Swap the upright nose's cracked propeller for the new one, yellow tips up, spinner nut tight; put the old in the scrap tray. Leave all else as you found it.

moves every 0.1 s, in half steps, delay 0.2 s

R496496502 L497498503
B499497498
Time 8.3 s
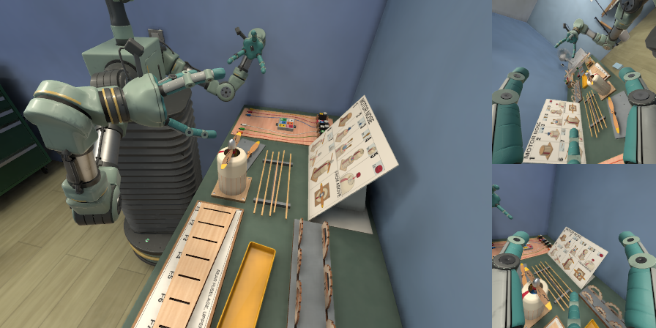C539 R477548360587507549546524415142t500418647i571541647m429541647e407611340 L501559487482507402407532519142t500582647i571459647m429459647e474610526

B496487494
R497498499 B492475487
B489464481
L493494483 B486454476
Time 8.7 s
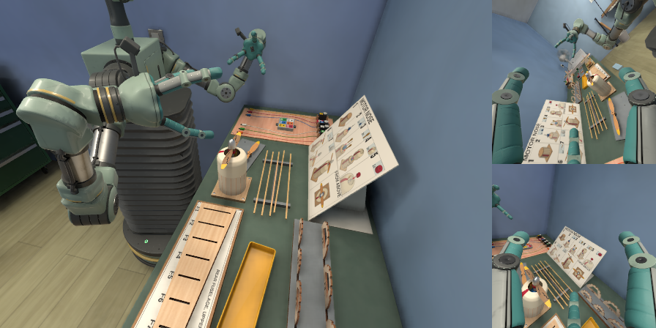C539 R474548355588508547545523414142t500418647i571541647m429541647e403611335 L501560482480507402408532521142t500582647i571459647m429459647e473610519

B483447474
B482445472
B482445471
B483448472
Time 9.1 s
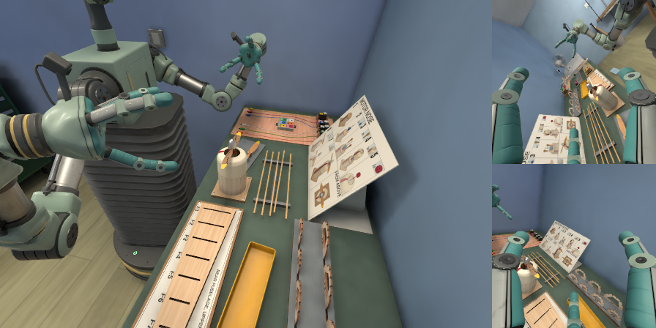C539 R457549324591507541538524411142t500418647i571541647m429541647e386611312 L494559448473508404410532528142t500582647i571459647m429459647e470610491

B485454476
B488462480
B492472486
B496484492
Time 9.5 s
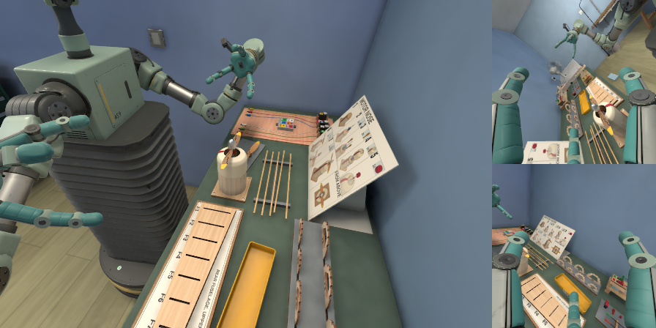C539 R440549299594507534531524408142t500418647i571541647m429541647e368611292 L485559420466508406412532535142t500582647i571459647m429459647e465610464

hold
hold
hold
hold
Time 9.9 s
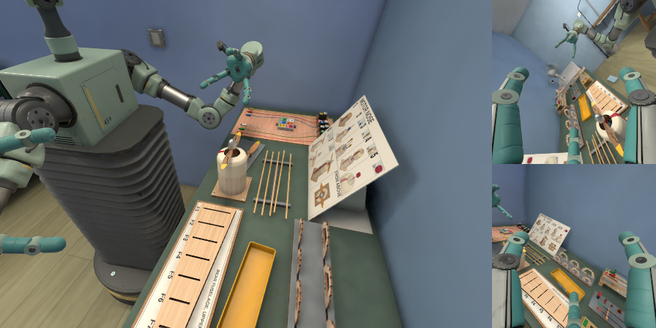C539 R437548295594507533530524408142t500418647i571541647m429541647e365610288 L484559416464507407412532536142t500582647i571459647m429459647e464610459

hold
hold
hold
R499496507
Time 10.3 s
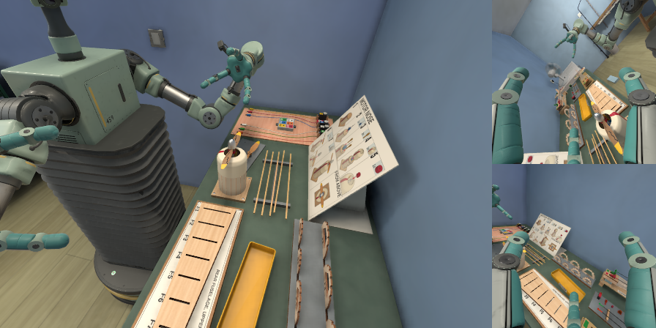C539 R436548294594507532530524408142t500418647i571541647m429541647e365611288 L483559415464508407412532536142t500582647i571459647m429459647e464610459

hold
hold
hold
hold
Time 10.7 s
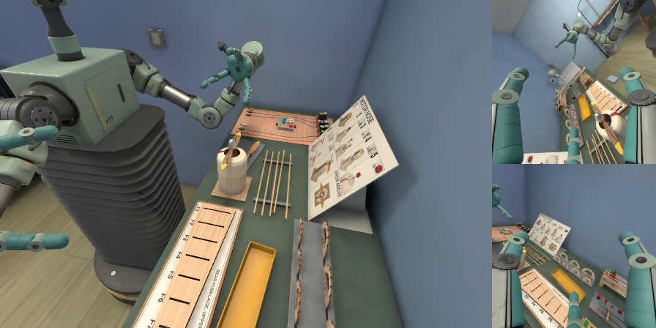C539 R437548295594507532530524408142t500418647i571541647m429541647e365611288 L484559415465507407412532536142t500582647i571459647m429459647e464610459

R507504512500510511500t500507500i494496500m506496500 L490492487501506487500t500492500i493504500m507504500
R516510522499518524500t500512500i490494500m510494500 L484486474502510473500t500488500i489506500m511506500e511482510
R524514531502526534500t500511500i490494500m510494500 L479482461502514460500t500489500i490506500m510506500e519470518
R527518532504528540500t500509499i491495499m509495499 L477482456503516455500t500491500i491505500m509505500e519466518
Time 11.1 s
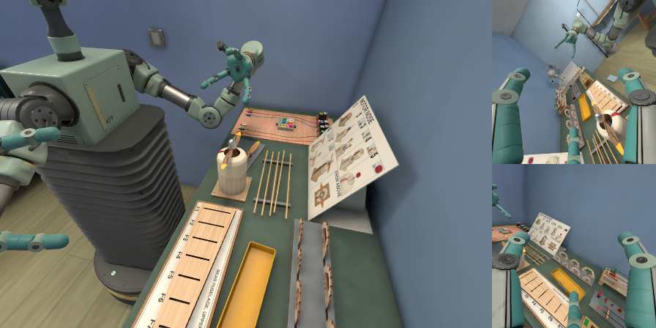C539 R438549296595512529525525407134t500425647i565537647m435537647e364609287 L483559413463510408415537538134t500575647i565463647m435463647e464609459

R529518531507530541500t500506500i491495500m509495500 L476484454503518455500t500494500i490506500m510506500
R529518531507530541500t500505500i490495500m510495500 L476486454503520455500t500495500i490506500m510506500
R529520531508530540500t500506500i490494500m510494500 L477488456503520455500t500495500i491505500m509505500
R529520531512530538500t500507500i490494500m510494500 L475490456503520455500t500493500i490506500m510506500
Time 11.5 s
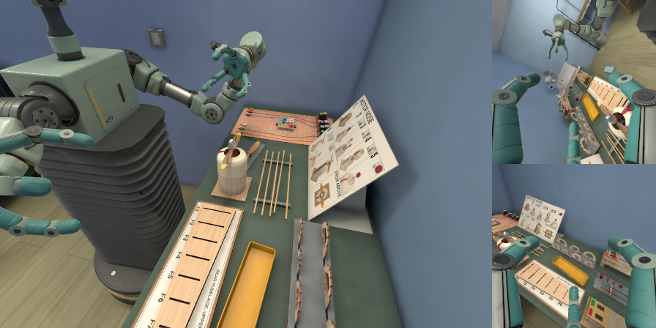C539 R443553300594532514504531405111t500434647i554531647m446531647e360598283 L479557406458521412431555546109t500565647i553469647m447469647e467603461

R530520530514530538500t500508500i490494500m510494500 L476492458503522455500t500492500i490506500m510506500e517456510
R530520530516530537500t500508500i490494500m510494500 L474494459503522455500t500492500i490506500m510506500e516456506
R529520531518530536500t500508500i490494500m510494500 L474494461503522455500t500492500i490506500m510506500
R528520529521530533500t500508500i490494500m510494500 L477496462503524455500t500492500i490506500m510506500
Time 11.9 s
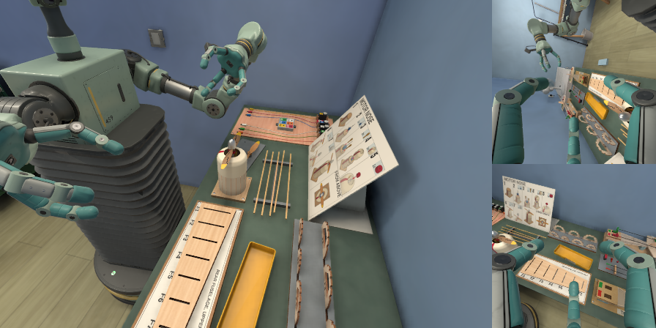C539 R448558304586551502481536409087t500443647i542524647m458524647e359581279 L475556399454534418453569555086t500557647i542476647m458476647e470596462

R530520529522530532500t500509500i489494500m511494500 L477498462503524457500t500492500i489506500m511506500
R530520529524530531500t500511500i489494500m511494500 L478500464503526457500t500491500i489506500m511506500
R530520529526530530500t500512500i490494500m510494500 L479502466502526458500t500488500i489506500m511506500
R530520529530530529500t500512500i495497500m505497500 L479502467502526460500t500488500i495503500m505503500
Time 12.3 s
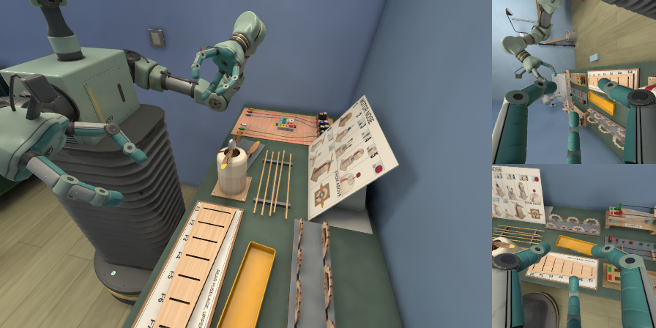C539 R453562308574567496459541418061t500454647i530517647m470517647e359560279 L472556392453547425478576561062t500547647i530483647m470483647e472588461

R530520529531530526500t500512500i496498500m504498500 L480504469502526460500t500487500i495503500m505503500
R532520528533530525500t500506500 L483506470504528459500t500487500
R532520528532530523500t500509497i486492494m514492494 L484508472504530459500t500495498i492505497m508505497
R532520528534530523500t500503500i499499500m501499500 L486510473505530461500t500485494i480512490m520512490
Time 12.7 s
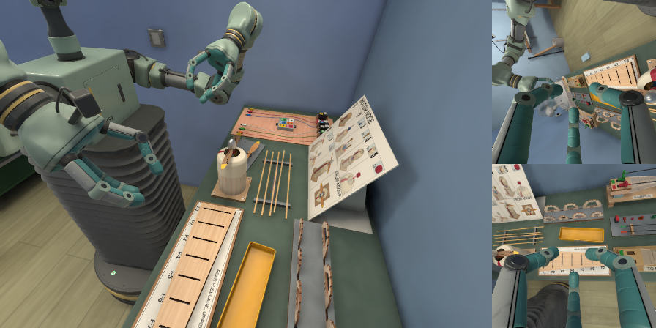C539 R457566312562578496439545434042t500468647i524514647m476514647e364543282 L469558387455558433506577563041t500532647i523486647m477486647e473581460

R530522529535530520500t500508498i491495497m509495497 L488510477505530461500t500497500i501500500m499500500
R530522529536530517500t500516495i484491492m516491492 L491512478505530461500
R530522529537530515500t500501500i501501500m499501500 L494514481506530463500
R529522527538528512500t500496502i509505503m491505503 L496514485508532464500
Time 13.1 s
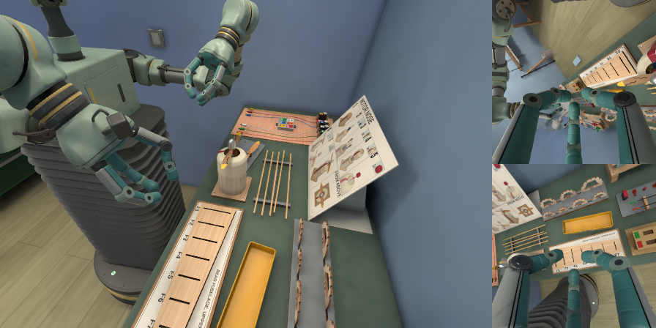C539 R462570317552585502424547455021t500477644i514508643m486508643e371535284 L468560383458570442533571562026t500524646i517490645m483490645e474572459

R529522527539528509500 L499516487508532464500
R529522527541530509500 L500516489508534464500
R529522527540530507500 L505518491508534464500
R529522527541530504500e525524493 L507520495509534466500
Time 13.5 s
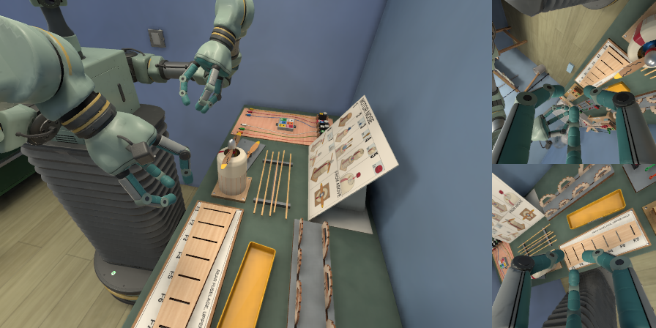C539 R467574321547587513416549478035t500474646i522513646m478513646e376534285 L468564380464580453557559557035t500526647i522487647m478487647e473564457

R527524528540530502500e522532491 L513522499512534467500
R526524526541530500500 L514524503513536468500
R526524526540530498500 L518524505513536468500
R526524526539528494500 L522524510513536468500
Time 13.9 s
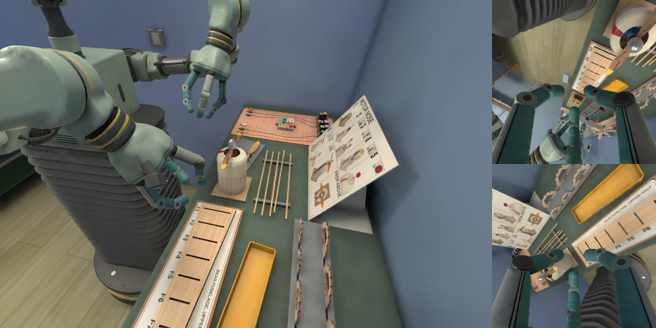C539 R472578325549584524413549504037t500473646i523513646m477513646e379538284 L470568379471589464577544547035t500526647i522487647m478487647e472556456

R528524529534526494500 L527526512515536470500
R528524529530522494500 L531528517516536471500
R521518524520514496500 L535530522519538472500
L538534527519538472500
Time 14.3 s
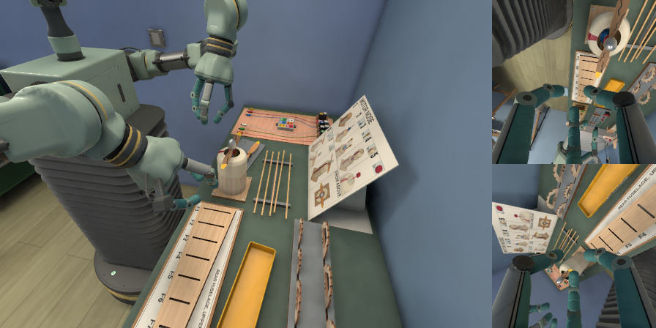C539 R477583330555577533417548527037t500473646i523513646m477513646e380543283 L474573381481595477591526532035t500526647i522487647m478487647e471549455

L542536532519538472500
L545538535519536474500
L547538539521536478500
L544536538520532481500e497494499
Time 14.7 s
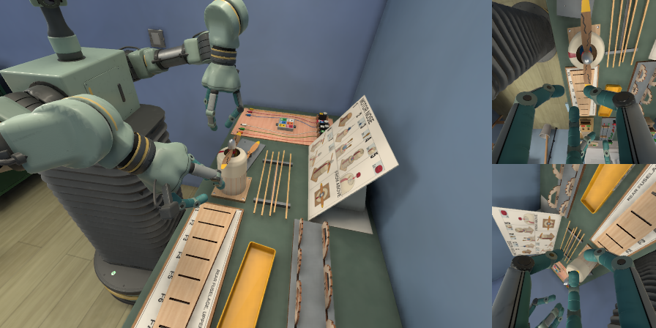C539 R479584331557575535418548532037t500473646i523513646m477513646e381544282 L482579386492599490599510514035t500526647i522487647m478487647e470545456

L532526530515522485500e499500498
L517514519508512492500
hold
hold
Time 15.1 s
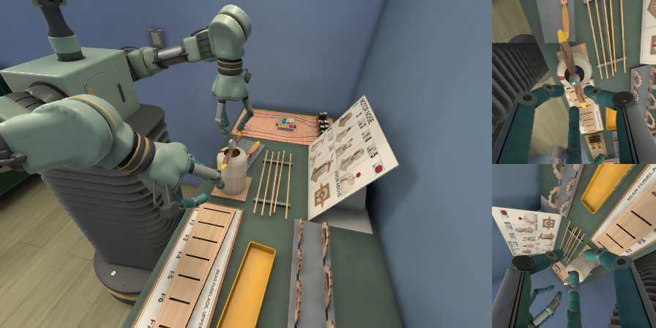C539 R479584331557575535418548532037t500473646i523513646m477513646e381544282 L488584391499600500600501500035t500526647i522487647m478487647e470544456

hold
hold
hold
R497496503
R495494504 L495496504
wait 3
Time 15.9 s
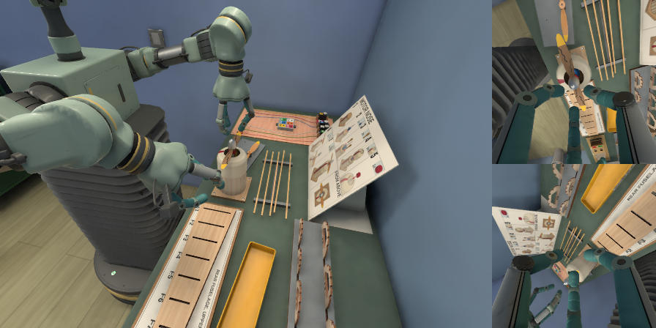C539 R479584331557575535418548532037t500473646i523513646m477513646e381544282 L488584391500600500600500499035t500526647i522487647m478487647e470544457

hold
L498516501t500499500i499500500m501500500
L498536501t500495498i494503498m506503498
L497556499t500499500i499500500m501500500
L498564501499500498500t500494498i493504497m507504497
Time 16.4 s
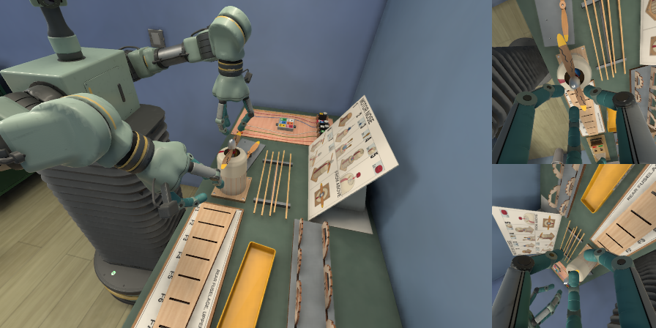C539 R479584331557575535418548532037t500473646i523513646m477513646e381544282 L488585391500600500600500499035t500525647i522487647m478487647e470546457

L498562501t500501501i501499501m499499501
L497550503
L497532503
hold
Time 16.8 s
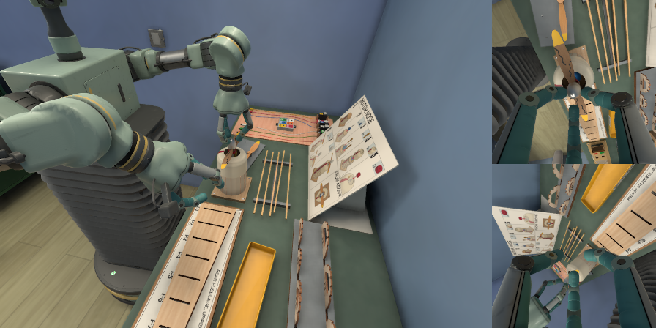C539 R479584331557575535418548532037t500473646i523513646m477513646e381544282 L488595391500600500600500499026t500522646i518489645m482489645e472553458

hold
hold
hold
Lt500496500i497502500m503502500
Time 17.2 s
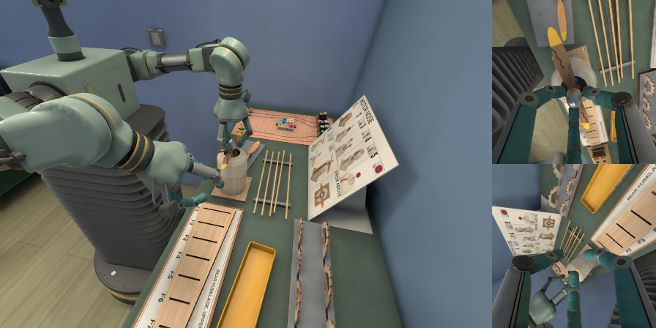C539 R479584331557575535418548532037t500473646i523513646m477513646e381544282 L488598391500600500600500499031t500524647i520488647m480488647e472555458

L499498503t500495500i496503500m504503500
Lt500495500i496503500m504503500
L498498501t500495500i496503500m504503500
L498498501t500499500i499500500m505502500
Lm505502500
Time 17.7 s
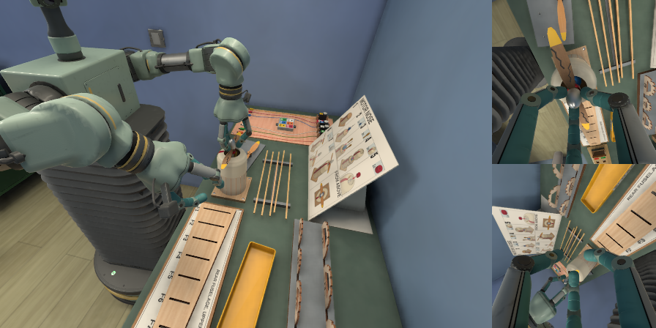C539 R479584331557575535418548532037t500473646i523513646m477513646e381544282 L488598391500600500600500499023t500519647i517490647m483491647e472555458

Lt500493497i492505496m507504497
Lt500482491i478513487m518511488
L499498503500498500500t500477488i472517481m525515482
L499496503500488500500
L498496501500476500500i474516482
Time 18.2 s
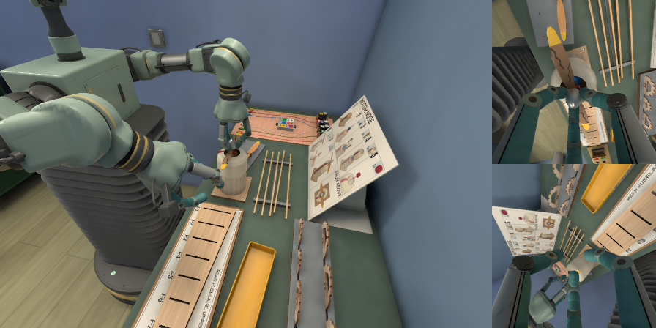C539 R479584331557575535418548532037t500473646i523513646m477513646e381544282 L488599391500600500600500499018t500517646i516490646m487492646e472555458

L498496501500458500500m523514483
L499496503500440500500
L497496503500414500500m522515484
L497494503500392500500t500478488i471516481m522518483
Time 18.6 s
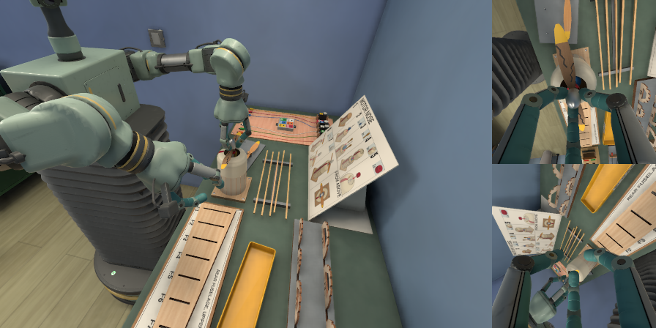C539 R479584331557575535418548532037t500473646i523513646m477513646e381544282 L488599390500600500598500519017t500517646i517492646m489490646e472555457

L497494503500376500500t500475485i467515477m523521479e500508489
L497494503500376500500t500473483i463514473m524525476
L495494504500408500500t500471482i461514472m524526475
R497496503 Lt501474484i464513475m522525478
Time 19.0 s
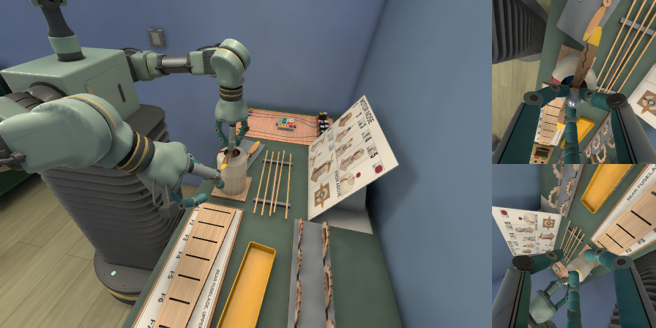C539 R479584331557575535418548532037t500473646i523513646m477513646e381544282 L489599390500600501569499572017t500517646i518494646m491489645e473557457

Lt501479489i472510483m517520485
Lt501479489i474512484m519520484
Li476513484
Lt501476486i474516481m525520480
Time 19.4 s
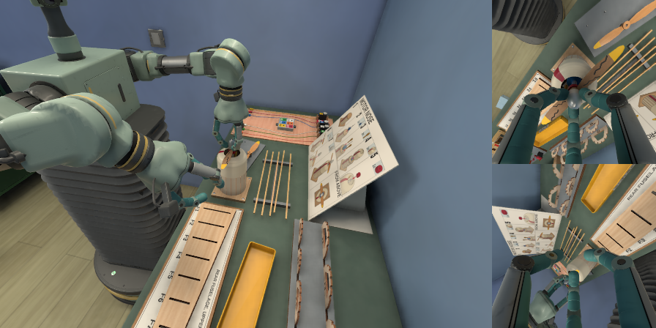C539 R479584331557575535418548532037t500473646i523513646m477513646e381544282 L488599391500600501551499586017t500517647i513491646m486492646e473558457

L499494503500476500500t501480489i479513486m520517485e497492499
L499494503500436500500
L499494503500398500500i479513486e498496496
L499494503500376500500t501485493i486510492m513514491e498498496
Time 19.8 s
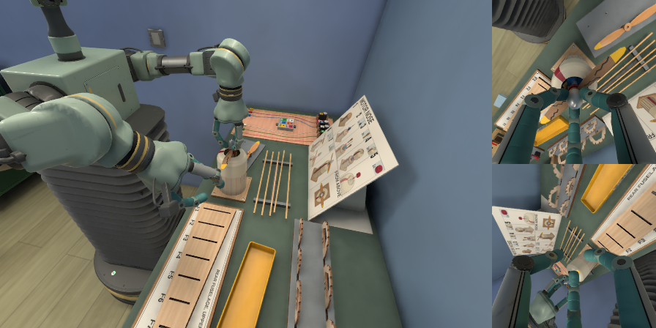C539 R479584331557575535418548532037t500473646i523513646m477513646e381544282 L488599391500600501541499591017t500518647i513491646m486493646e472558457

L499494503500368500500t501486494i487509493m512513492e498496496
L497496503500364500500t501485493i486509492m513513491
L497496503500366500500t500483492i484510490m515514489
L496496502500370500500t500481491i483511489m516515488
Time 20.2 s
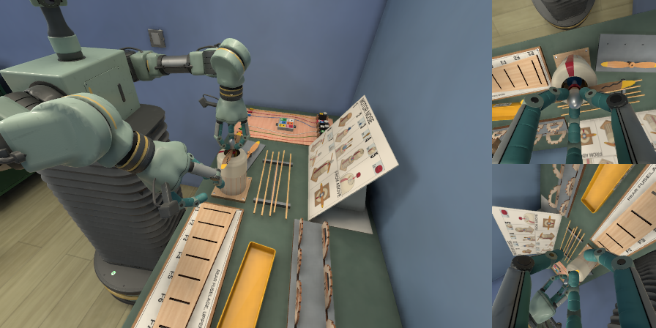C539 R479584331557575535418548532037t500473646i523513646m477513646e381544282 L488599391500600501472499596018t500518647i514491646m486493646e473558456

L496496502498386501500t500483491i484511490m515515489e500534485
L496496502498422501500t500487494i490508494m510512493
Lt500486493i489509493m512512491
Lt500484492i488510492m514513490
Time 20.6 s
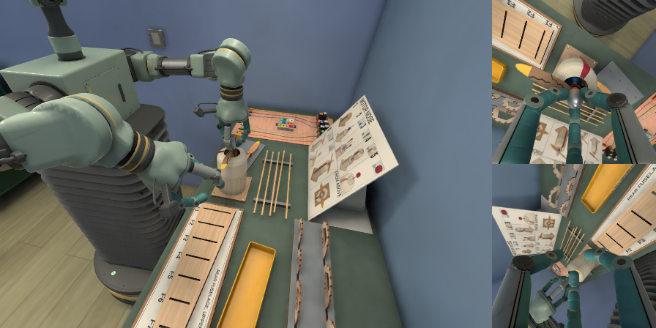C539 R479584331557575535418548532037t500473646i523513646m477513646e381544282 L489599391499600500420499560018t500518647i513491646m485493646e473562455

Lt500482491i486511491m516514489
Li486512491
Lt500484492i487511492m515512490
L496496502500504500500t500493497i494505497m507506496
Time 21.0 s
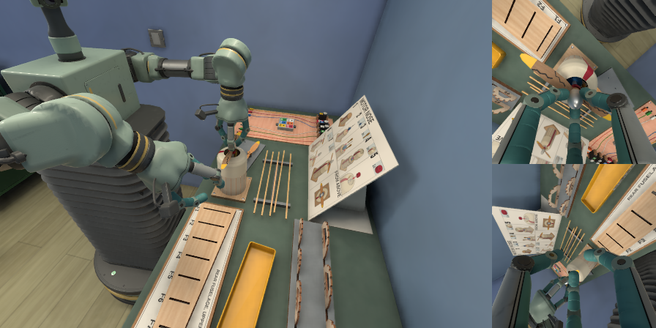C539 R479584331557575535418548532037t500473646i523513646m477513646e381544282 L489599391499600500416499554018t500518647i513491646m485493646e473563455

L496496502500506500500t500501500i501500500m499500500
L496496502500516500500t500502500i502499500m498499500
L496496502499528498500t500503500i503499500m498499500
L497496503499558498500t500503500i503498500m497499500
L497496503499592498500t500503500i504498500m497497500
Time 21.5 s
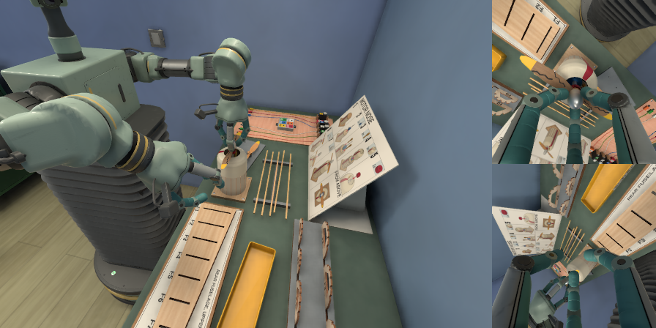C539 R479584331557575535418548532037t500473646i523513646m477513646e381544282 L488598390499600500420499560023t500521647i515490646m482492647e473562455

L497498503500620500500i504498500
L497498503500634500500i503499500m499498500
L499498503500638500500m500499500
L499496503500640500500
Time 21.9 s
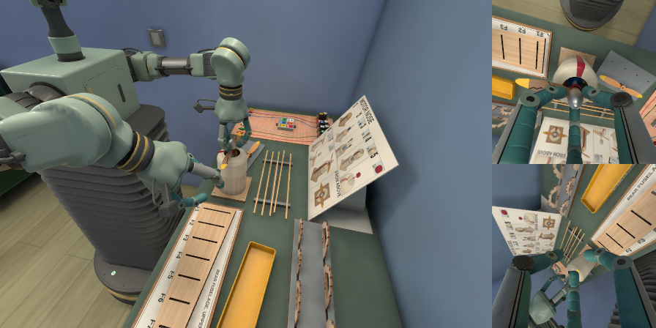C539 R479584331557575535418548532037t500473646i523513646m477513646e381544282 L488598390500600500466499594030t500524647i519488646m479489647e473558456

L499498503500642500500
L497496503499642498500
L497498503499642498500
L497496503499640498500
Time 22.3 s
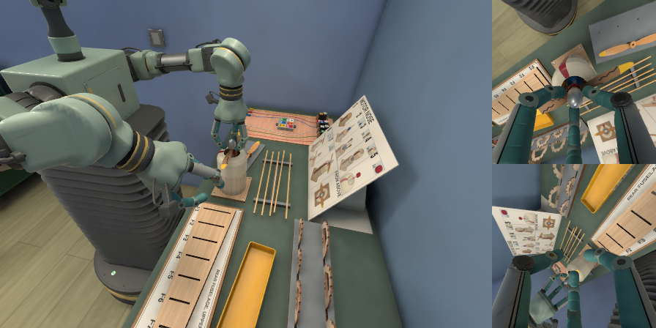C539 R479584331557575535418548532037t500473646i523513646m477513646e381544282 L488598390500600501542499591031t500524647i520488646m480489647e472553458

L499498503500640500500
L499496503500640500500
L499498503500642500500
L497496503500642500500
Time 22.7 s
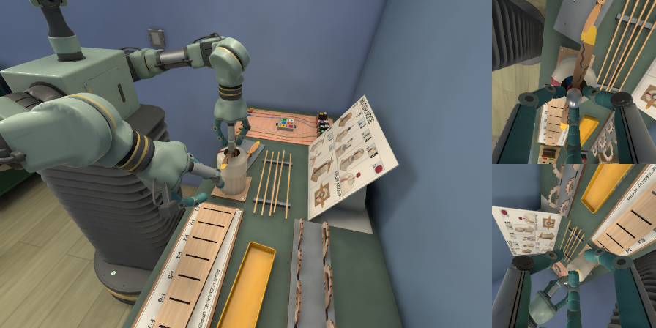C539 R479584331557575535418548532037t500473646i523513646m477513646e381544282 L488598391500600500594500535031t500524647i520488646m480489647e471549458

L497498503500642500500e497488497
L497496503499640498500
L496498502499640498500
L496498502500642500500
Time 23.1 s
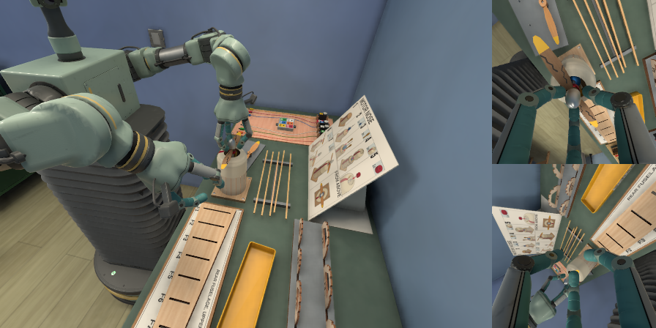C539 R479584331557575535418548532037t500473646i523513646m477513646e381544282 L488598391500600500591500459031t500524647i520488646m480489647e471546459

L499498503500642500500
L499496503500642500500
L499496503500642500500
L497498503500642500500
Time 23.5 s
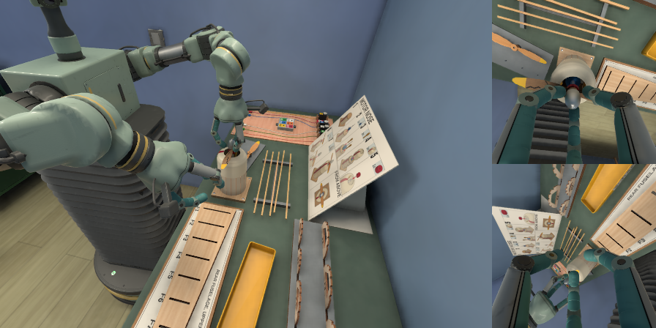C539 R479584331557575535418548532037t500473646i523513646m477513646e381544282 L488598390500600500535500406031t500524647i520488646m480489647e470542459

L496498502499642498500
L497498503499640498500
L497496503500640500500e498496494
L499496503500640500500
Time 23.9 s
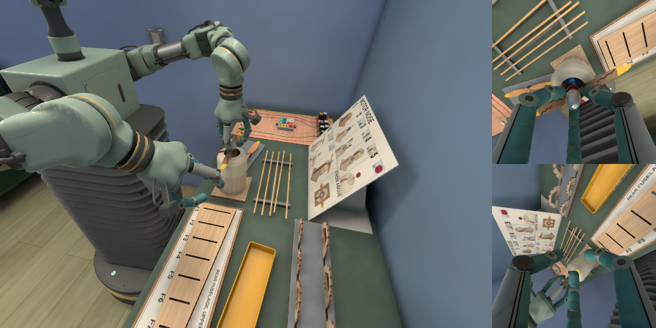C539 R479584331557575535418548532037t500473646i523513646m477513646e381544282 L488599390500600500459500409031t500524647i520488646m480489647e469540459

L499498503500642500500
L499498503500642500500
L499498503500642500500
L496496502500640500500
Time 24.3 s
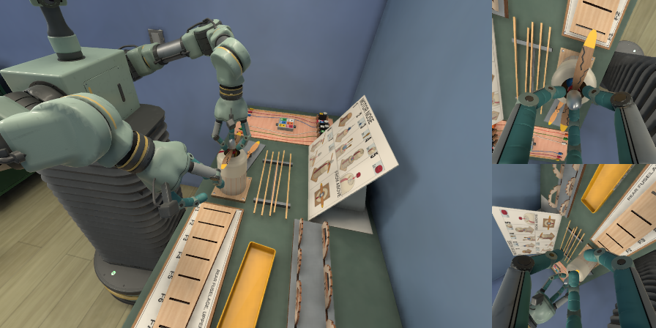C539 R479584331557575535418548532037t500473646i523513646m477513646e381544282 L488598391500600500407500464031t500524647i520488646m480489647e468539459

L497498503500610500500
L497496503500568500500
hold
hold
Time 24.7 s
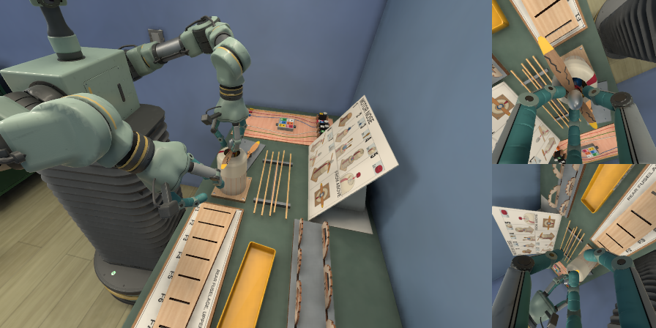C539 R479584331557575535418548532037t500473646i523513646m477513646e381544282 L488598391499600500404499527031t500524647i520488646m480489647e468537458

hold
hold
L496498502t500494499i496503500m505502500
L496498502500498500500
L496498502500496500500t500494500m505503500
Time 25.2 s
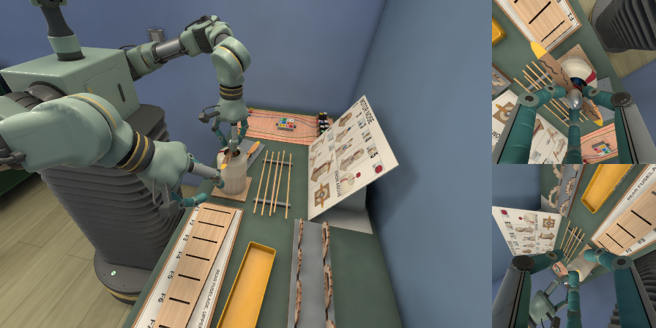C539 R479584331557575535418548532037t500473646i523513646m477513646e381544282 L488598391499600501405499532030t500524647i520488646m480489647e468537458

L497498503500494500500t500501500i496503500m501500499
L499498503498488501500t500501500i496502500
L498498501498480501500i496502500
L498498501500466500500t500495499i496502498m505504498
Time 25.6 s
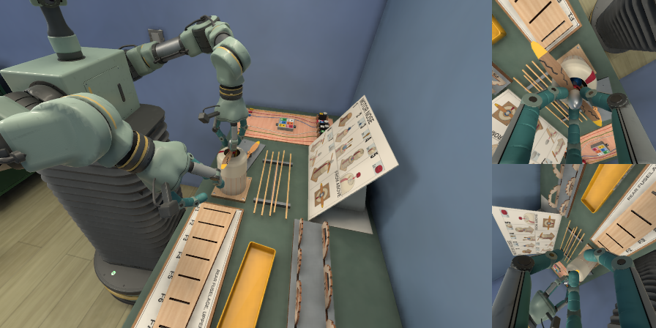C539 R479584331557575535418548532037t500473646i523513646m477513646e381544282 L488598391499600501404499530023t500520647i516491647m482489647e468537458

L497498503500448500500t500489496i490506494m513508494
L497498503500418500500t500484493i484509489m519512490
L497496503500388500500t500485492i482509488m520513488e504516500
L497496503500366500500t500486493i482508489
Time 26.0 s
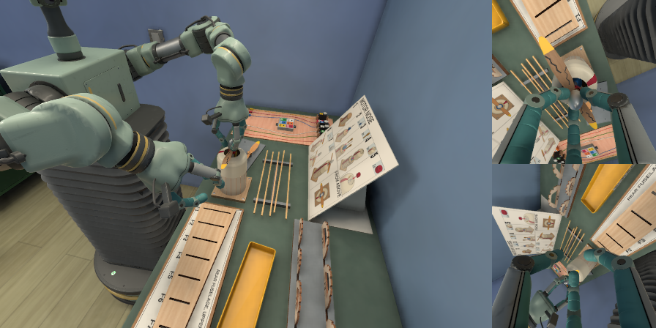C539 R479584331557575535418548532037t500473646i523513646m477513646e381544282 L488599390499600500400499509019t500518647i514493646m484489646e468537458

L497496503500356500500i481507489m518514489
L496494502500352500500
L496494502500352500500i481506489
L494494502499352498500
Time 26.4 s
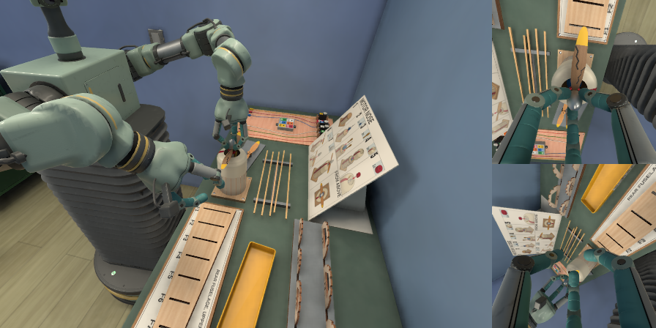C539 R479584331557575535418548532037t500473646i523513646m477513646e381544282 L488599391499600500419499441018t500517646i514494646m485488646e469539459

L494494502499352498500
L494494501500352500500e505520496
L494496501498352501500
L494496501498352501500i480505490m517516489
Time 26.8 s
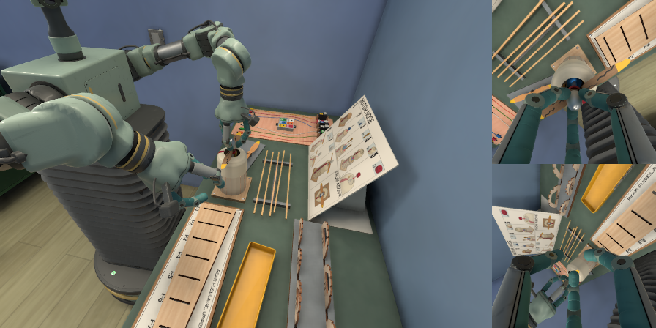C539 R479584331557575535418548532037t500473646i523513646m477513646e381544282 L489599391500600500488500401018t500517646i514494646m485488646e469541459

L494494501500352500500
L493494499500352500500
L495496498500352500500i479505489m516516489
L495496498500352500500
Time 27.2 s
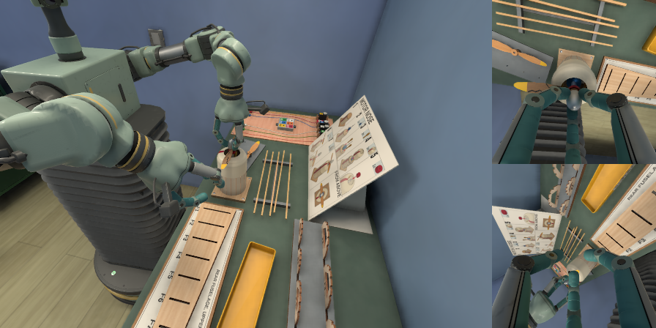C539 R479584331557575535418548532037t500473646i523513646m477513646e381544282 L489599391500600500564500423018t500516646i514494646m485488646e470544459

L495496498500352500500e505526487
L495496498500352500500
L496496495500352500500
L496496495499352498500t501487494i478504489m516516489
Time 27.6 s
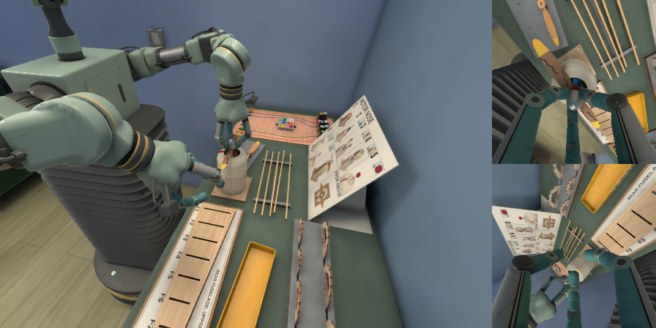C539 R479584332557575535418548532037t500473646i523513646m477513646e381544282 L488599391500600501600500495018t500517646i514493646m485489646e471547459

L498496496499352498500
L498496496499352498500
L498496496500352500500
L501496497498352501500e503532488
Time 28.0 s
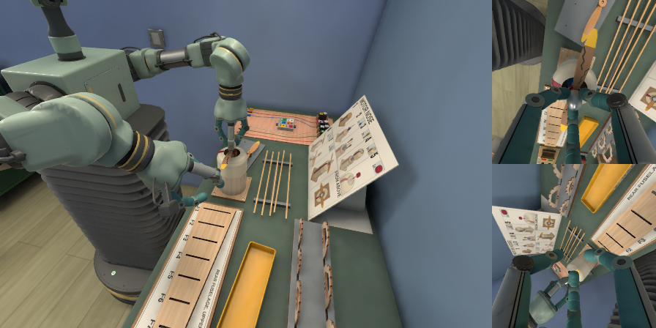C539 R479584331557575535418548532037t500473646i523513646m477513646e381544282 L488599391500600501572499569018t500517646i514494646m485489646e472551458

L501496497498352501500t501486493i479502489
L502496499499352498500
L502496499500354500500
L500496500500370500500
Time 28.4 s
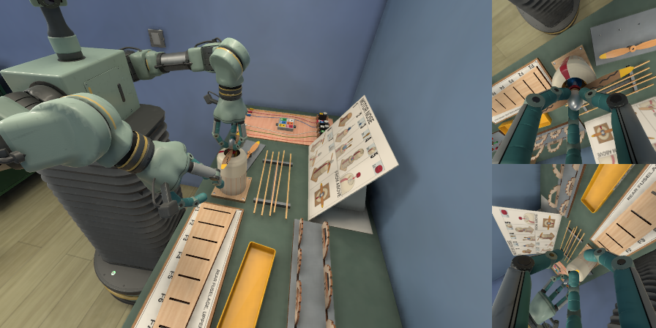C539 R479584331557575535418548532037t500473646i523513646m477513646e381544282 L488598391499600501498499600018t500518646i513494646m484490646e472556457

L501496502500388500500
L501496502499402498500t501485493i481504490m518514489e501532487
L501496502499426498500e500534485
L499496503499454498500
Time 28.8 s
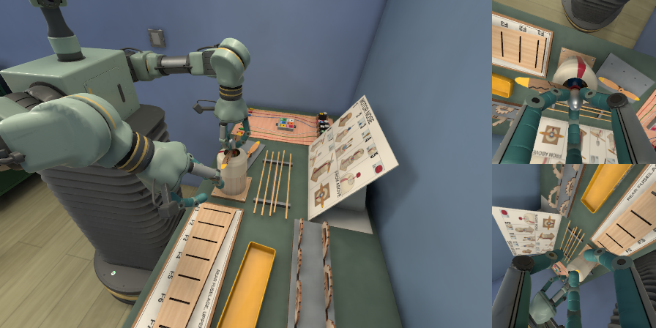C539 R479584331557575535418548532037t500473646i523513646m477513646e381544282 L488598390499600501434499575018t500518646i512492646m484491646e473559456

Lt501486493i482505490m519513488
hold
L500496504
hold
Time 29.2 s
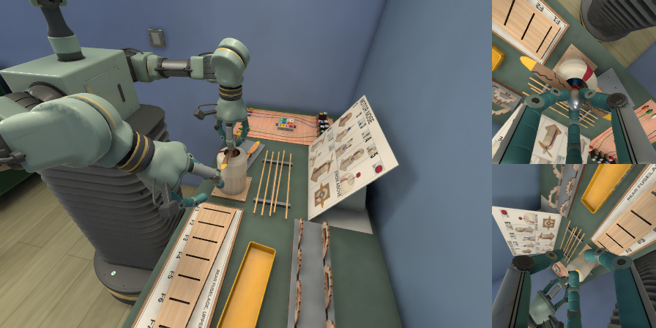C539 R479584331557575535418548532037t500473646i523513646m477513646e381544282 L488598390500600501417499555018t500517646i512492646m484490646e473562455

Lt501490495i488504493m514510492
L500496504500504500500t500497499i496501498m504503498
L500496504500510500500t500501500i501500500m499500500
L499496503500520500500t500502500i501499500m498499500
L499496503500538500500t500503500i502498500m497499500
L499498503498572501500t500503500i502498500m497498500
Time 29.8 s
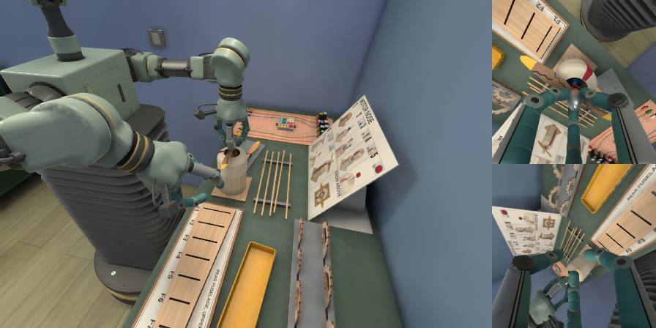C539 R479584331557575535418548532037t500473646i523513646m477513646e381544282 L488598390500600501418499557021t500519647i514491646m483489647e473562455

L499498503498604501500m498499500
L497498503500626500500i502499500
L496496502500636500500i504499500
L496496502500640500500t500501500
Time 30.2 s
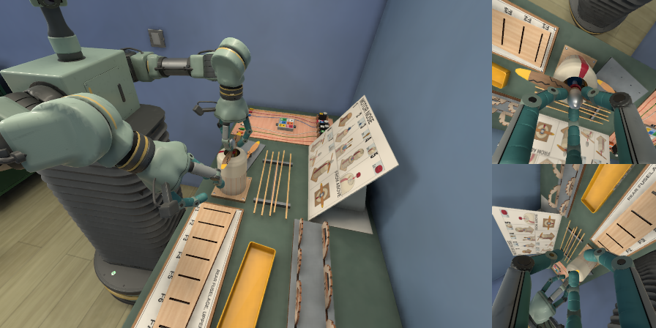C539 R479584331557575535418548532037t500473646i523513646m477513646e381544282 L488598391500600500447499585027t500522647i516489646m480488647e473559456

L496496502500640500500
L497498503500642500500i502500500
L497498503500642500500
L499498503500642500500
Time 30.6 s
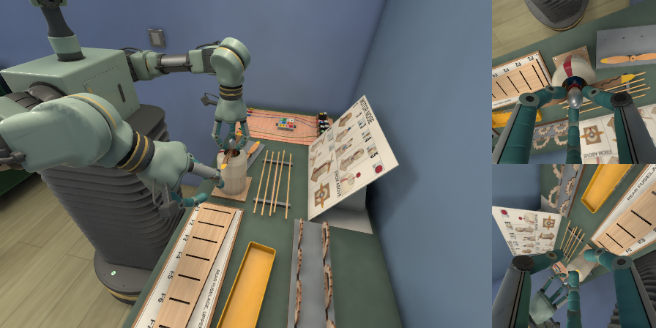C539 R479584331557575535418548532037t500473646i523513646m477513646e381544282 L488598390500600501521499598030t500523647i519488646m480488647e472554457

L499498503497640499500
L499496503497640499500
L497496503500640500500
L497496503500642500500
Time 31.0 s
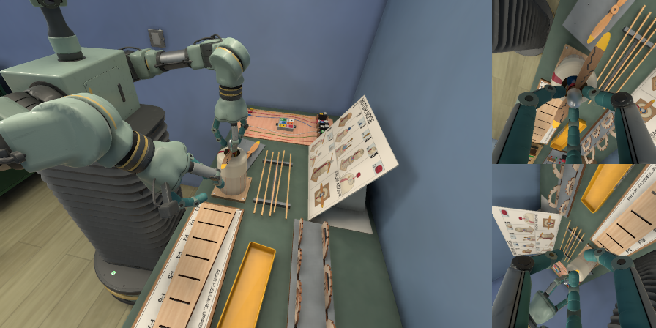C539 R479584331557575535418548532037t500473646i523513646m477513646e381544282 L488598390500600500584499554030t500523647i520488646m480488647e471549459

L496496502500642500500
L496498502500642500500e496488500
L499498503499640498500
L499498503499640498500
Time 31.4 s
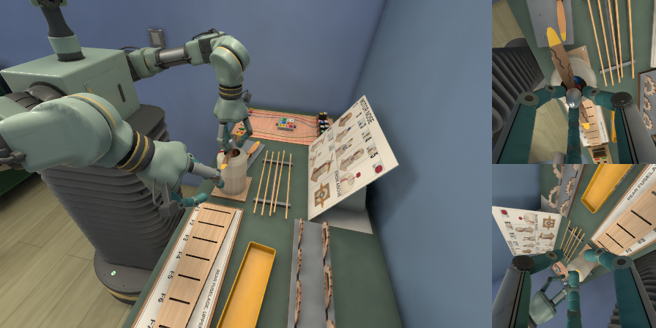C539 R479584331557575535418548532037t500473646i523513646m477513646e381544282 L488598390500600500598500479031t500523647i520488646m480488647e471545459

L499498503500640500500
L497496503500642500500
L496496502500642500500
L496498502500642500500
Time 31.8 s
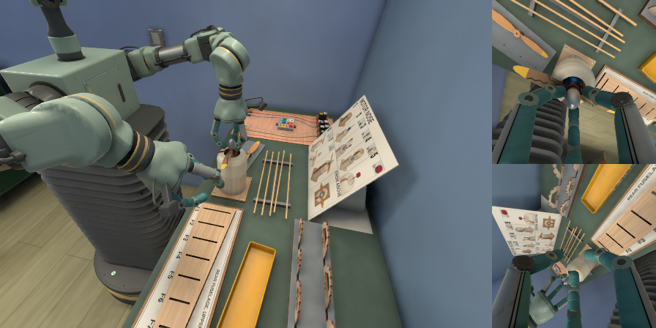C539 R479584331557575535418548532037t500473646i523513646m477513646e381544282 L488598391500600500555500416031t500523647i520488646m480488647e470543459

L499498503499642498500
L499498503500642500500
L497498503500642500500e498496494
L497496503500640500500
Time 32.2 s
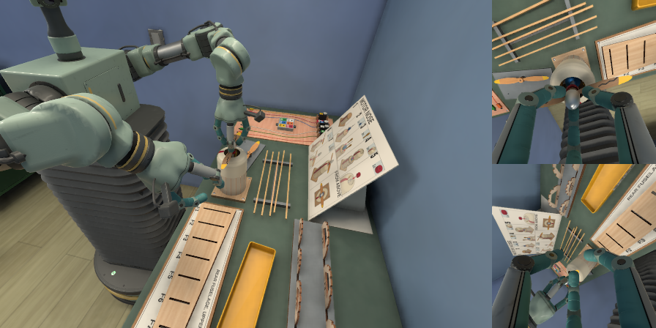C539 R479584331557575535418548532037t500473646i523513646m477513646e381544282 L488598390500600500479500402031t500523647i520488646m480488647e469540459

L497496503500640500500
L499498503500642500500
L499498503500642500500
L498498501500642500500
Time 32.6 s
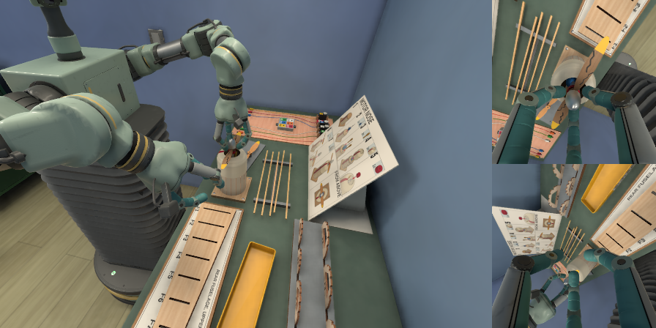C539 R479584331557575535418548532037t500473646i523513646m477513646e381544282 L488598391500600500417500445031t500523647i520488646m480488647e468539459

L497498503500632500500
L497496503498594501500
L497496503
L497496503500520500500
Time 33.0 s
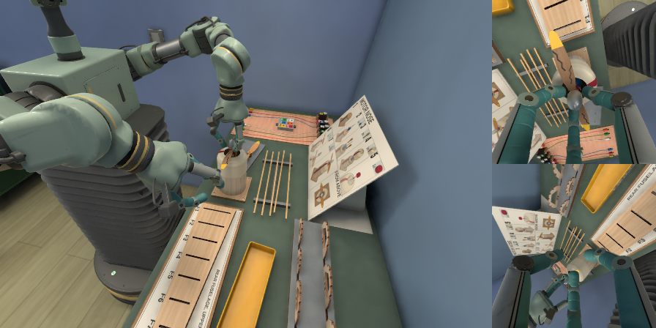C539 R479584331557575535418548532037t500473646i523513646m477513646e381544282 L488598390499600501402499518031t500523647i520488646m480488647e468537458

L499498503
hold
hold
L497498503t500499500m501501500
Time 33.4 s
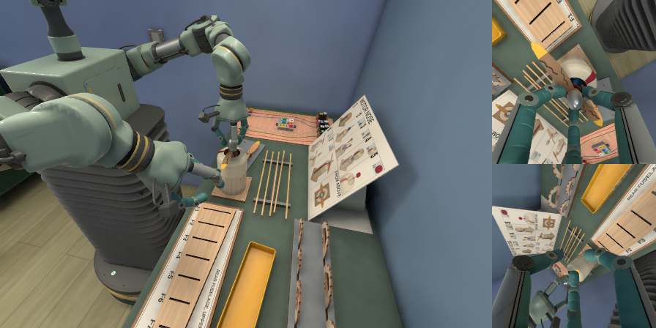C539 R479584331557575535418548532037t500473646i523513646m477513646e381544282 L488598390499600500405499532031t500523647i520488646m480488647e468537458

L497498503500498500500t500494500i496502500m504503500
L497498503500496500500
L497498503500488500500t500494500m504503500
L497498503500480500500t500499500i496502500m501500500
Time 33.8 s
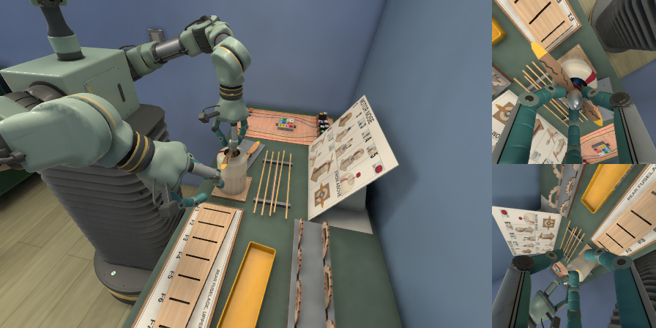C539 R479584331557575535418548532037t500473646i523513646m477513646e381544282 L488598390499600501405499531024t500519647i518490646m482490647e468537458

L497498503499466498500i496502500
L497496503497448499500i496502500
L497496503498418501500t500496498i498501499m504503498
L497496503498388501500t500490496i491505495m512508494e506518499
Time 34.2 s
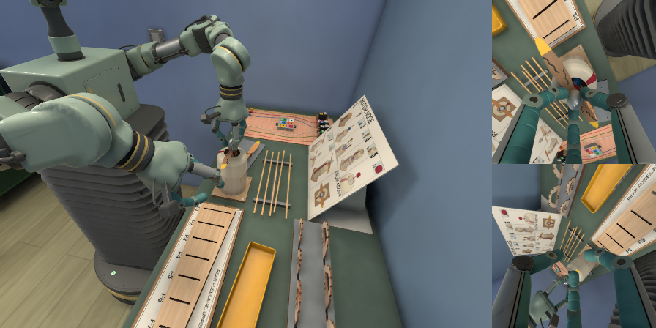C539 R479584331557575535418548532037t500473646i523513646m477513646e381544282 L488598391500600500401500515022t500519647i515491647m483489647e468537458

L497496503500366500500t500485493i484509491m518513490
L496496502500356500500i484509491
L496496502500352500500t500488495i487507492m514512492
L496496502500352500500t500487494i485508491m515512491
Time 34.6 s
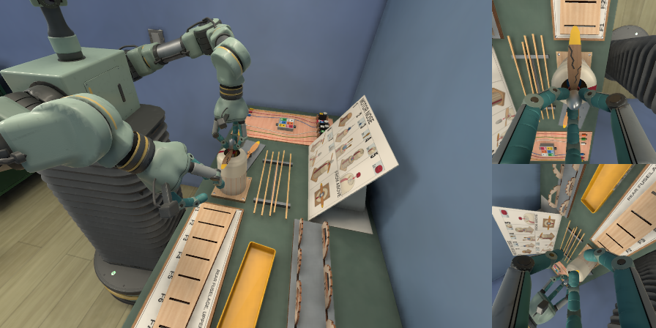C539 R479584331557575535418548532037t500473646i523513646m477513646e381544282 L488598391500600500413500451018t500517646i514492646m485489646e469539459

L496496502500352500500t500486493i483509489m517514489
L496496502500352500500t500485492i482510489
L494496502498352501500t500485493e507520495
L494496502498352501500m517515489
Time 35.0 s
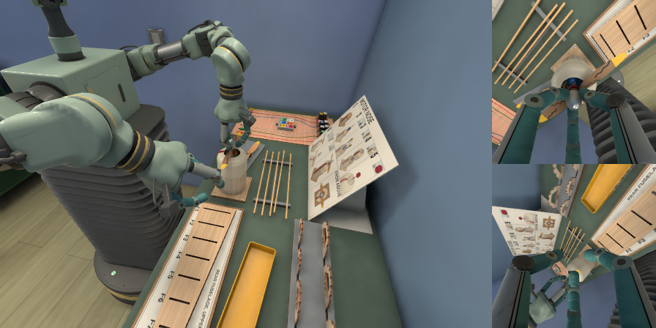C539 R479584331557575535418548532037t500473646i523513646m477513646e381544282 L489598391500600500476500403018t500516646i514492646m485489646e469540459

L494496501498352501500
L494496501500350500500
L496496500500350500500
L495496498500352500500e505524487
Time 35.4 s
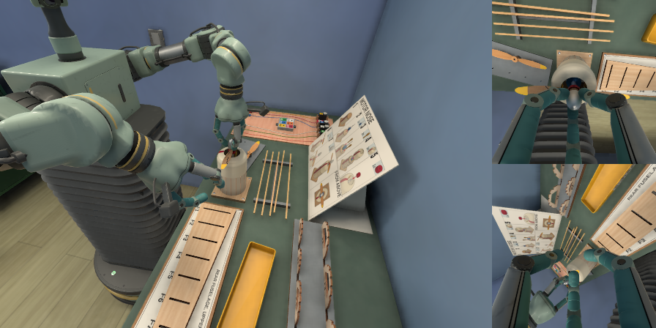C539 R479584331557575535418548532037t500473646i523513646m477513646e381544282 L489598391500600500555499417018t500516646i514492646m485489646e470543460

L495496498500352500500
L495496498500352500500
L495496498500352500500
L497496497500352500500
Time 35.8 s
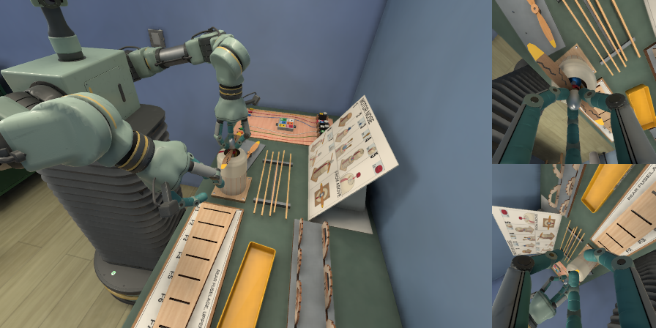C539 R479584331557575535418548532037t500473646i523513646m477513646e381544282 L488598391501600500599500484018t500517647i514492646m485489646e471547459

L497496499498352501500
L497496499498352501500
L497496499500352500500e503530488
L497496499500350500500i481508489m515515489
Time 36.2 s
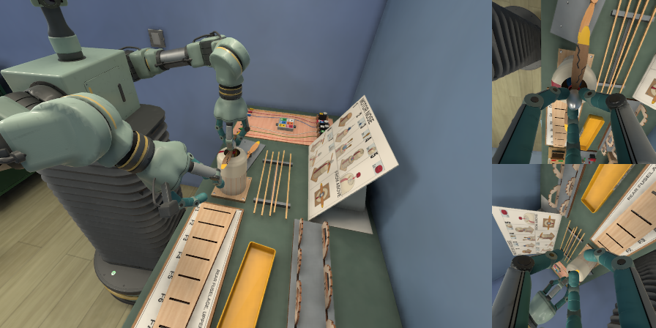C539 R479584331557575535418548532037t500473646i523513646m477513646e381544282 L488598391500600500579500561018t500517647i514492646m486490646e472550459

L497496499500350500500
L500496500500350500500
L500496500500352500500
L500496500500354500500
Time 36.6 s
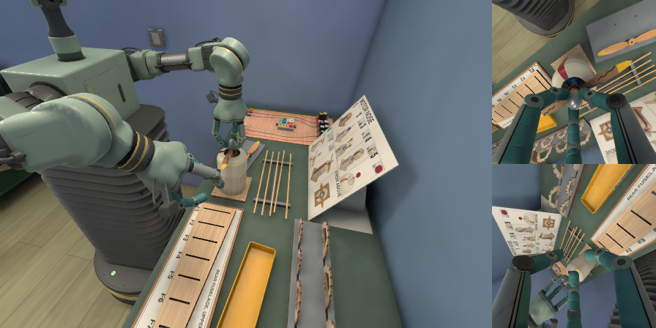C539 R479584331557575535418548532037t500473646i523513646m477513646e381544282 L488598391500600501508499600018t500517647i513492646m485491646e472554457

L500496500499370498500i483509490m517514489
L499496503499386498500
L499496503499402498500e501534487
L499496503498428501500t500485492i485509490m517513489
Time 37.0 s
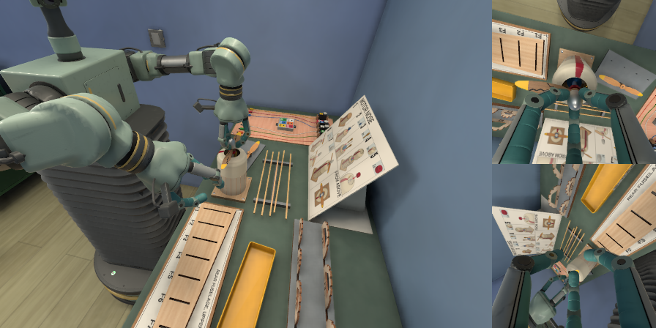C539 R479584331557575535418548532037t500473646i523513646m477513646e381544282 L488598391500600501438499579018t500517647i513492646m484491646e472558456

L499496503498456501500t500487493i486508492m515512491
Lt500489495i490507494m512510493
hold
hold
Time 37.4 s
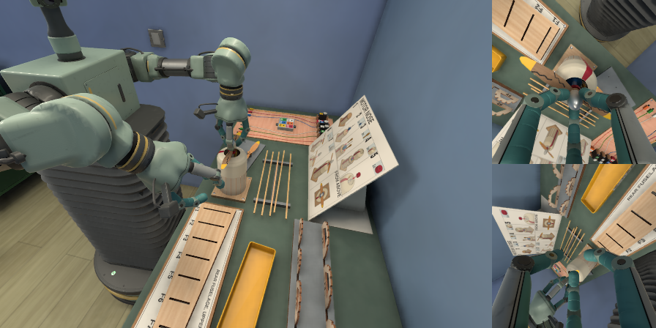C539 R479584331557575535418548532037t500473646i523513646m477513646e381544282 L488598390499600500417499555018t500517647i513492646m484491646e473562455

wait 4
L498494505
hold
Lt500488494i489507493
Lt500486494i486508492m514512492
Lt500485493i485509491m516513490
Lt500484492i483510489m517513489
Lt500489495i489507493m512509493
L497494503500504500500t500498499i497502499m503502499
L497494503500510500500t500501500i501500500m499500500
L499496503499522498500t500503500i502499500m498499500
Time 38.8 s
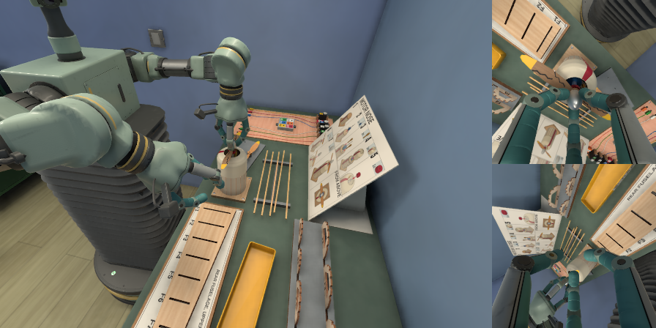C539 R479584331557575535418548532037t500473646i523513646m477513646e381544282 L488598391499600500417499555018t500517647i514492646m484490647e473562456

L499496503499540498500t500504500i503499500m497499500
L497496503500574500500t500504500i503498500m496498500
L497496503500606500500i503498500m497499500
L496498502500628500500
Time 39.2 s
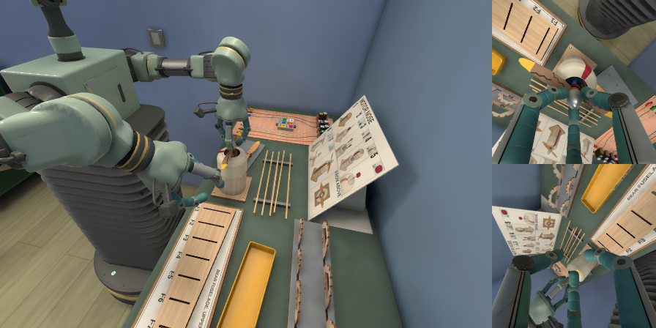C539 R479584331557575535418548532037t500473646i523513646m477513646e381544282 L488598391500600500425500566025t500521647i517490646m482489647e473560456

L498498501500636500500i502499500
L496498502500640500500
L499498503500640500500
L497498503499642498500i501500500
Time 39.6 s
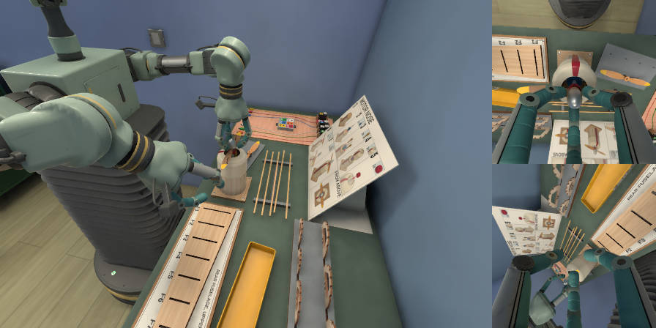C539 R479584331557575535418548532037t500473646i523513646m477513646e381544282 L488598391500600501484499599030t500523647i519489646m480488647e472556457

L499496503499642498500
L497496503500642500500
L497496503500640500500
L497498503500640500500
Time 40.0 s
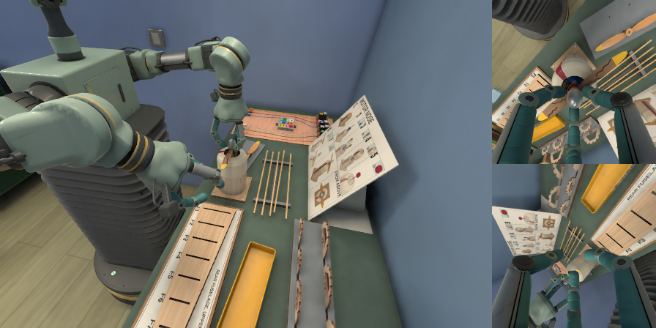C539 R479584331557575535418548532037t500473646i523513646m477513646e381544282 L488598391500600501559499581030t500523647i520488646m480488647e472551458

L499498503500640500500e497488497
L499498503500642500500
L499498503500642500500
L496496502500642500500
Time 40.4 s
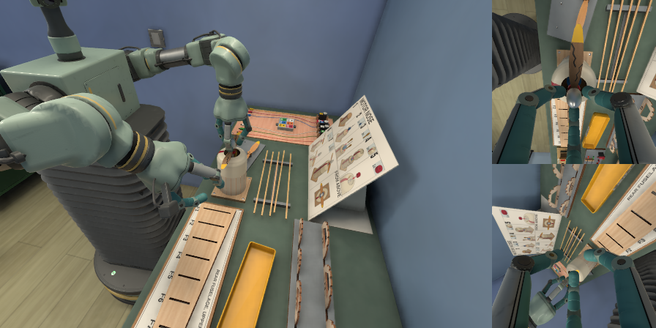C539 R479584331557575535418548532037t500473646i523513646m477513646e381544282 L488598391500600500599500516031t500523647i520488646m480488647e471547459

L497496503499642498500
L497496503499640498500
L497498503500640500500
L499498503500642500500
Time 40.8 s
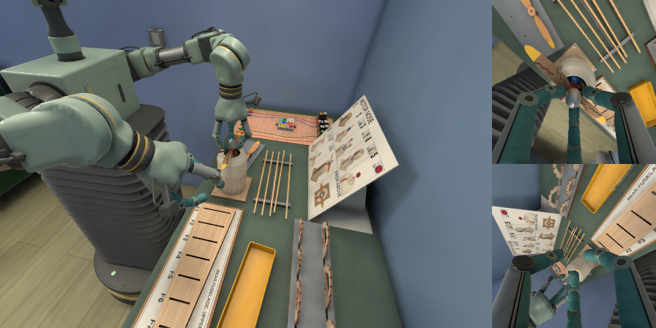C539 R479584331557575535418548532037t500473646i523513646m477513646e381544282 L488598391500600500581500442031t500523647i520488646m480488647e470544459

L499498503500642500500
L498496501500642500500
L497496503500642500500
L497496503500642500500e498496494
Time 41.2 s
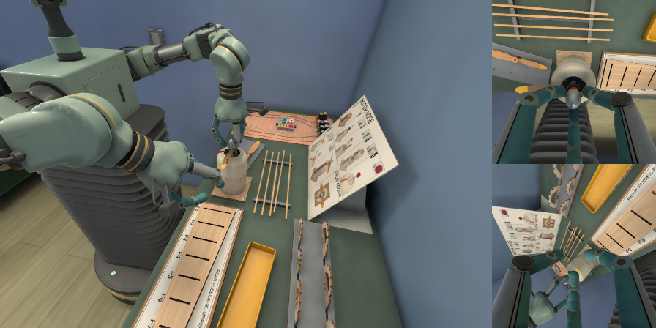C539 R479584331557575535418548532037t500473646i523513646m477513646e381544282 L488598391500600500516500401031t500523647i520488646m480488647e469541459

L497498503498640501500
L499498503498640501500
L499498503500640500500
L497498503499642498500
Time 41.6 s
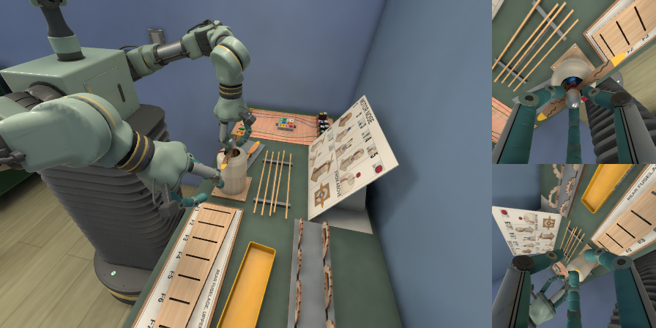C539 R479584331557575535418548532037t500473646i523513646m477513646e381544282 L488598391500600500442500418031t500523647i520488646m480488647e469540459

L496498502499642498500
L496498502500642500500
L499496503500628500500
L499496503500590500500
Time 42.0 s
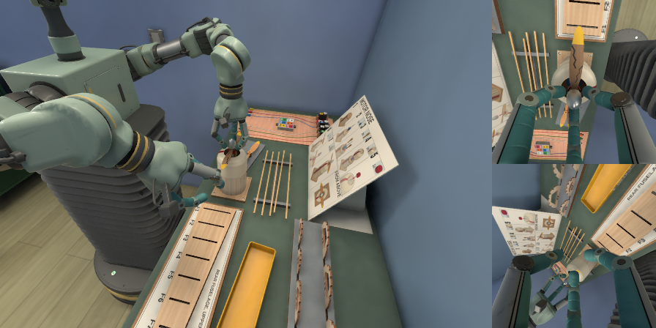C539 R479584331557575535418548532037t500473646i523513646m477513646e381544282 L488598391500600500401500483031t500523647i520488646m480488647e468537459

hold
hold
hold
hold
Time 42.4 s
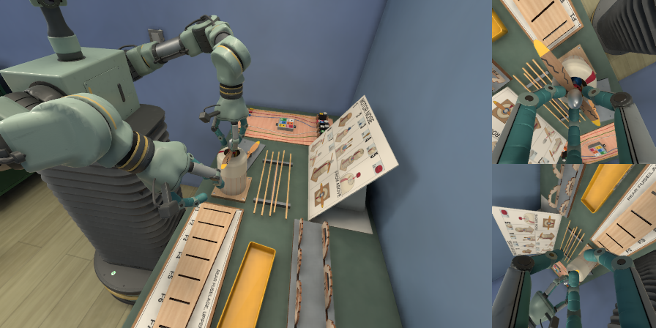C539 R479584331557575535418548532037t500473646i523513646m477513646e381544282 L488598391499600500405499531031t500523647i520488646m480488647e468536458

L497498503500498500500t500497500i499501500m502501500
L497500503500496500500t500494500i496502500m505503500
L496500502500490500500
L497500503500480500500t500494500i496502500m505503500
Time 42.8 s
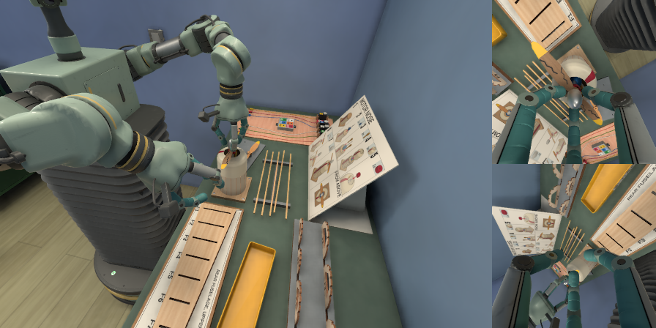C539 R479584331557575535418548532037t500473646i523513646m477513646e381544282 L488598391499600500405499531029t500522647i520489646m480489647e468536458

L499498503500466500500t500499499i496502500m501500499
L498498501500448500500i496502500
L498498501500418500500t500498499i499500500m502502499
L498496501500388500500t500491497i493504496m509506496e505516496
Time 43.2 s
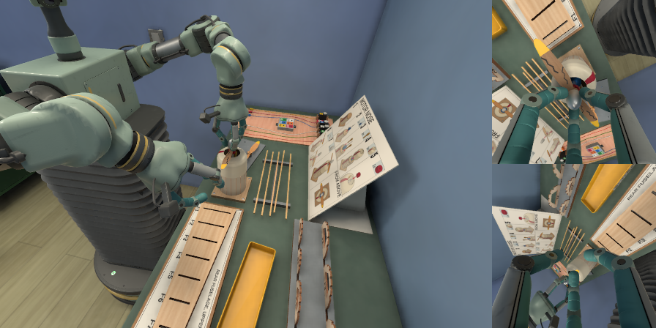C539 R479584331557575535418548532037t500473646i523513646m477513646e381544282 L488598391499600500402499519022t500519647i516491647m483490647e468537458

L497496503500366500500t500486494i487507492m517511492
L497496503499356498500t500483492i482510489m522514488
L497496503499352498500
L497496503500352500500m519514488
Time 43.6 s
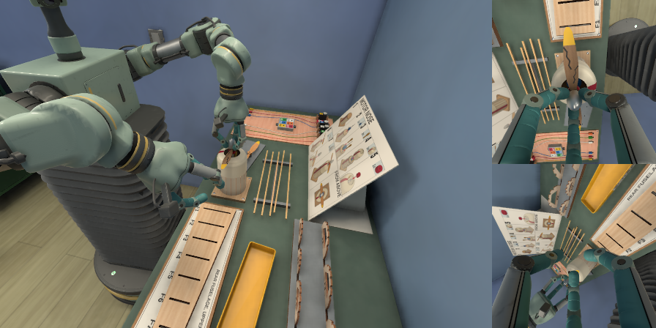C539 R479584331557575535418548532037t500473646i523513646m477513646e381544282 L488598391499600500408499460018t500516647i515492646m484490647e468539459

L497496503498352501500i481508489
L497494503498352501500m518515488
L494494502500350500500
L494496502500350500500e505520496
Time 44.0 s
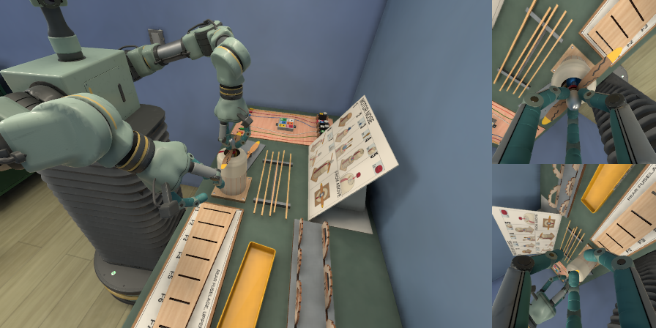C539 R479584331557575535418548532037t500473646i523513646m477513646e381544282 L488598391500600500466500406018t500516646i515493646m485489647e469540459

L494496502500350500500
L494496501500352500500i480507489m518515488
L494494501500352500500
L494496501500352500500
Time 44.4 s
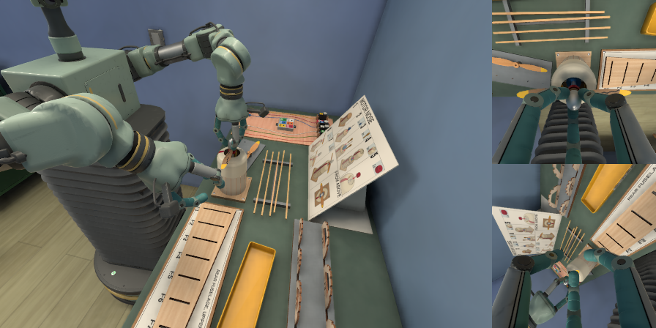C539 R479584331557575535418548532037t500473646i523513646m477513646e381544282 L489598391500600500547500412017t500516646i515493646m485489647e470543459

L494496501498352501500e507526495
L493496499498352501500
L495496498500352500500
L495496498500352500500
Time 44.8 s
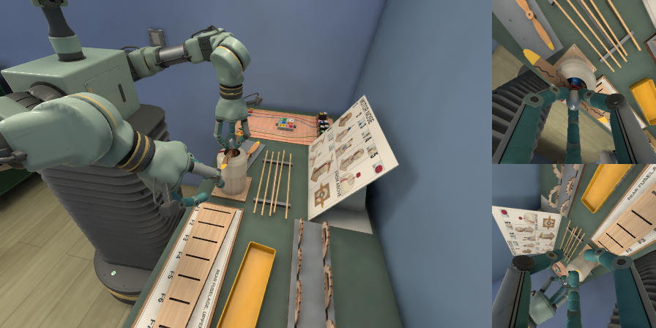C539 R479584331557575535418548532037t500473646i523513646m477513646e381544282 L489598391500600500597500474018t500516646i515493646m485490647e471546459

L495496498500352500500i480506489m518516488
L497496497500352500500e503530488
L497496497500352500500
L498496496500350500500
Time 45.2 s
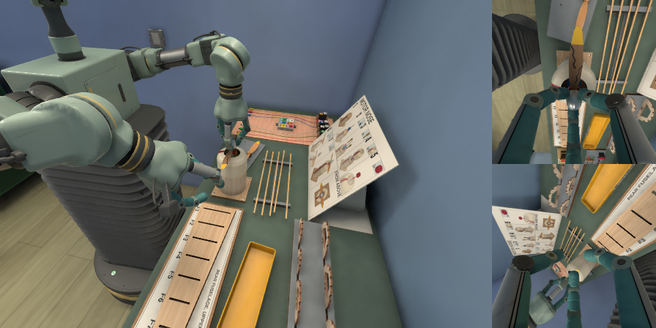C539 R479584331557575535418548532037t500473646i523513646m477513646e381544282 L488598391500600501585499553018t500516647i515492646m485490647e472550459

L499496498500350500500
L499496498500352500500
L500496500499352498500
L500496500499354498500
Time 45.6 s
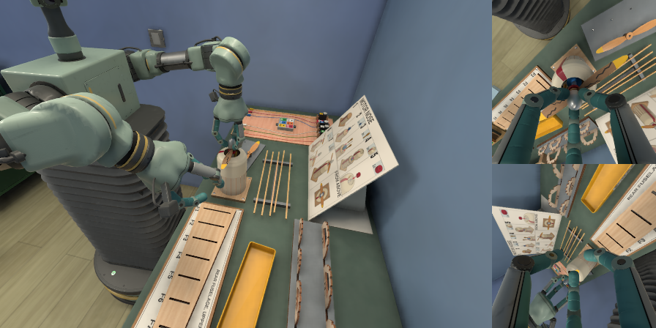C539 R479584331557575535418548532037t500473646i523513646m477513646e381544282 L488598391500600501518499598018t500516647i514492646m484491647e472554457

L500496500499368498500
L501496502500384500500
L501496502500400500500e500534485
L501496502500428500500
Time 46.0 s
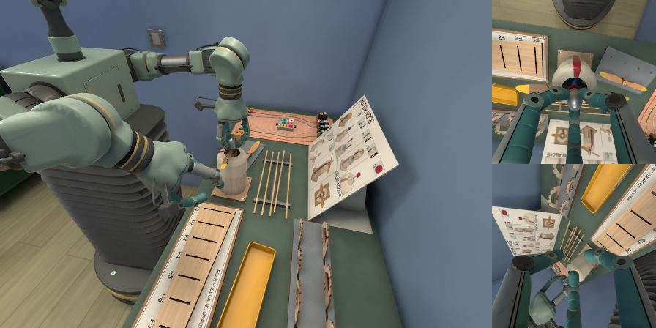C539 R479584331557575535418548532037t500473646i523513646m477513646e381544282 L488598391500600501444499583017t500516647i513492646m483491647e472558456

L499496503499458498500
L500496504
hold
hold
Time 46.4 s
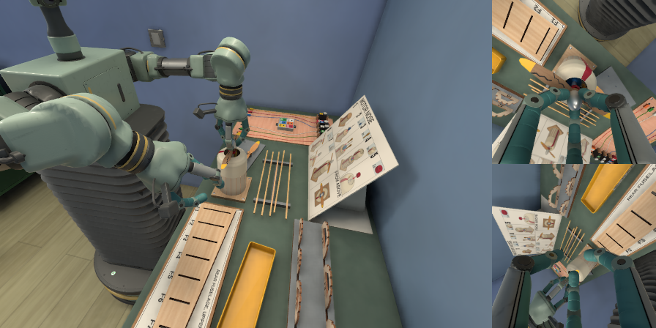C539 R479584331557575535418548532037t500473646i523513646m477513646e381544282 L488598390499600501417499556017t500516647i513492646m483492647e473562455

L500496504498500501500i482506490m520513487
hold
hold
L500496504500504500500t500491496i489504495m513508494
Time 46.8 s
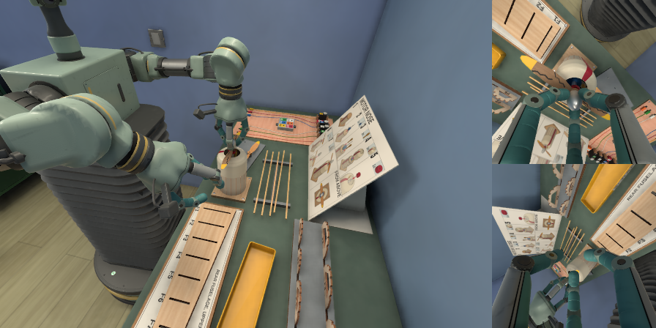C539 R479584331557575535418548532037t500473646i523513646m477513646e381544282 L488598390500600501416499555017t500516647i513492646m483491647e473562455

L500496504500508500500t500498499i498501499m502502499
L500496504500520500500t500501500i501500500m499500500
L500496504499536498500t500503500i502499500m498499500
L499496503499568498500t500503500i503498500m497498500
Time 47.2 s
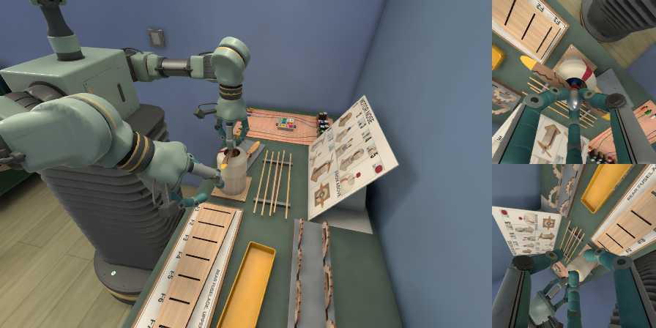C539 R479584331557575535418548532037t500473646i523513646m477513646e381544282 L488598391499600500418499557019t500517647i514491646m483491647e473562455

L499496503500602500500t500505500i504498500m496497500
L498498501500626500500t500505500i504498500m498498500
L498498501500636500500
L496498502500638500500t500501499
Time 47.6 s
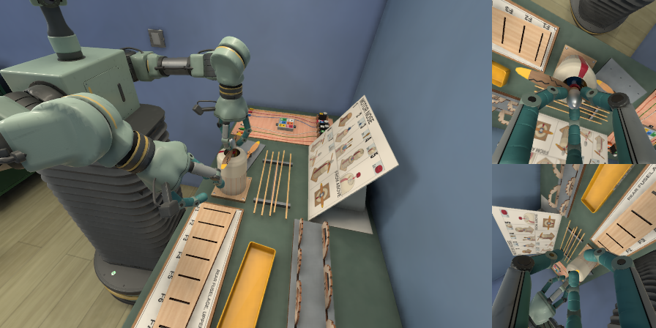C539 R479584331557575535418548532037t500473646i523513646m477513646e381544282 L488598391500600501446499584028t500522647i518489646m479489647e473558456

L497498503500640500500
L497496503500640500500m501500499
L497496503500642500500
L499496503499642498500
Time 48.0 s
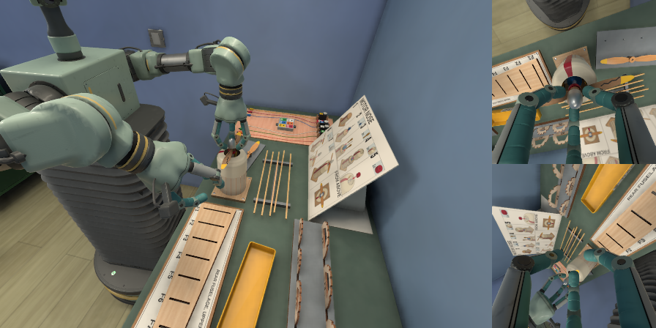C539 R479584331557575535418548532037t500473646i523513646m477513646e381544282 L488598391500600501519499598031t500524646i520488646m479488647e472553458

L499498503500642500500
L499498503500640500500
L496498502500640500500e496486500
L497496503498640501500
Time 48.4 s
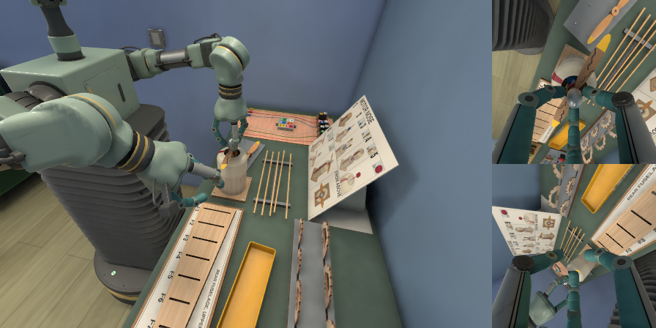C539 R479584331557575535418548532037t500473646i523513646m477513646e381544282 L488598391500600501583499556030t500524646i520488646m480488646e471549458

L497498503500642500500
L497496503500642500500
L498496501499642498500
L498496501500642500500
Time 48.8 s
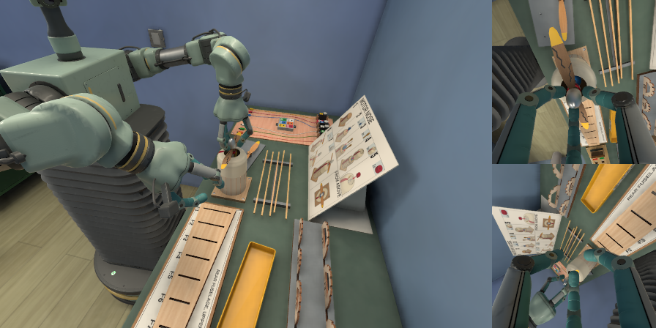C539 R479584331557575535418548532037t500473646i523513646m477513646e381544282 L488598391500600500598500481030t500524646i520488646m480488646e471546459

L499498503500642500500
L499498503500642500500
L497498503498640501500
L497498503498640501500e497494497
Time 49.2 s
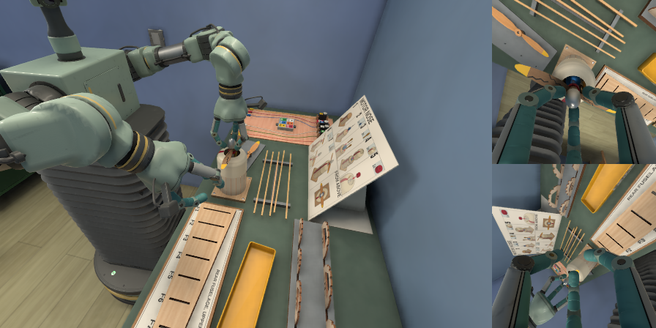C539 R479584331557575535418548532037t500473646i523513646m477513646e381544282 L488598391500600500556500417030t500524646i520488646m480488646e470542459

L497496503499640498500
L497498503499642498500
L497496503499642498500
L499498503500642500500
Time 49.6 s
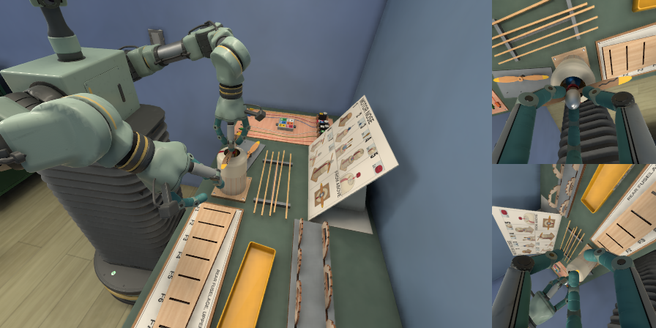C539 R479584331557575535418548532037t500473646i523513646m477513646e381544282 L488598391500600500482500402030t500524646i520488646m480488646e469540459

L498496501500642500500
L498498501500642500500
L496498502500642500500
L497498503500640500500
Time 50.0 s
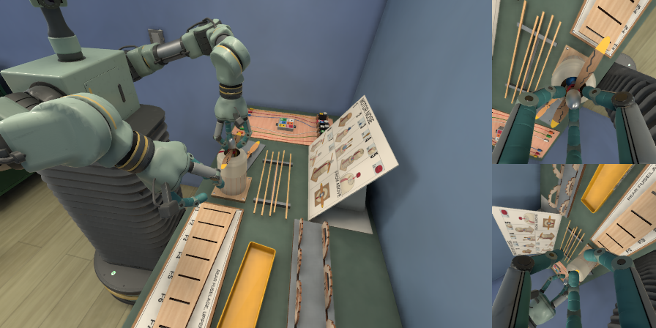C539 R479584331557575535418548532037t500473646i523513646m477513646e381544282 L488598391500600500417500444030t500524646i520488646m480488646e468538459

L497496503500634500500
L499496503500598500500
L497498503500556500500
hold
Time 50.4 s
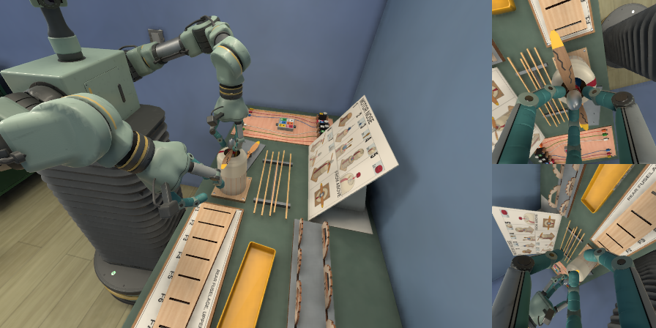C539 R479584331557575535418548532037t500473646i523513646m477513646e381544282 L488598391499600500401499516030t500524646i520488646m480488646e467536458

L497498503
hold
hold
L499496503500498500500t500496500i496503500m504502500
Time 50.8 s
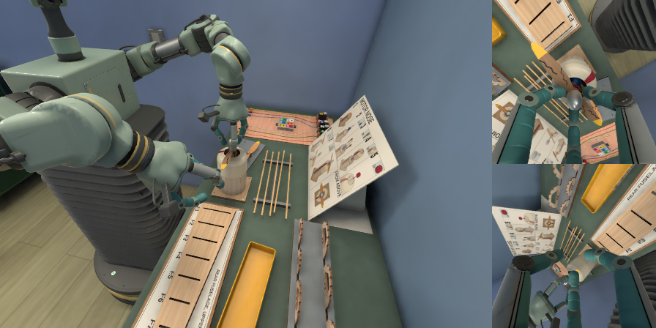C539 R479584331557575535418548532037t500473646i523513646m477513646e381544282 L488598391499600500405499532030t500524646i520488646m480488646e467536458

L499498503500496500500
L499498503500488500500m504502500e505512496
L499498503499480498500t500496500i496502500m500501500
L497498503500466500500t500496500i496502500m499500500
L497498503500450500500t500501500i496502500
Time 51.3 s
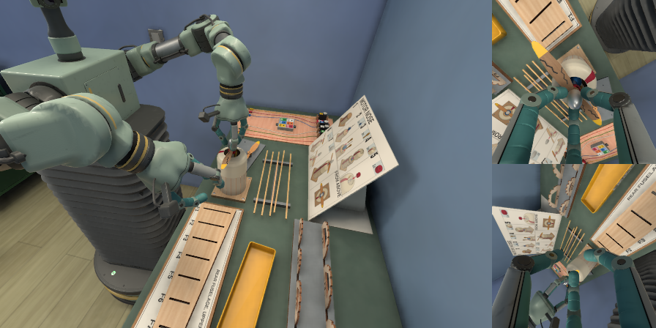C539 R479584331557575535418548532037t500473646i523513646m477513646e381544282 L488598391499600501404499528023t500520646i516491646m483490647e468537458

L498496501500418500500t500498499i497502498m504502498
L499496503500390500500t500493496i490505494m511506495
L499498503500370500500t500491497i489506494m512507495
L497496503498360501500t500493497i491504495m510507495
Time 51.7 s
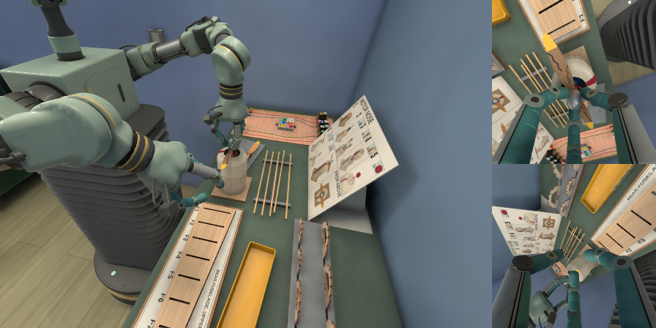C539 R479584331557575535418548532037t500473646i523513646m477513646e381544282 L488598391499600500400499497021t500519646i515492647m482489646e468538458

L497496503499356498500t500492497i489505495m511508495
L495496504500354500500t500491496i487505493m512509493
L494496502500354500500t500489495i485506492m514511492e506520498
L494496502500354500500t500488495i483507491m515512491
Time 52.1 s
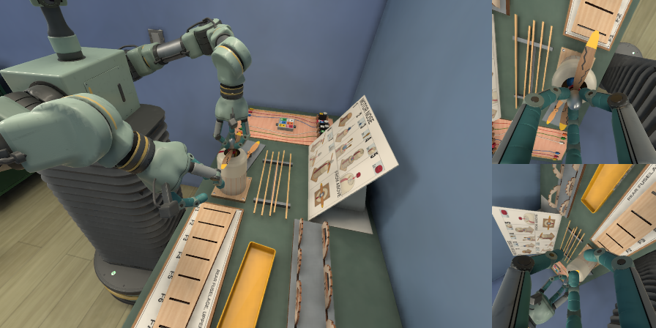C539 R479584331557575535418548532037t500473646i523513646m477513646e381544282 L489598391499600500430500428019t500517646i514493646m484489646e469539459

L494496502500356500500t500487494i481508490m517513490
L494496502500356500500i481508489
L494494501500356500500
L494494501500354500500m516514490
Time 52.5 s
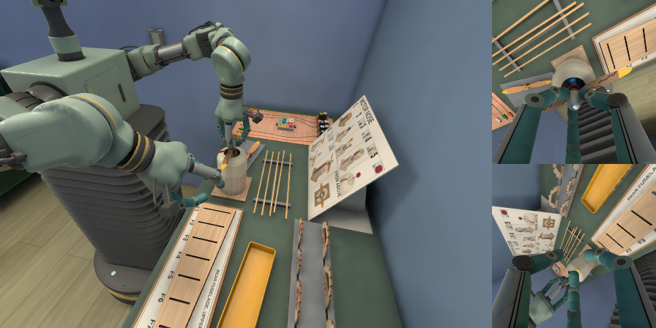C539 R479584331557575535418548532037t500473646i523513646m477513646e381544282 L489598391500600500503500400018t500516646i514493646m485489646e470542459

L494494501500354500500
L496494500500354500500
L495496498500356500500e504524489
L495496498500356500500
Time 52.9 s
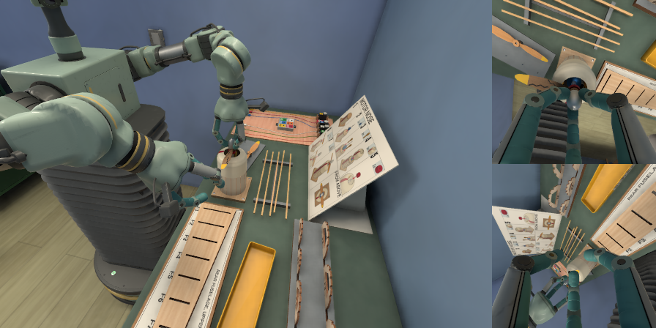C539 R479584331557575535418548532037t500473646i523513646m477513646e381544282 L489598391500600500574500433018t500516646i514493646m485489646e470544459

L495494498500356500500
L497494497500356500500i480506490
L497494497500354500500
L497496497499354498500
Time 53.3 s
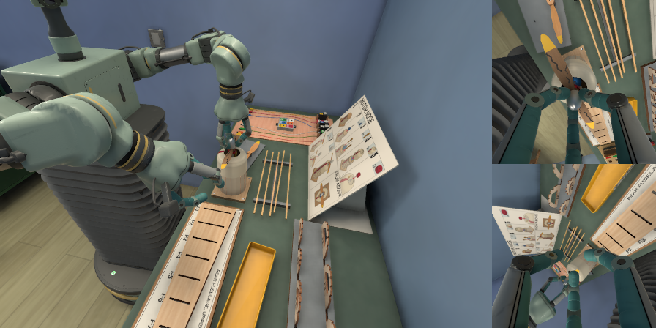C539 R479584331557575535418548532037t500473646i523513646m477513646e381544282 L488598391500600501600500507018t500517646i514494646m485489646e471547459

L497496499499354498500e505530491
L499496498499356498500
L499496498498356501500
L499496498498356501500
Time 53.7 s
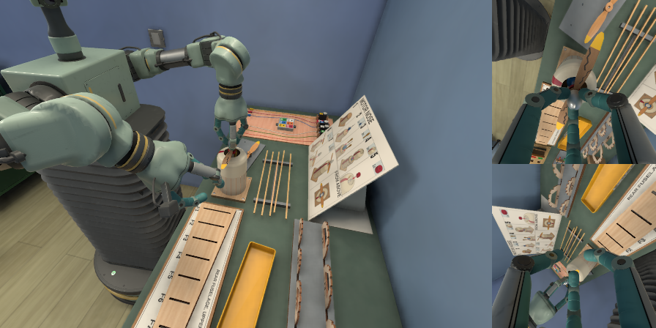C539 R479584331557575535418548532037t500473646i523513646m477513646e381544282 L488598391500600501564499577018t500517646i514494646m485490646e472551458

L500496500500354500500
L500496500500354500500
L501496502500354500500
L501496502499360498500
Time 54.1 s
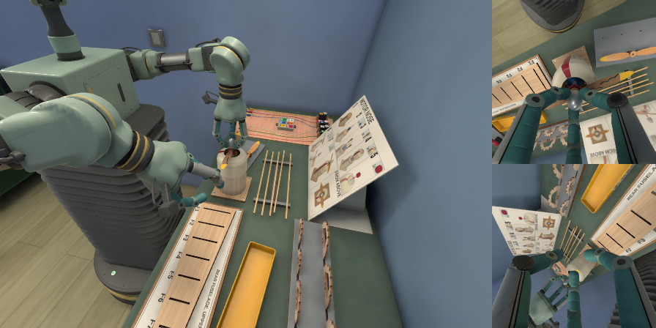C539 R479584331557575535418548532037t500473646i523513646m477513646e381544282 L488598391499600501490499599018t500517646i514494646m484490646e472555457

L501494502499384498500t501486493i481505490m516514489e501530487
L501492502499414498500e499532483
L499492503500450500500e498526486
hold
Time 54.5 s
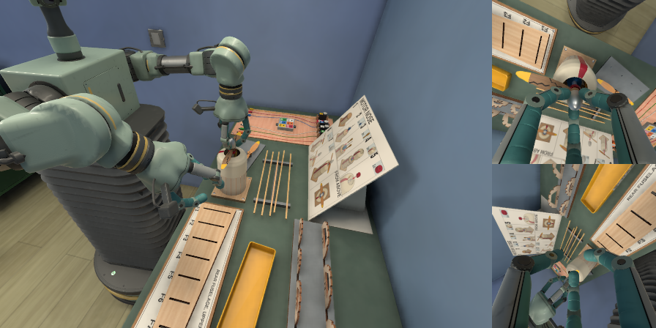C539 R479584331557575535418548532037t500473646i523513646m477513646e381544282 L488598390500600500426499568017t500517646i513493646m484491646e473560456

Li484506491m519512489
hold
hold
hold
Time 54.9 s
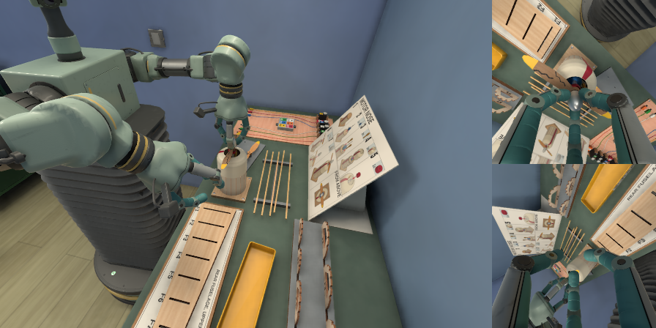C539 R479584331557575535418548532037t500473646i523513646m477513646e381544282 L488597390499600500417499555018t500517646i512492645m483491646e473562455

hold
Re500484504
Re499474507
Re500466511 Li485507491m520511488
Re498464512
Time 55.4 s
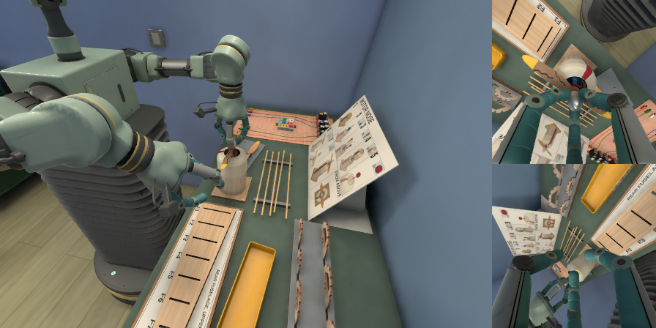C539 R479584331557575535418548532037t500473646i523513646m477513646e381542283 L488597390499600500417499555017t500517646i512492645m483491646e473562455

R488502498502502495500 L500494504
R472510486509502485500 L499486503
R450520476516500476500 L499476503
R434528468523500466500 L499462503
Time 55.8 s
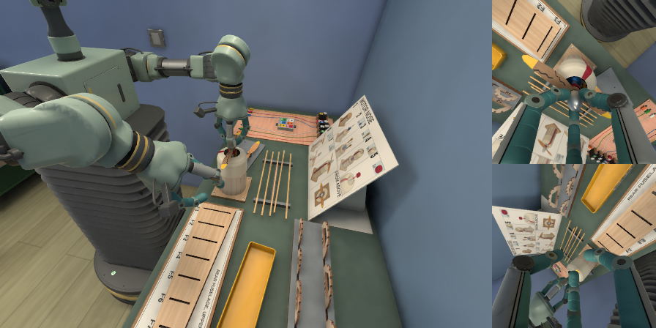C539 R478584331558574535419549532037t500473646i523513646m477513646e378540283 L488597391499600500417499555017t500517646i513493646m484490646e473561455

R427532468527498462500 L498454510
R428534474529498461500 L498448525
R435532485531496461500 L502450549497500497500e505464541
R442528497533494464500 L506462576492500492500
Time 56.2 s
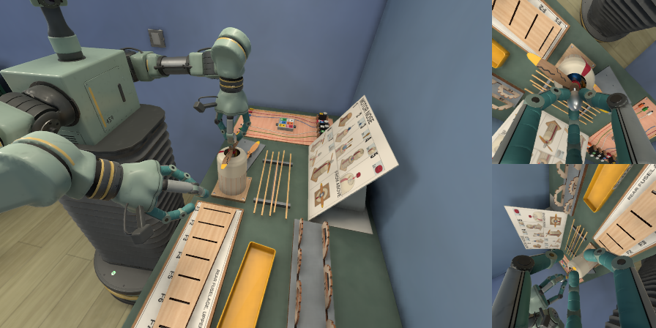C539 R469588326570557543428558539037t500473646i523513646m477513646e360570278 L488591391500600501417499555017t500517646i513493645m484490646e472556455

R452522516536492467500e443670550 L510476598486502487500
R470512541538488473500e472634547 L510488615482502484500
R492500569538486482500e507592532 L511494628481502480500
R519484594535482491500e546536506 L514496638480504478500
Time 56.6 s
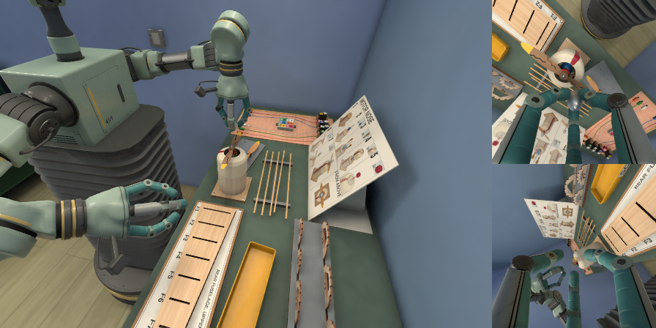C539 R460592325577533554439563548037t500473646i523513646m477513646e349600285 L490586402504600496417506556017t500517646i513493645m484490646e474556471

R537476606529480503500e574490484 L512498640479504476500
R542472604520482511500e588454471 L512498634480504478500i484506492
R541474596511486515500e593452473 L511498626482502479500
R534476585502488519500e600466483 L510498613483502481500
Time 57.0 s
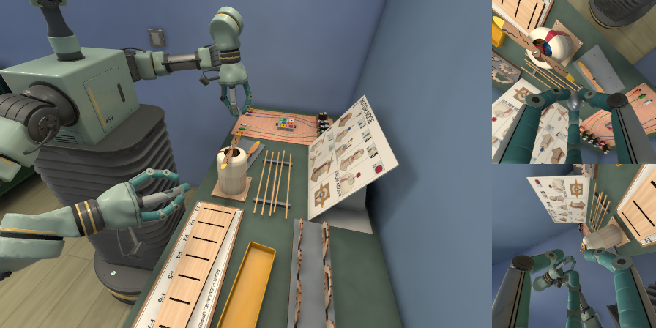C539 R463590340572518567437556554037t500473646i523513646m477513646e358602285 L492586423516597484420523556017t500517646i513493645m484490646e473565496

R531478578495492519500e608490497 L507498603486502482500e463550601
R532478573490492522500e619508510 L506498595487502484500
R534480575485494526500e641516524 L509498603484502483500
R537478580477494532500e665502534 L512498619481504480500
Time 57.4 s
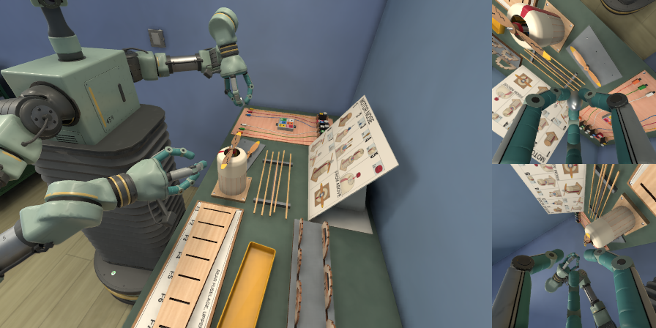C539 R469587354566524571428548550037t500473646i523513646m477513646e374599283 L495585441526593474424536554017t500517646i513493646m484490646e468572514

R537478582469496535500e673474539 L512498634480504478500
R535478576465498535500 L512498639480504478500
R528480566462498534500 L510498631482502479500
R524484555461500532500 L509498618483502481500e418558577
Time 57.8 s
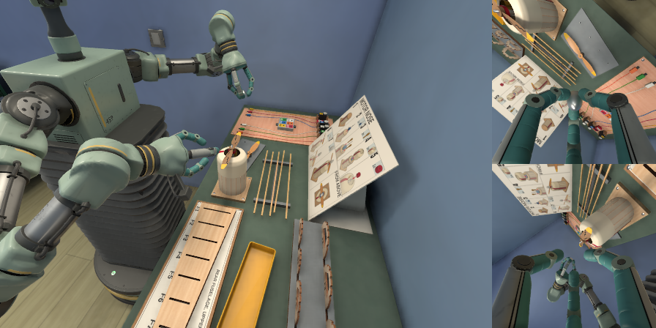C539 R475585366557544570418540542037t500473646i523513646m477513646e400597288 L497585459535587464429550551017t500517646i513493646m484490646e456582532

R521486548461500532500 L509498603486502482500e425550563
R519488544459500531500 L508498590487502484500
R519490544459500531500 L506498569490502487500
R518492542461500530500
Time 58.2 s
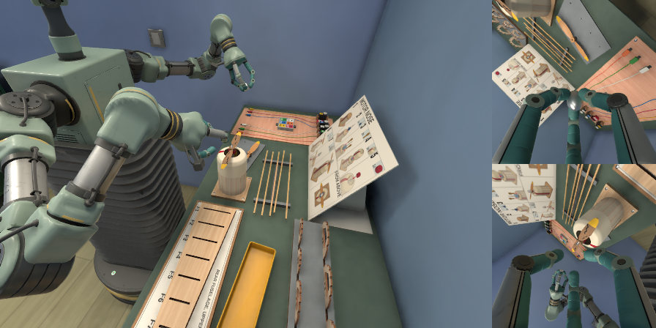C539 R479584375546567558411532534037t500473646i523513646m477513646e420583296 L499585478543579455436561546017t500517646i513493646m484490646e443590544

R517496540461500530500 L499496518
R517498539461500532500
R517500539461500532500
R517504539461500530500
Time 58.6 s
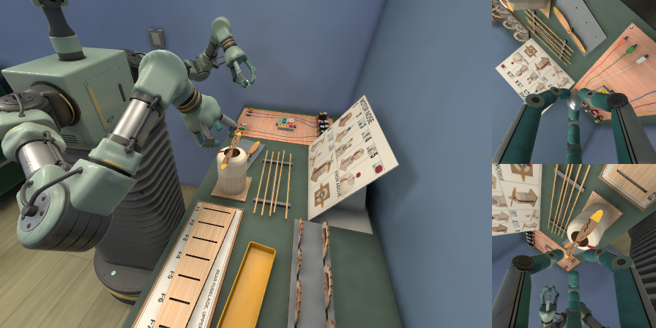C539 R482584382533585541407523527037t500473646i523513646m477513646e434568307 L500585485546575452439566545017t500517646i513493646m484490646e438592547

R516508537461500530500 Li485505492m520512488
R515514535461500530500
R513522531461500530500
R511534526462500529500
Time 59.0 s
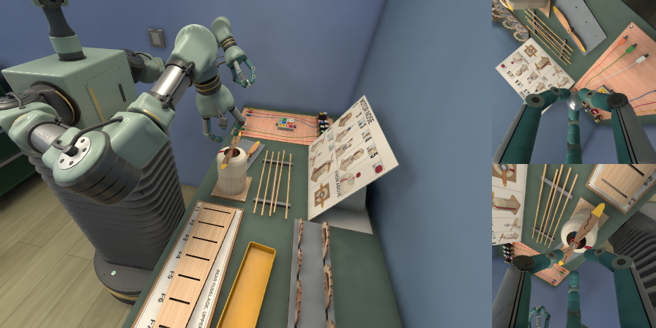C539 R485586388517596521403512523037t500473646i523513646m477513646e444555321 L500585485546575452439566545017t500517646i513493646m484490646e438591547

R508534518471500523500
R504522509482500514500
hold
hold
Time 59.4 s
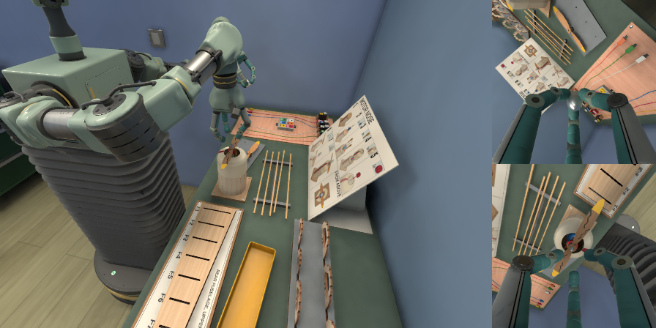C539 R487591392501600502402501522037t500473646i523513646m477513646e449549333 L500585485546575452439566544017t500517646i513493646m484490646e438591547

R497500497
hold
hold
R497498499
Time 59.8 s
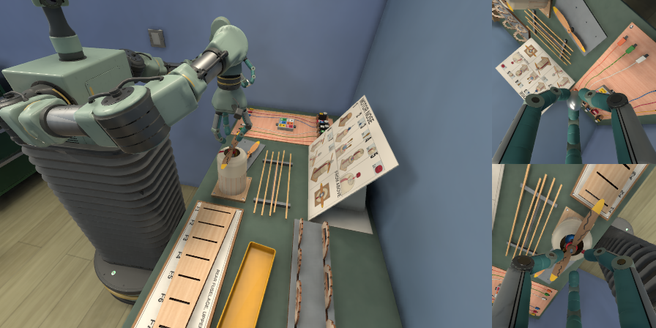C539 R487592391500600500402500522037t500473646i523513646m477513646e449548334 L500585485546575452439566545017t500517646i513493646m484490646e438591547

R497498497 L497498497
R496498495 L498500494
hold
hold
hold
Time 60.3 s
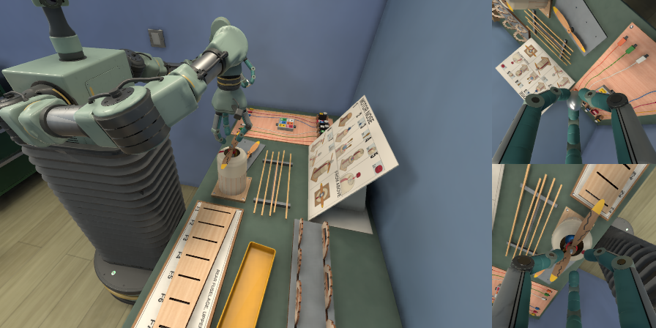C539 R487592391500600500402500522037t500473646i523513646m477513646e449549334 L500585485546575452439566544017t500517646i513493646m484490646e438592547

hold
R498518496499502498500
R498536496
R498550496
R499546498
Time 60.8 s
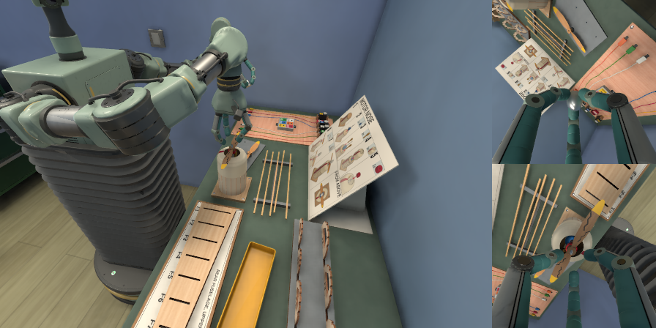C539 R487595391500600500403500522037t500473646i523513646m477513646e450550333 L500586485546575452439566544017t500517646i513493646m484490646e439592547

R499532498 Li485505493
hold
hold
hold
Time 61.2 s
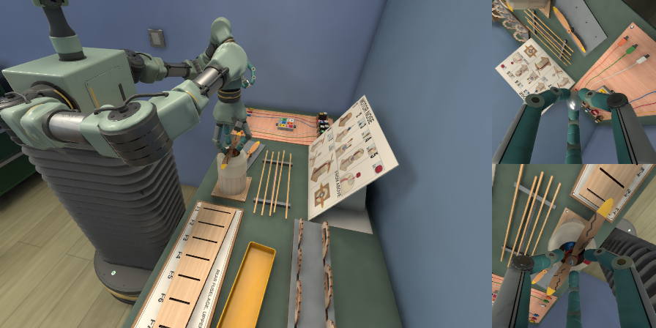C539 R487601391500600500403500523037t500473646i523513646m477513646e450555332 L500586484546575452439566545018t500517646i513493646m484490646e439592546

hold
Rt500504500i497498500m503498500
Rt500505500i496498500m504498500
R497498499
Rt500505500i496498500m504498500
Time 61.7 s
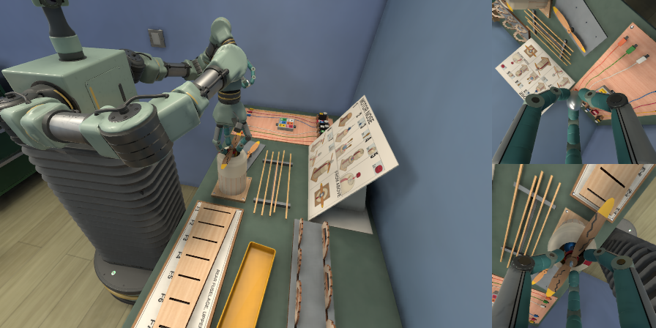C539 R487601391500600500403500523032t500476646i521512646m479512646e450555332 L500586484546575452439566545018t500516646i513493646m484490646e439592547

Rt500505500i496498500m504498500
Ri496498500m504498500
Rt500499500i496498500m504498500
Rt500499500i496498500m504497500
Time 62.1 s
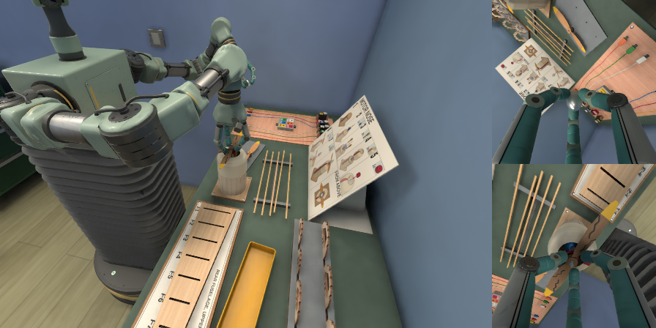C539 R487601391500600500403500523023t500481647i517510646m483510646e450555332 L500586484546575452439566545018t500516646i513493646m484490646e439592547

Ri496497500m504497500
Ri496497500m504497500
Ri496497500m504497500
Ri496497500m505497500
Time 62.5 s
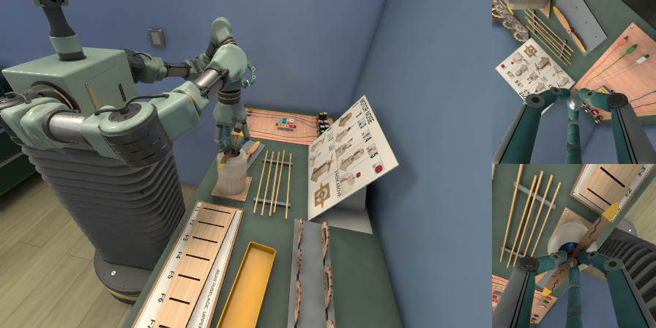C539 R487601391500600500403500523018t500479647i512508647m487508647e450555332 L500586484546575452439566544018t500516646i513493646m484490646e439592547

Ri496497500m501499500
Rt500504499i497498499m503498498
Rt500507497i494496496m507495495
Rt500510496i490494493m511493493
Rt500510496i490493493
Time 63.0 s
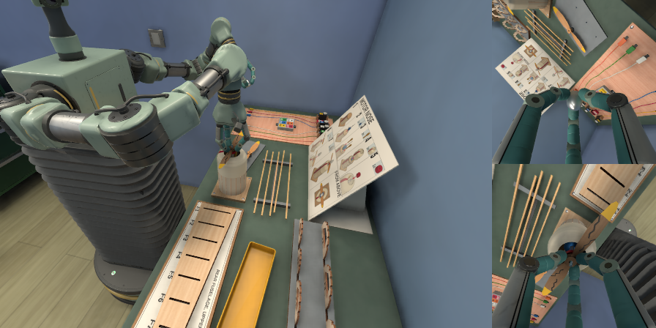C539 R487601391500600500403500523015t500479647i510506647m489507647e450555332 L500586484546575452439566545018t500516646i513493646m484490646e439592547

R497492499t500510496m510493494
R497484499
R497472499
R498464496
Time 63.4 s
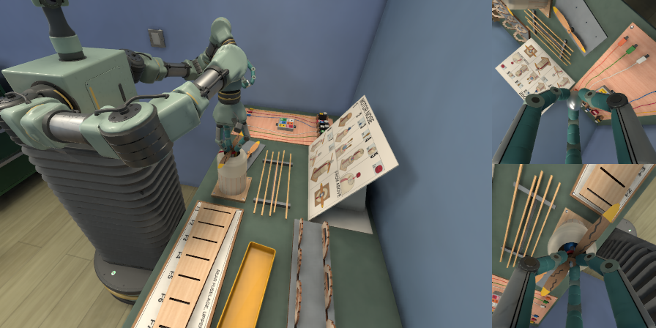C539 R487601391500600500403500523012t500480647i509506646m490507646e450554332 L500586484546575452439566545018t500516646i513493646m484490646e439592547

R498456494
R498450490
R500448480m509492495
R502452473
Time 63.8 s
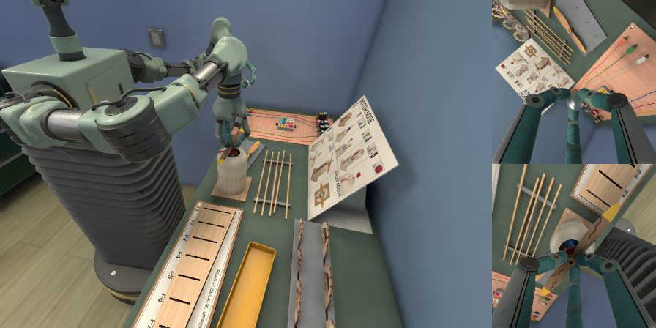C539 R487595391501600500403501523012t500480647i509506646m490507646e449550333 L500586484546575452439566544018t500516646i513493646m484490646e439592547

R501464476
Ri492492495
hold
hold
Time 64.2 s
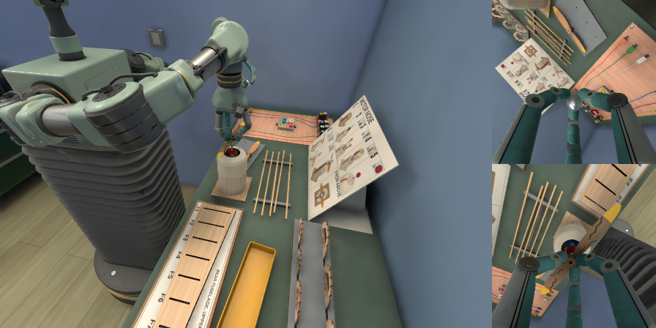C539 R488589387500600500403501523012t500480647i509506646m490507647e448545332 L500586484546575452439566545018t500516646i513493646m484490646e439592547

hold
R499504477500502500500m508491494
R502510454 Li485504493m520512487
R505518426
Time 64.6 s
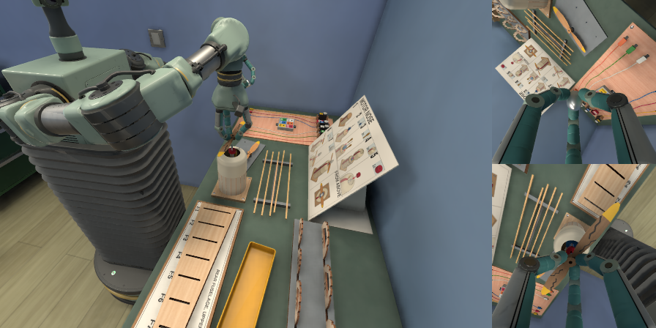C539 R488588387500600500403500523012t500480647i509506646m491506646e447545331 L500586485546575452439566544018t500516646i513493646m484490646e439592547

R508524407500502500500
R512530390e471528438
R513536379500502500500
R514542374500502500500
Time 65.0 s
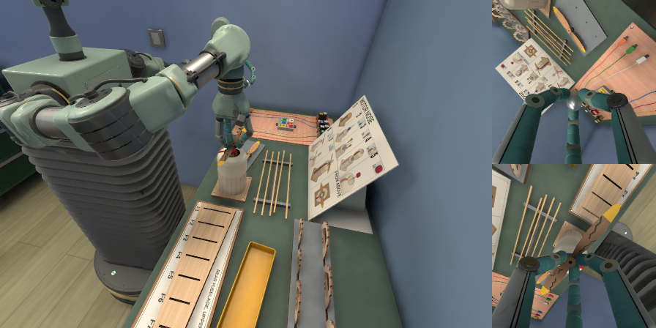C539 R489591376500600500403500524012t500479647i509506646m490506646e443548322 L500586484546575452439566545018t500516646i513492646m484490646e439592546

R513546373
R513552373500504500500i493492495m507492495
R513554373
R512558375
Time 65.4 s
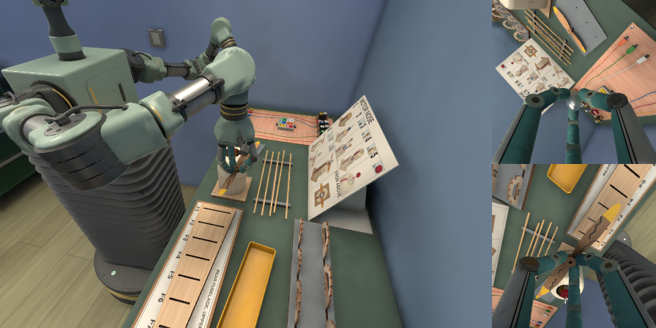C539 R492598356500600500403500525012t500479647i509506646m490506646e437553312 L500586484546575452439566545018t500516646i513492646m484489646e438592547

R512562377499502498500
R511564380499502498500
R511566380
R511566380500504500500
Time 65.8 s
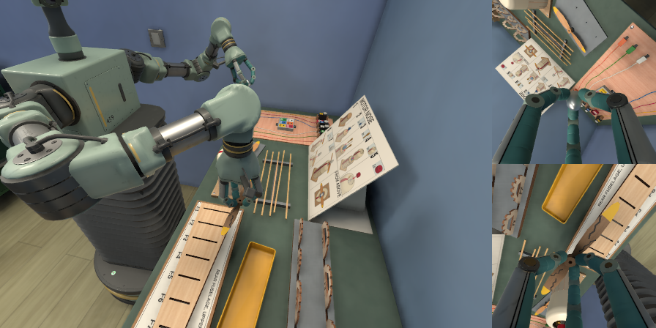C539 R495608336500600500404500526012t500479647i509505646m490506646e431558304 L500586484546575452439566545018t500516646i513492646m484489646e438592547

R512566382
R510560391
R508556403499502498500
R506546419
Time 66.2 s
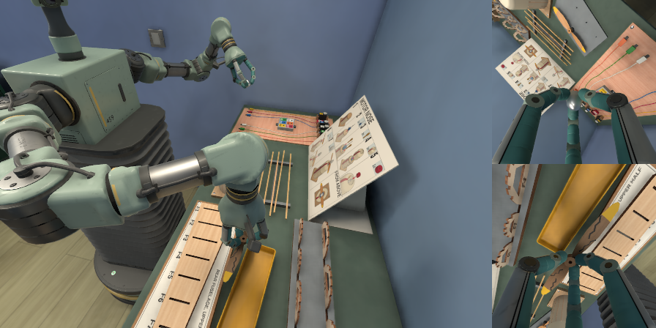C539 R497619317500600501404500528012t500479647i509505646m490506646e428564301 L500585484546575452439566545018t500516646i513492646m484489646e438592547

R505536435
R503522457
hold
Rt500511495i494492495m506491495
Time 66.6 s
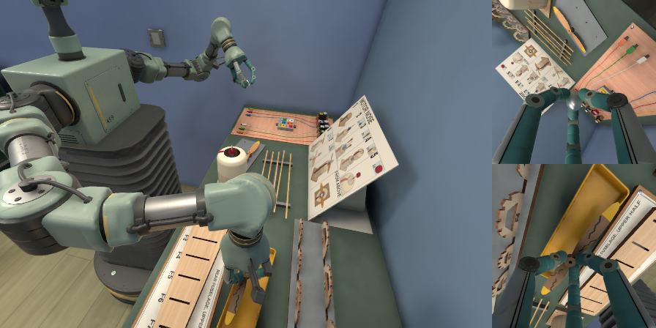C539 R499627304500600501404500529012t500479647i509505646m490506646e427567300 L500585484546575453439566545018t500516646i513492646m484489646e438592547

hold
hold
hold
hold
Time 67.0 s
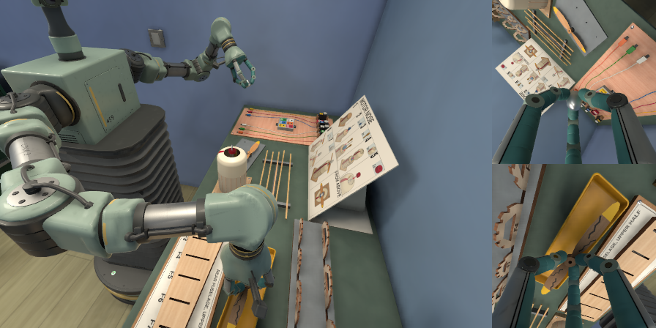C539 R499628302500600500404500529012t500479647i509505646m490505646e427568300 L500585484546575452439566545018t500516646i513492646m484489646e438592547

hold
R499496503 Lm520514487
hold
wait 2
R497512499500502500500i495493496m505492496
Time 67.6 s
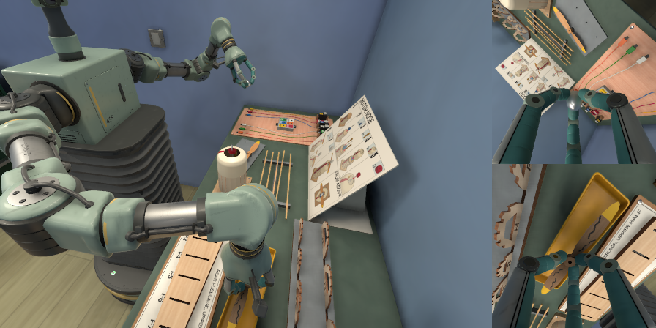C539 R499628302500600500404500529012t500479647i509505646m490505646e428568300 L500586484546575453439566545017t500516646i513492646m484490646e438592547

R497528499502504499500
R496544500
R497550499502504499500
R497548499
R497544499
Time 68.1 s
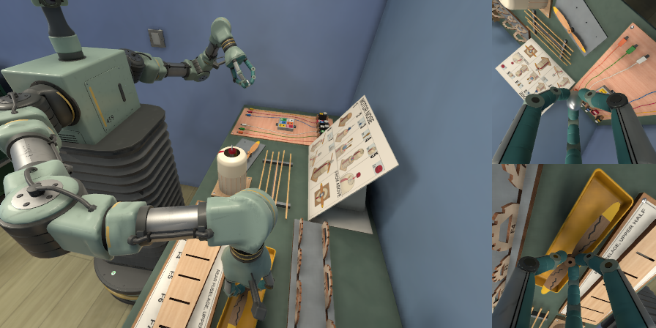C539 R499633302501600501405500530012t500479647i509505646m490505646e428571300 L500586484546575452439566545017t500516646i513492646m484490646e438592547

R496536500
R496528500
hold
R498506501
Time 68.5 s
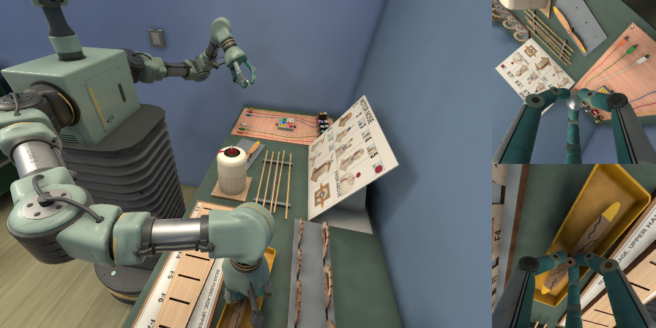C539 R499640302501600501405500531012t500479647i509505646m490505646e428575301 L500586484546575452439566545017t500516646i513492646m484490646e438592547

hold
hold
hold
Rt500509496i497494497m504494497
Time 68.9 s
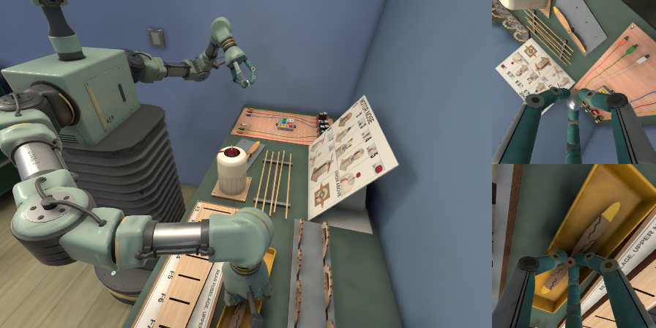C539 R499642302501600501405500531012t500479647i509505646m490505646e428575301 L500585484546575452439566545017t500516646i513492646m484490646e438592547

R496496502t500503499i499498499m501498499
R496494502t500499500i501500500m499500500
R497490499t500498500i502501500m498501500
R497482499t500497500i503502500m497502500
R497470499t500496500i504502500m496502500
R496454502t500494499i510506500m490506500
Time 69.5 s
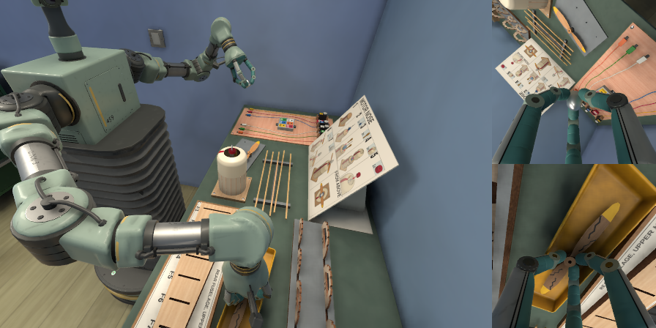C539 R499641302501600501405500531016t500477647i511506646m488506647e428575301 L500585484546575453439566545017t500516646i513492646m484490646e438592547

R500438504t500497499
R505424517t500502500
R516414537t500503500m497502500
R528412564i502501501
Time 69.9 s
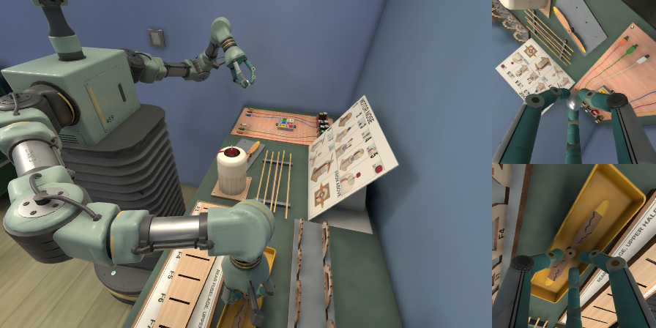C539 R499634302501600501405500531032t500472646i519511646m480511647e428570300 L500585484546575453439566545017t500516646i513492646m484490646e438592547

R539414586
R546418602500502500500
R550422611
R551426619500504500500
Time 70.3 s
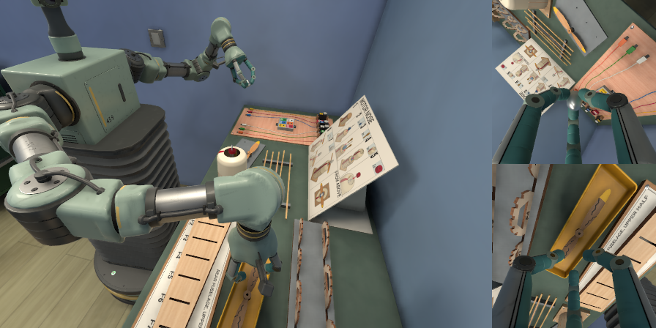C539 R504621312501600501405500531034t500475647i522512647m478512647e434563307 L500585484546575453439566545017t500516646i513492646m484490646e438592547

R547434625500504500500
R537448632500504500500e561478591
R525464639500504500500e552490585
R514478644500504500500
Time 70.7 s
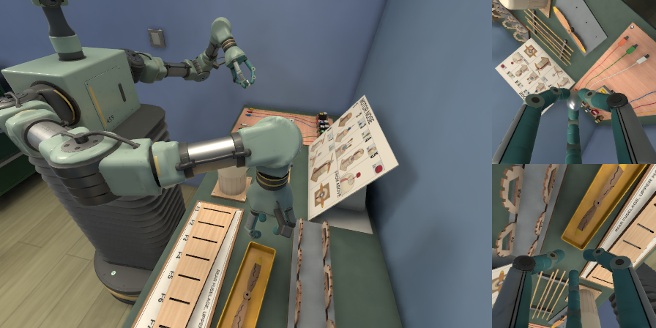C539 R512609331501600501406500533034t500475647i522512647m478512647e443556320 L500586484546575453439566545017t500516646i513492646m484490646e438592547

R507488647500506500500
R503494649
R501498650500504500500
R501498650500504500500
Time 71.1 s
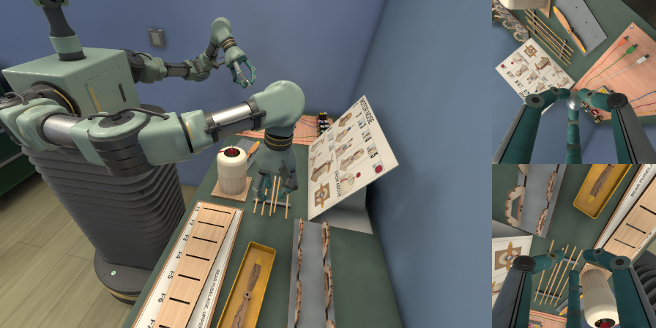C539 R516606355500600501406500535034t500475647i522512647m478512647e450556331 L500586484546575452439566545017t500516646i513492646m484490646e438592547

R501498650500504500500
R500498648500506500500
R500500648
R493512645500504500500
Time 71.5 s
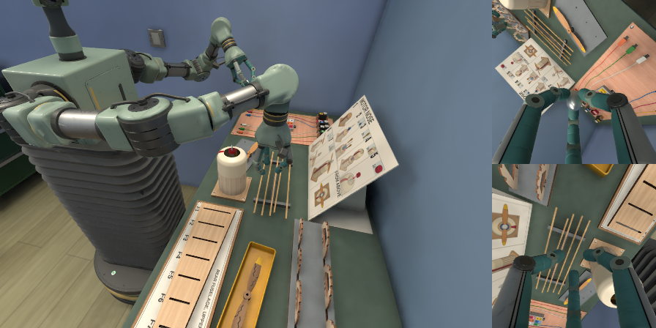C539 R516606379500600500407500538034t500475647i522512647m478512647e455555347 L500586485546575452439566544017t500516646i513492646m484490646e438592547

R482526641500504500500
R468544633
R459556627502504499500e510552574
R453566618502504499500
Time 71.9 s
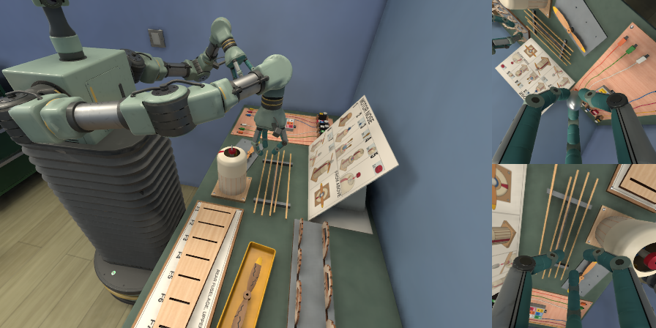C539 R516609403500600500408500540034t500475647i522512647m478512647e458558363 L500586485546575452439566544017t500516646i513492646m484490646e439592546

R452568612502506499500
R455564602
R458556590500504500500
R464548574
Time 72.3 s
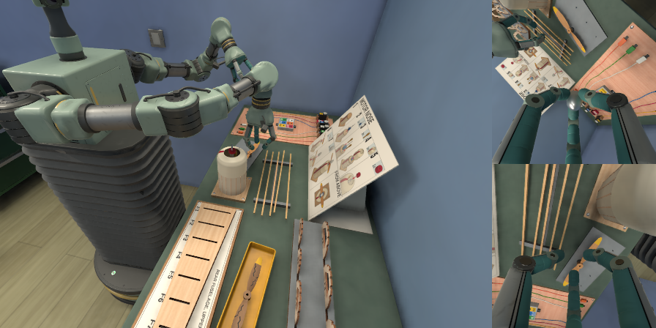C539 R509619422500600500409500542034t500475647i522512647m478512647e459566373 L500586484546575452439566545017t500516646i513492646m484490646e439592546

R471538560
R480524539
hold
hold
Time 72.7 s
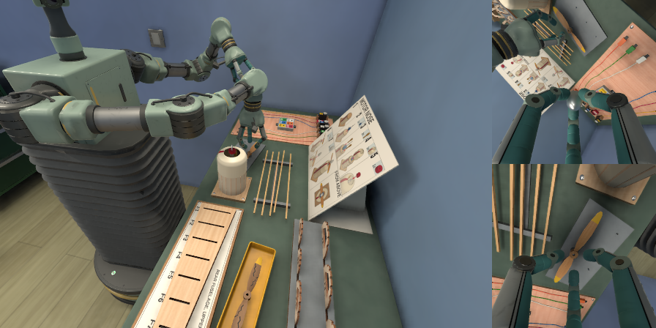C539 R504627435500600500410500543034t500475647i522512647m478512647e459571381 L500586485546575452439566544017t500516646i513492646m484490646e439592546

hold
R497498497
hold
R497506497t500498500i502501500m498501500
R499518498500502500500
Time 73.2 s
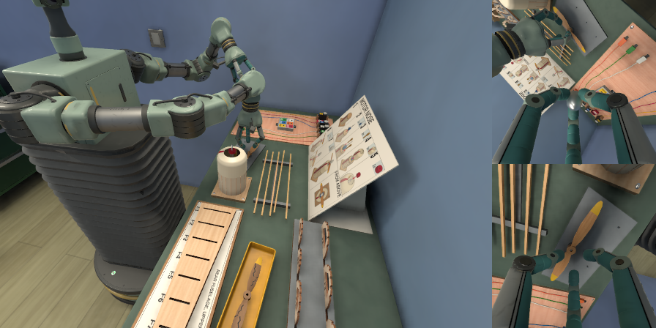C539 R503629436500600500410500543034t500475647i522512647m478512647e458572381 L500586484546575452439566545017t500516646i513492646m484490646e439592546

R499532498
R499540498
R497542499
R497538499501500497500
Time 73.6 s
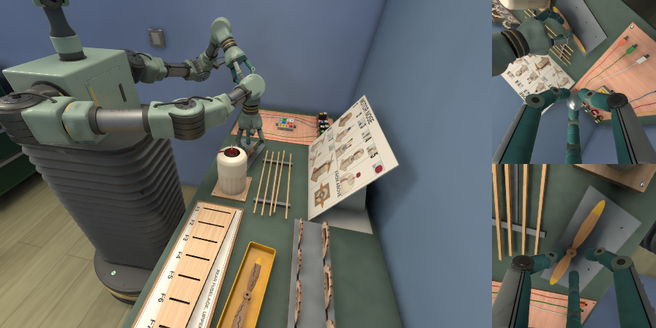C539 R503633436500600500410500544038t500473647i524513647m477513647e458575382 L500586484546575452439566544017t500516646i513492646m484490646e439592546

R497528499
hold
hold
hold
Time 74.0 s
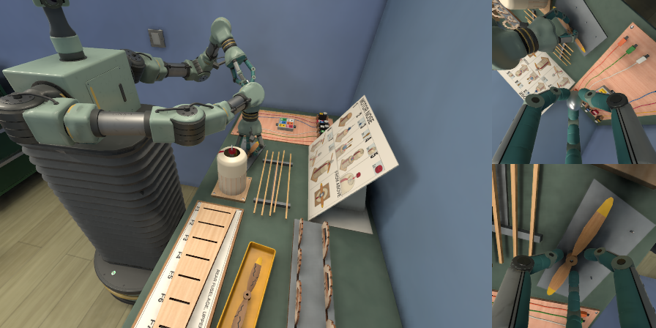C539 R504639436500600500410500544038t500473647i524513647m476513647e458578382 L500586484546575452439566545017t500516646i513492646m484490646e439592546

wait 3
R496496495
hold
R496496495
hold
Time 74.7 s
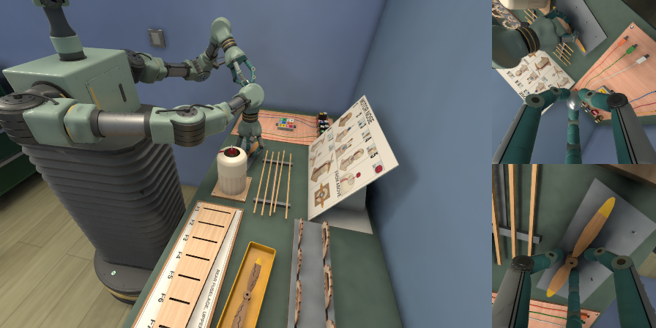C539 R503639436501600500410500544038t500473647i524513647m476513647e458578381 L500586485546575452439566544017t500516646i513492646m484490646e439592546

hold
Rt500504500i495498500m504498500
Rt500505500i495497500m505498500
Rt500505500i495497500m505498500
Rt500505500i495497500m505497500
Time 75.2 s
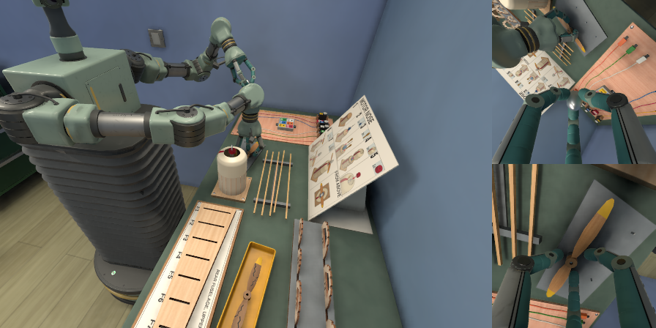C539 R503639436501600500410500544035t500474647i522513647m478513647e458578381 L500586484546575452439566544017t500516646i513492646m484490646e439592546

Rt500505500i495497500m504497500
Rt500505500i495497500m504497500
Rt500501500i495497500m505497500
Ri494497500m505497500
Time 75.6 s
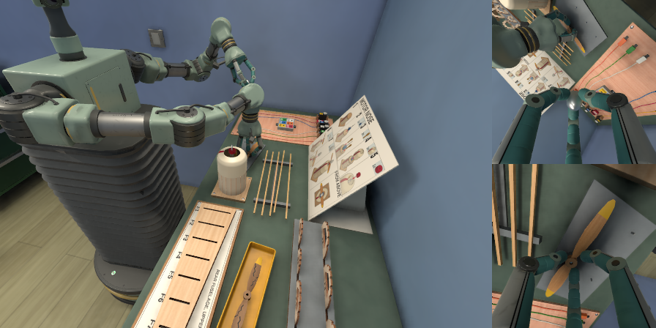C539 R503639436501600500410501544023t500480647i516509647m483510647e458578381 L500586484546575452439566544017t500516646i513492646m484490646e439592546

Ri494497499m505496499
Ri494496499m505496499
Ri494496499m501499499
Rt500504498i497497498m504498498
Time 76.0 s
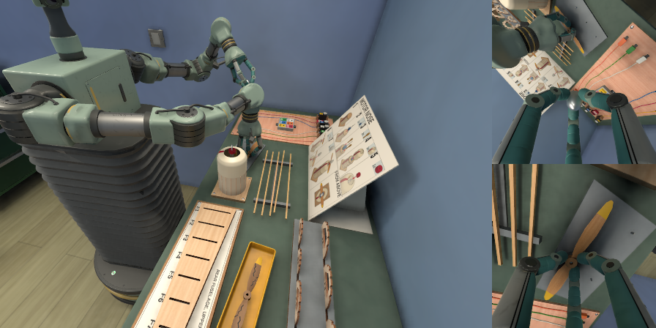C539 R503639436501600500410500544016t500480647i511507647m487508647e458578381 L500586484546575452439566545017t500516646i513492646m484490646e439592546

Rt500508497i494496496m508495496
Rt500510496i493495494m511493494
Rt500508497i494496496m508494495
R497490499i495497497m506493496
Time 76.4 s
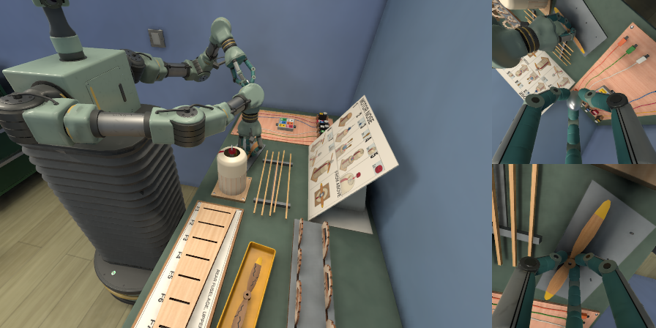C539 R503639436501600500410501544012t500480647i508505646m489508647e458578381 L500586484546575452439566544017t500516646i513492646m484490646e439592546

R497482499
R497468499
R497458497
R495446498
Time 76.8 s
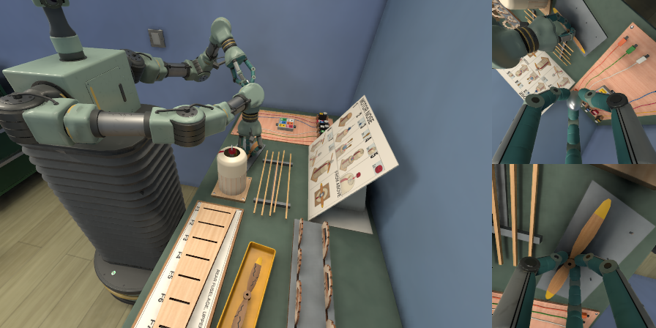C539 R503637436501600500410501544011t500481647i508505646m490508646e458577381 L500586484546575452439566544017t500516646i513492646m484490646e439592546

R495442498
R497452499i496497498m505492497
hold
R497486499
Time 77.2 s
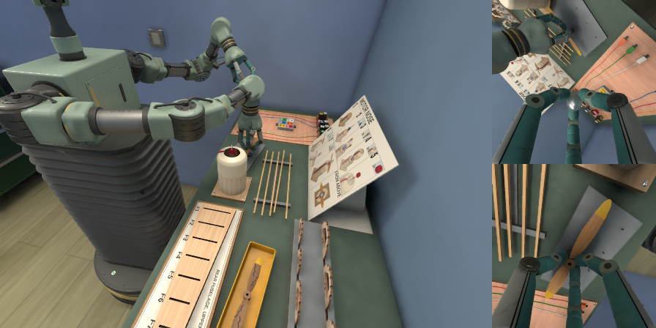C539 R503630436501600500410501544011t500481647i508505646m490508646e459572380 L500586484546575452439566545017t500516646i513492646m484490646e439592546

hold
hold
Ri497497498m506491496
R489486496
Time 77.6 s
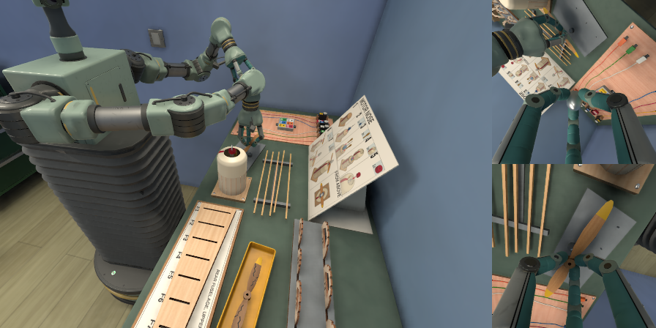C539 R503627436501600500410500544012t500481647i508505646m489507647e459571381 L500586485546575452439566544017t500516646i513492646m484490646e439592546

R478462494500496500500
R466436491500494500500e501470476
R455414487500490500500e502456469
R445398484501490502500t500509496m506491495
R438380483501488502500
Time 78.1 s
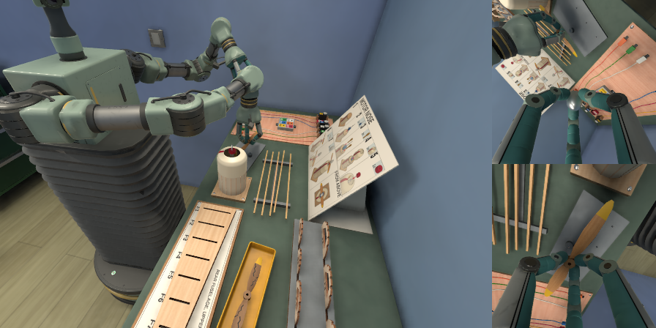C539 R500621435501600500409501542012t500480647i508505646m489507647e459567377 L500586485546575452439566544017t500516646i513492646m484490646e439592546

R435380471501488502500
R440384447501486502500
R452402418501486502500i496496497m507490494
R467424388501486502500t500510495i495495496m508489493
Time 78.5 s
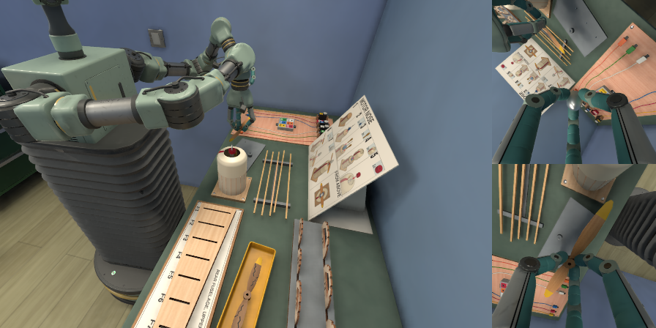C539 R491603432500600501407500536012t500481647i508505646m489507647e458555369 L500586485546575452439566544017t500516646i513492646m484490646e438591546

R481446369501486502500
R490460361500486500500i495496497e472480384
R496472364500486500500
R498480374500488500500
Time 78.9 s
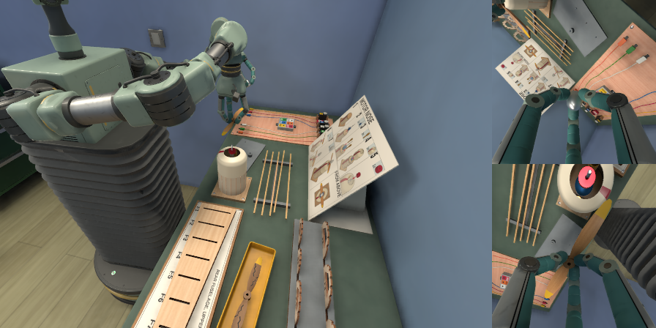C539 R486592415500600501404500529011t500480647i507504645m490506646e455548350 L500586484546575452439566545017t500516646i513492646m484490646e438592546

R497492392
R498510414
R496526441
R497534467
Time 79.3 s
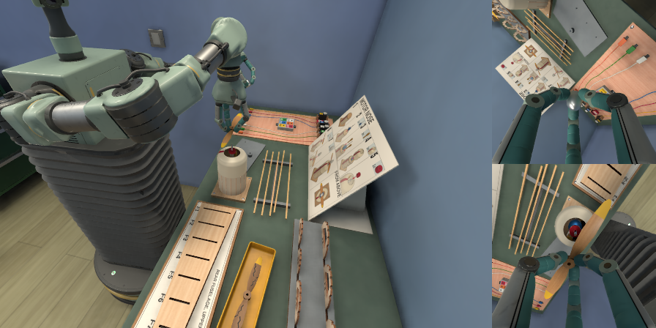C539 R487589396500600501403500523011t500480646i508504645m490506646e450547335 L500586484546575452439566545017t500516646i513492646m484490646e439592547

R498530486t500511496i496497498m507489494
hold
R499508498500500500500
hold
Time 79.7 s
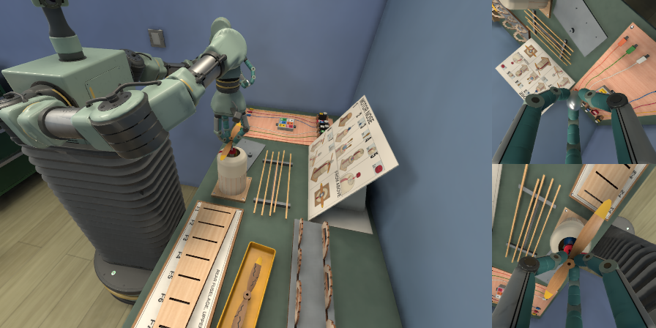C539 R486594390500600501403499523011t500480647i508504646m489506646e449550332 L500586484546575452439566545017t500516646i513492646m484490646e439592547

hold
R497498497
hold
R496500500496500495500 Lt501487493i484504493m520513487
R496504502491500493500
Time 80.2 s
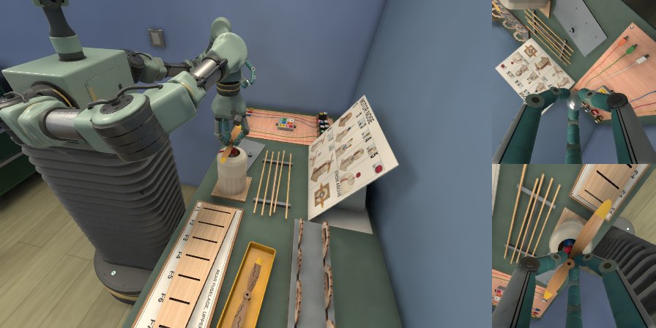C539 R487595390500600501403499523011t500480647i508504646m489506646e449551332 L500586484546575452439566545017t500516646i513492646m484490646e439592547

R496506502
R496508502494500496500
R497508499i497496498
R497508497
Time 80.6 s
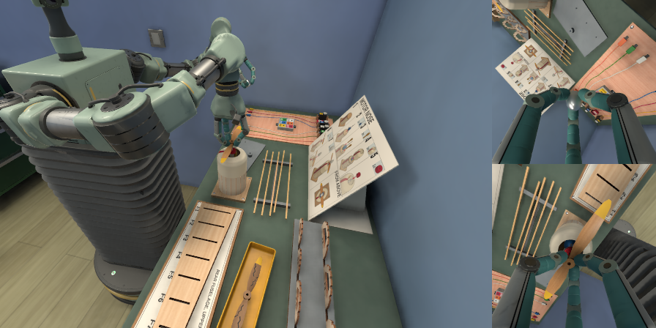C539 R487596390502600497403503523011t500480647i508504646m489506646e449550333 L500586485546575452439566544017t500516645i513492646m484489646e439592547

R497506497t500512494
hold
hold
hold
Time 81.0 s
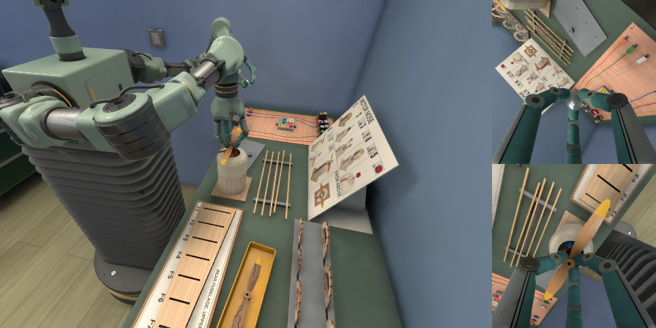C539 R487597390503600497403504523011t500480647i508504646m489506646e449551333 L500586484546575452439566545017t500516645i513492646m484489646e439592546

R497502499
R497508499
R497514499
R497516499
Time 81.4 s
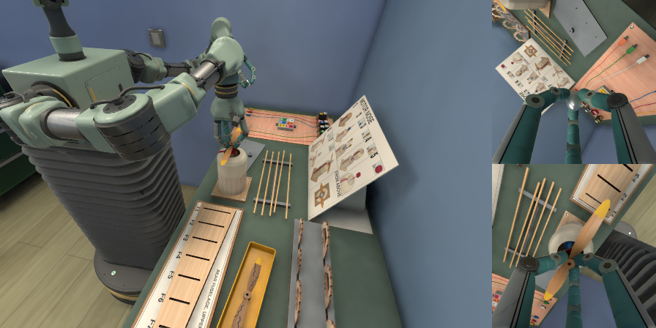C539 R487598390503600497403504523011t500480646i508504646m489506646e450552332 L500586484546575452439566544017t500516645i513492646m484489646e439592546

R497514499
R497508499
R497504499
hold
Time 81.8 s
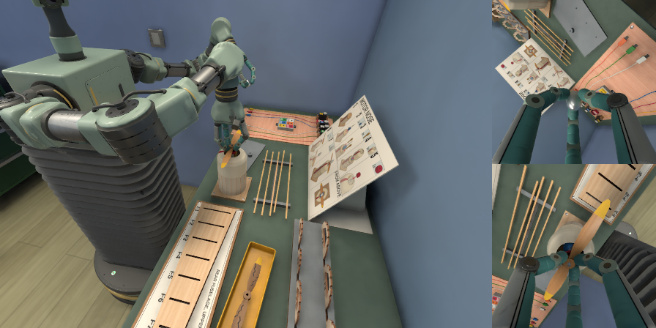C539 R487601390503600496403503523011t500480646i508504646m489506646e450553332 L500586484546575452439566545017t500516645i513492646m484489646e439592546

hold
hold
Rt500509496i498498498m506493496 Lt501487494i483505492
R497498497t500503499i499499500m502497499 Lt501487494
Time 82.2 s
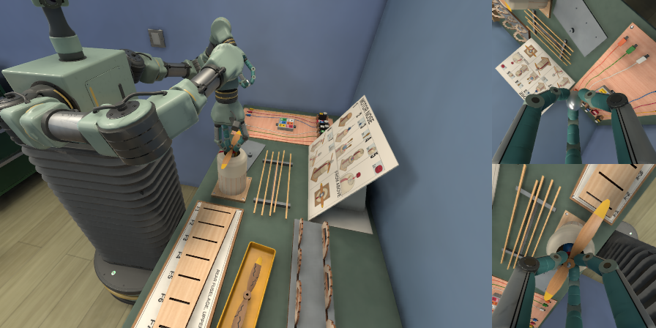C539 R487601390503600497403504523011t500480646i508504646m490506646e450554332 L500586484546575452439566545017t500516645i513492646m484489646e439592547

R497496497t500499500i501500500m499500500 Lt501487494
R497492497t500498500i502501500m498501500 Lt501487493
R497480499t500497500i503502500m497501500 Lt501487493
R497466499t500496500i504502500m496502500 Lt501487493
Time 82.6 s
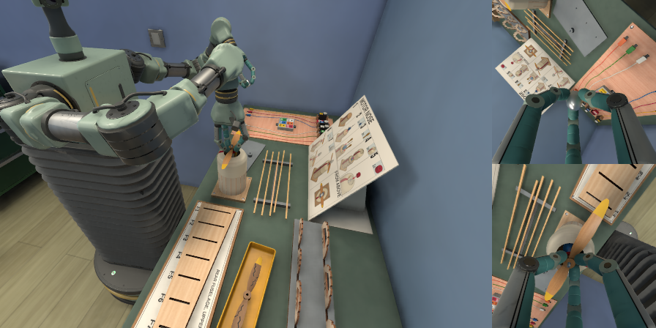C539 R486601390503600497403503523014t500478647i509505646m488507646e450553332 L500586484546575452439566544017t500516645i513492646m484489646e439592546

R497446497t500489500i515509501m487507500 Lt501487494
R496432491501500497500t500492500 L496496495t501488494
R492430462508500488500t500497499 L493496479503500503500t501488494
R487436429515500478500t500502500 L493496459505498507500t501487494
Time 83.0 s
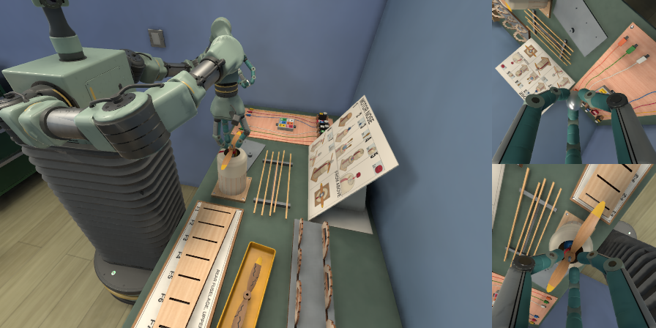C539 R486594390503600497403504523035t500469647i519511647m479512646e449548333 L500586484546575452439566544017t500516645i513492646m484489646e439592546

R482456392522500469500e430526373 L491496434511498510500t501487494
R477474371525498463500e411554353 L488496412515498515500t501487494
R476488358528498460500i501501500 L485498393519498518500t501487493
R475494356528498460500 L484498381520496522500t501487493
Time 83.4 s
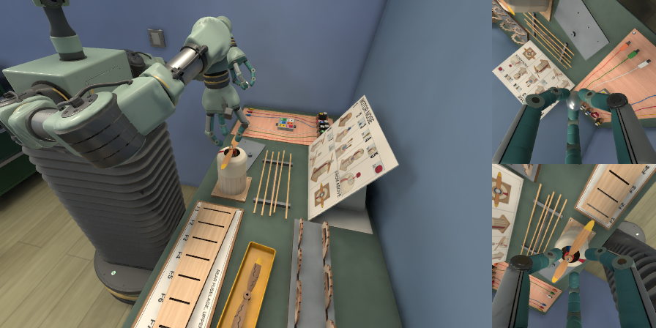C539 R485586377517598507404515523041t500471647i525514647m475515646e439550316 L499586476543579456436560547017t500516646i513492646m484489646e445588542

R475496356528500460500 L483498368523496523500t501487493
R476498358526500460500 L481498360524496525500t501488494
R476498362525500461500 L481498354526496526500t501488494
R478498372524500464500 L480498352526496526500t501488494
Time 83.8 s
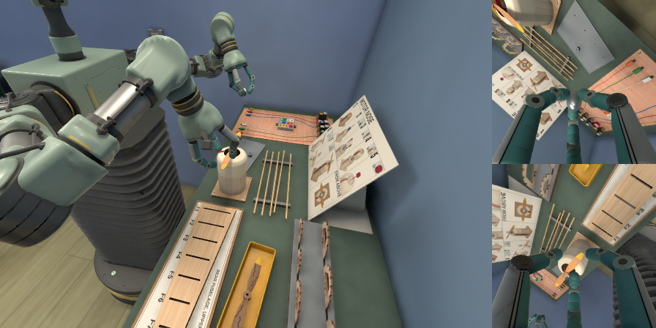C539 R482585354539590522409533526042t500471647i525514647m475515646e418562293 L497586456533589467428546552017t500516645i513492646m484489646e460579526

R480498389521500467500 L480500352526496526500t501488494
R483498409517500473500 L481500354526496526500t501488494
R488498442512500482500 L481500354524494526500t501488494
R494496470 L481500356524494526500t501488494
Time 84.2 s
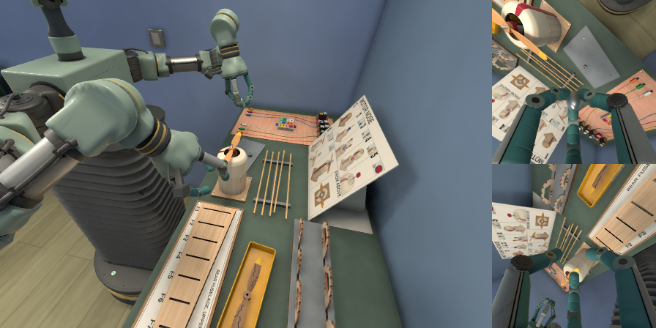C539 R480585335554577533416545531042t500471647i525515647m475515646e395571282 L494587432519596482421526556017t500516645i513492646m484489646e472567502

L481500356524496525500t501488494
L481502360523496523500t501488494
L481502371519498518500t501488494
L481506386512498512500t501488494
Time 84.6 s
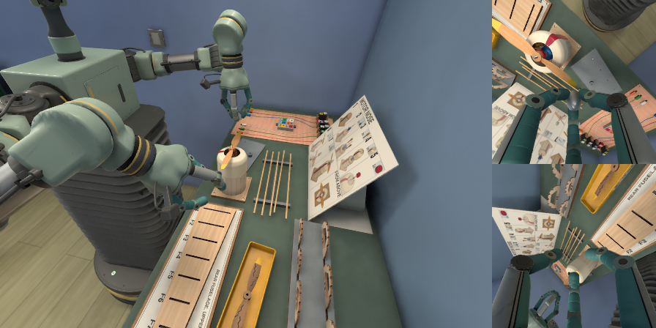C539 R479585331557574535418548532042t500471647i525515647m475515646e390572281 L491587409505600496417506556017t500516645i513492646m484489646e475558474

L485516409t501488494
L489528433t501488494
L494536461t501488494
L497534482t501488494
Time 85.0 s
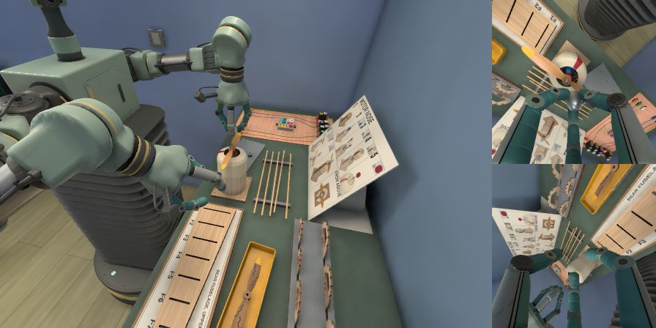C539 R479585331557574535418548533042t500471647i525515647m475515646e390572281 L488590392499600502417498555017t500516645i513492646m484489646e472555456

L498524494t501488494
Lt501488494
L496502502t501488494
Lt501488494
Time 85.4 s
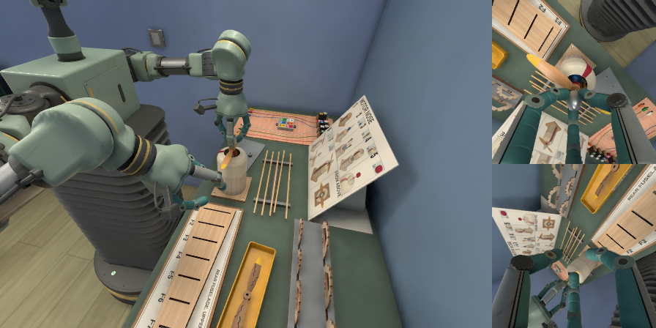C539 R479585331557574535418548532042t500471647i525515647m475515646e390572281 L488595390499600501417499555017t500516645i513492646m484489646e472559453

Lt501488494
Lt501488494
Lt501488494
Lt502488494
R499498507 L498498505t502488494
R499498509 L499498507t502488494
Lt502488494
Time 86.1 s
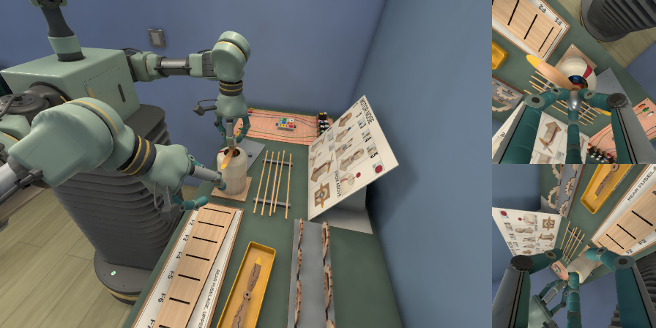C539 R479585331557574535418548533042t500471647i525515647m475515646e390572281 L488595390499600501417499555017t500516645i513492646m484489646e472560454

Lt502488494
L497496503t502488494
L497496503t502488494
Lt502488494
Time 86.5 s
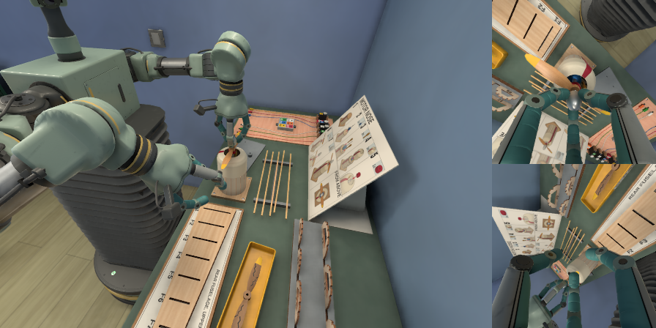C539 R480585332557574535418548532042t500471647i525515647m475515646e390572281 L488595390499600501417499555017t500516645i513492646m484489646e472560454

L497498503t502488494i483505491
L495500504495500498500t502488494
L494504507492498497500t502488494
L494506507492498497500t502488494
L496508506t502488494
L497508503497500499500t502488494
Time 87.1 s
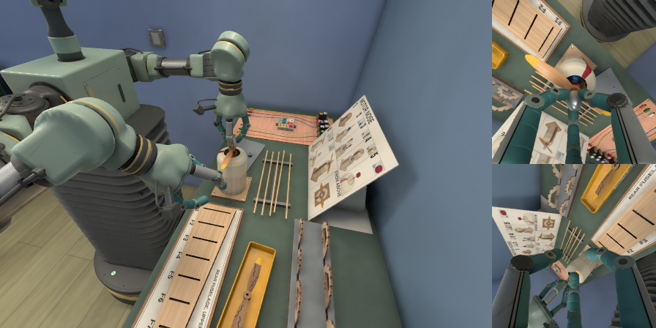C539 R479585332557574535418548532042t500471647i525515647m475515646e390572281 L488596391500600499416501555017t500516645i513492646m484489646e473562456

L496508502t502488494
Lt502488494
Lt502488494
L499498503t502488494
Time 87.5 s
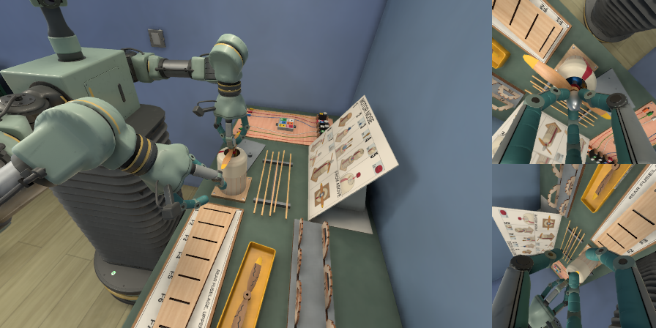C539 R480585332557574535418548532042t500471647i525515647m475515646e390572281 L488597391501600497416502555017t500516645i513492646m484489646e473564457

Lt502488494
Lt502488494
Lt502488494
L497500503t502488494
L497502503t502488494
L497504503500508500500t502488494
L499502503500518500500t502488494
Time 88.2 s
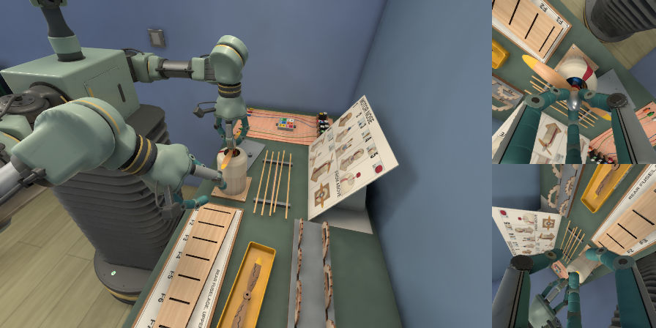C539 R479585332557574535418548532042t500471647i525515647m475515646e390572281 L488598391501600497416502555017t500516645i513492646m484489646e473564457

L499500503502532499500t502488494
L501500502504540500500t502488494
L502500499507566501500t502488494e494468492
L502500499504598500500t502488494
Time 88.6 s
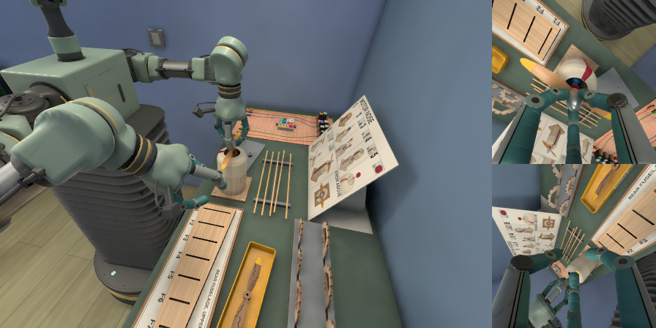C539 R479585332557574535418548532042t500471647i525515647m475515646e390572281 L488598391501600498423502563017t500516645i513492646m484489646e473563456

L501500502502626499500t502488494
L501500502500640500500t502488494i484505492
L501500502500646500500t502487494
L502500499500648500500t502487494
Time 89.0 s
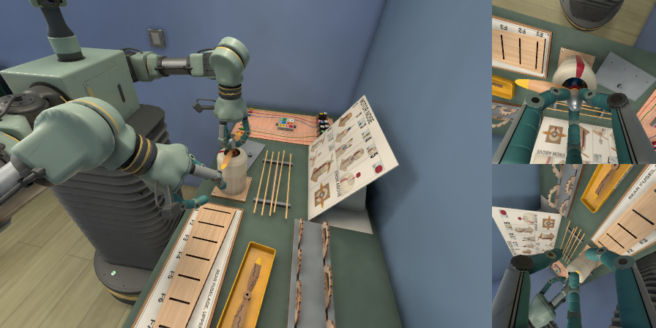C539 R479585332557574535418548532042t500471647i525515647m475515646e391572281 L488598391500600500465500594017t500517646i513492646m484491646e473558457

L502500499499650498500t501487493
L502500499497650499500t501487493
L499500498497650499500t502487494
L499500498499650498500t502487494
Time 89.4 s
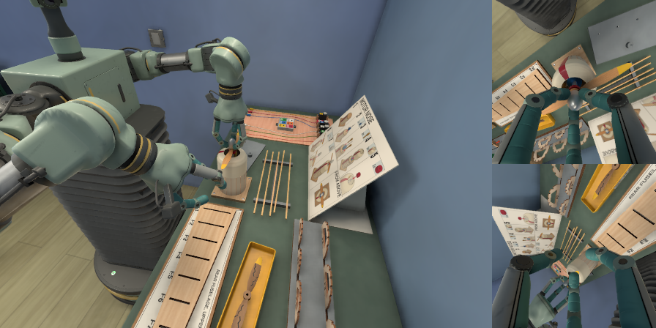C539 R479585332557574535418548532042t500471647i525515647m475515646e391572281 L488598391500600501544499590017t500517646i513493646m484491645e472552458

L499500498499652498500t502487494
L498500496500652500500t502487494m519512488
L498498496500652500500t502487494
L498498496498650501500t502487494
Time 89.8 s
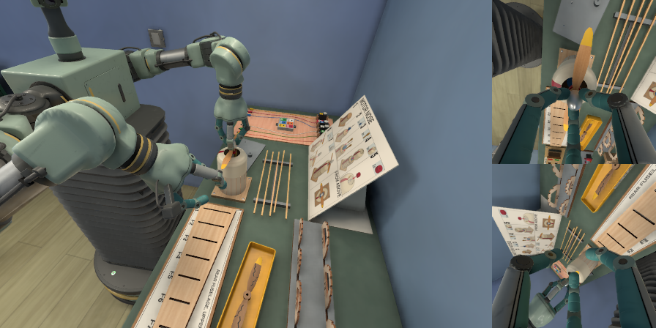C539 R480585332557574535418548532042t500471647i525515647m475515646e390572281 L488598391500600500596500528017t500517645i514493646m485490645e471548459

L497500497498650501500t502487494e497488497
L495500498498650501500t502488494
L495498498499652498500t502488494
L495498498499652498500t502488494
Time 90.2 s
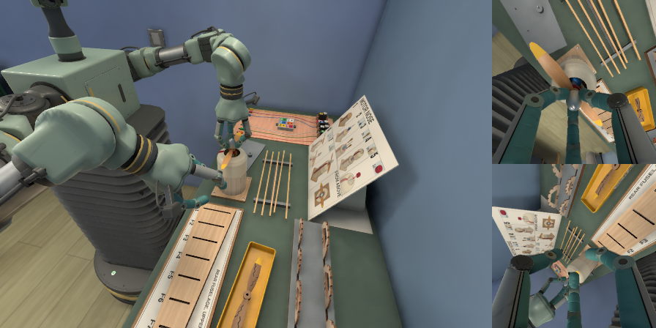C539 R480585332557574535418548532042t500471647i525515647m475515646e390572281 L489598391500600500586501449017t500516645i514492646m485489645e470544459

L495498498500652500500t502488495m519514488
L493498499498650501500t502488494i482505491
L493498499498650501500t502488494
L494500501498650501500t502488494i482506491e498494494
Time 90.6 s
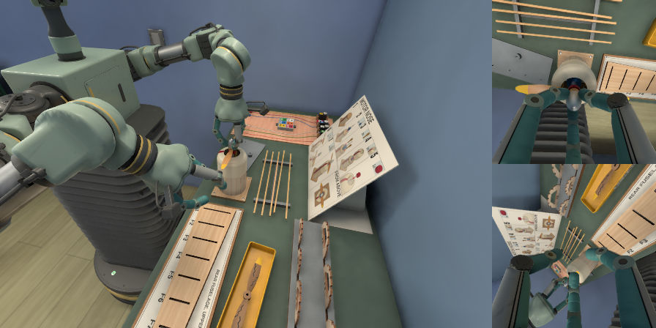C539 R480585332557574535418548532042t500471647i525515647m475515646e390572281 L489598391500600501520501402017t500516645i514492646m485489645e469541459

L494500501500652500500t502488494
L494500501500652500500t502488494
L494500502500650500500t502488494
L496500502500650500500t502488494
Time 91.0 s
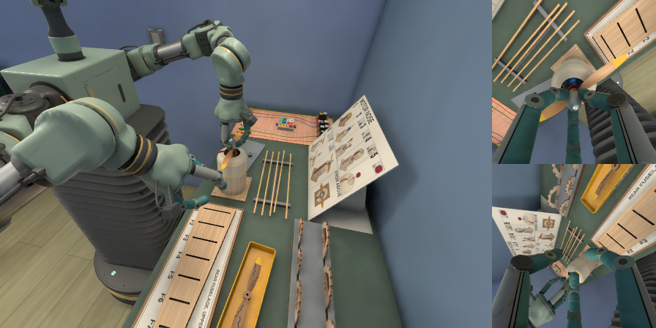C539 R479585332557574535418548532042t500471647i525515647m475515646e390572281 L488598391500600500442500419017t500516645i513492646m484489646e469539459

L496500502500650500500t502488494
L496500502500648500500t502488494
L497498503500620500500t502488494
L499500503500576500500t502488494
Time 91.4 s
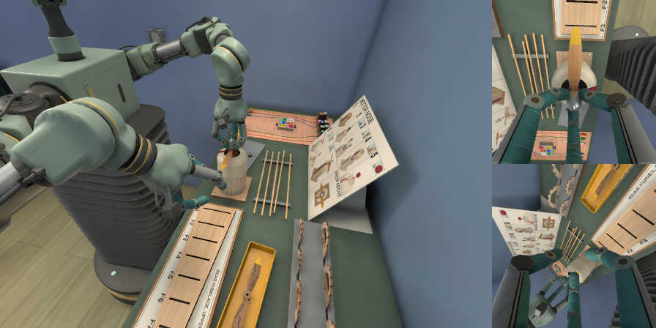C539 R479585332557574535418548532042t500471647i525515647m475515646e390572281 L488598390500600500401500488017t500516645i513492646m484490646e468537458

Lt502488494
Lt502488494
Lt502488494i484506492
Lt502488494
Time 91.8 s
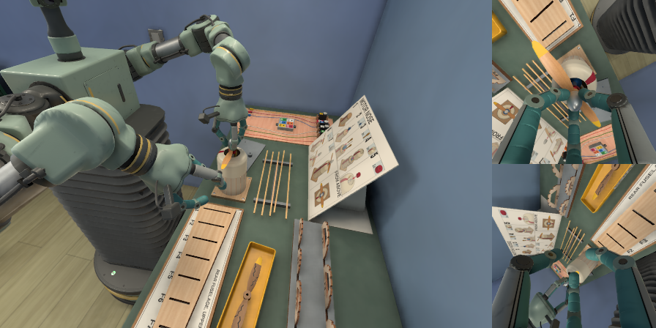C539 R479585332557574535418548532042t500471647i525515647m475515646e390572281 L488598390500600500405500531017t500516645i513492646m484490646e467536458

Lt501491496i488504495m515509492
L499500503500496500500t500497499i496501499m505503498
L499500503500490500500t500501500i501499500m499500500
L499500503500478500500t500502500i502499500m498499500e503512497
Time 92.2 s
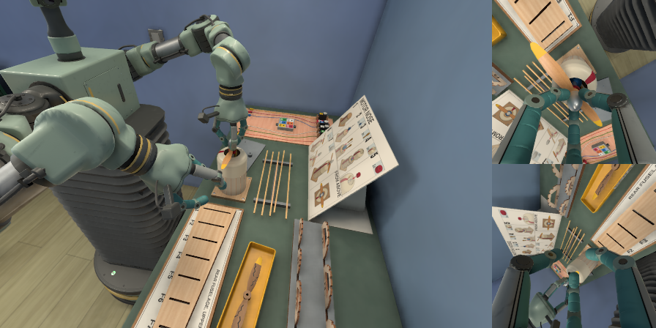C539 R479585332557574535418548532042t500471647i525515647m475515646e390572281 L488598390500600500405500532018t500517646i513492646m484490646e467536458

L499500503500462500500t500503500i503498500m497499500
L499498503500428500500m498499500
L497496503500396500500
L497494503499372498500t500502500i503498500m501500500
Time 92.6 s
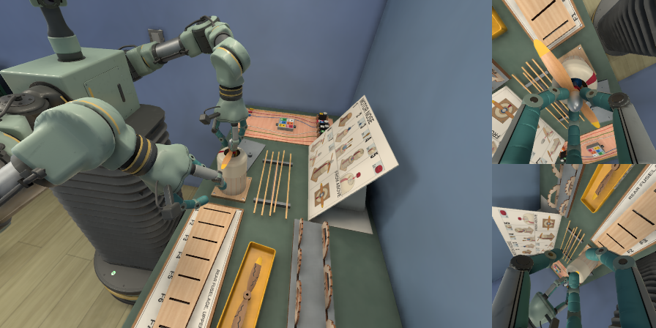C539 R480585332557574535418548532042t500471647i525515647m475515646e390572281 L488599390499600501402499518024t500520646i515491646m481489646e468537458

L497496503499364498500i504498500m500500501
L497496503500360500500t500502500
L499498503500360500500m499500500e507520495
L499498503498358501500t500501501
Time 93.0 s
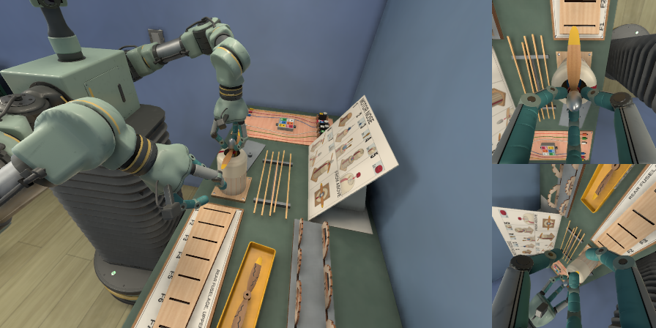C539 R479585332557574535418548532042t500471647i525515647m475515646e390572281 L488598390500600500412500453028t500522646i519489646m480489647e468538458

L497498503498358501500t500501501
L497496503500358500500
L497496503500358500500
L496496502500358500500
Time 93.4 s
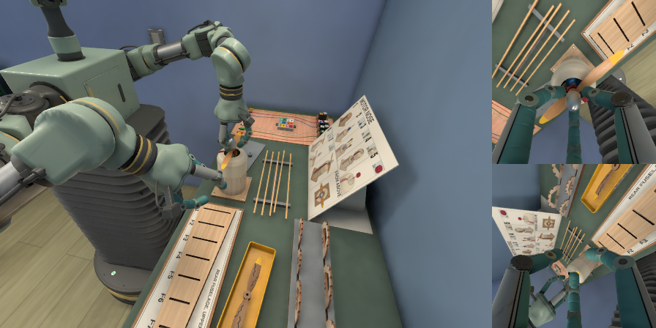C539 R480585332557574535418548532042t500471647i525515647m475515646e390572281 L488598391500600500471500404030t500523647i520488646m480489646e469541459

L496498502500360500500
L496496502500360500500
L499498503500360500500e506524493
L497496503500358500500
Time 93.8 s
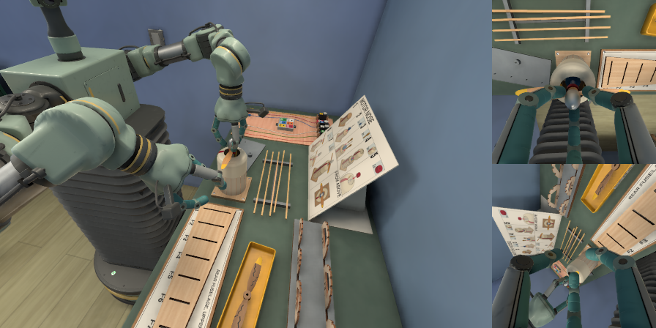C539 R479585332557574535418548532042t500471647i525515647m475515646e390572281 L488598390500600500547500412030t500523647i520488646m480489646e470543459

L499498503500358500500
L499496503500358500500
L497498503500358500500
L497498503500358500500
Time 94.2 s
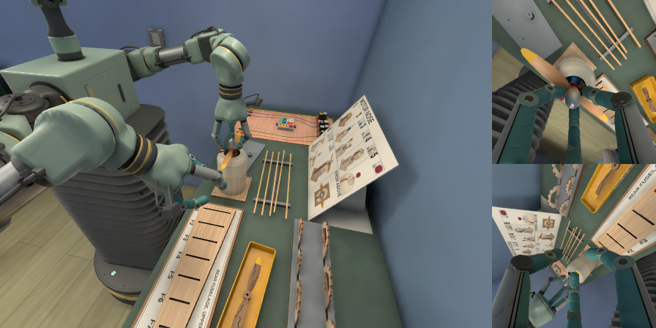C539 R480585332557574535418548532042t500471647i525515647m475515646e390572281 L488598391500600500596500471030t500523647i520488646m480489646e471546459

L497498503500358500500
L499496503500360500500e504528489
L499496503500360500500
L496496502500360500500
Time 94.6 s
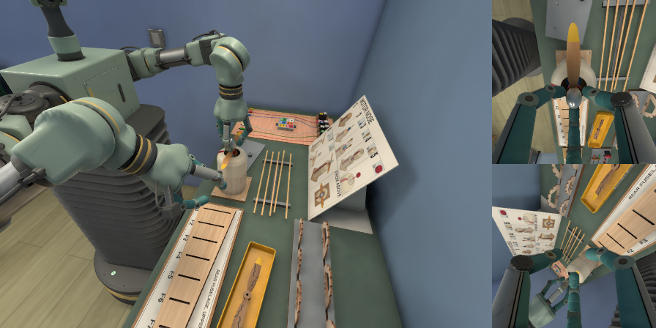C539 R479585332557574535418548532042t500471647i525515647m475515646e390572281 L488598391500600500588500547030t500523647i520488646m480489646e471549459

L496498502500358500500
L497498503500358500500
L497498503498358501500
L497496503498358501500
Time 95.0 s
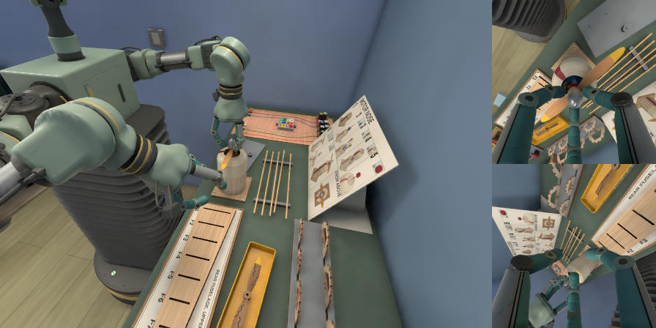C539 R480585332557574535418548532042t500471647i525515647m475515646e390572281 L488598390500600501530499595030t500523647i520488646m480489646e472553458

L497496503500362500500
L499498503500376500500
L499498503500392500500e501526487
L499498503500408500500e500538480
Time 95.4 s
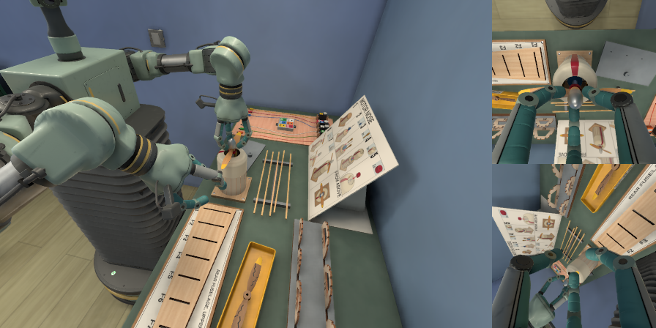C539 R480585332557574535418548532042t500471647i525515647m475515646e390572281 L488598391500600500455500589030t500523647i520488646m480489646e472557457

L497498503500434500500
hold
hold
hold
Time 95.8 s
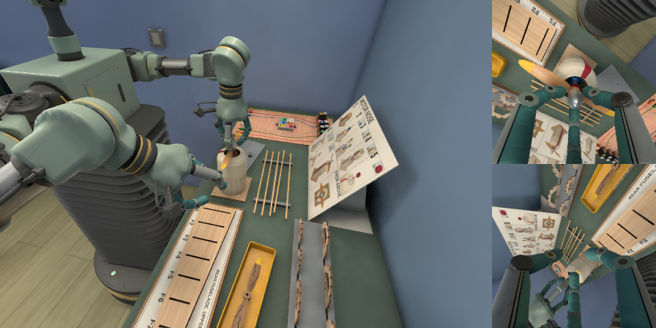C539 R479585332557574535418548532042t500471647i525515647m475515646e390572281 L488598391500600500418500558030t500523647i520488646m480489646e473562455

hold
hold
Lt500494500i496502500m504502500
hold
Lt500494500i496503500
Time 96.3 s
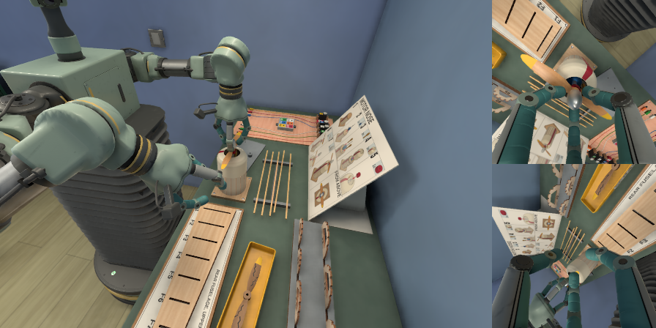C539 R479585332557574535418548532042t500471647i525515647m475515646e390572281 L488598391500600500416500555030t500523647i520488646m480489646e473562455

L499496503t500499499i496503500
Lt500500499i496503500m499500500
Li496502500
Lt500495498i497502498m504502498
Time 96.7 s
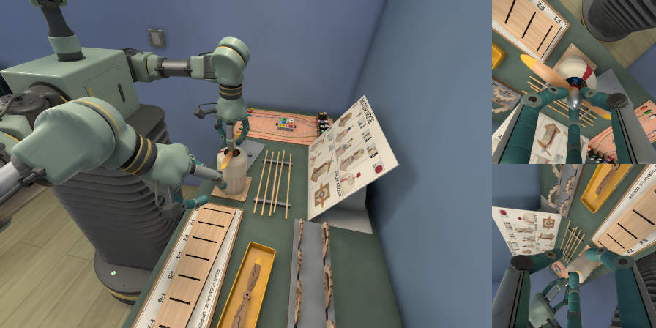C539 R479585332557574535418548532042t500471647i525515647m475515646e390572281 L488598391500600500416500555022t500519647i516491647m482490647e473562455

Lt500489496i490505494m512506495
Lt500488496i490505494
Lt500488495i489506493m512507494
L498496501500508500500t500488495i488507493m512508494
L498496501500522500500i487508493
L498496501500550500500
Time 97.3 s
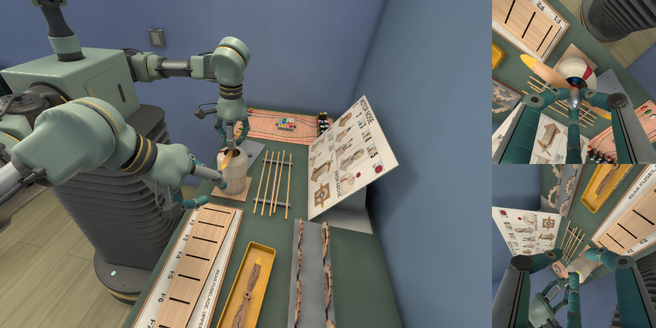C539 R479585332557574535418548532042t500471647i525515647m475515646e390572281 L488598391500600500416500555019t500518647i514492646m484490646e473562455

L499496503499586498500t500486494i486509492m515509492
L499496503499614498500t500485493i486510491m516509491
L499496503497632499500t500484492i484511490m518510490
L499496503498640501500m517510490
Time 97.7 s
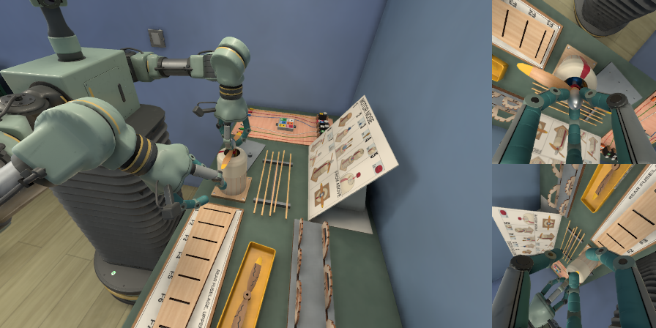C539 R480585332557574535418548532042t500471647i525515647m475515646e390572281 L488598391500600501437499578018t500518647i513492646m484491646e473559456

L499496503500642500500
L498496501500642500500
L500496500500642500500
L500496500500644500500
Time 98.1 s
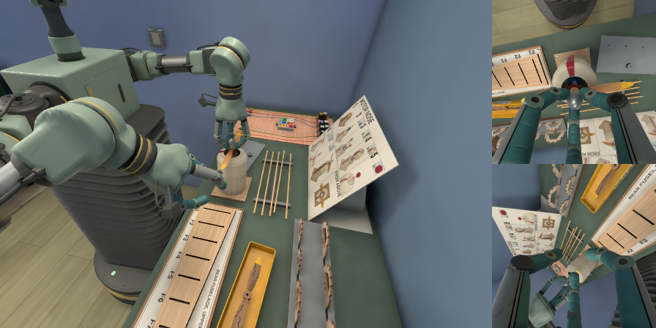C539 R479585332557574535418548532042t500471647i525515647m475515646e390572281 L488598391500600500508500600018t500518647i513492646m484491646e472555457

L500496500497644499500
L500496500497644499500
L500496500497644499500i483511489m515511491
L500496500500644500500
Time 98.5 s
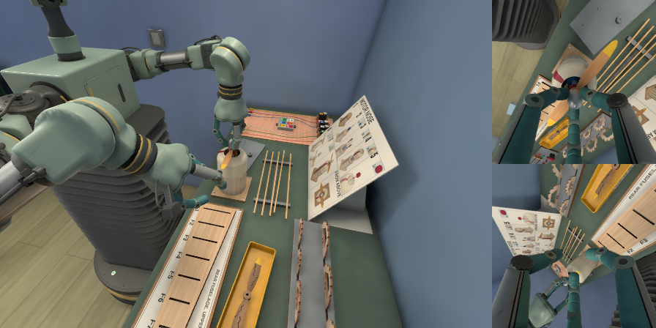C539 R479585332557574535418548532042t500471647i525515647m475515646e390572281 L488598391500600500576500565018t500518647i514492646m485491645e472550459

L499496498499644498500e495482498
L499496498499644498500
L499496498499644498500
L497494499499644498500
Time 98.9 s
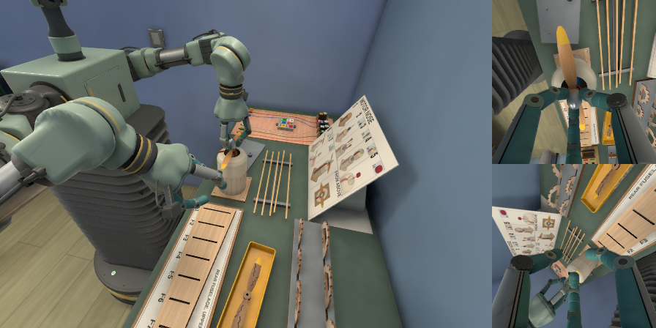C539 R480585332557574535418548532042t500471647i525515647m475515646e390572281 L488598391500600500600500491018t500517646i515492646m485491645e471546459

L497496499500644500500
L497496499500644500500
L497496499500644500500i483513489e495490493
L497494499499644498500
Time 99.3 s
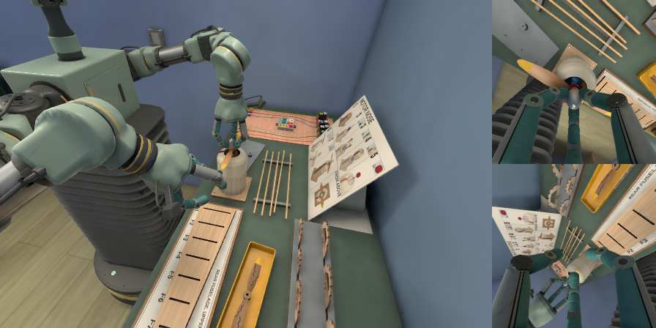C539 R480585332557574535418548532042t500471647i525515647m475515646e390572281 L488598391500600500564500423018t500517646i514491646m485491646e470543459

L497494499497644499500
L497496499499644498500
L497496499500642500500
L496496500500642500500
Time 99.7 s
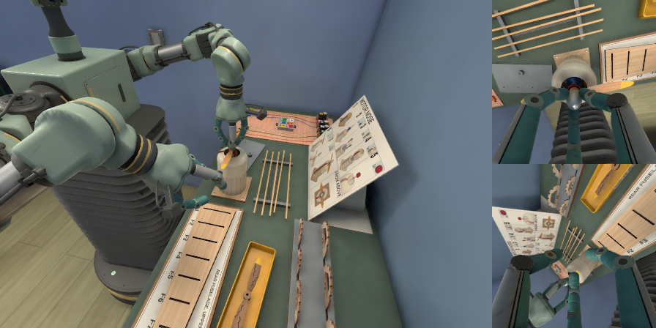C539 R480585332557574535418548532042t500471647i525515647m475515646e390572281 L488598391500600500490500400018t500517646i514491646m484491646e469541459

L496494500500644500500
L496494500500644500500
L496496500500644500500
L496496500498644501500i485514489
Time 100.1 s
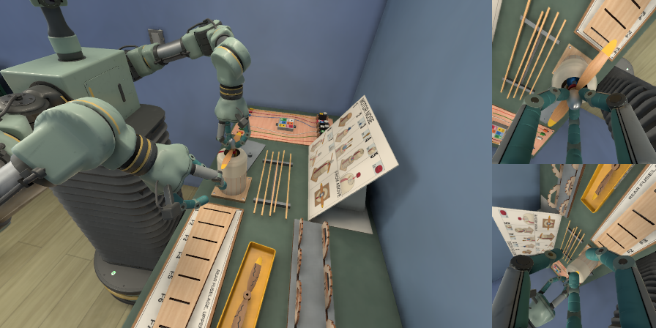C539 R480585332557574535418548532042t500471647i525515647m475515646e390572281 L488598391500600501423500437018t500517646i513491646m484491646e468538458

L496496500498644501500
L496494502498624501500
L496494502500582500500
hold
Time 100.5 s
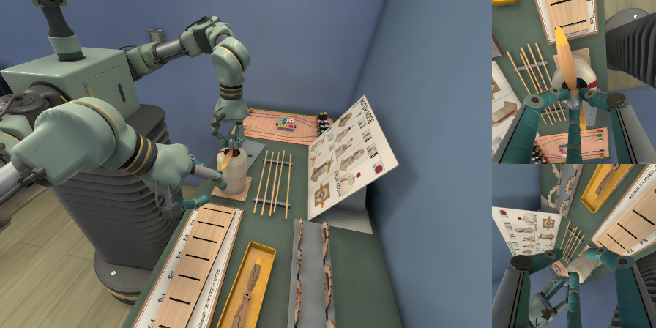C539 R480585332557574535418548532042t500471647i525515647m475515646e390572281 L488598391500600500401500511018t500517646i513492646m484492646e468537458

hold
hold
hold
L496494502497498499500t500488495i488511492m513509493e504510498
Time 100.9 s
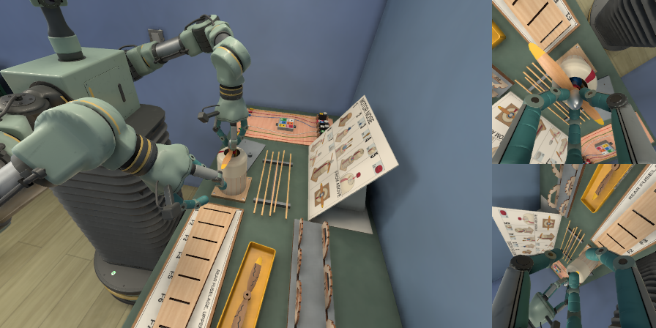C539 R480585332557574535418548532042t500471647i525515647m475515646e390572281 L488598391500600501407499536018t500518646i513492646m484492646e467536458

L496496502497492499500t500495498i495505497m505503497
L496496502500482500500t500501500i501500500m499500500
L496496502500464500500t500502500i502499500m499499500
L496496502500432500500t500503500i503498500m498499500
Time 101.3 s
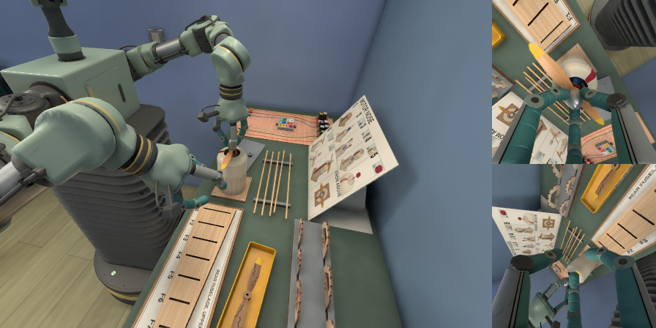C539 R480585332557574535418548532042t500471647i525515647m475515646e390572281 L488598391500600500406500534019t500518647i513492646m483491646e468537458

L497496503500398500500t500503500i503498500m497499500
L499498503500374500500
L499498503500362500500
L499498503500358500500i502499500m500500499
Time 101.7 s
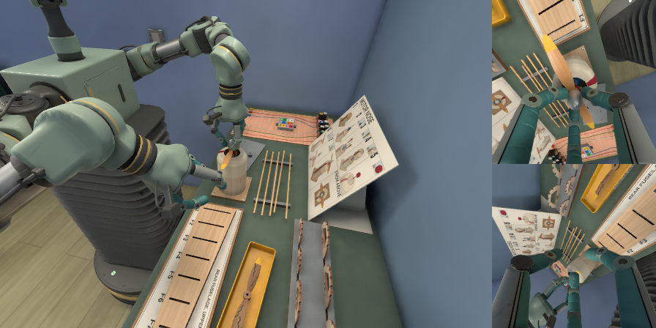C539 R479585332557574535418548532042t500471647i525515647m475515646e390572281 L488598390500600500400500496027t500522647i517490646m480489646e468537458

L497498503500358500500i502499500m501500500e506520499
L497498503498358501500t500501499i502499500m501499500
L497498503498358501500
L498498505500358500500i501500500
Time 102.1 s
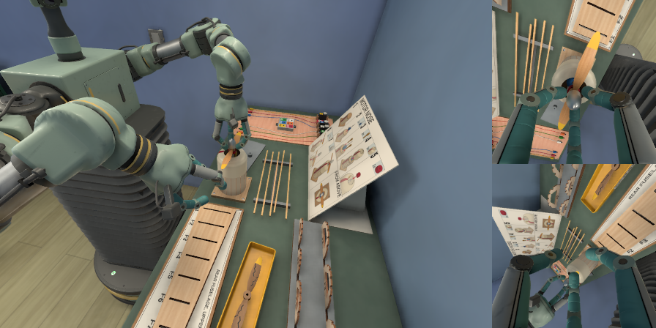C539 R480585332557574535418548532042t500471647i525515647m475515646e390572281 L488598390500600500432500427029t500523647i519489646m480489646e469540458

L499498503500358500500
L497498503500358500500
L496498502500356500500
L497498503500356500500
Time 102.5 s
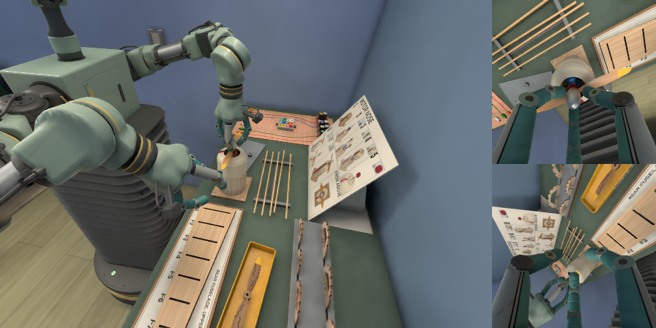C539 R480585332557574535418548532042t500471647i525515647m475515646e390572281 L488598391500600500504500400030t500524646i520488646m480488646e470542459

L499498503500356500500e506524493
L499498503500358500500
L499498503500358500500
L496496502500358500500
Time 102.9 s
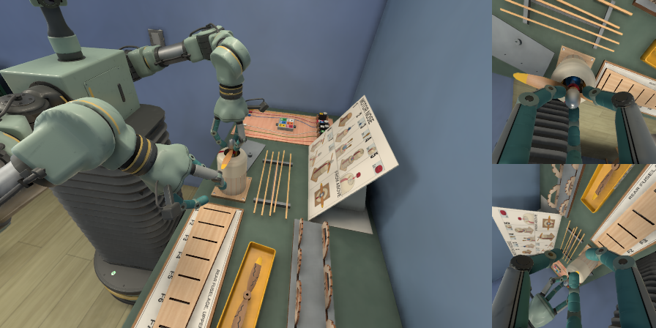C539 R479585332557574535418548532042t500471647i525515647m475515646e390572281 L488598391500600500574500433030t500524646i520489646m480488646e470545459

L496498502500358500500
L496498502500358500500
L497498503500358500500
L497498503500358500500e505530491
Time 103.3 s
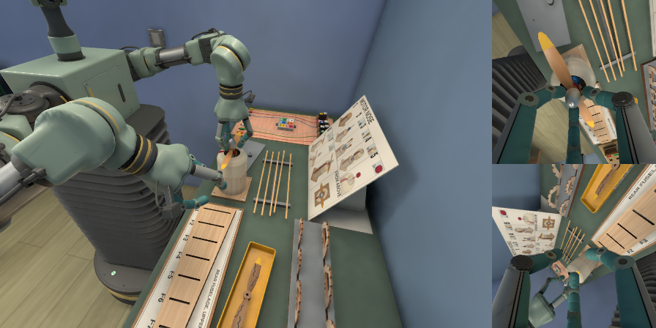C539 R480585332557574535418548532042t500471647i525515647m475515646e390572281 L488598390500600500600500505030t500524646i520489646m480488646e471547459

L497498503500356500500
L499498503500356500500
L499498503498356501500
L499496503498358501500
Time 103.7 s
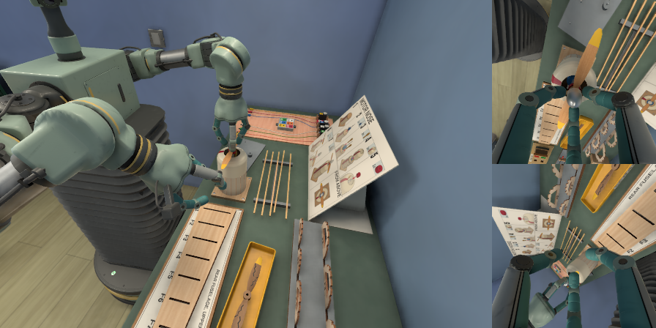C539 R480585332557574535418548532042t500471647i525515647m475515646e390572281 L488598390500600500567500574030t500524646i520489646m480488646e472552458

L497498503500358500500
L497498503500358500500
L497498503500360500500
L497498503500374500500e501530487
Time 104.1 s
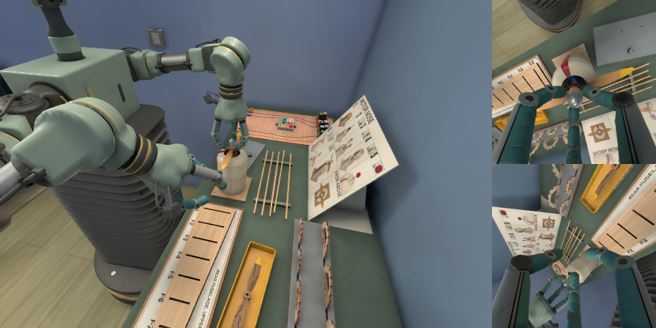C539 R480585332557574535418548532042t500471647i525515647m475515646e390572281 L488598390500600500494500600030t500524646i520489646m480488646e472555457

L499496503500390500500
L499498503500404500500e499536483
L497498503500430500500
L496498502
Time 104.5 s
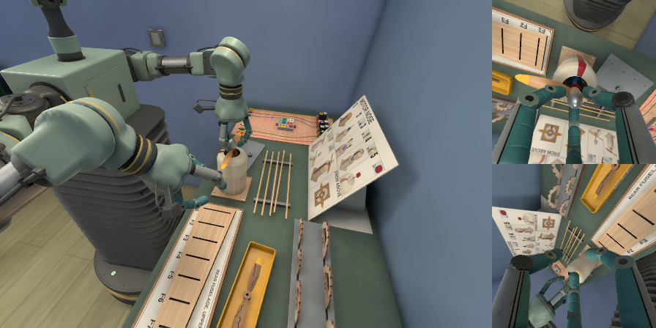C539 R480585332557574535418548532042t500471647i525515647m475515646e390572281 L488598391500600500432500573030t500524646i520489646m480488646e473560456

hold
hold
hold
hold
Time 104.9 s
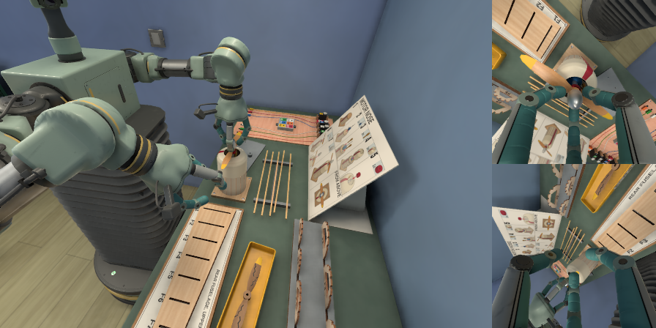C539 R480585332557574535418548532042t500471647i525515647m475515646e390572281 L488598390500600501416500555030t500524646i520489646m480488646e473562455

Lt500496500i496502500m503502500
hold
Li496502500m503502500
Lt500496500i496502500m503502500
Lt500501500i496502500m504502500
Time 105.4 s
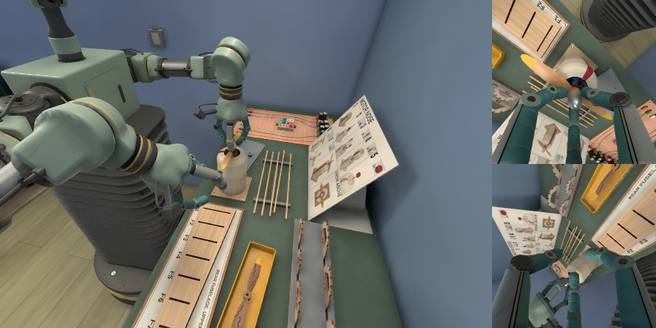C539 R480585332557574535418548532042t500471647i525515647m475515646e391572281 L488598390500600501416500555024t500520646i517490646m482490646e473562455

Li496503500m499500500
Lt500497499i497502499m503502499
Lt500491497i490506495m510506495
Lt500488496i487508492m514508493
hold
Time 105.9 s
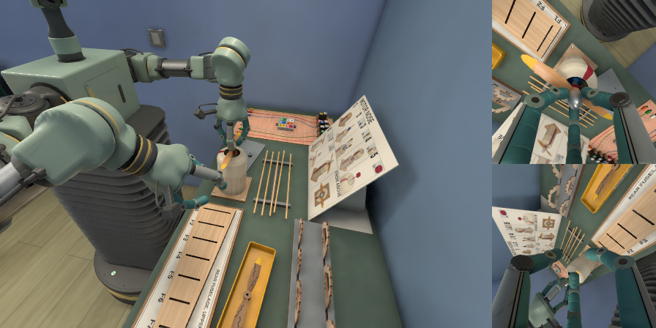C539 R480585332557574535418548533042t500471647i525515647m475515646e390572281 L488598390500600501416500555020t500519646i514492647m484491646e473562455

L498496505500506500500
L498496505500520500500i488507493
L497496503500546500500
L499496503500582500500t500489495i486508492m514508492
L499496503499612498500i487508492
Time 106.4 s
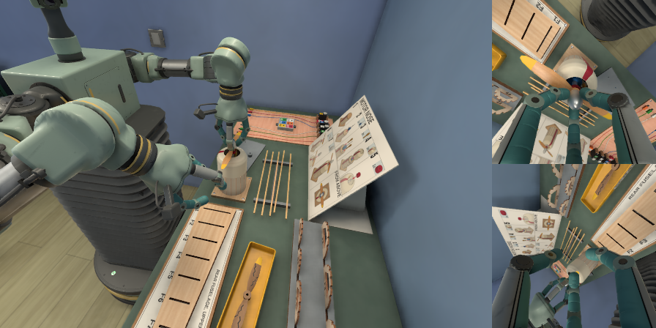C539 R480585332557574535418548533042t500471647i525515647m475515646e390572281 L488598390500600501420499560019t500518646i513492646m484491646e473562455

L499496503499630498500t500490495i488507493m513507493
L499496503499638498500t500489495i486508492m514508493
L499496503500642500500t500487494i484509491m516509491
L501496502500642500500t500486493i483510489m517510490
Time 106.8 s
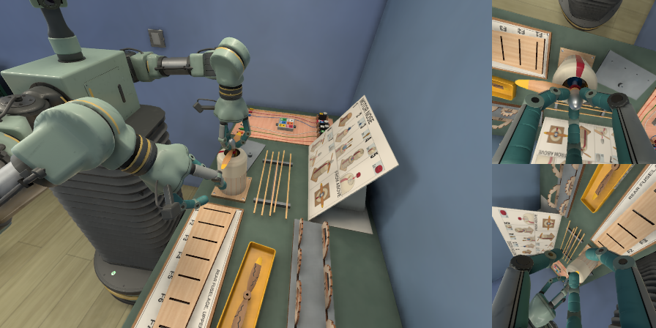C539 R479585332557574535418548532042t500471647i525515647m475515646e391572281 L488598390500600500467500594018t500518646i514492646m485491646e472558457

L501496502500644500500
L501496502499644498500
L501496502499644498500
L501496502499642498500
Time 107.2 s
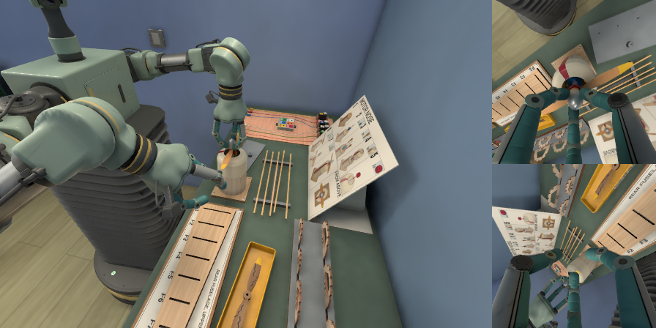C539 R479585332557574535418548532042t500471647i525515647m475515646e391572281 L488598391500600501544500590018t500518646i514492646m485491646e472553458

L502494499499642498500
L502494499500642500500
L501494497498644501500e495480493
L499494498497644499500
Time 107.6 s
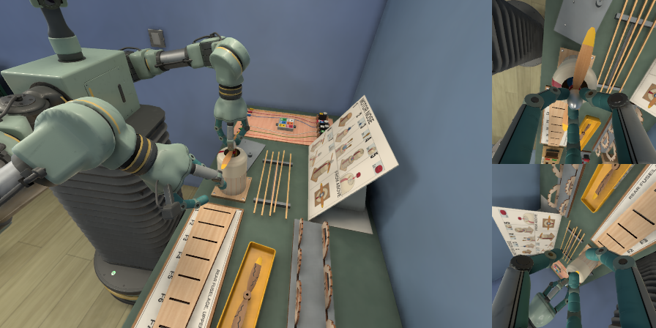C539 R480585332557574535418548532042t500471647i525515647m475515646e391572281 L488598391500600501595500532018t500518646i514492646m486490646e471548459

L499494498497644499500
L499494498499644498500
L498494496499644498500
L497494497499644498500
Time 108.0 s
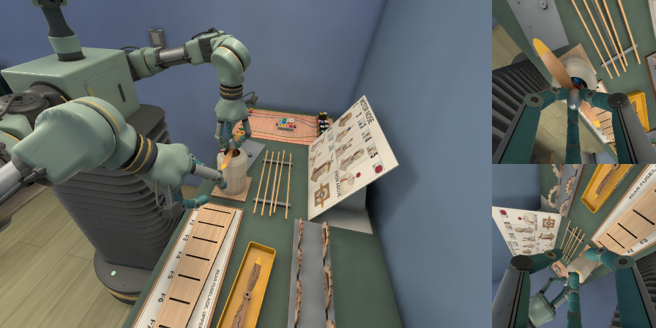C539 R480585332557574535418548532042t500471647i525515647m475515646e390572281 L488598391499600500589501455018t500517646i514492646m486490646e470545459

L497494497497644499500i482510490m515513490e496490495
L497494497498644501500
L497494497498642501500
L495494498500642500500
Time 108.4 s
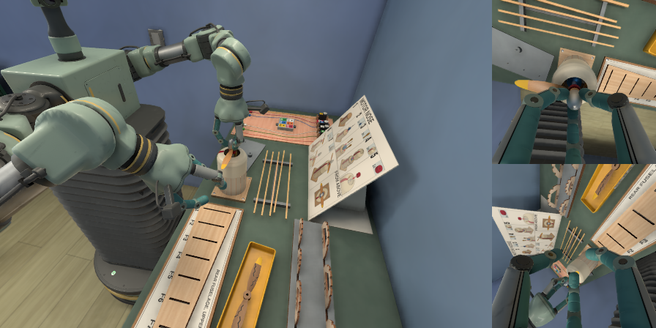C539 R480585332557574535418548532042t500471647i525515647m475515646e390572281 L489598391500600500531500405018t500517646i514491646m486490646e470542459

L495494498499644498500
L495494498499644498500
L496494500498644501500
L494494501498644501500
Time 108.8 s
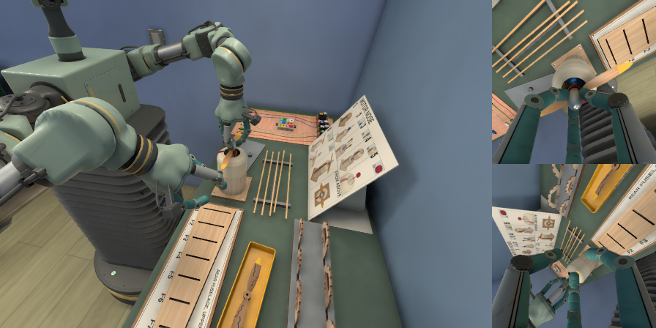C539 R480585332557574535418548532042t500471647i525515647m475515646e390572281 L489598391500600501455501411018t500517646i513491646m485490646e469540459

L494494501500644500500m518511490
L494494501500644500500
L496494502500642500500
L496494502500626500500e499502494
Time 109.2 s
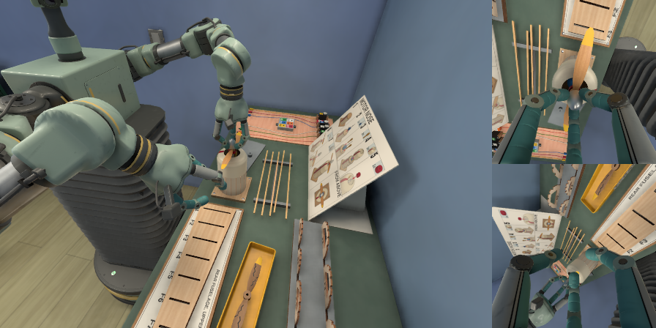C539 R480585332557574535418548533042t500471647i525515647m475515646e390572281 L489598391500600500405500470018t500517646i513491646m484491646e468537458

L497494503500586500500
hold
hold
hold
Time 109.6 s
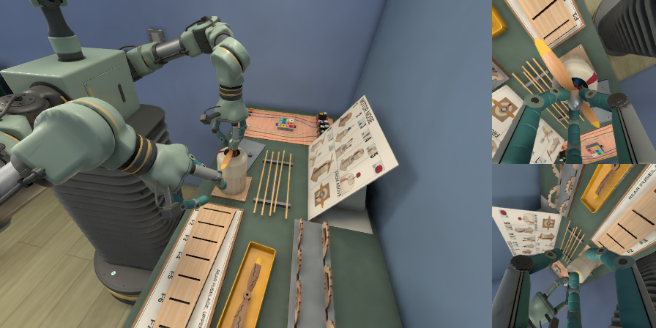C539 R479585332557574535418548532042t500471647i525515647m475515646e390572281 L488598390500600500405500532018t500518646i513491646m484491646e468537458

hold
L497494503500498500500t500488494i487509492m516509491
L497494503500492500500t500495498i494504497m507504497
L497494503500482500500t500501500i500499500m499500500
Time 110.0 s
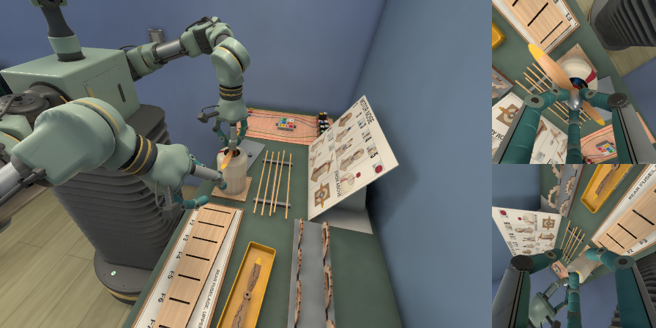C539 R480585332557574535418548532042t500471647i525515647m475515646e390572281 L488598390500600500407500536018t500518646i513491646m484491646e468537458

L497496503500464500500t500502500i501499500m498499500
L497496503500432500500t500503500i502498500m497499500
L497498503500398500500i502499500
L497498503500374500500t500502500m498499500
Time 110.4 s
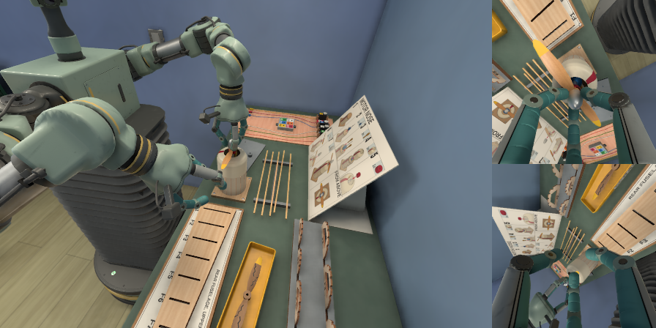C539 R479585332557574535418548532042t500471647i525515647m475515646e390572281 L488598391500600500402500519023t500520646i515490646m482489647e468537458

L499498503500364500500t500500499
L499498503500360500500t500500499i503499500m499500500
L496498502500358500500t500501500i503499500
L496498502498358501500i503499500
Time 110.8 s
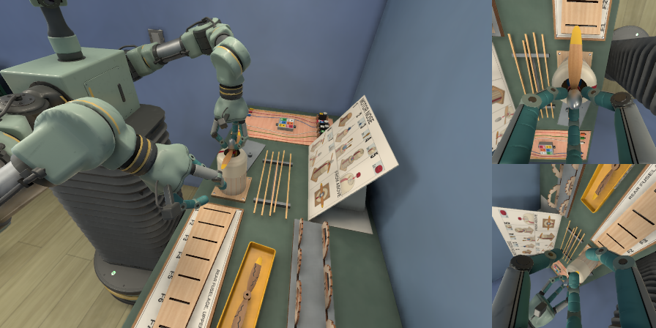C539 R480585332557574535418548532042t500471647i525515647m475515646e390572281 L488598391500600501413500450026t500522645i517489646m480488647e468538458

L497498503500358500500i502499500e506520498
L497498503500356500500t500501501
L497498503500356500500i501500500
L499498503500356500500
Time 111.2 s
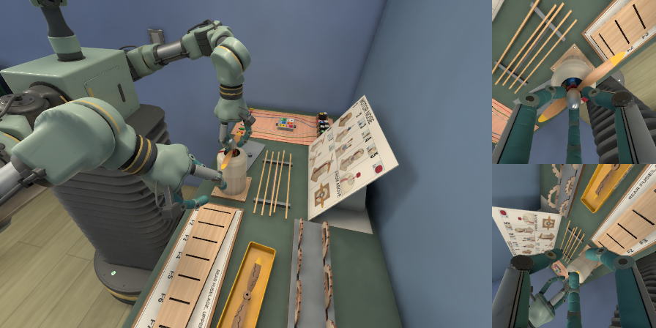C539 R479585332557574535418548532042t500471647i525515647m475515646e390572281 L488598391500600500475500403029t500523646i519488646m480489647e469541459

L499498503500358500500
L496498502500358500500
L497498503500358500500
L497498503500358500500e507526495
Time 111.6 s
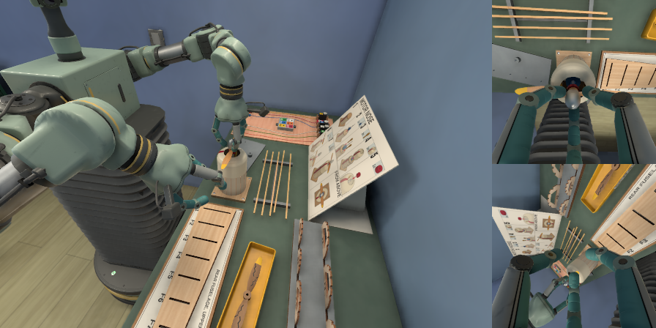C539 R480585332557574535418548532042t500471647i525515647m475515646e390572281 L488598391500600500551500414030t500523647i520488647m480489647e470543459

L499498503500358500500
L497498503500358500500
L497498503500356500500
L496498502500356500500
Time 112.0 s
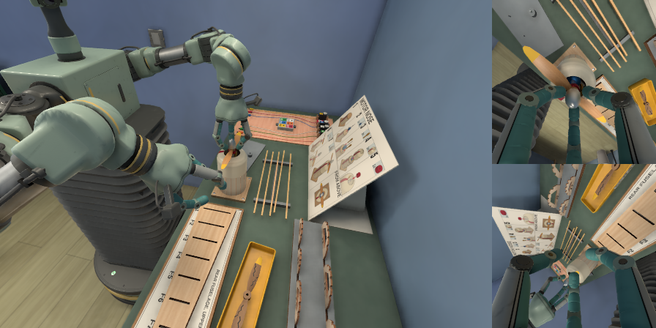C539 R480585332557574535418548532042t500471647i525515647m475515646e390572281 L488598391500600500597500475030t500523647i520488647m480489647e471546459

L496496502500358500500
L496498502500358500500
L499498503500358500500e504530489
L499498503500358500500
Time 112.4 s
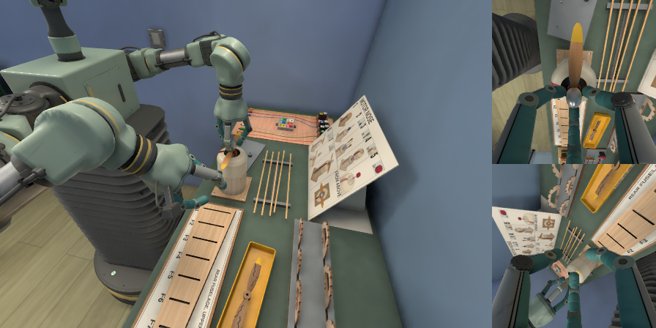C539 R479585332557574535418548532042t500471647i525515647m475515646e390572281 L488598391500600500586500552030t500523647i520488647m480489647e471549459

L499498503500358500500
L497498503500358500500
L497498503500356500500
L497498503500356500500
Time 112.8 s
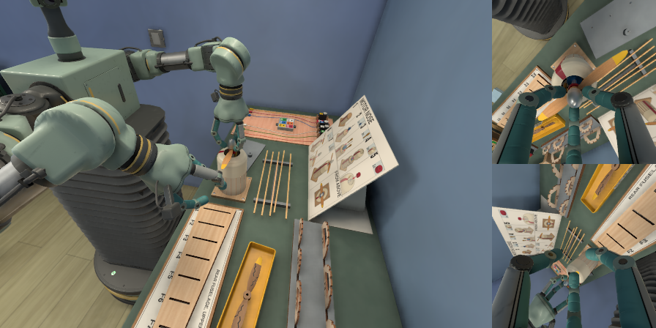C539 R480585332557574535418548532042t500471647i525515647m475515646e390572281 L488598390500600500524500597030t500523647i520488647m480489647e472554458

L497496503500360500500
L499498503500374500500
L499496503500390500500
L499498503500404500500e500534485
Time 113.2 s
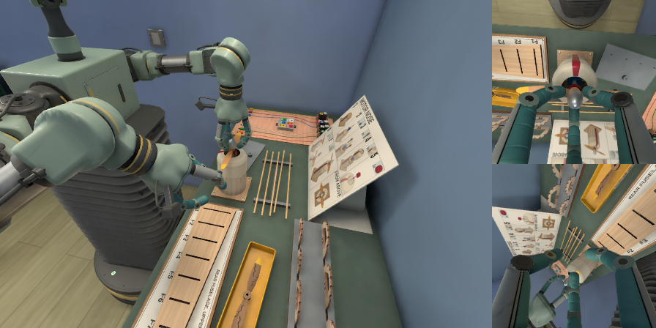C539 R480585332557574535418548532042t500471647i525515647m475515646e390572281 L488598391500600501449499586030t500523647i520488647m480489647e473557457

L497498503500430500500
hold
hold
hold
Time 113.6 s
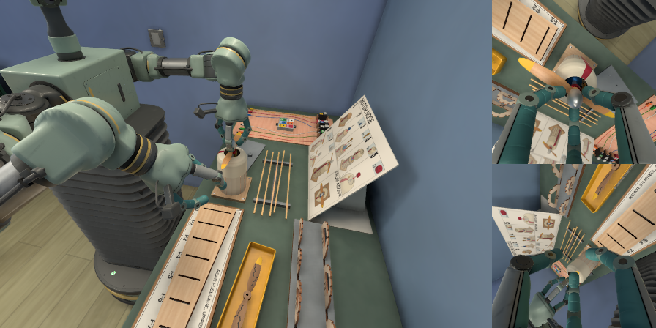C539 R480585332557574535418548532042t500471647i525515647m475515646e390571281 L488598391500600501417499556030t500523647i520488647m480489647e473562455

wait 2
Lt500495500i496502500m504502500
hold
Lt500495500i496502500m504502500
Lt500499500i496503500m505503500
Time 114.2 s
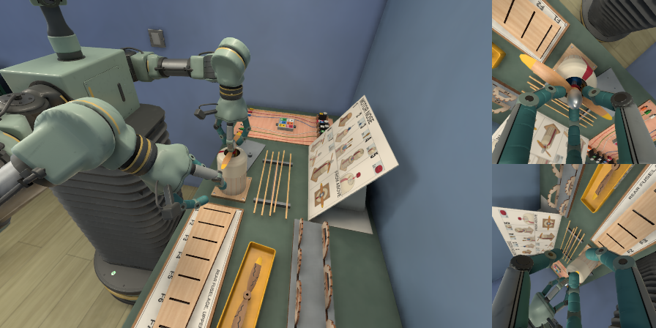C539 R480585332557574535418548532042t500471647i525515647m475515646e390571281 L488598391500600501416499555027t500521647i519489647m482490647e473562455

Li496503500m501500500
L498498501i496503500
Lt500494497i495503497m507504496
Lt500488495i489506493m514508493
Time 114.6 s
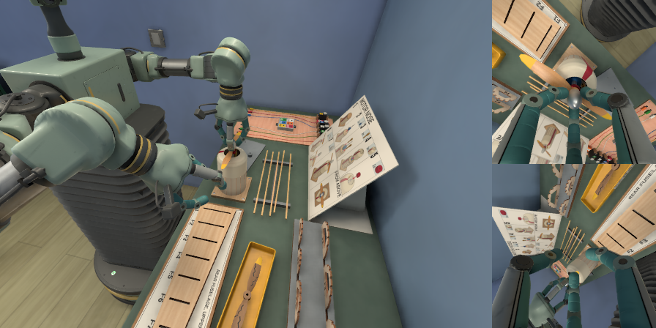C539 R480585332557574535418548532042t500471647i525515647m475515646e390571281 L488598391500600501416499555022t500520647i515491647m484490647e473562455

L499498503499506498500t500487494i488507492m516509491e498508496
L499496503499520498500t500488495i488506493m515509492e498500501
L499496503497546499500
L499494503500582500500
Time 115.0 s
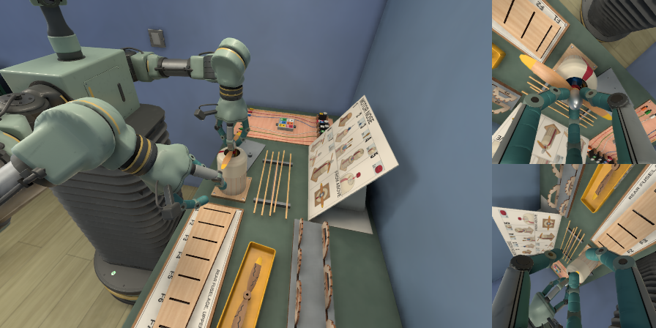C539 R479585332557574535418548532042t500471647i525515647m475515646e390572281 L488598391500600501417500556018t500518646i514493646m485491646e473562455

L499496503500612500500t500488495i487506493m515509492
L499496503500632500500t500486494i485507492m517510491
L499496503500638500500t500485493i483508491m518511490
L499496503500642500500t500484493i483508490m519512489
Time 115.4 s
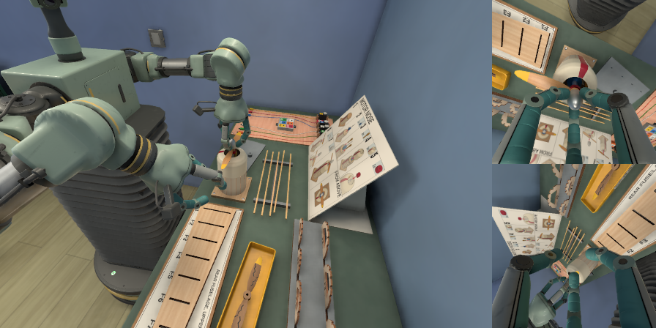C539 R479585332557574535418548533042t500471647i525515647m475515646e390572281 L488598391500600501450499587018t500518646i514493646m485491646e473559456

L500496500497642499500i482508490
L500494500497644499500
L500494500497644499500
L500496500499644498500
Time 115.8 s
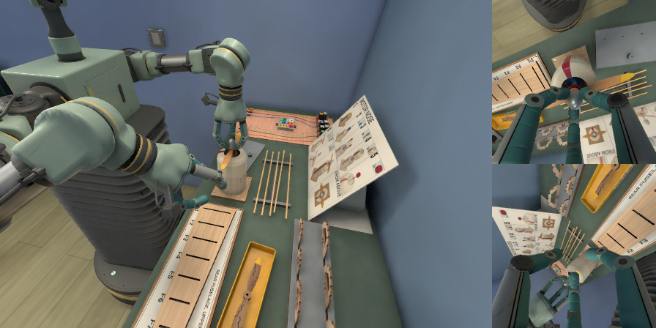C539 R479585332557574535418548532042t500471647i525515647m475515646e391572281 L488599391500600500525500597018t500518647i514493646m486491646e472554458

L500496500500642500500
L500496500500642500500i481507489m517513489
L499496498500642500500
L499494498499644498500e496484500
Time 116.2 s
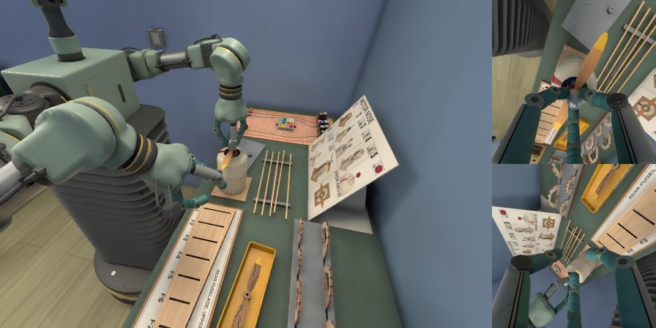C539 R480585332557574535418548532042t500471647i525515647m475515646e390572281 L488599391500600500586500550018t500518647i515493646m486491646e471549459

L499496498497644499500
L497496499497644499500
L497496499500644500500
L497494497500644500500
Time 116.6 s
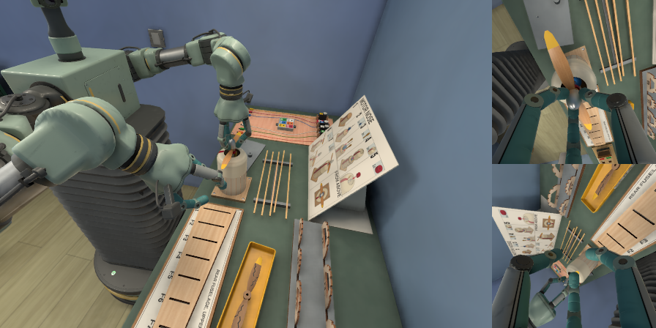C539 R480585332557574535418548532042t500471647i525515647m475515646e390572281 L488599391500600500597500474018t500517646i515491646m486490647e471546459

L497496497500644500500
L497494499499644498500t500486493m517515488
L496494500499644498500
L496496500499644498500
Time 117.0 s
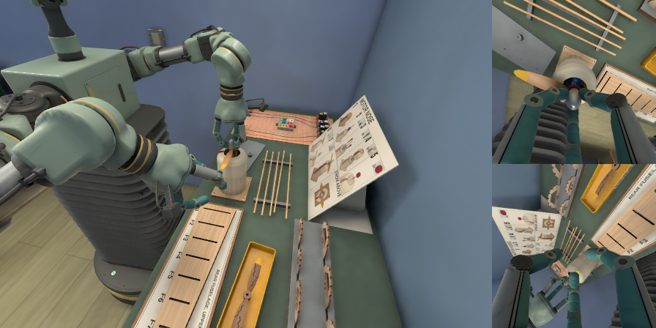C539 R480585332557574535418548532042t500471647i525515647m475515646e390572281 L489599391500600500549501413018t500516646i514491646m485490647e470543459

L496496500500644500500
L496494500500644500500e497494493
L496494500500642500500
L496494502500642500500
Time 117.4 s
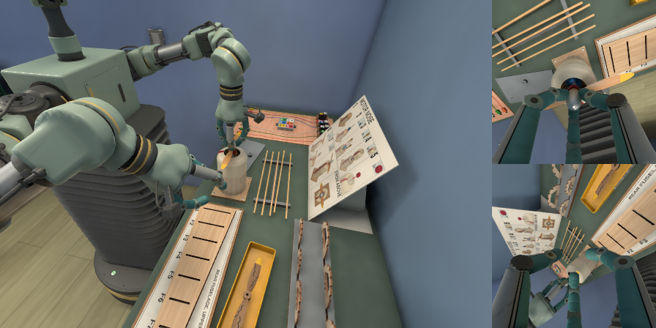C539 R480585332557574535418548532042t500471647i525515647m475515646e390572281 L489599391500600500473500404018t500516646i513490646m484491647e469540459

L496496502500642500500
L496496502500644500500
L496494502500644500500
L496494502500642500500i484510490m520513488
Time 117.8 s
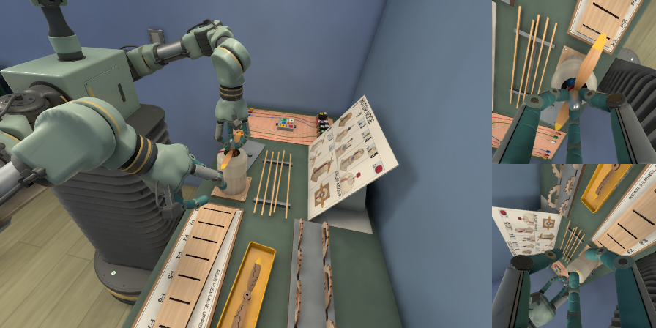C539 R480585332557574535418548532042t500471647i525515647m475515646e390572281 L488599391500600501412500452018t500516646i513491646m484491647e468539458

L499494503499626498500
L499494503497586499500
hold
hold
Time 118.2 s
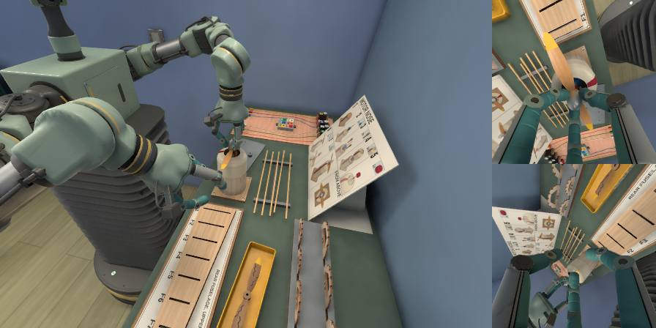C539 R479585332557574535418548532042t500471647i525515647m475515646e390572281 L488599391500600501403500524018t500517646i512491646m483492647e468537458

Lm521512487
hold
L499494503500500500500t500488494i486508492m518510490
L499494503500498500500t500495498i494503497m508505497
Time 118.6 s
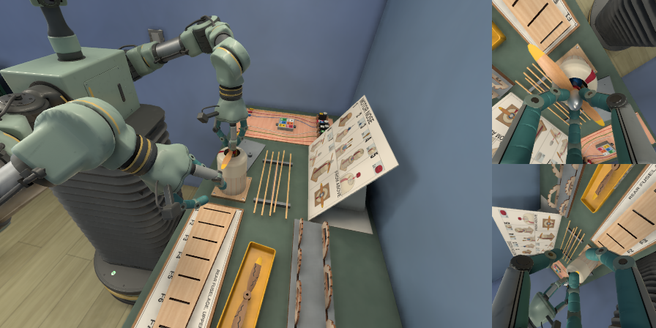C539 R480585332557574535418548532042t500471647i525515647m475515646e390572281 L488599391500600500407500536018t500517646i513492646m484491647e468537458

L498494501500494500500t500501500i500499500m499500500
L498496501500484500500t500502500i501499500m498499500
L497496503500470500500t500502500i502498500m497499500
L497498503500436500500t500503499i503498499m497498499
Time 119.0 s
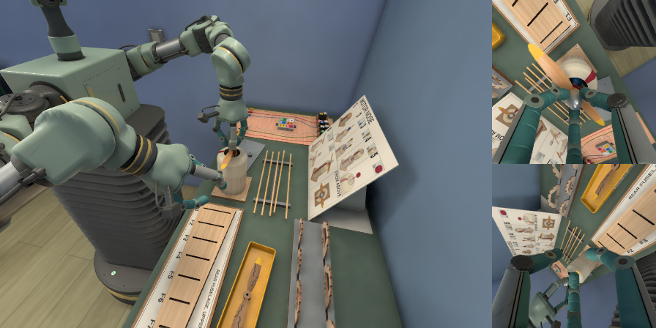C539 R480585332557574535418548532042t500471647i525515647m475515646e390572281 L488598390500600500406500535021t500519647i514491646m483491647e468537458

L497498503500400500500i503498500e505516496
L497498503500374500500m498499500
L497498503500360500500t500501500i503499500m499499500
L497498503500356500500i503499500
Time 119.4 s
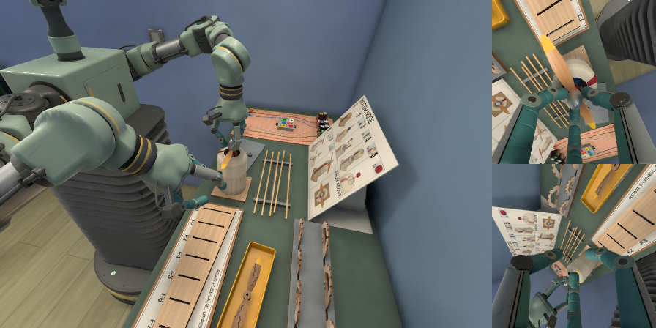C539 R479585332557574535418548532042t500471647i525515647m475515646e390572281 L488598390500600501400500498027t500522646i517489646m480489646e468538458

L497498503500354500500m500499500
L497498503500352500500i502499501m501500500
L499498503500352500500i501500501
L499498503500352500500e506520498
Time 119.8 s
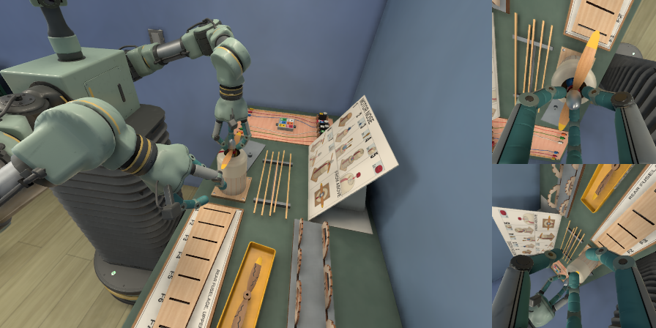C539 R480585332557574535418548532042t500471647i525515647m475515646e390572281 L488598390500600500431500427030t500523646i519488646m479488647e469539458

L499498503500356500500
L497498503500390500500
L497498503500434500500
L496496502499470498500
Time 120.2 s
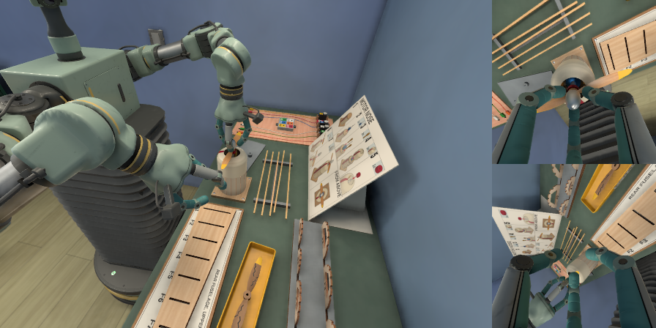C539 R480585332557574535418548532042t500471647i525515647m475515646e390572281 L488598391499600500505500400030t500523646i520488647m480489647e470542459

hold
hold
hold
hold
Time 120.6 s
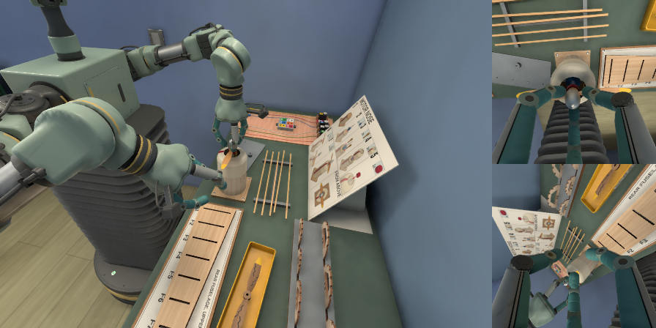C539 R479585332557574535418548532042t500471647i525515647m475515646e390572281 L488598390500600500525500403030t500523646i520488647m480489647e470542459

Lt500496500i495503500m504502500
hold
Lt500496500i495503500m505502500
L497498503t500496501i499500500m505502500
Lt500496500i500500499m500500499
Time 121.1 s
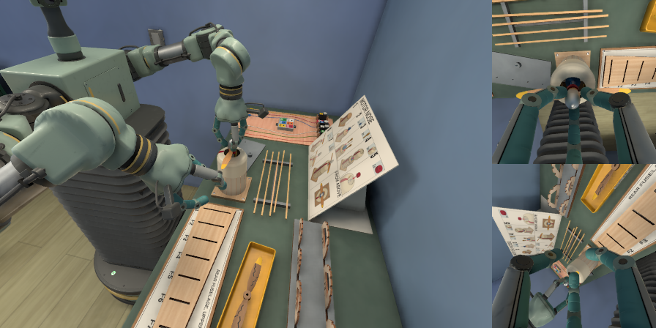C539 R480585332557574535418548532042t500471647i525515647m475515646e390572281 L488598390500600500525500403023t500519646i517490647m483490647e470542459

Lt500495500m500500499
Lt500497499i494503498m505503498
Lt500488494i481511491m519511491
Lt500482490i474515484m526515484
Lt500482490
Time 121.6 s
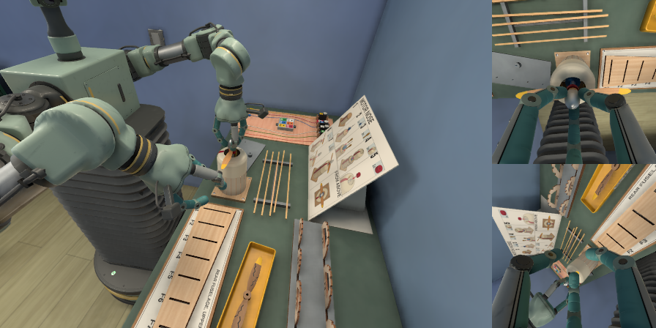C539 R480585332557574535418548533042t500471647i525515647m475515646e390572281 L488598390500600500525500403019t500516647i517490647m484491647e470542459

L499496503500506500500m524513485
L499496503500522500500m524512485
L499496503500540500500
L499496503500558500500
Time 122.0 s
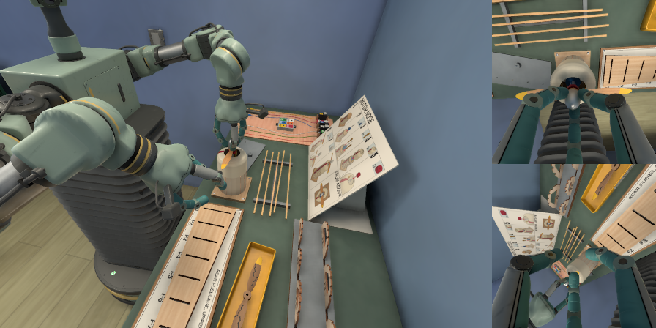C539 R479585332557574535418548532042t500471647i525515647m475515646e390572281 L488599391500600500521500402017t500515646i516491647m485492646e470542459

L499496503500568500500
L499496503500574500500t500481489i474516482m528513482
L499496503500578500500t500478487i471517479m530514479
L499496503500584500500t500476485i468519476m533516476
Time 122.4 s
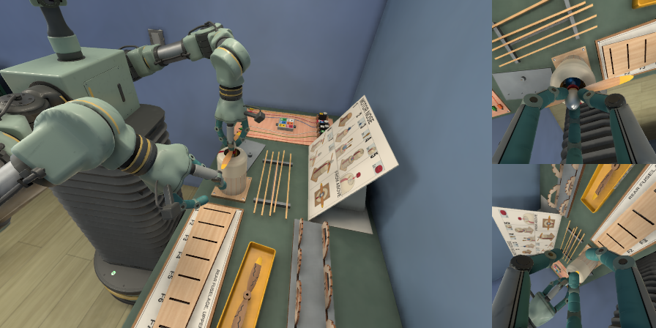C539 R479585332557574535418548532042t500471647i525515647m475515646e390572281 L488599391500600500487500401017t500515646i515491646m485493646e469541459

L499496503497588499500
L501496502497586499500i469519476m533515476
L501496502500580500500
L501496502500570500500
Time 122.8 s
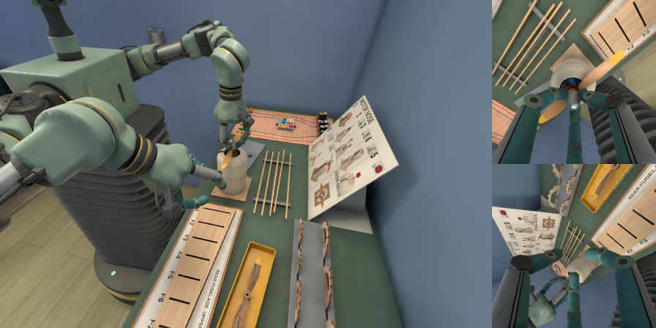C539 R479585332557574535418548532042t500471647i525515647m475515646e390572281 L488599391500600500444500417016t500514646i514490646m484494646e469540459

L499494503500562500500i472521477m535512476
L499494503499552498500
L499494503499540498500i474523478m537509476
L499494503499526498500
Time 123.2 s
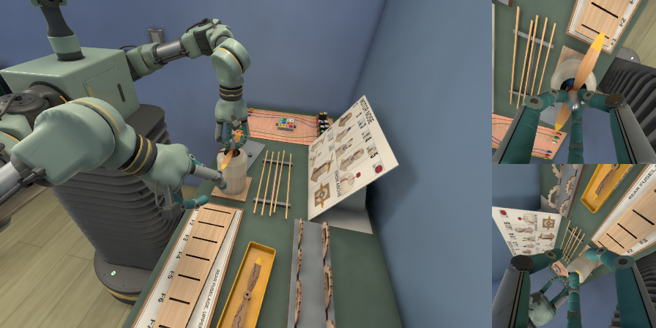C539 R480585332557574535418548532042t500471647i525515647m475515646e390572281 L488599390500600501418500442016t500514646i512488646m482496646e468539458

Li474524477m538508475
hold
L501494502498502501500t499477485i475525477m538507475
hold
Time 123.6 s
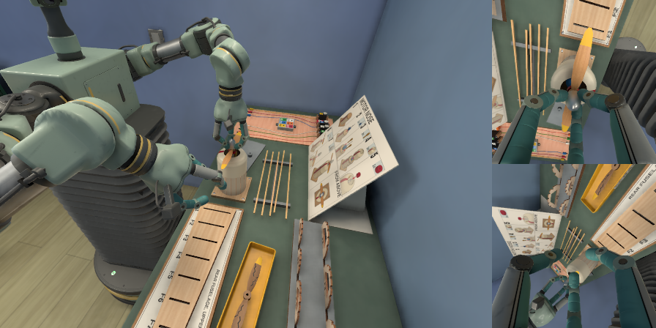C539 R480585332557574535418548532042t500471647i525515647m475515646e390572281 L488599391500600501413500451016t500514646i512489646m483495646e468538458

hold
L501494502500512500500t499476485m539506475
L501494502499522498500
L501494502499522498500
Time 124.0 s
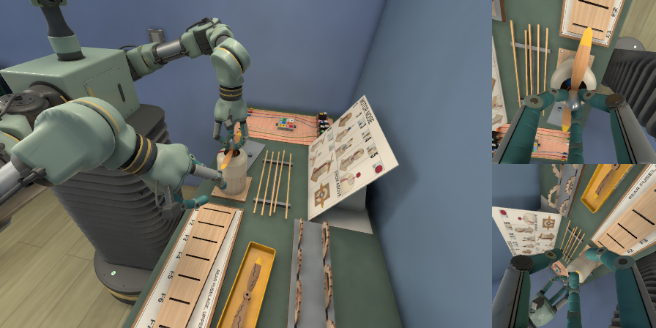C539 R479585332557574535418548532042t500471647i525515647m475515646e390572281 L488599391499600500412500452016t500515646i513489646m483495646e468538458

Lt499477485i475526477m540505475
Lt499477486i476527477m540504475
Lt499477486i476528477m540503475
Lt499477485
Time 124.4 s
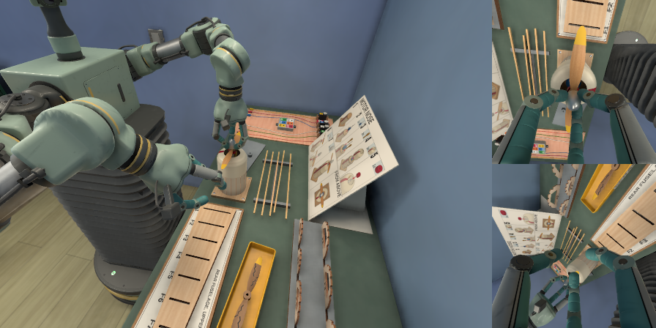C539 R479585332557574535418548533042t500471647i525515647m475515646e390572281 L488599391500600501408500460017t500514646i512488646m483496646e468538458

Lt498477485i477529476m541502474
L501494502t499488494i485515490m523505488
Lt500500501i499500500m501500500
L501492502t500501500i501499500m499499500
L499490503t500502499i503499500m499498500
L499484503t500503499i504499500m499497500
L499470503t500507499i508497500m496494499
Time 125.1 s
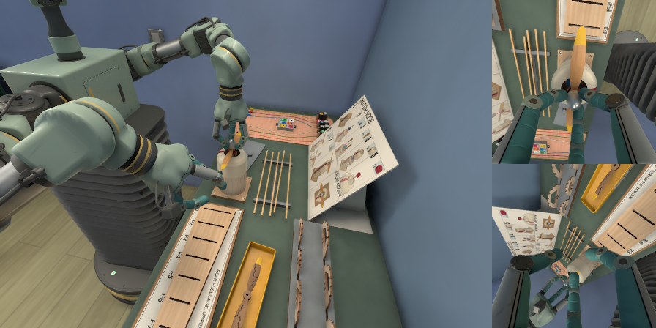C539 R480585332557574535418548532042t500471647i525515647m475515646e390572281 L488598390500600500408500461022t500518647i514487646m479496647e468538458

L498454505496500500500t500518500i515494500m488488499e494486502
L496436511490500498500t500524500i521491500m482484499e495478518
L496430526482500493500m485487500e501480554
L497432549468500487500t500510500m491493500
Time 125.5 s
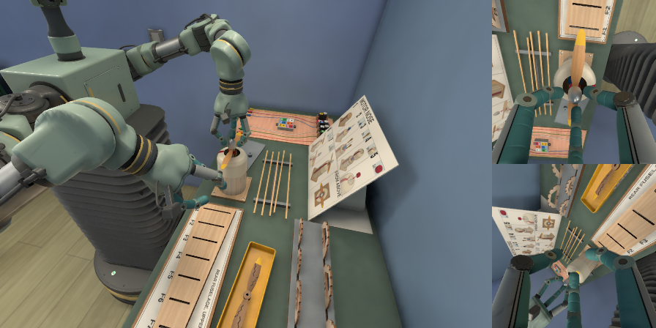C539 R480585332557574535418548532042t500471647i525515647m475515646e390572281 L489592391500600498408500461050t500534646i527482647m470486646e467535460

L498444572461500484500i505498500m497497500
L499458590453500483500
L499468594453500481500
L500472596451500482500
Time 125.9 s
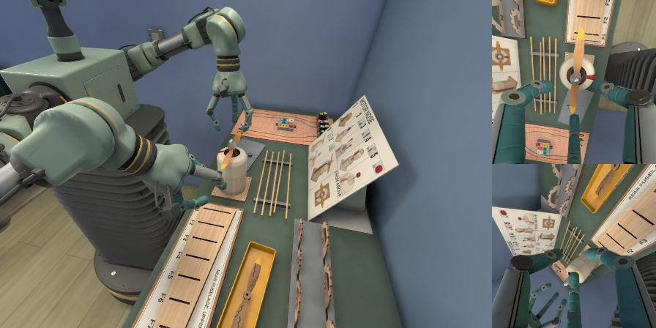C539 R479585332557574535418548532042t500471647i525515647m475515646e390572281 L489583399508598480408500461071t500544646i537478647m462478646e469534480

L499476594453500483500
L499478590456500484500
L498484572466500486500
L500490546479500492500
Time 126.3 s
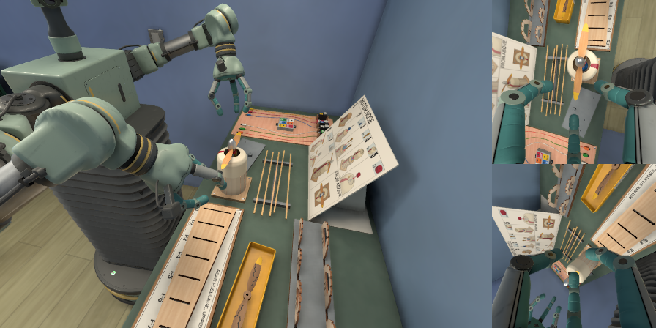C539 R479585332557574535418548532042t500471647i525515647m475515646e390572281 L489579413517587455408499462071t500544646i538478647m462478646e466543507

L498494520489500496500
hold
hold
hold
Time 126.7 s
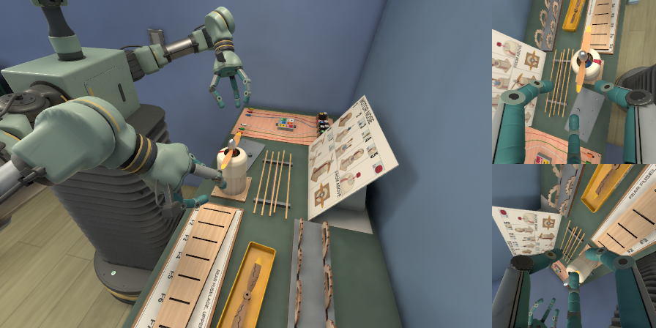C539 R479585332557574535418548532042t500471647i525515647m475515646e390572281 L490578418521582447408498462071t500544646i538478647m462478646e464548516

hold
hold
hold
hold
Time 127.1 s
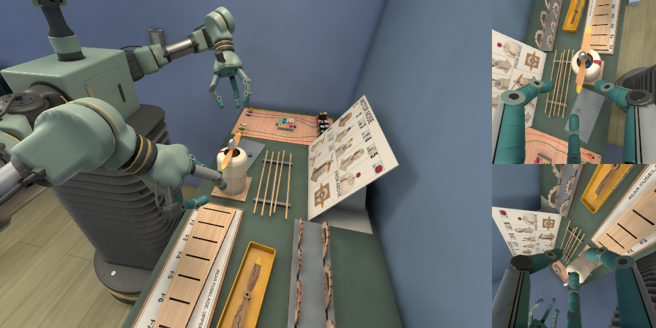C539 R480585332557574535418548532042t500471647i525515647m475515646e390572281 L490578418521582447408498462071t500544646i538478647m462478646e464548516

hold
hold
hold
hold
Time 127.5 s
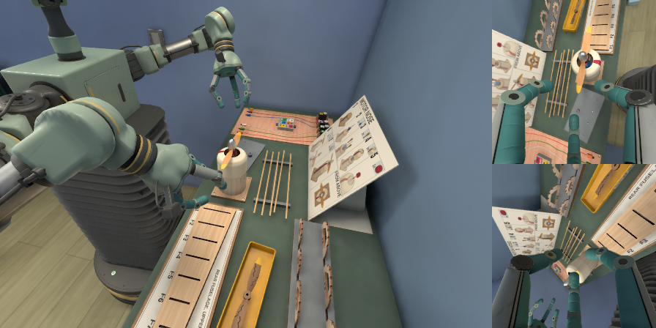C539 R480585332557574535418548532042t500471647i525515647m475515646e390572281 L490578418521582447408498462071t500544646i538478647m462478646e464548516

done
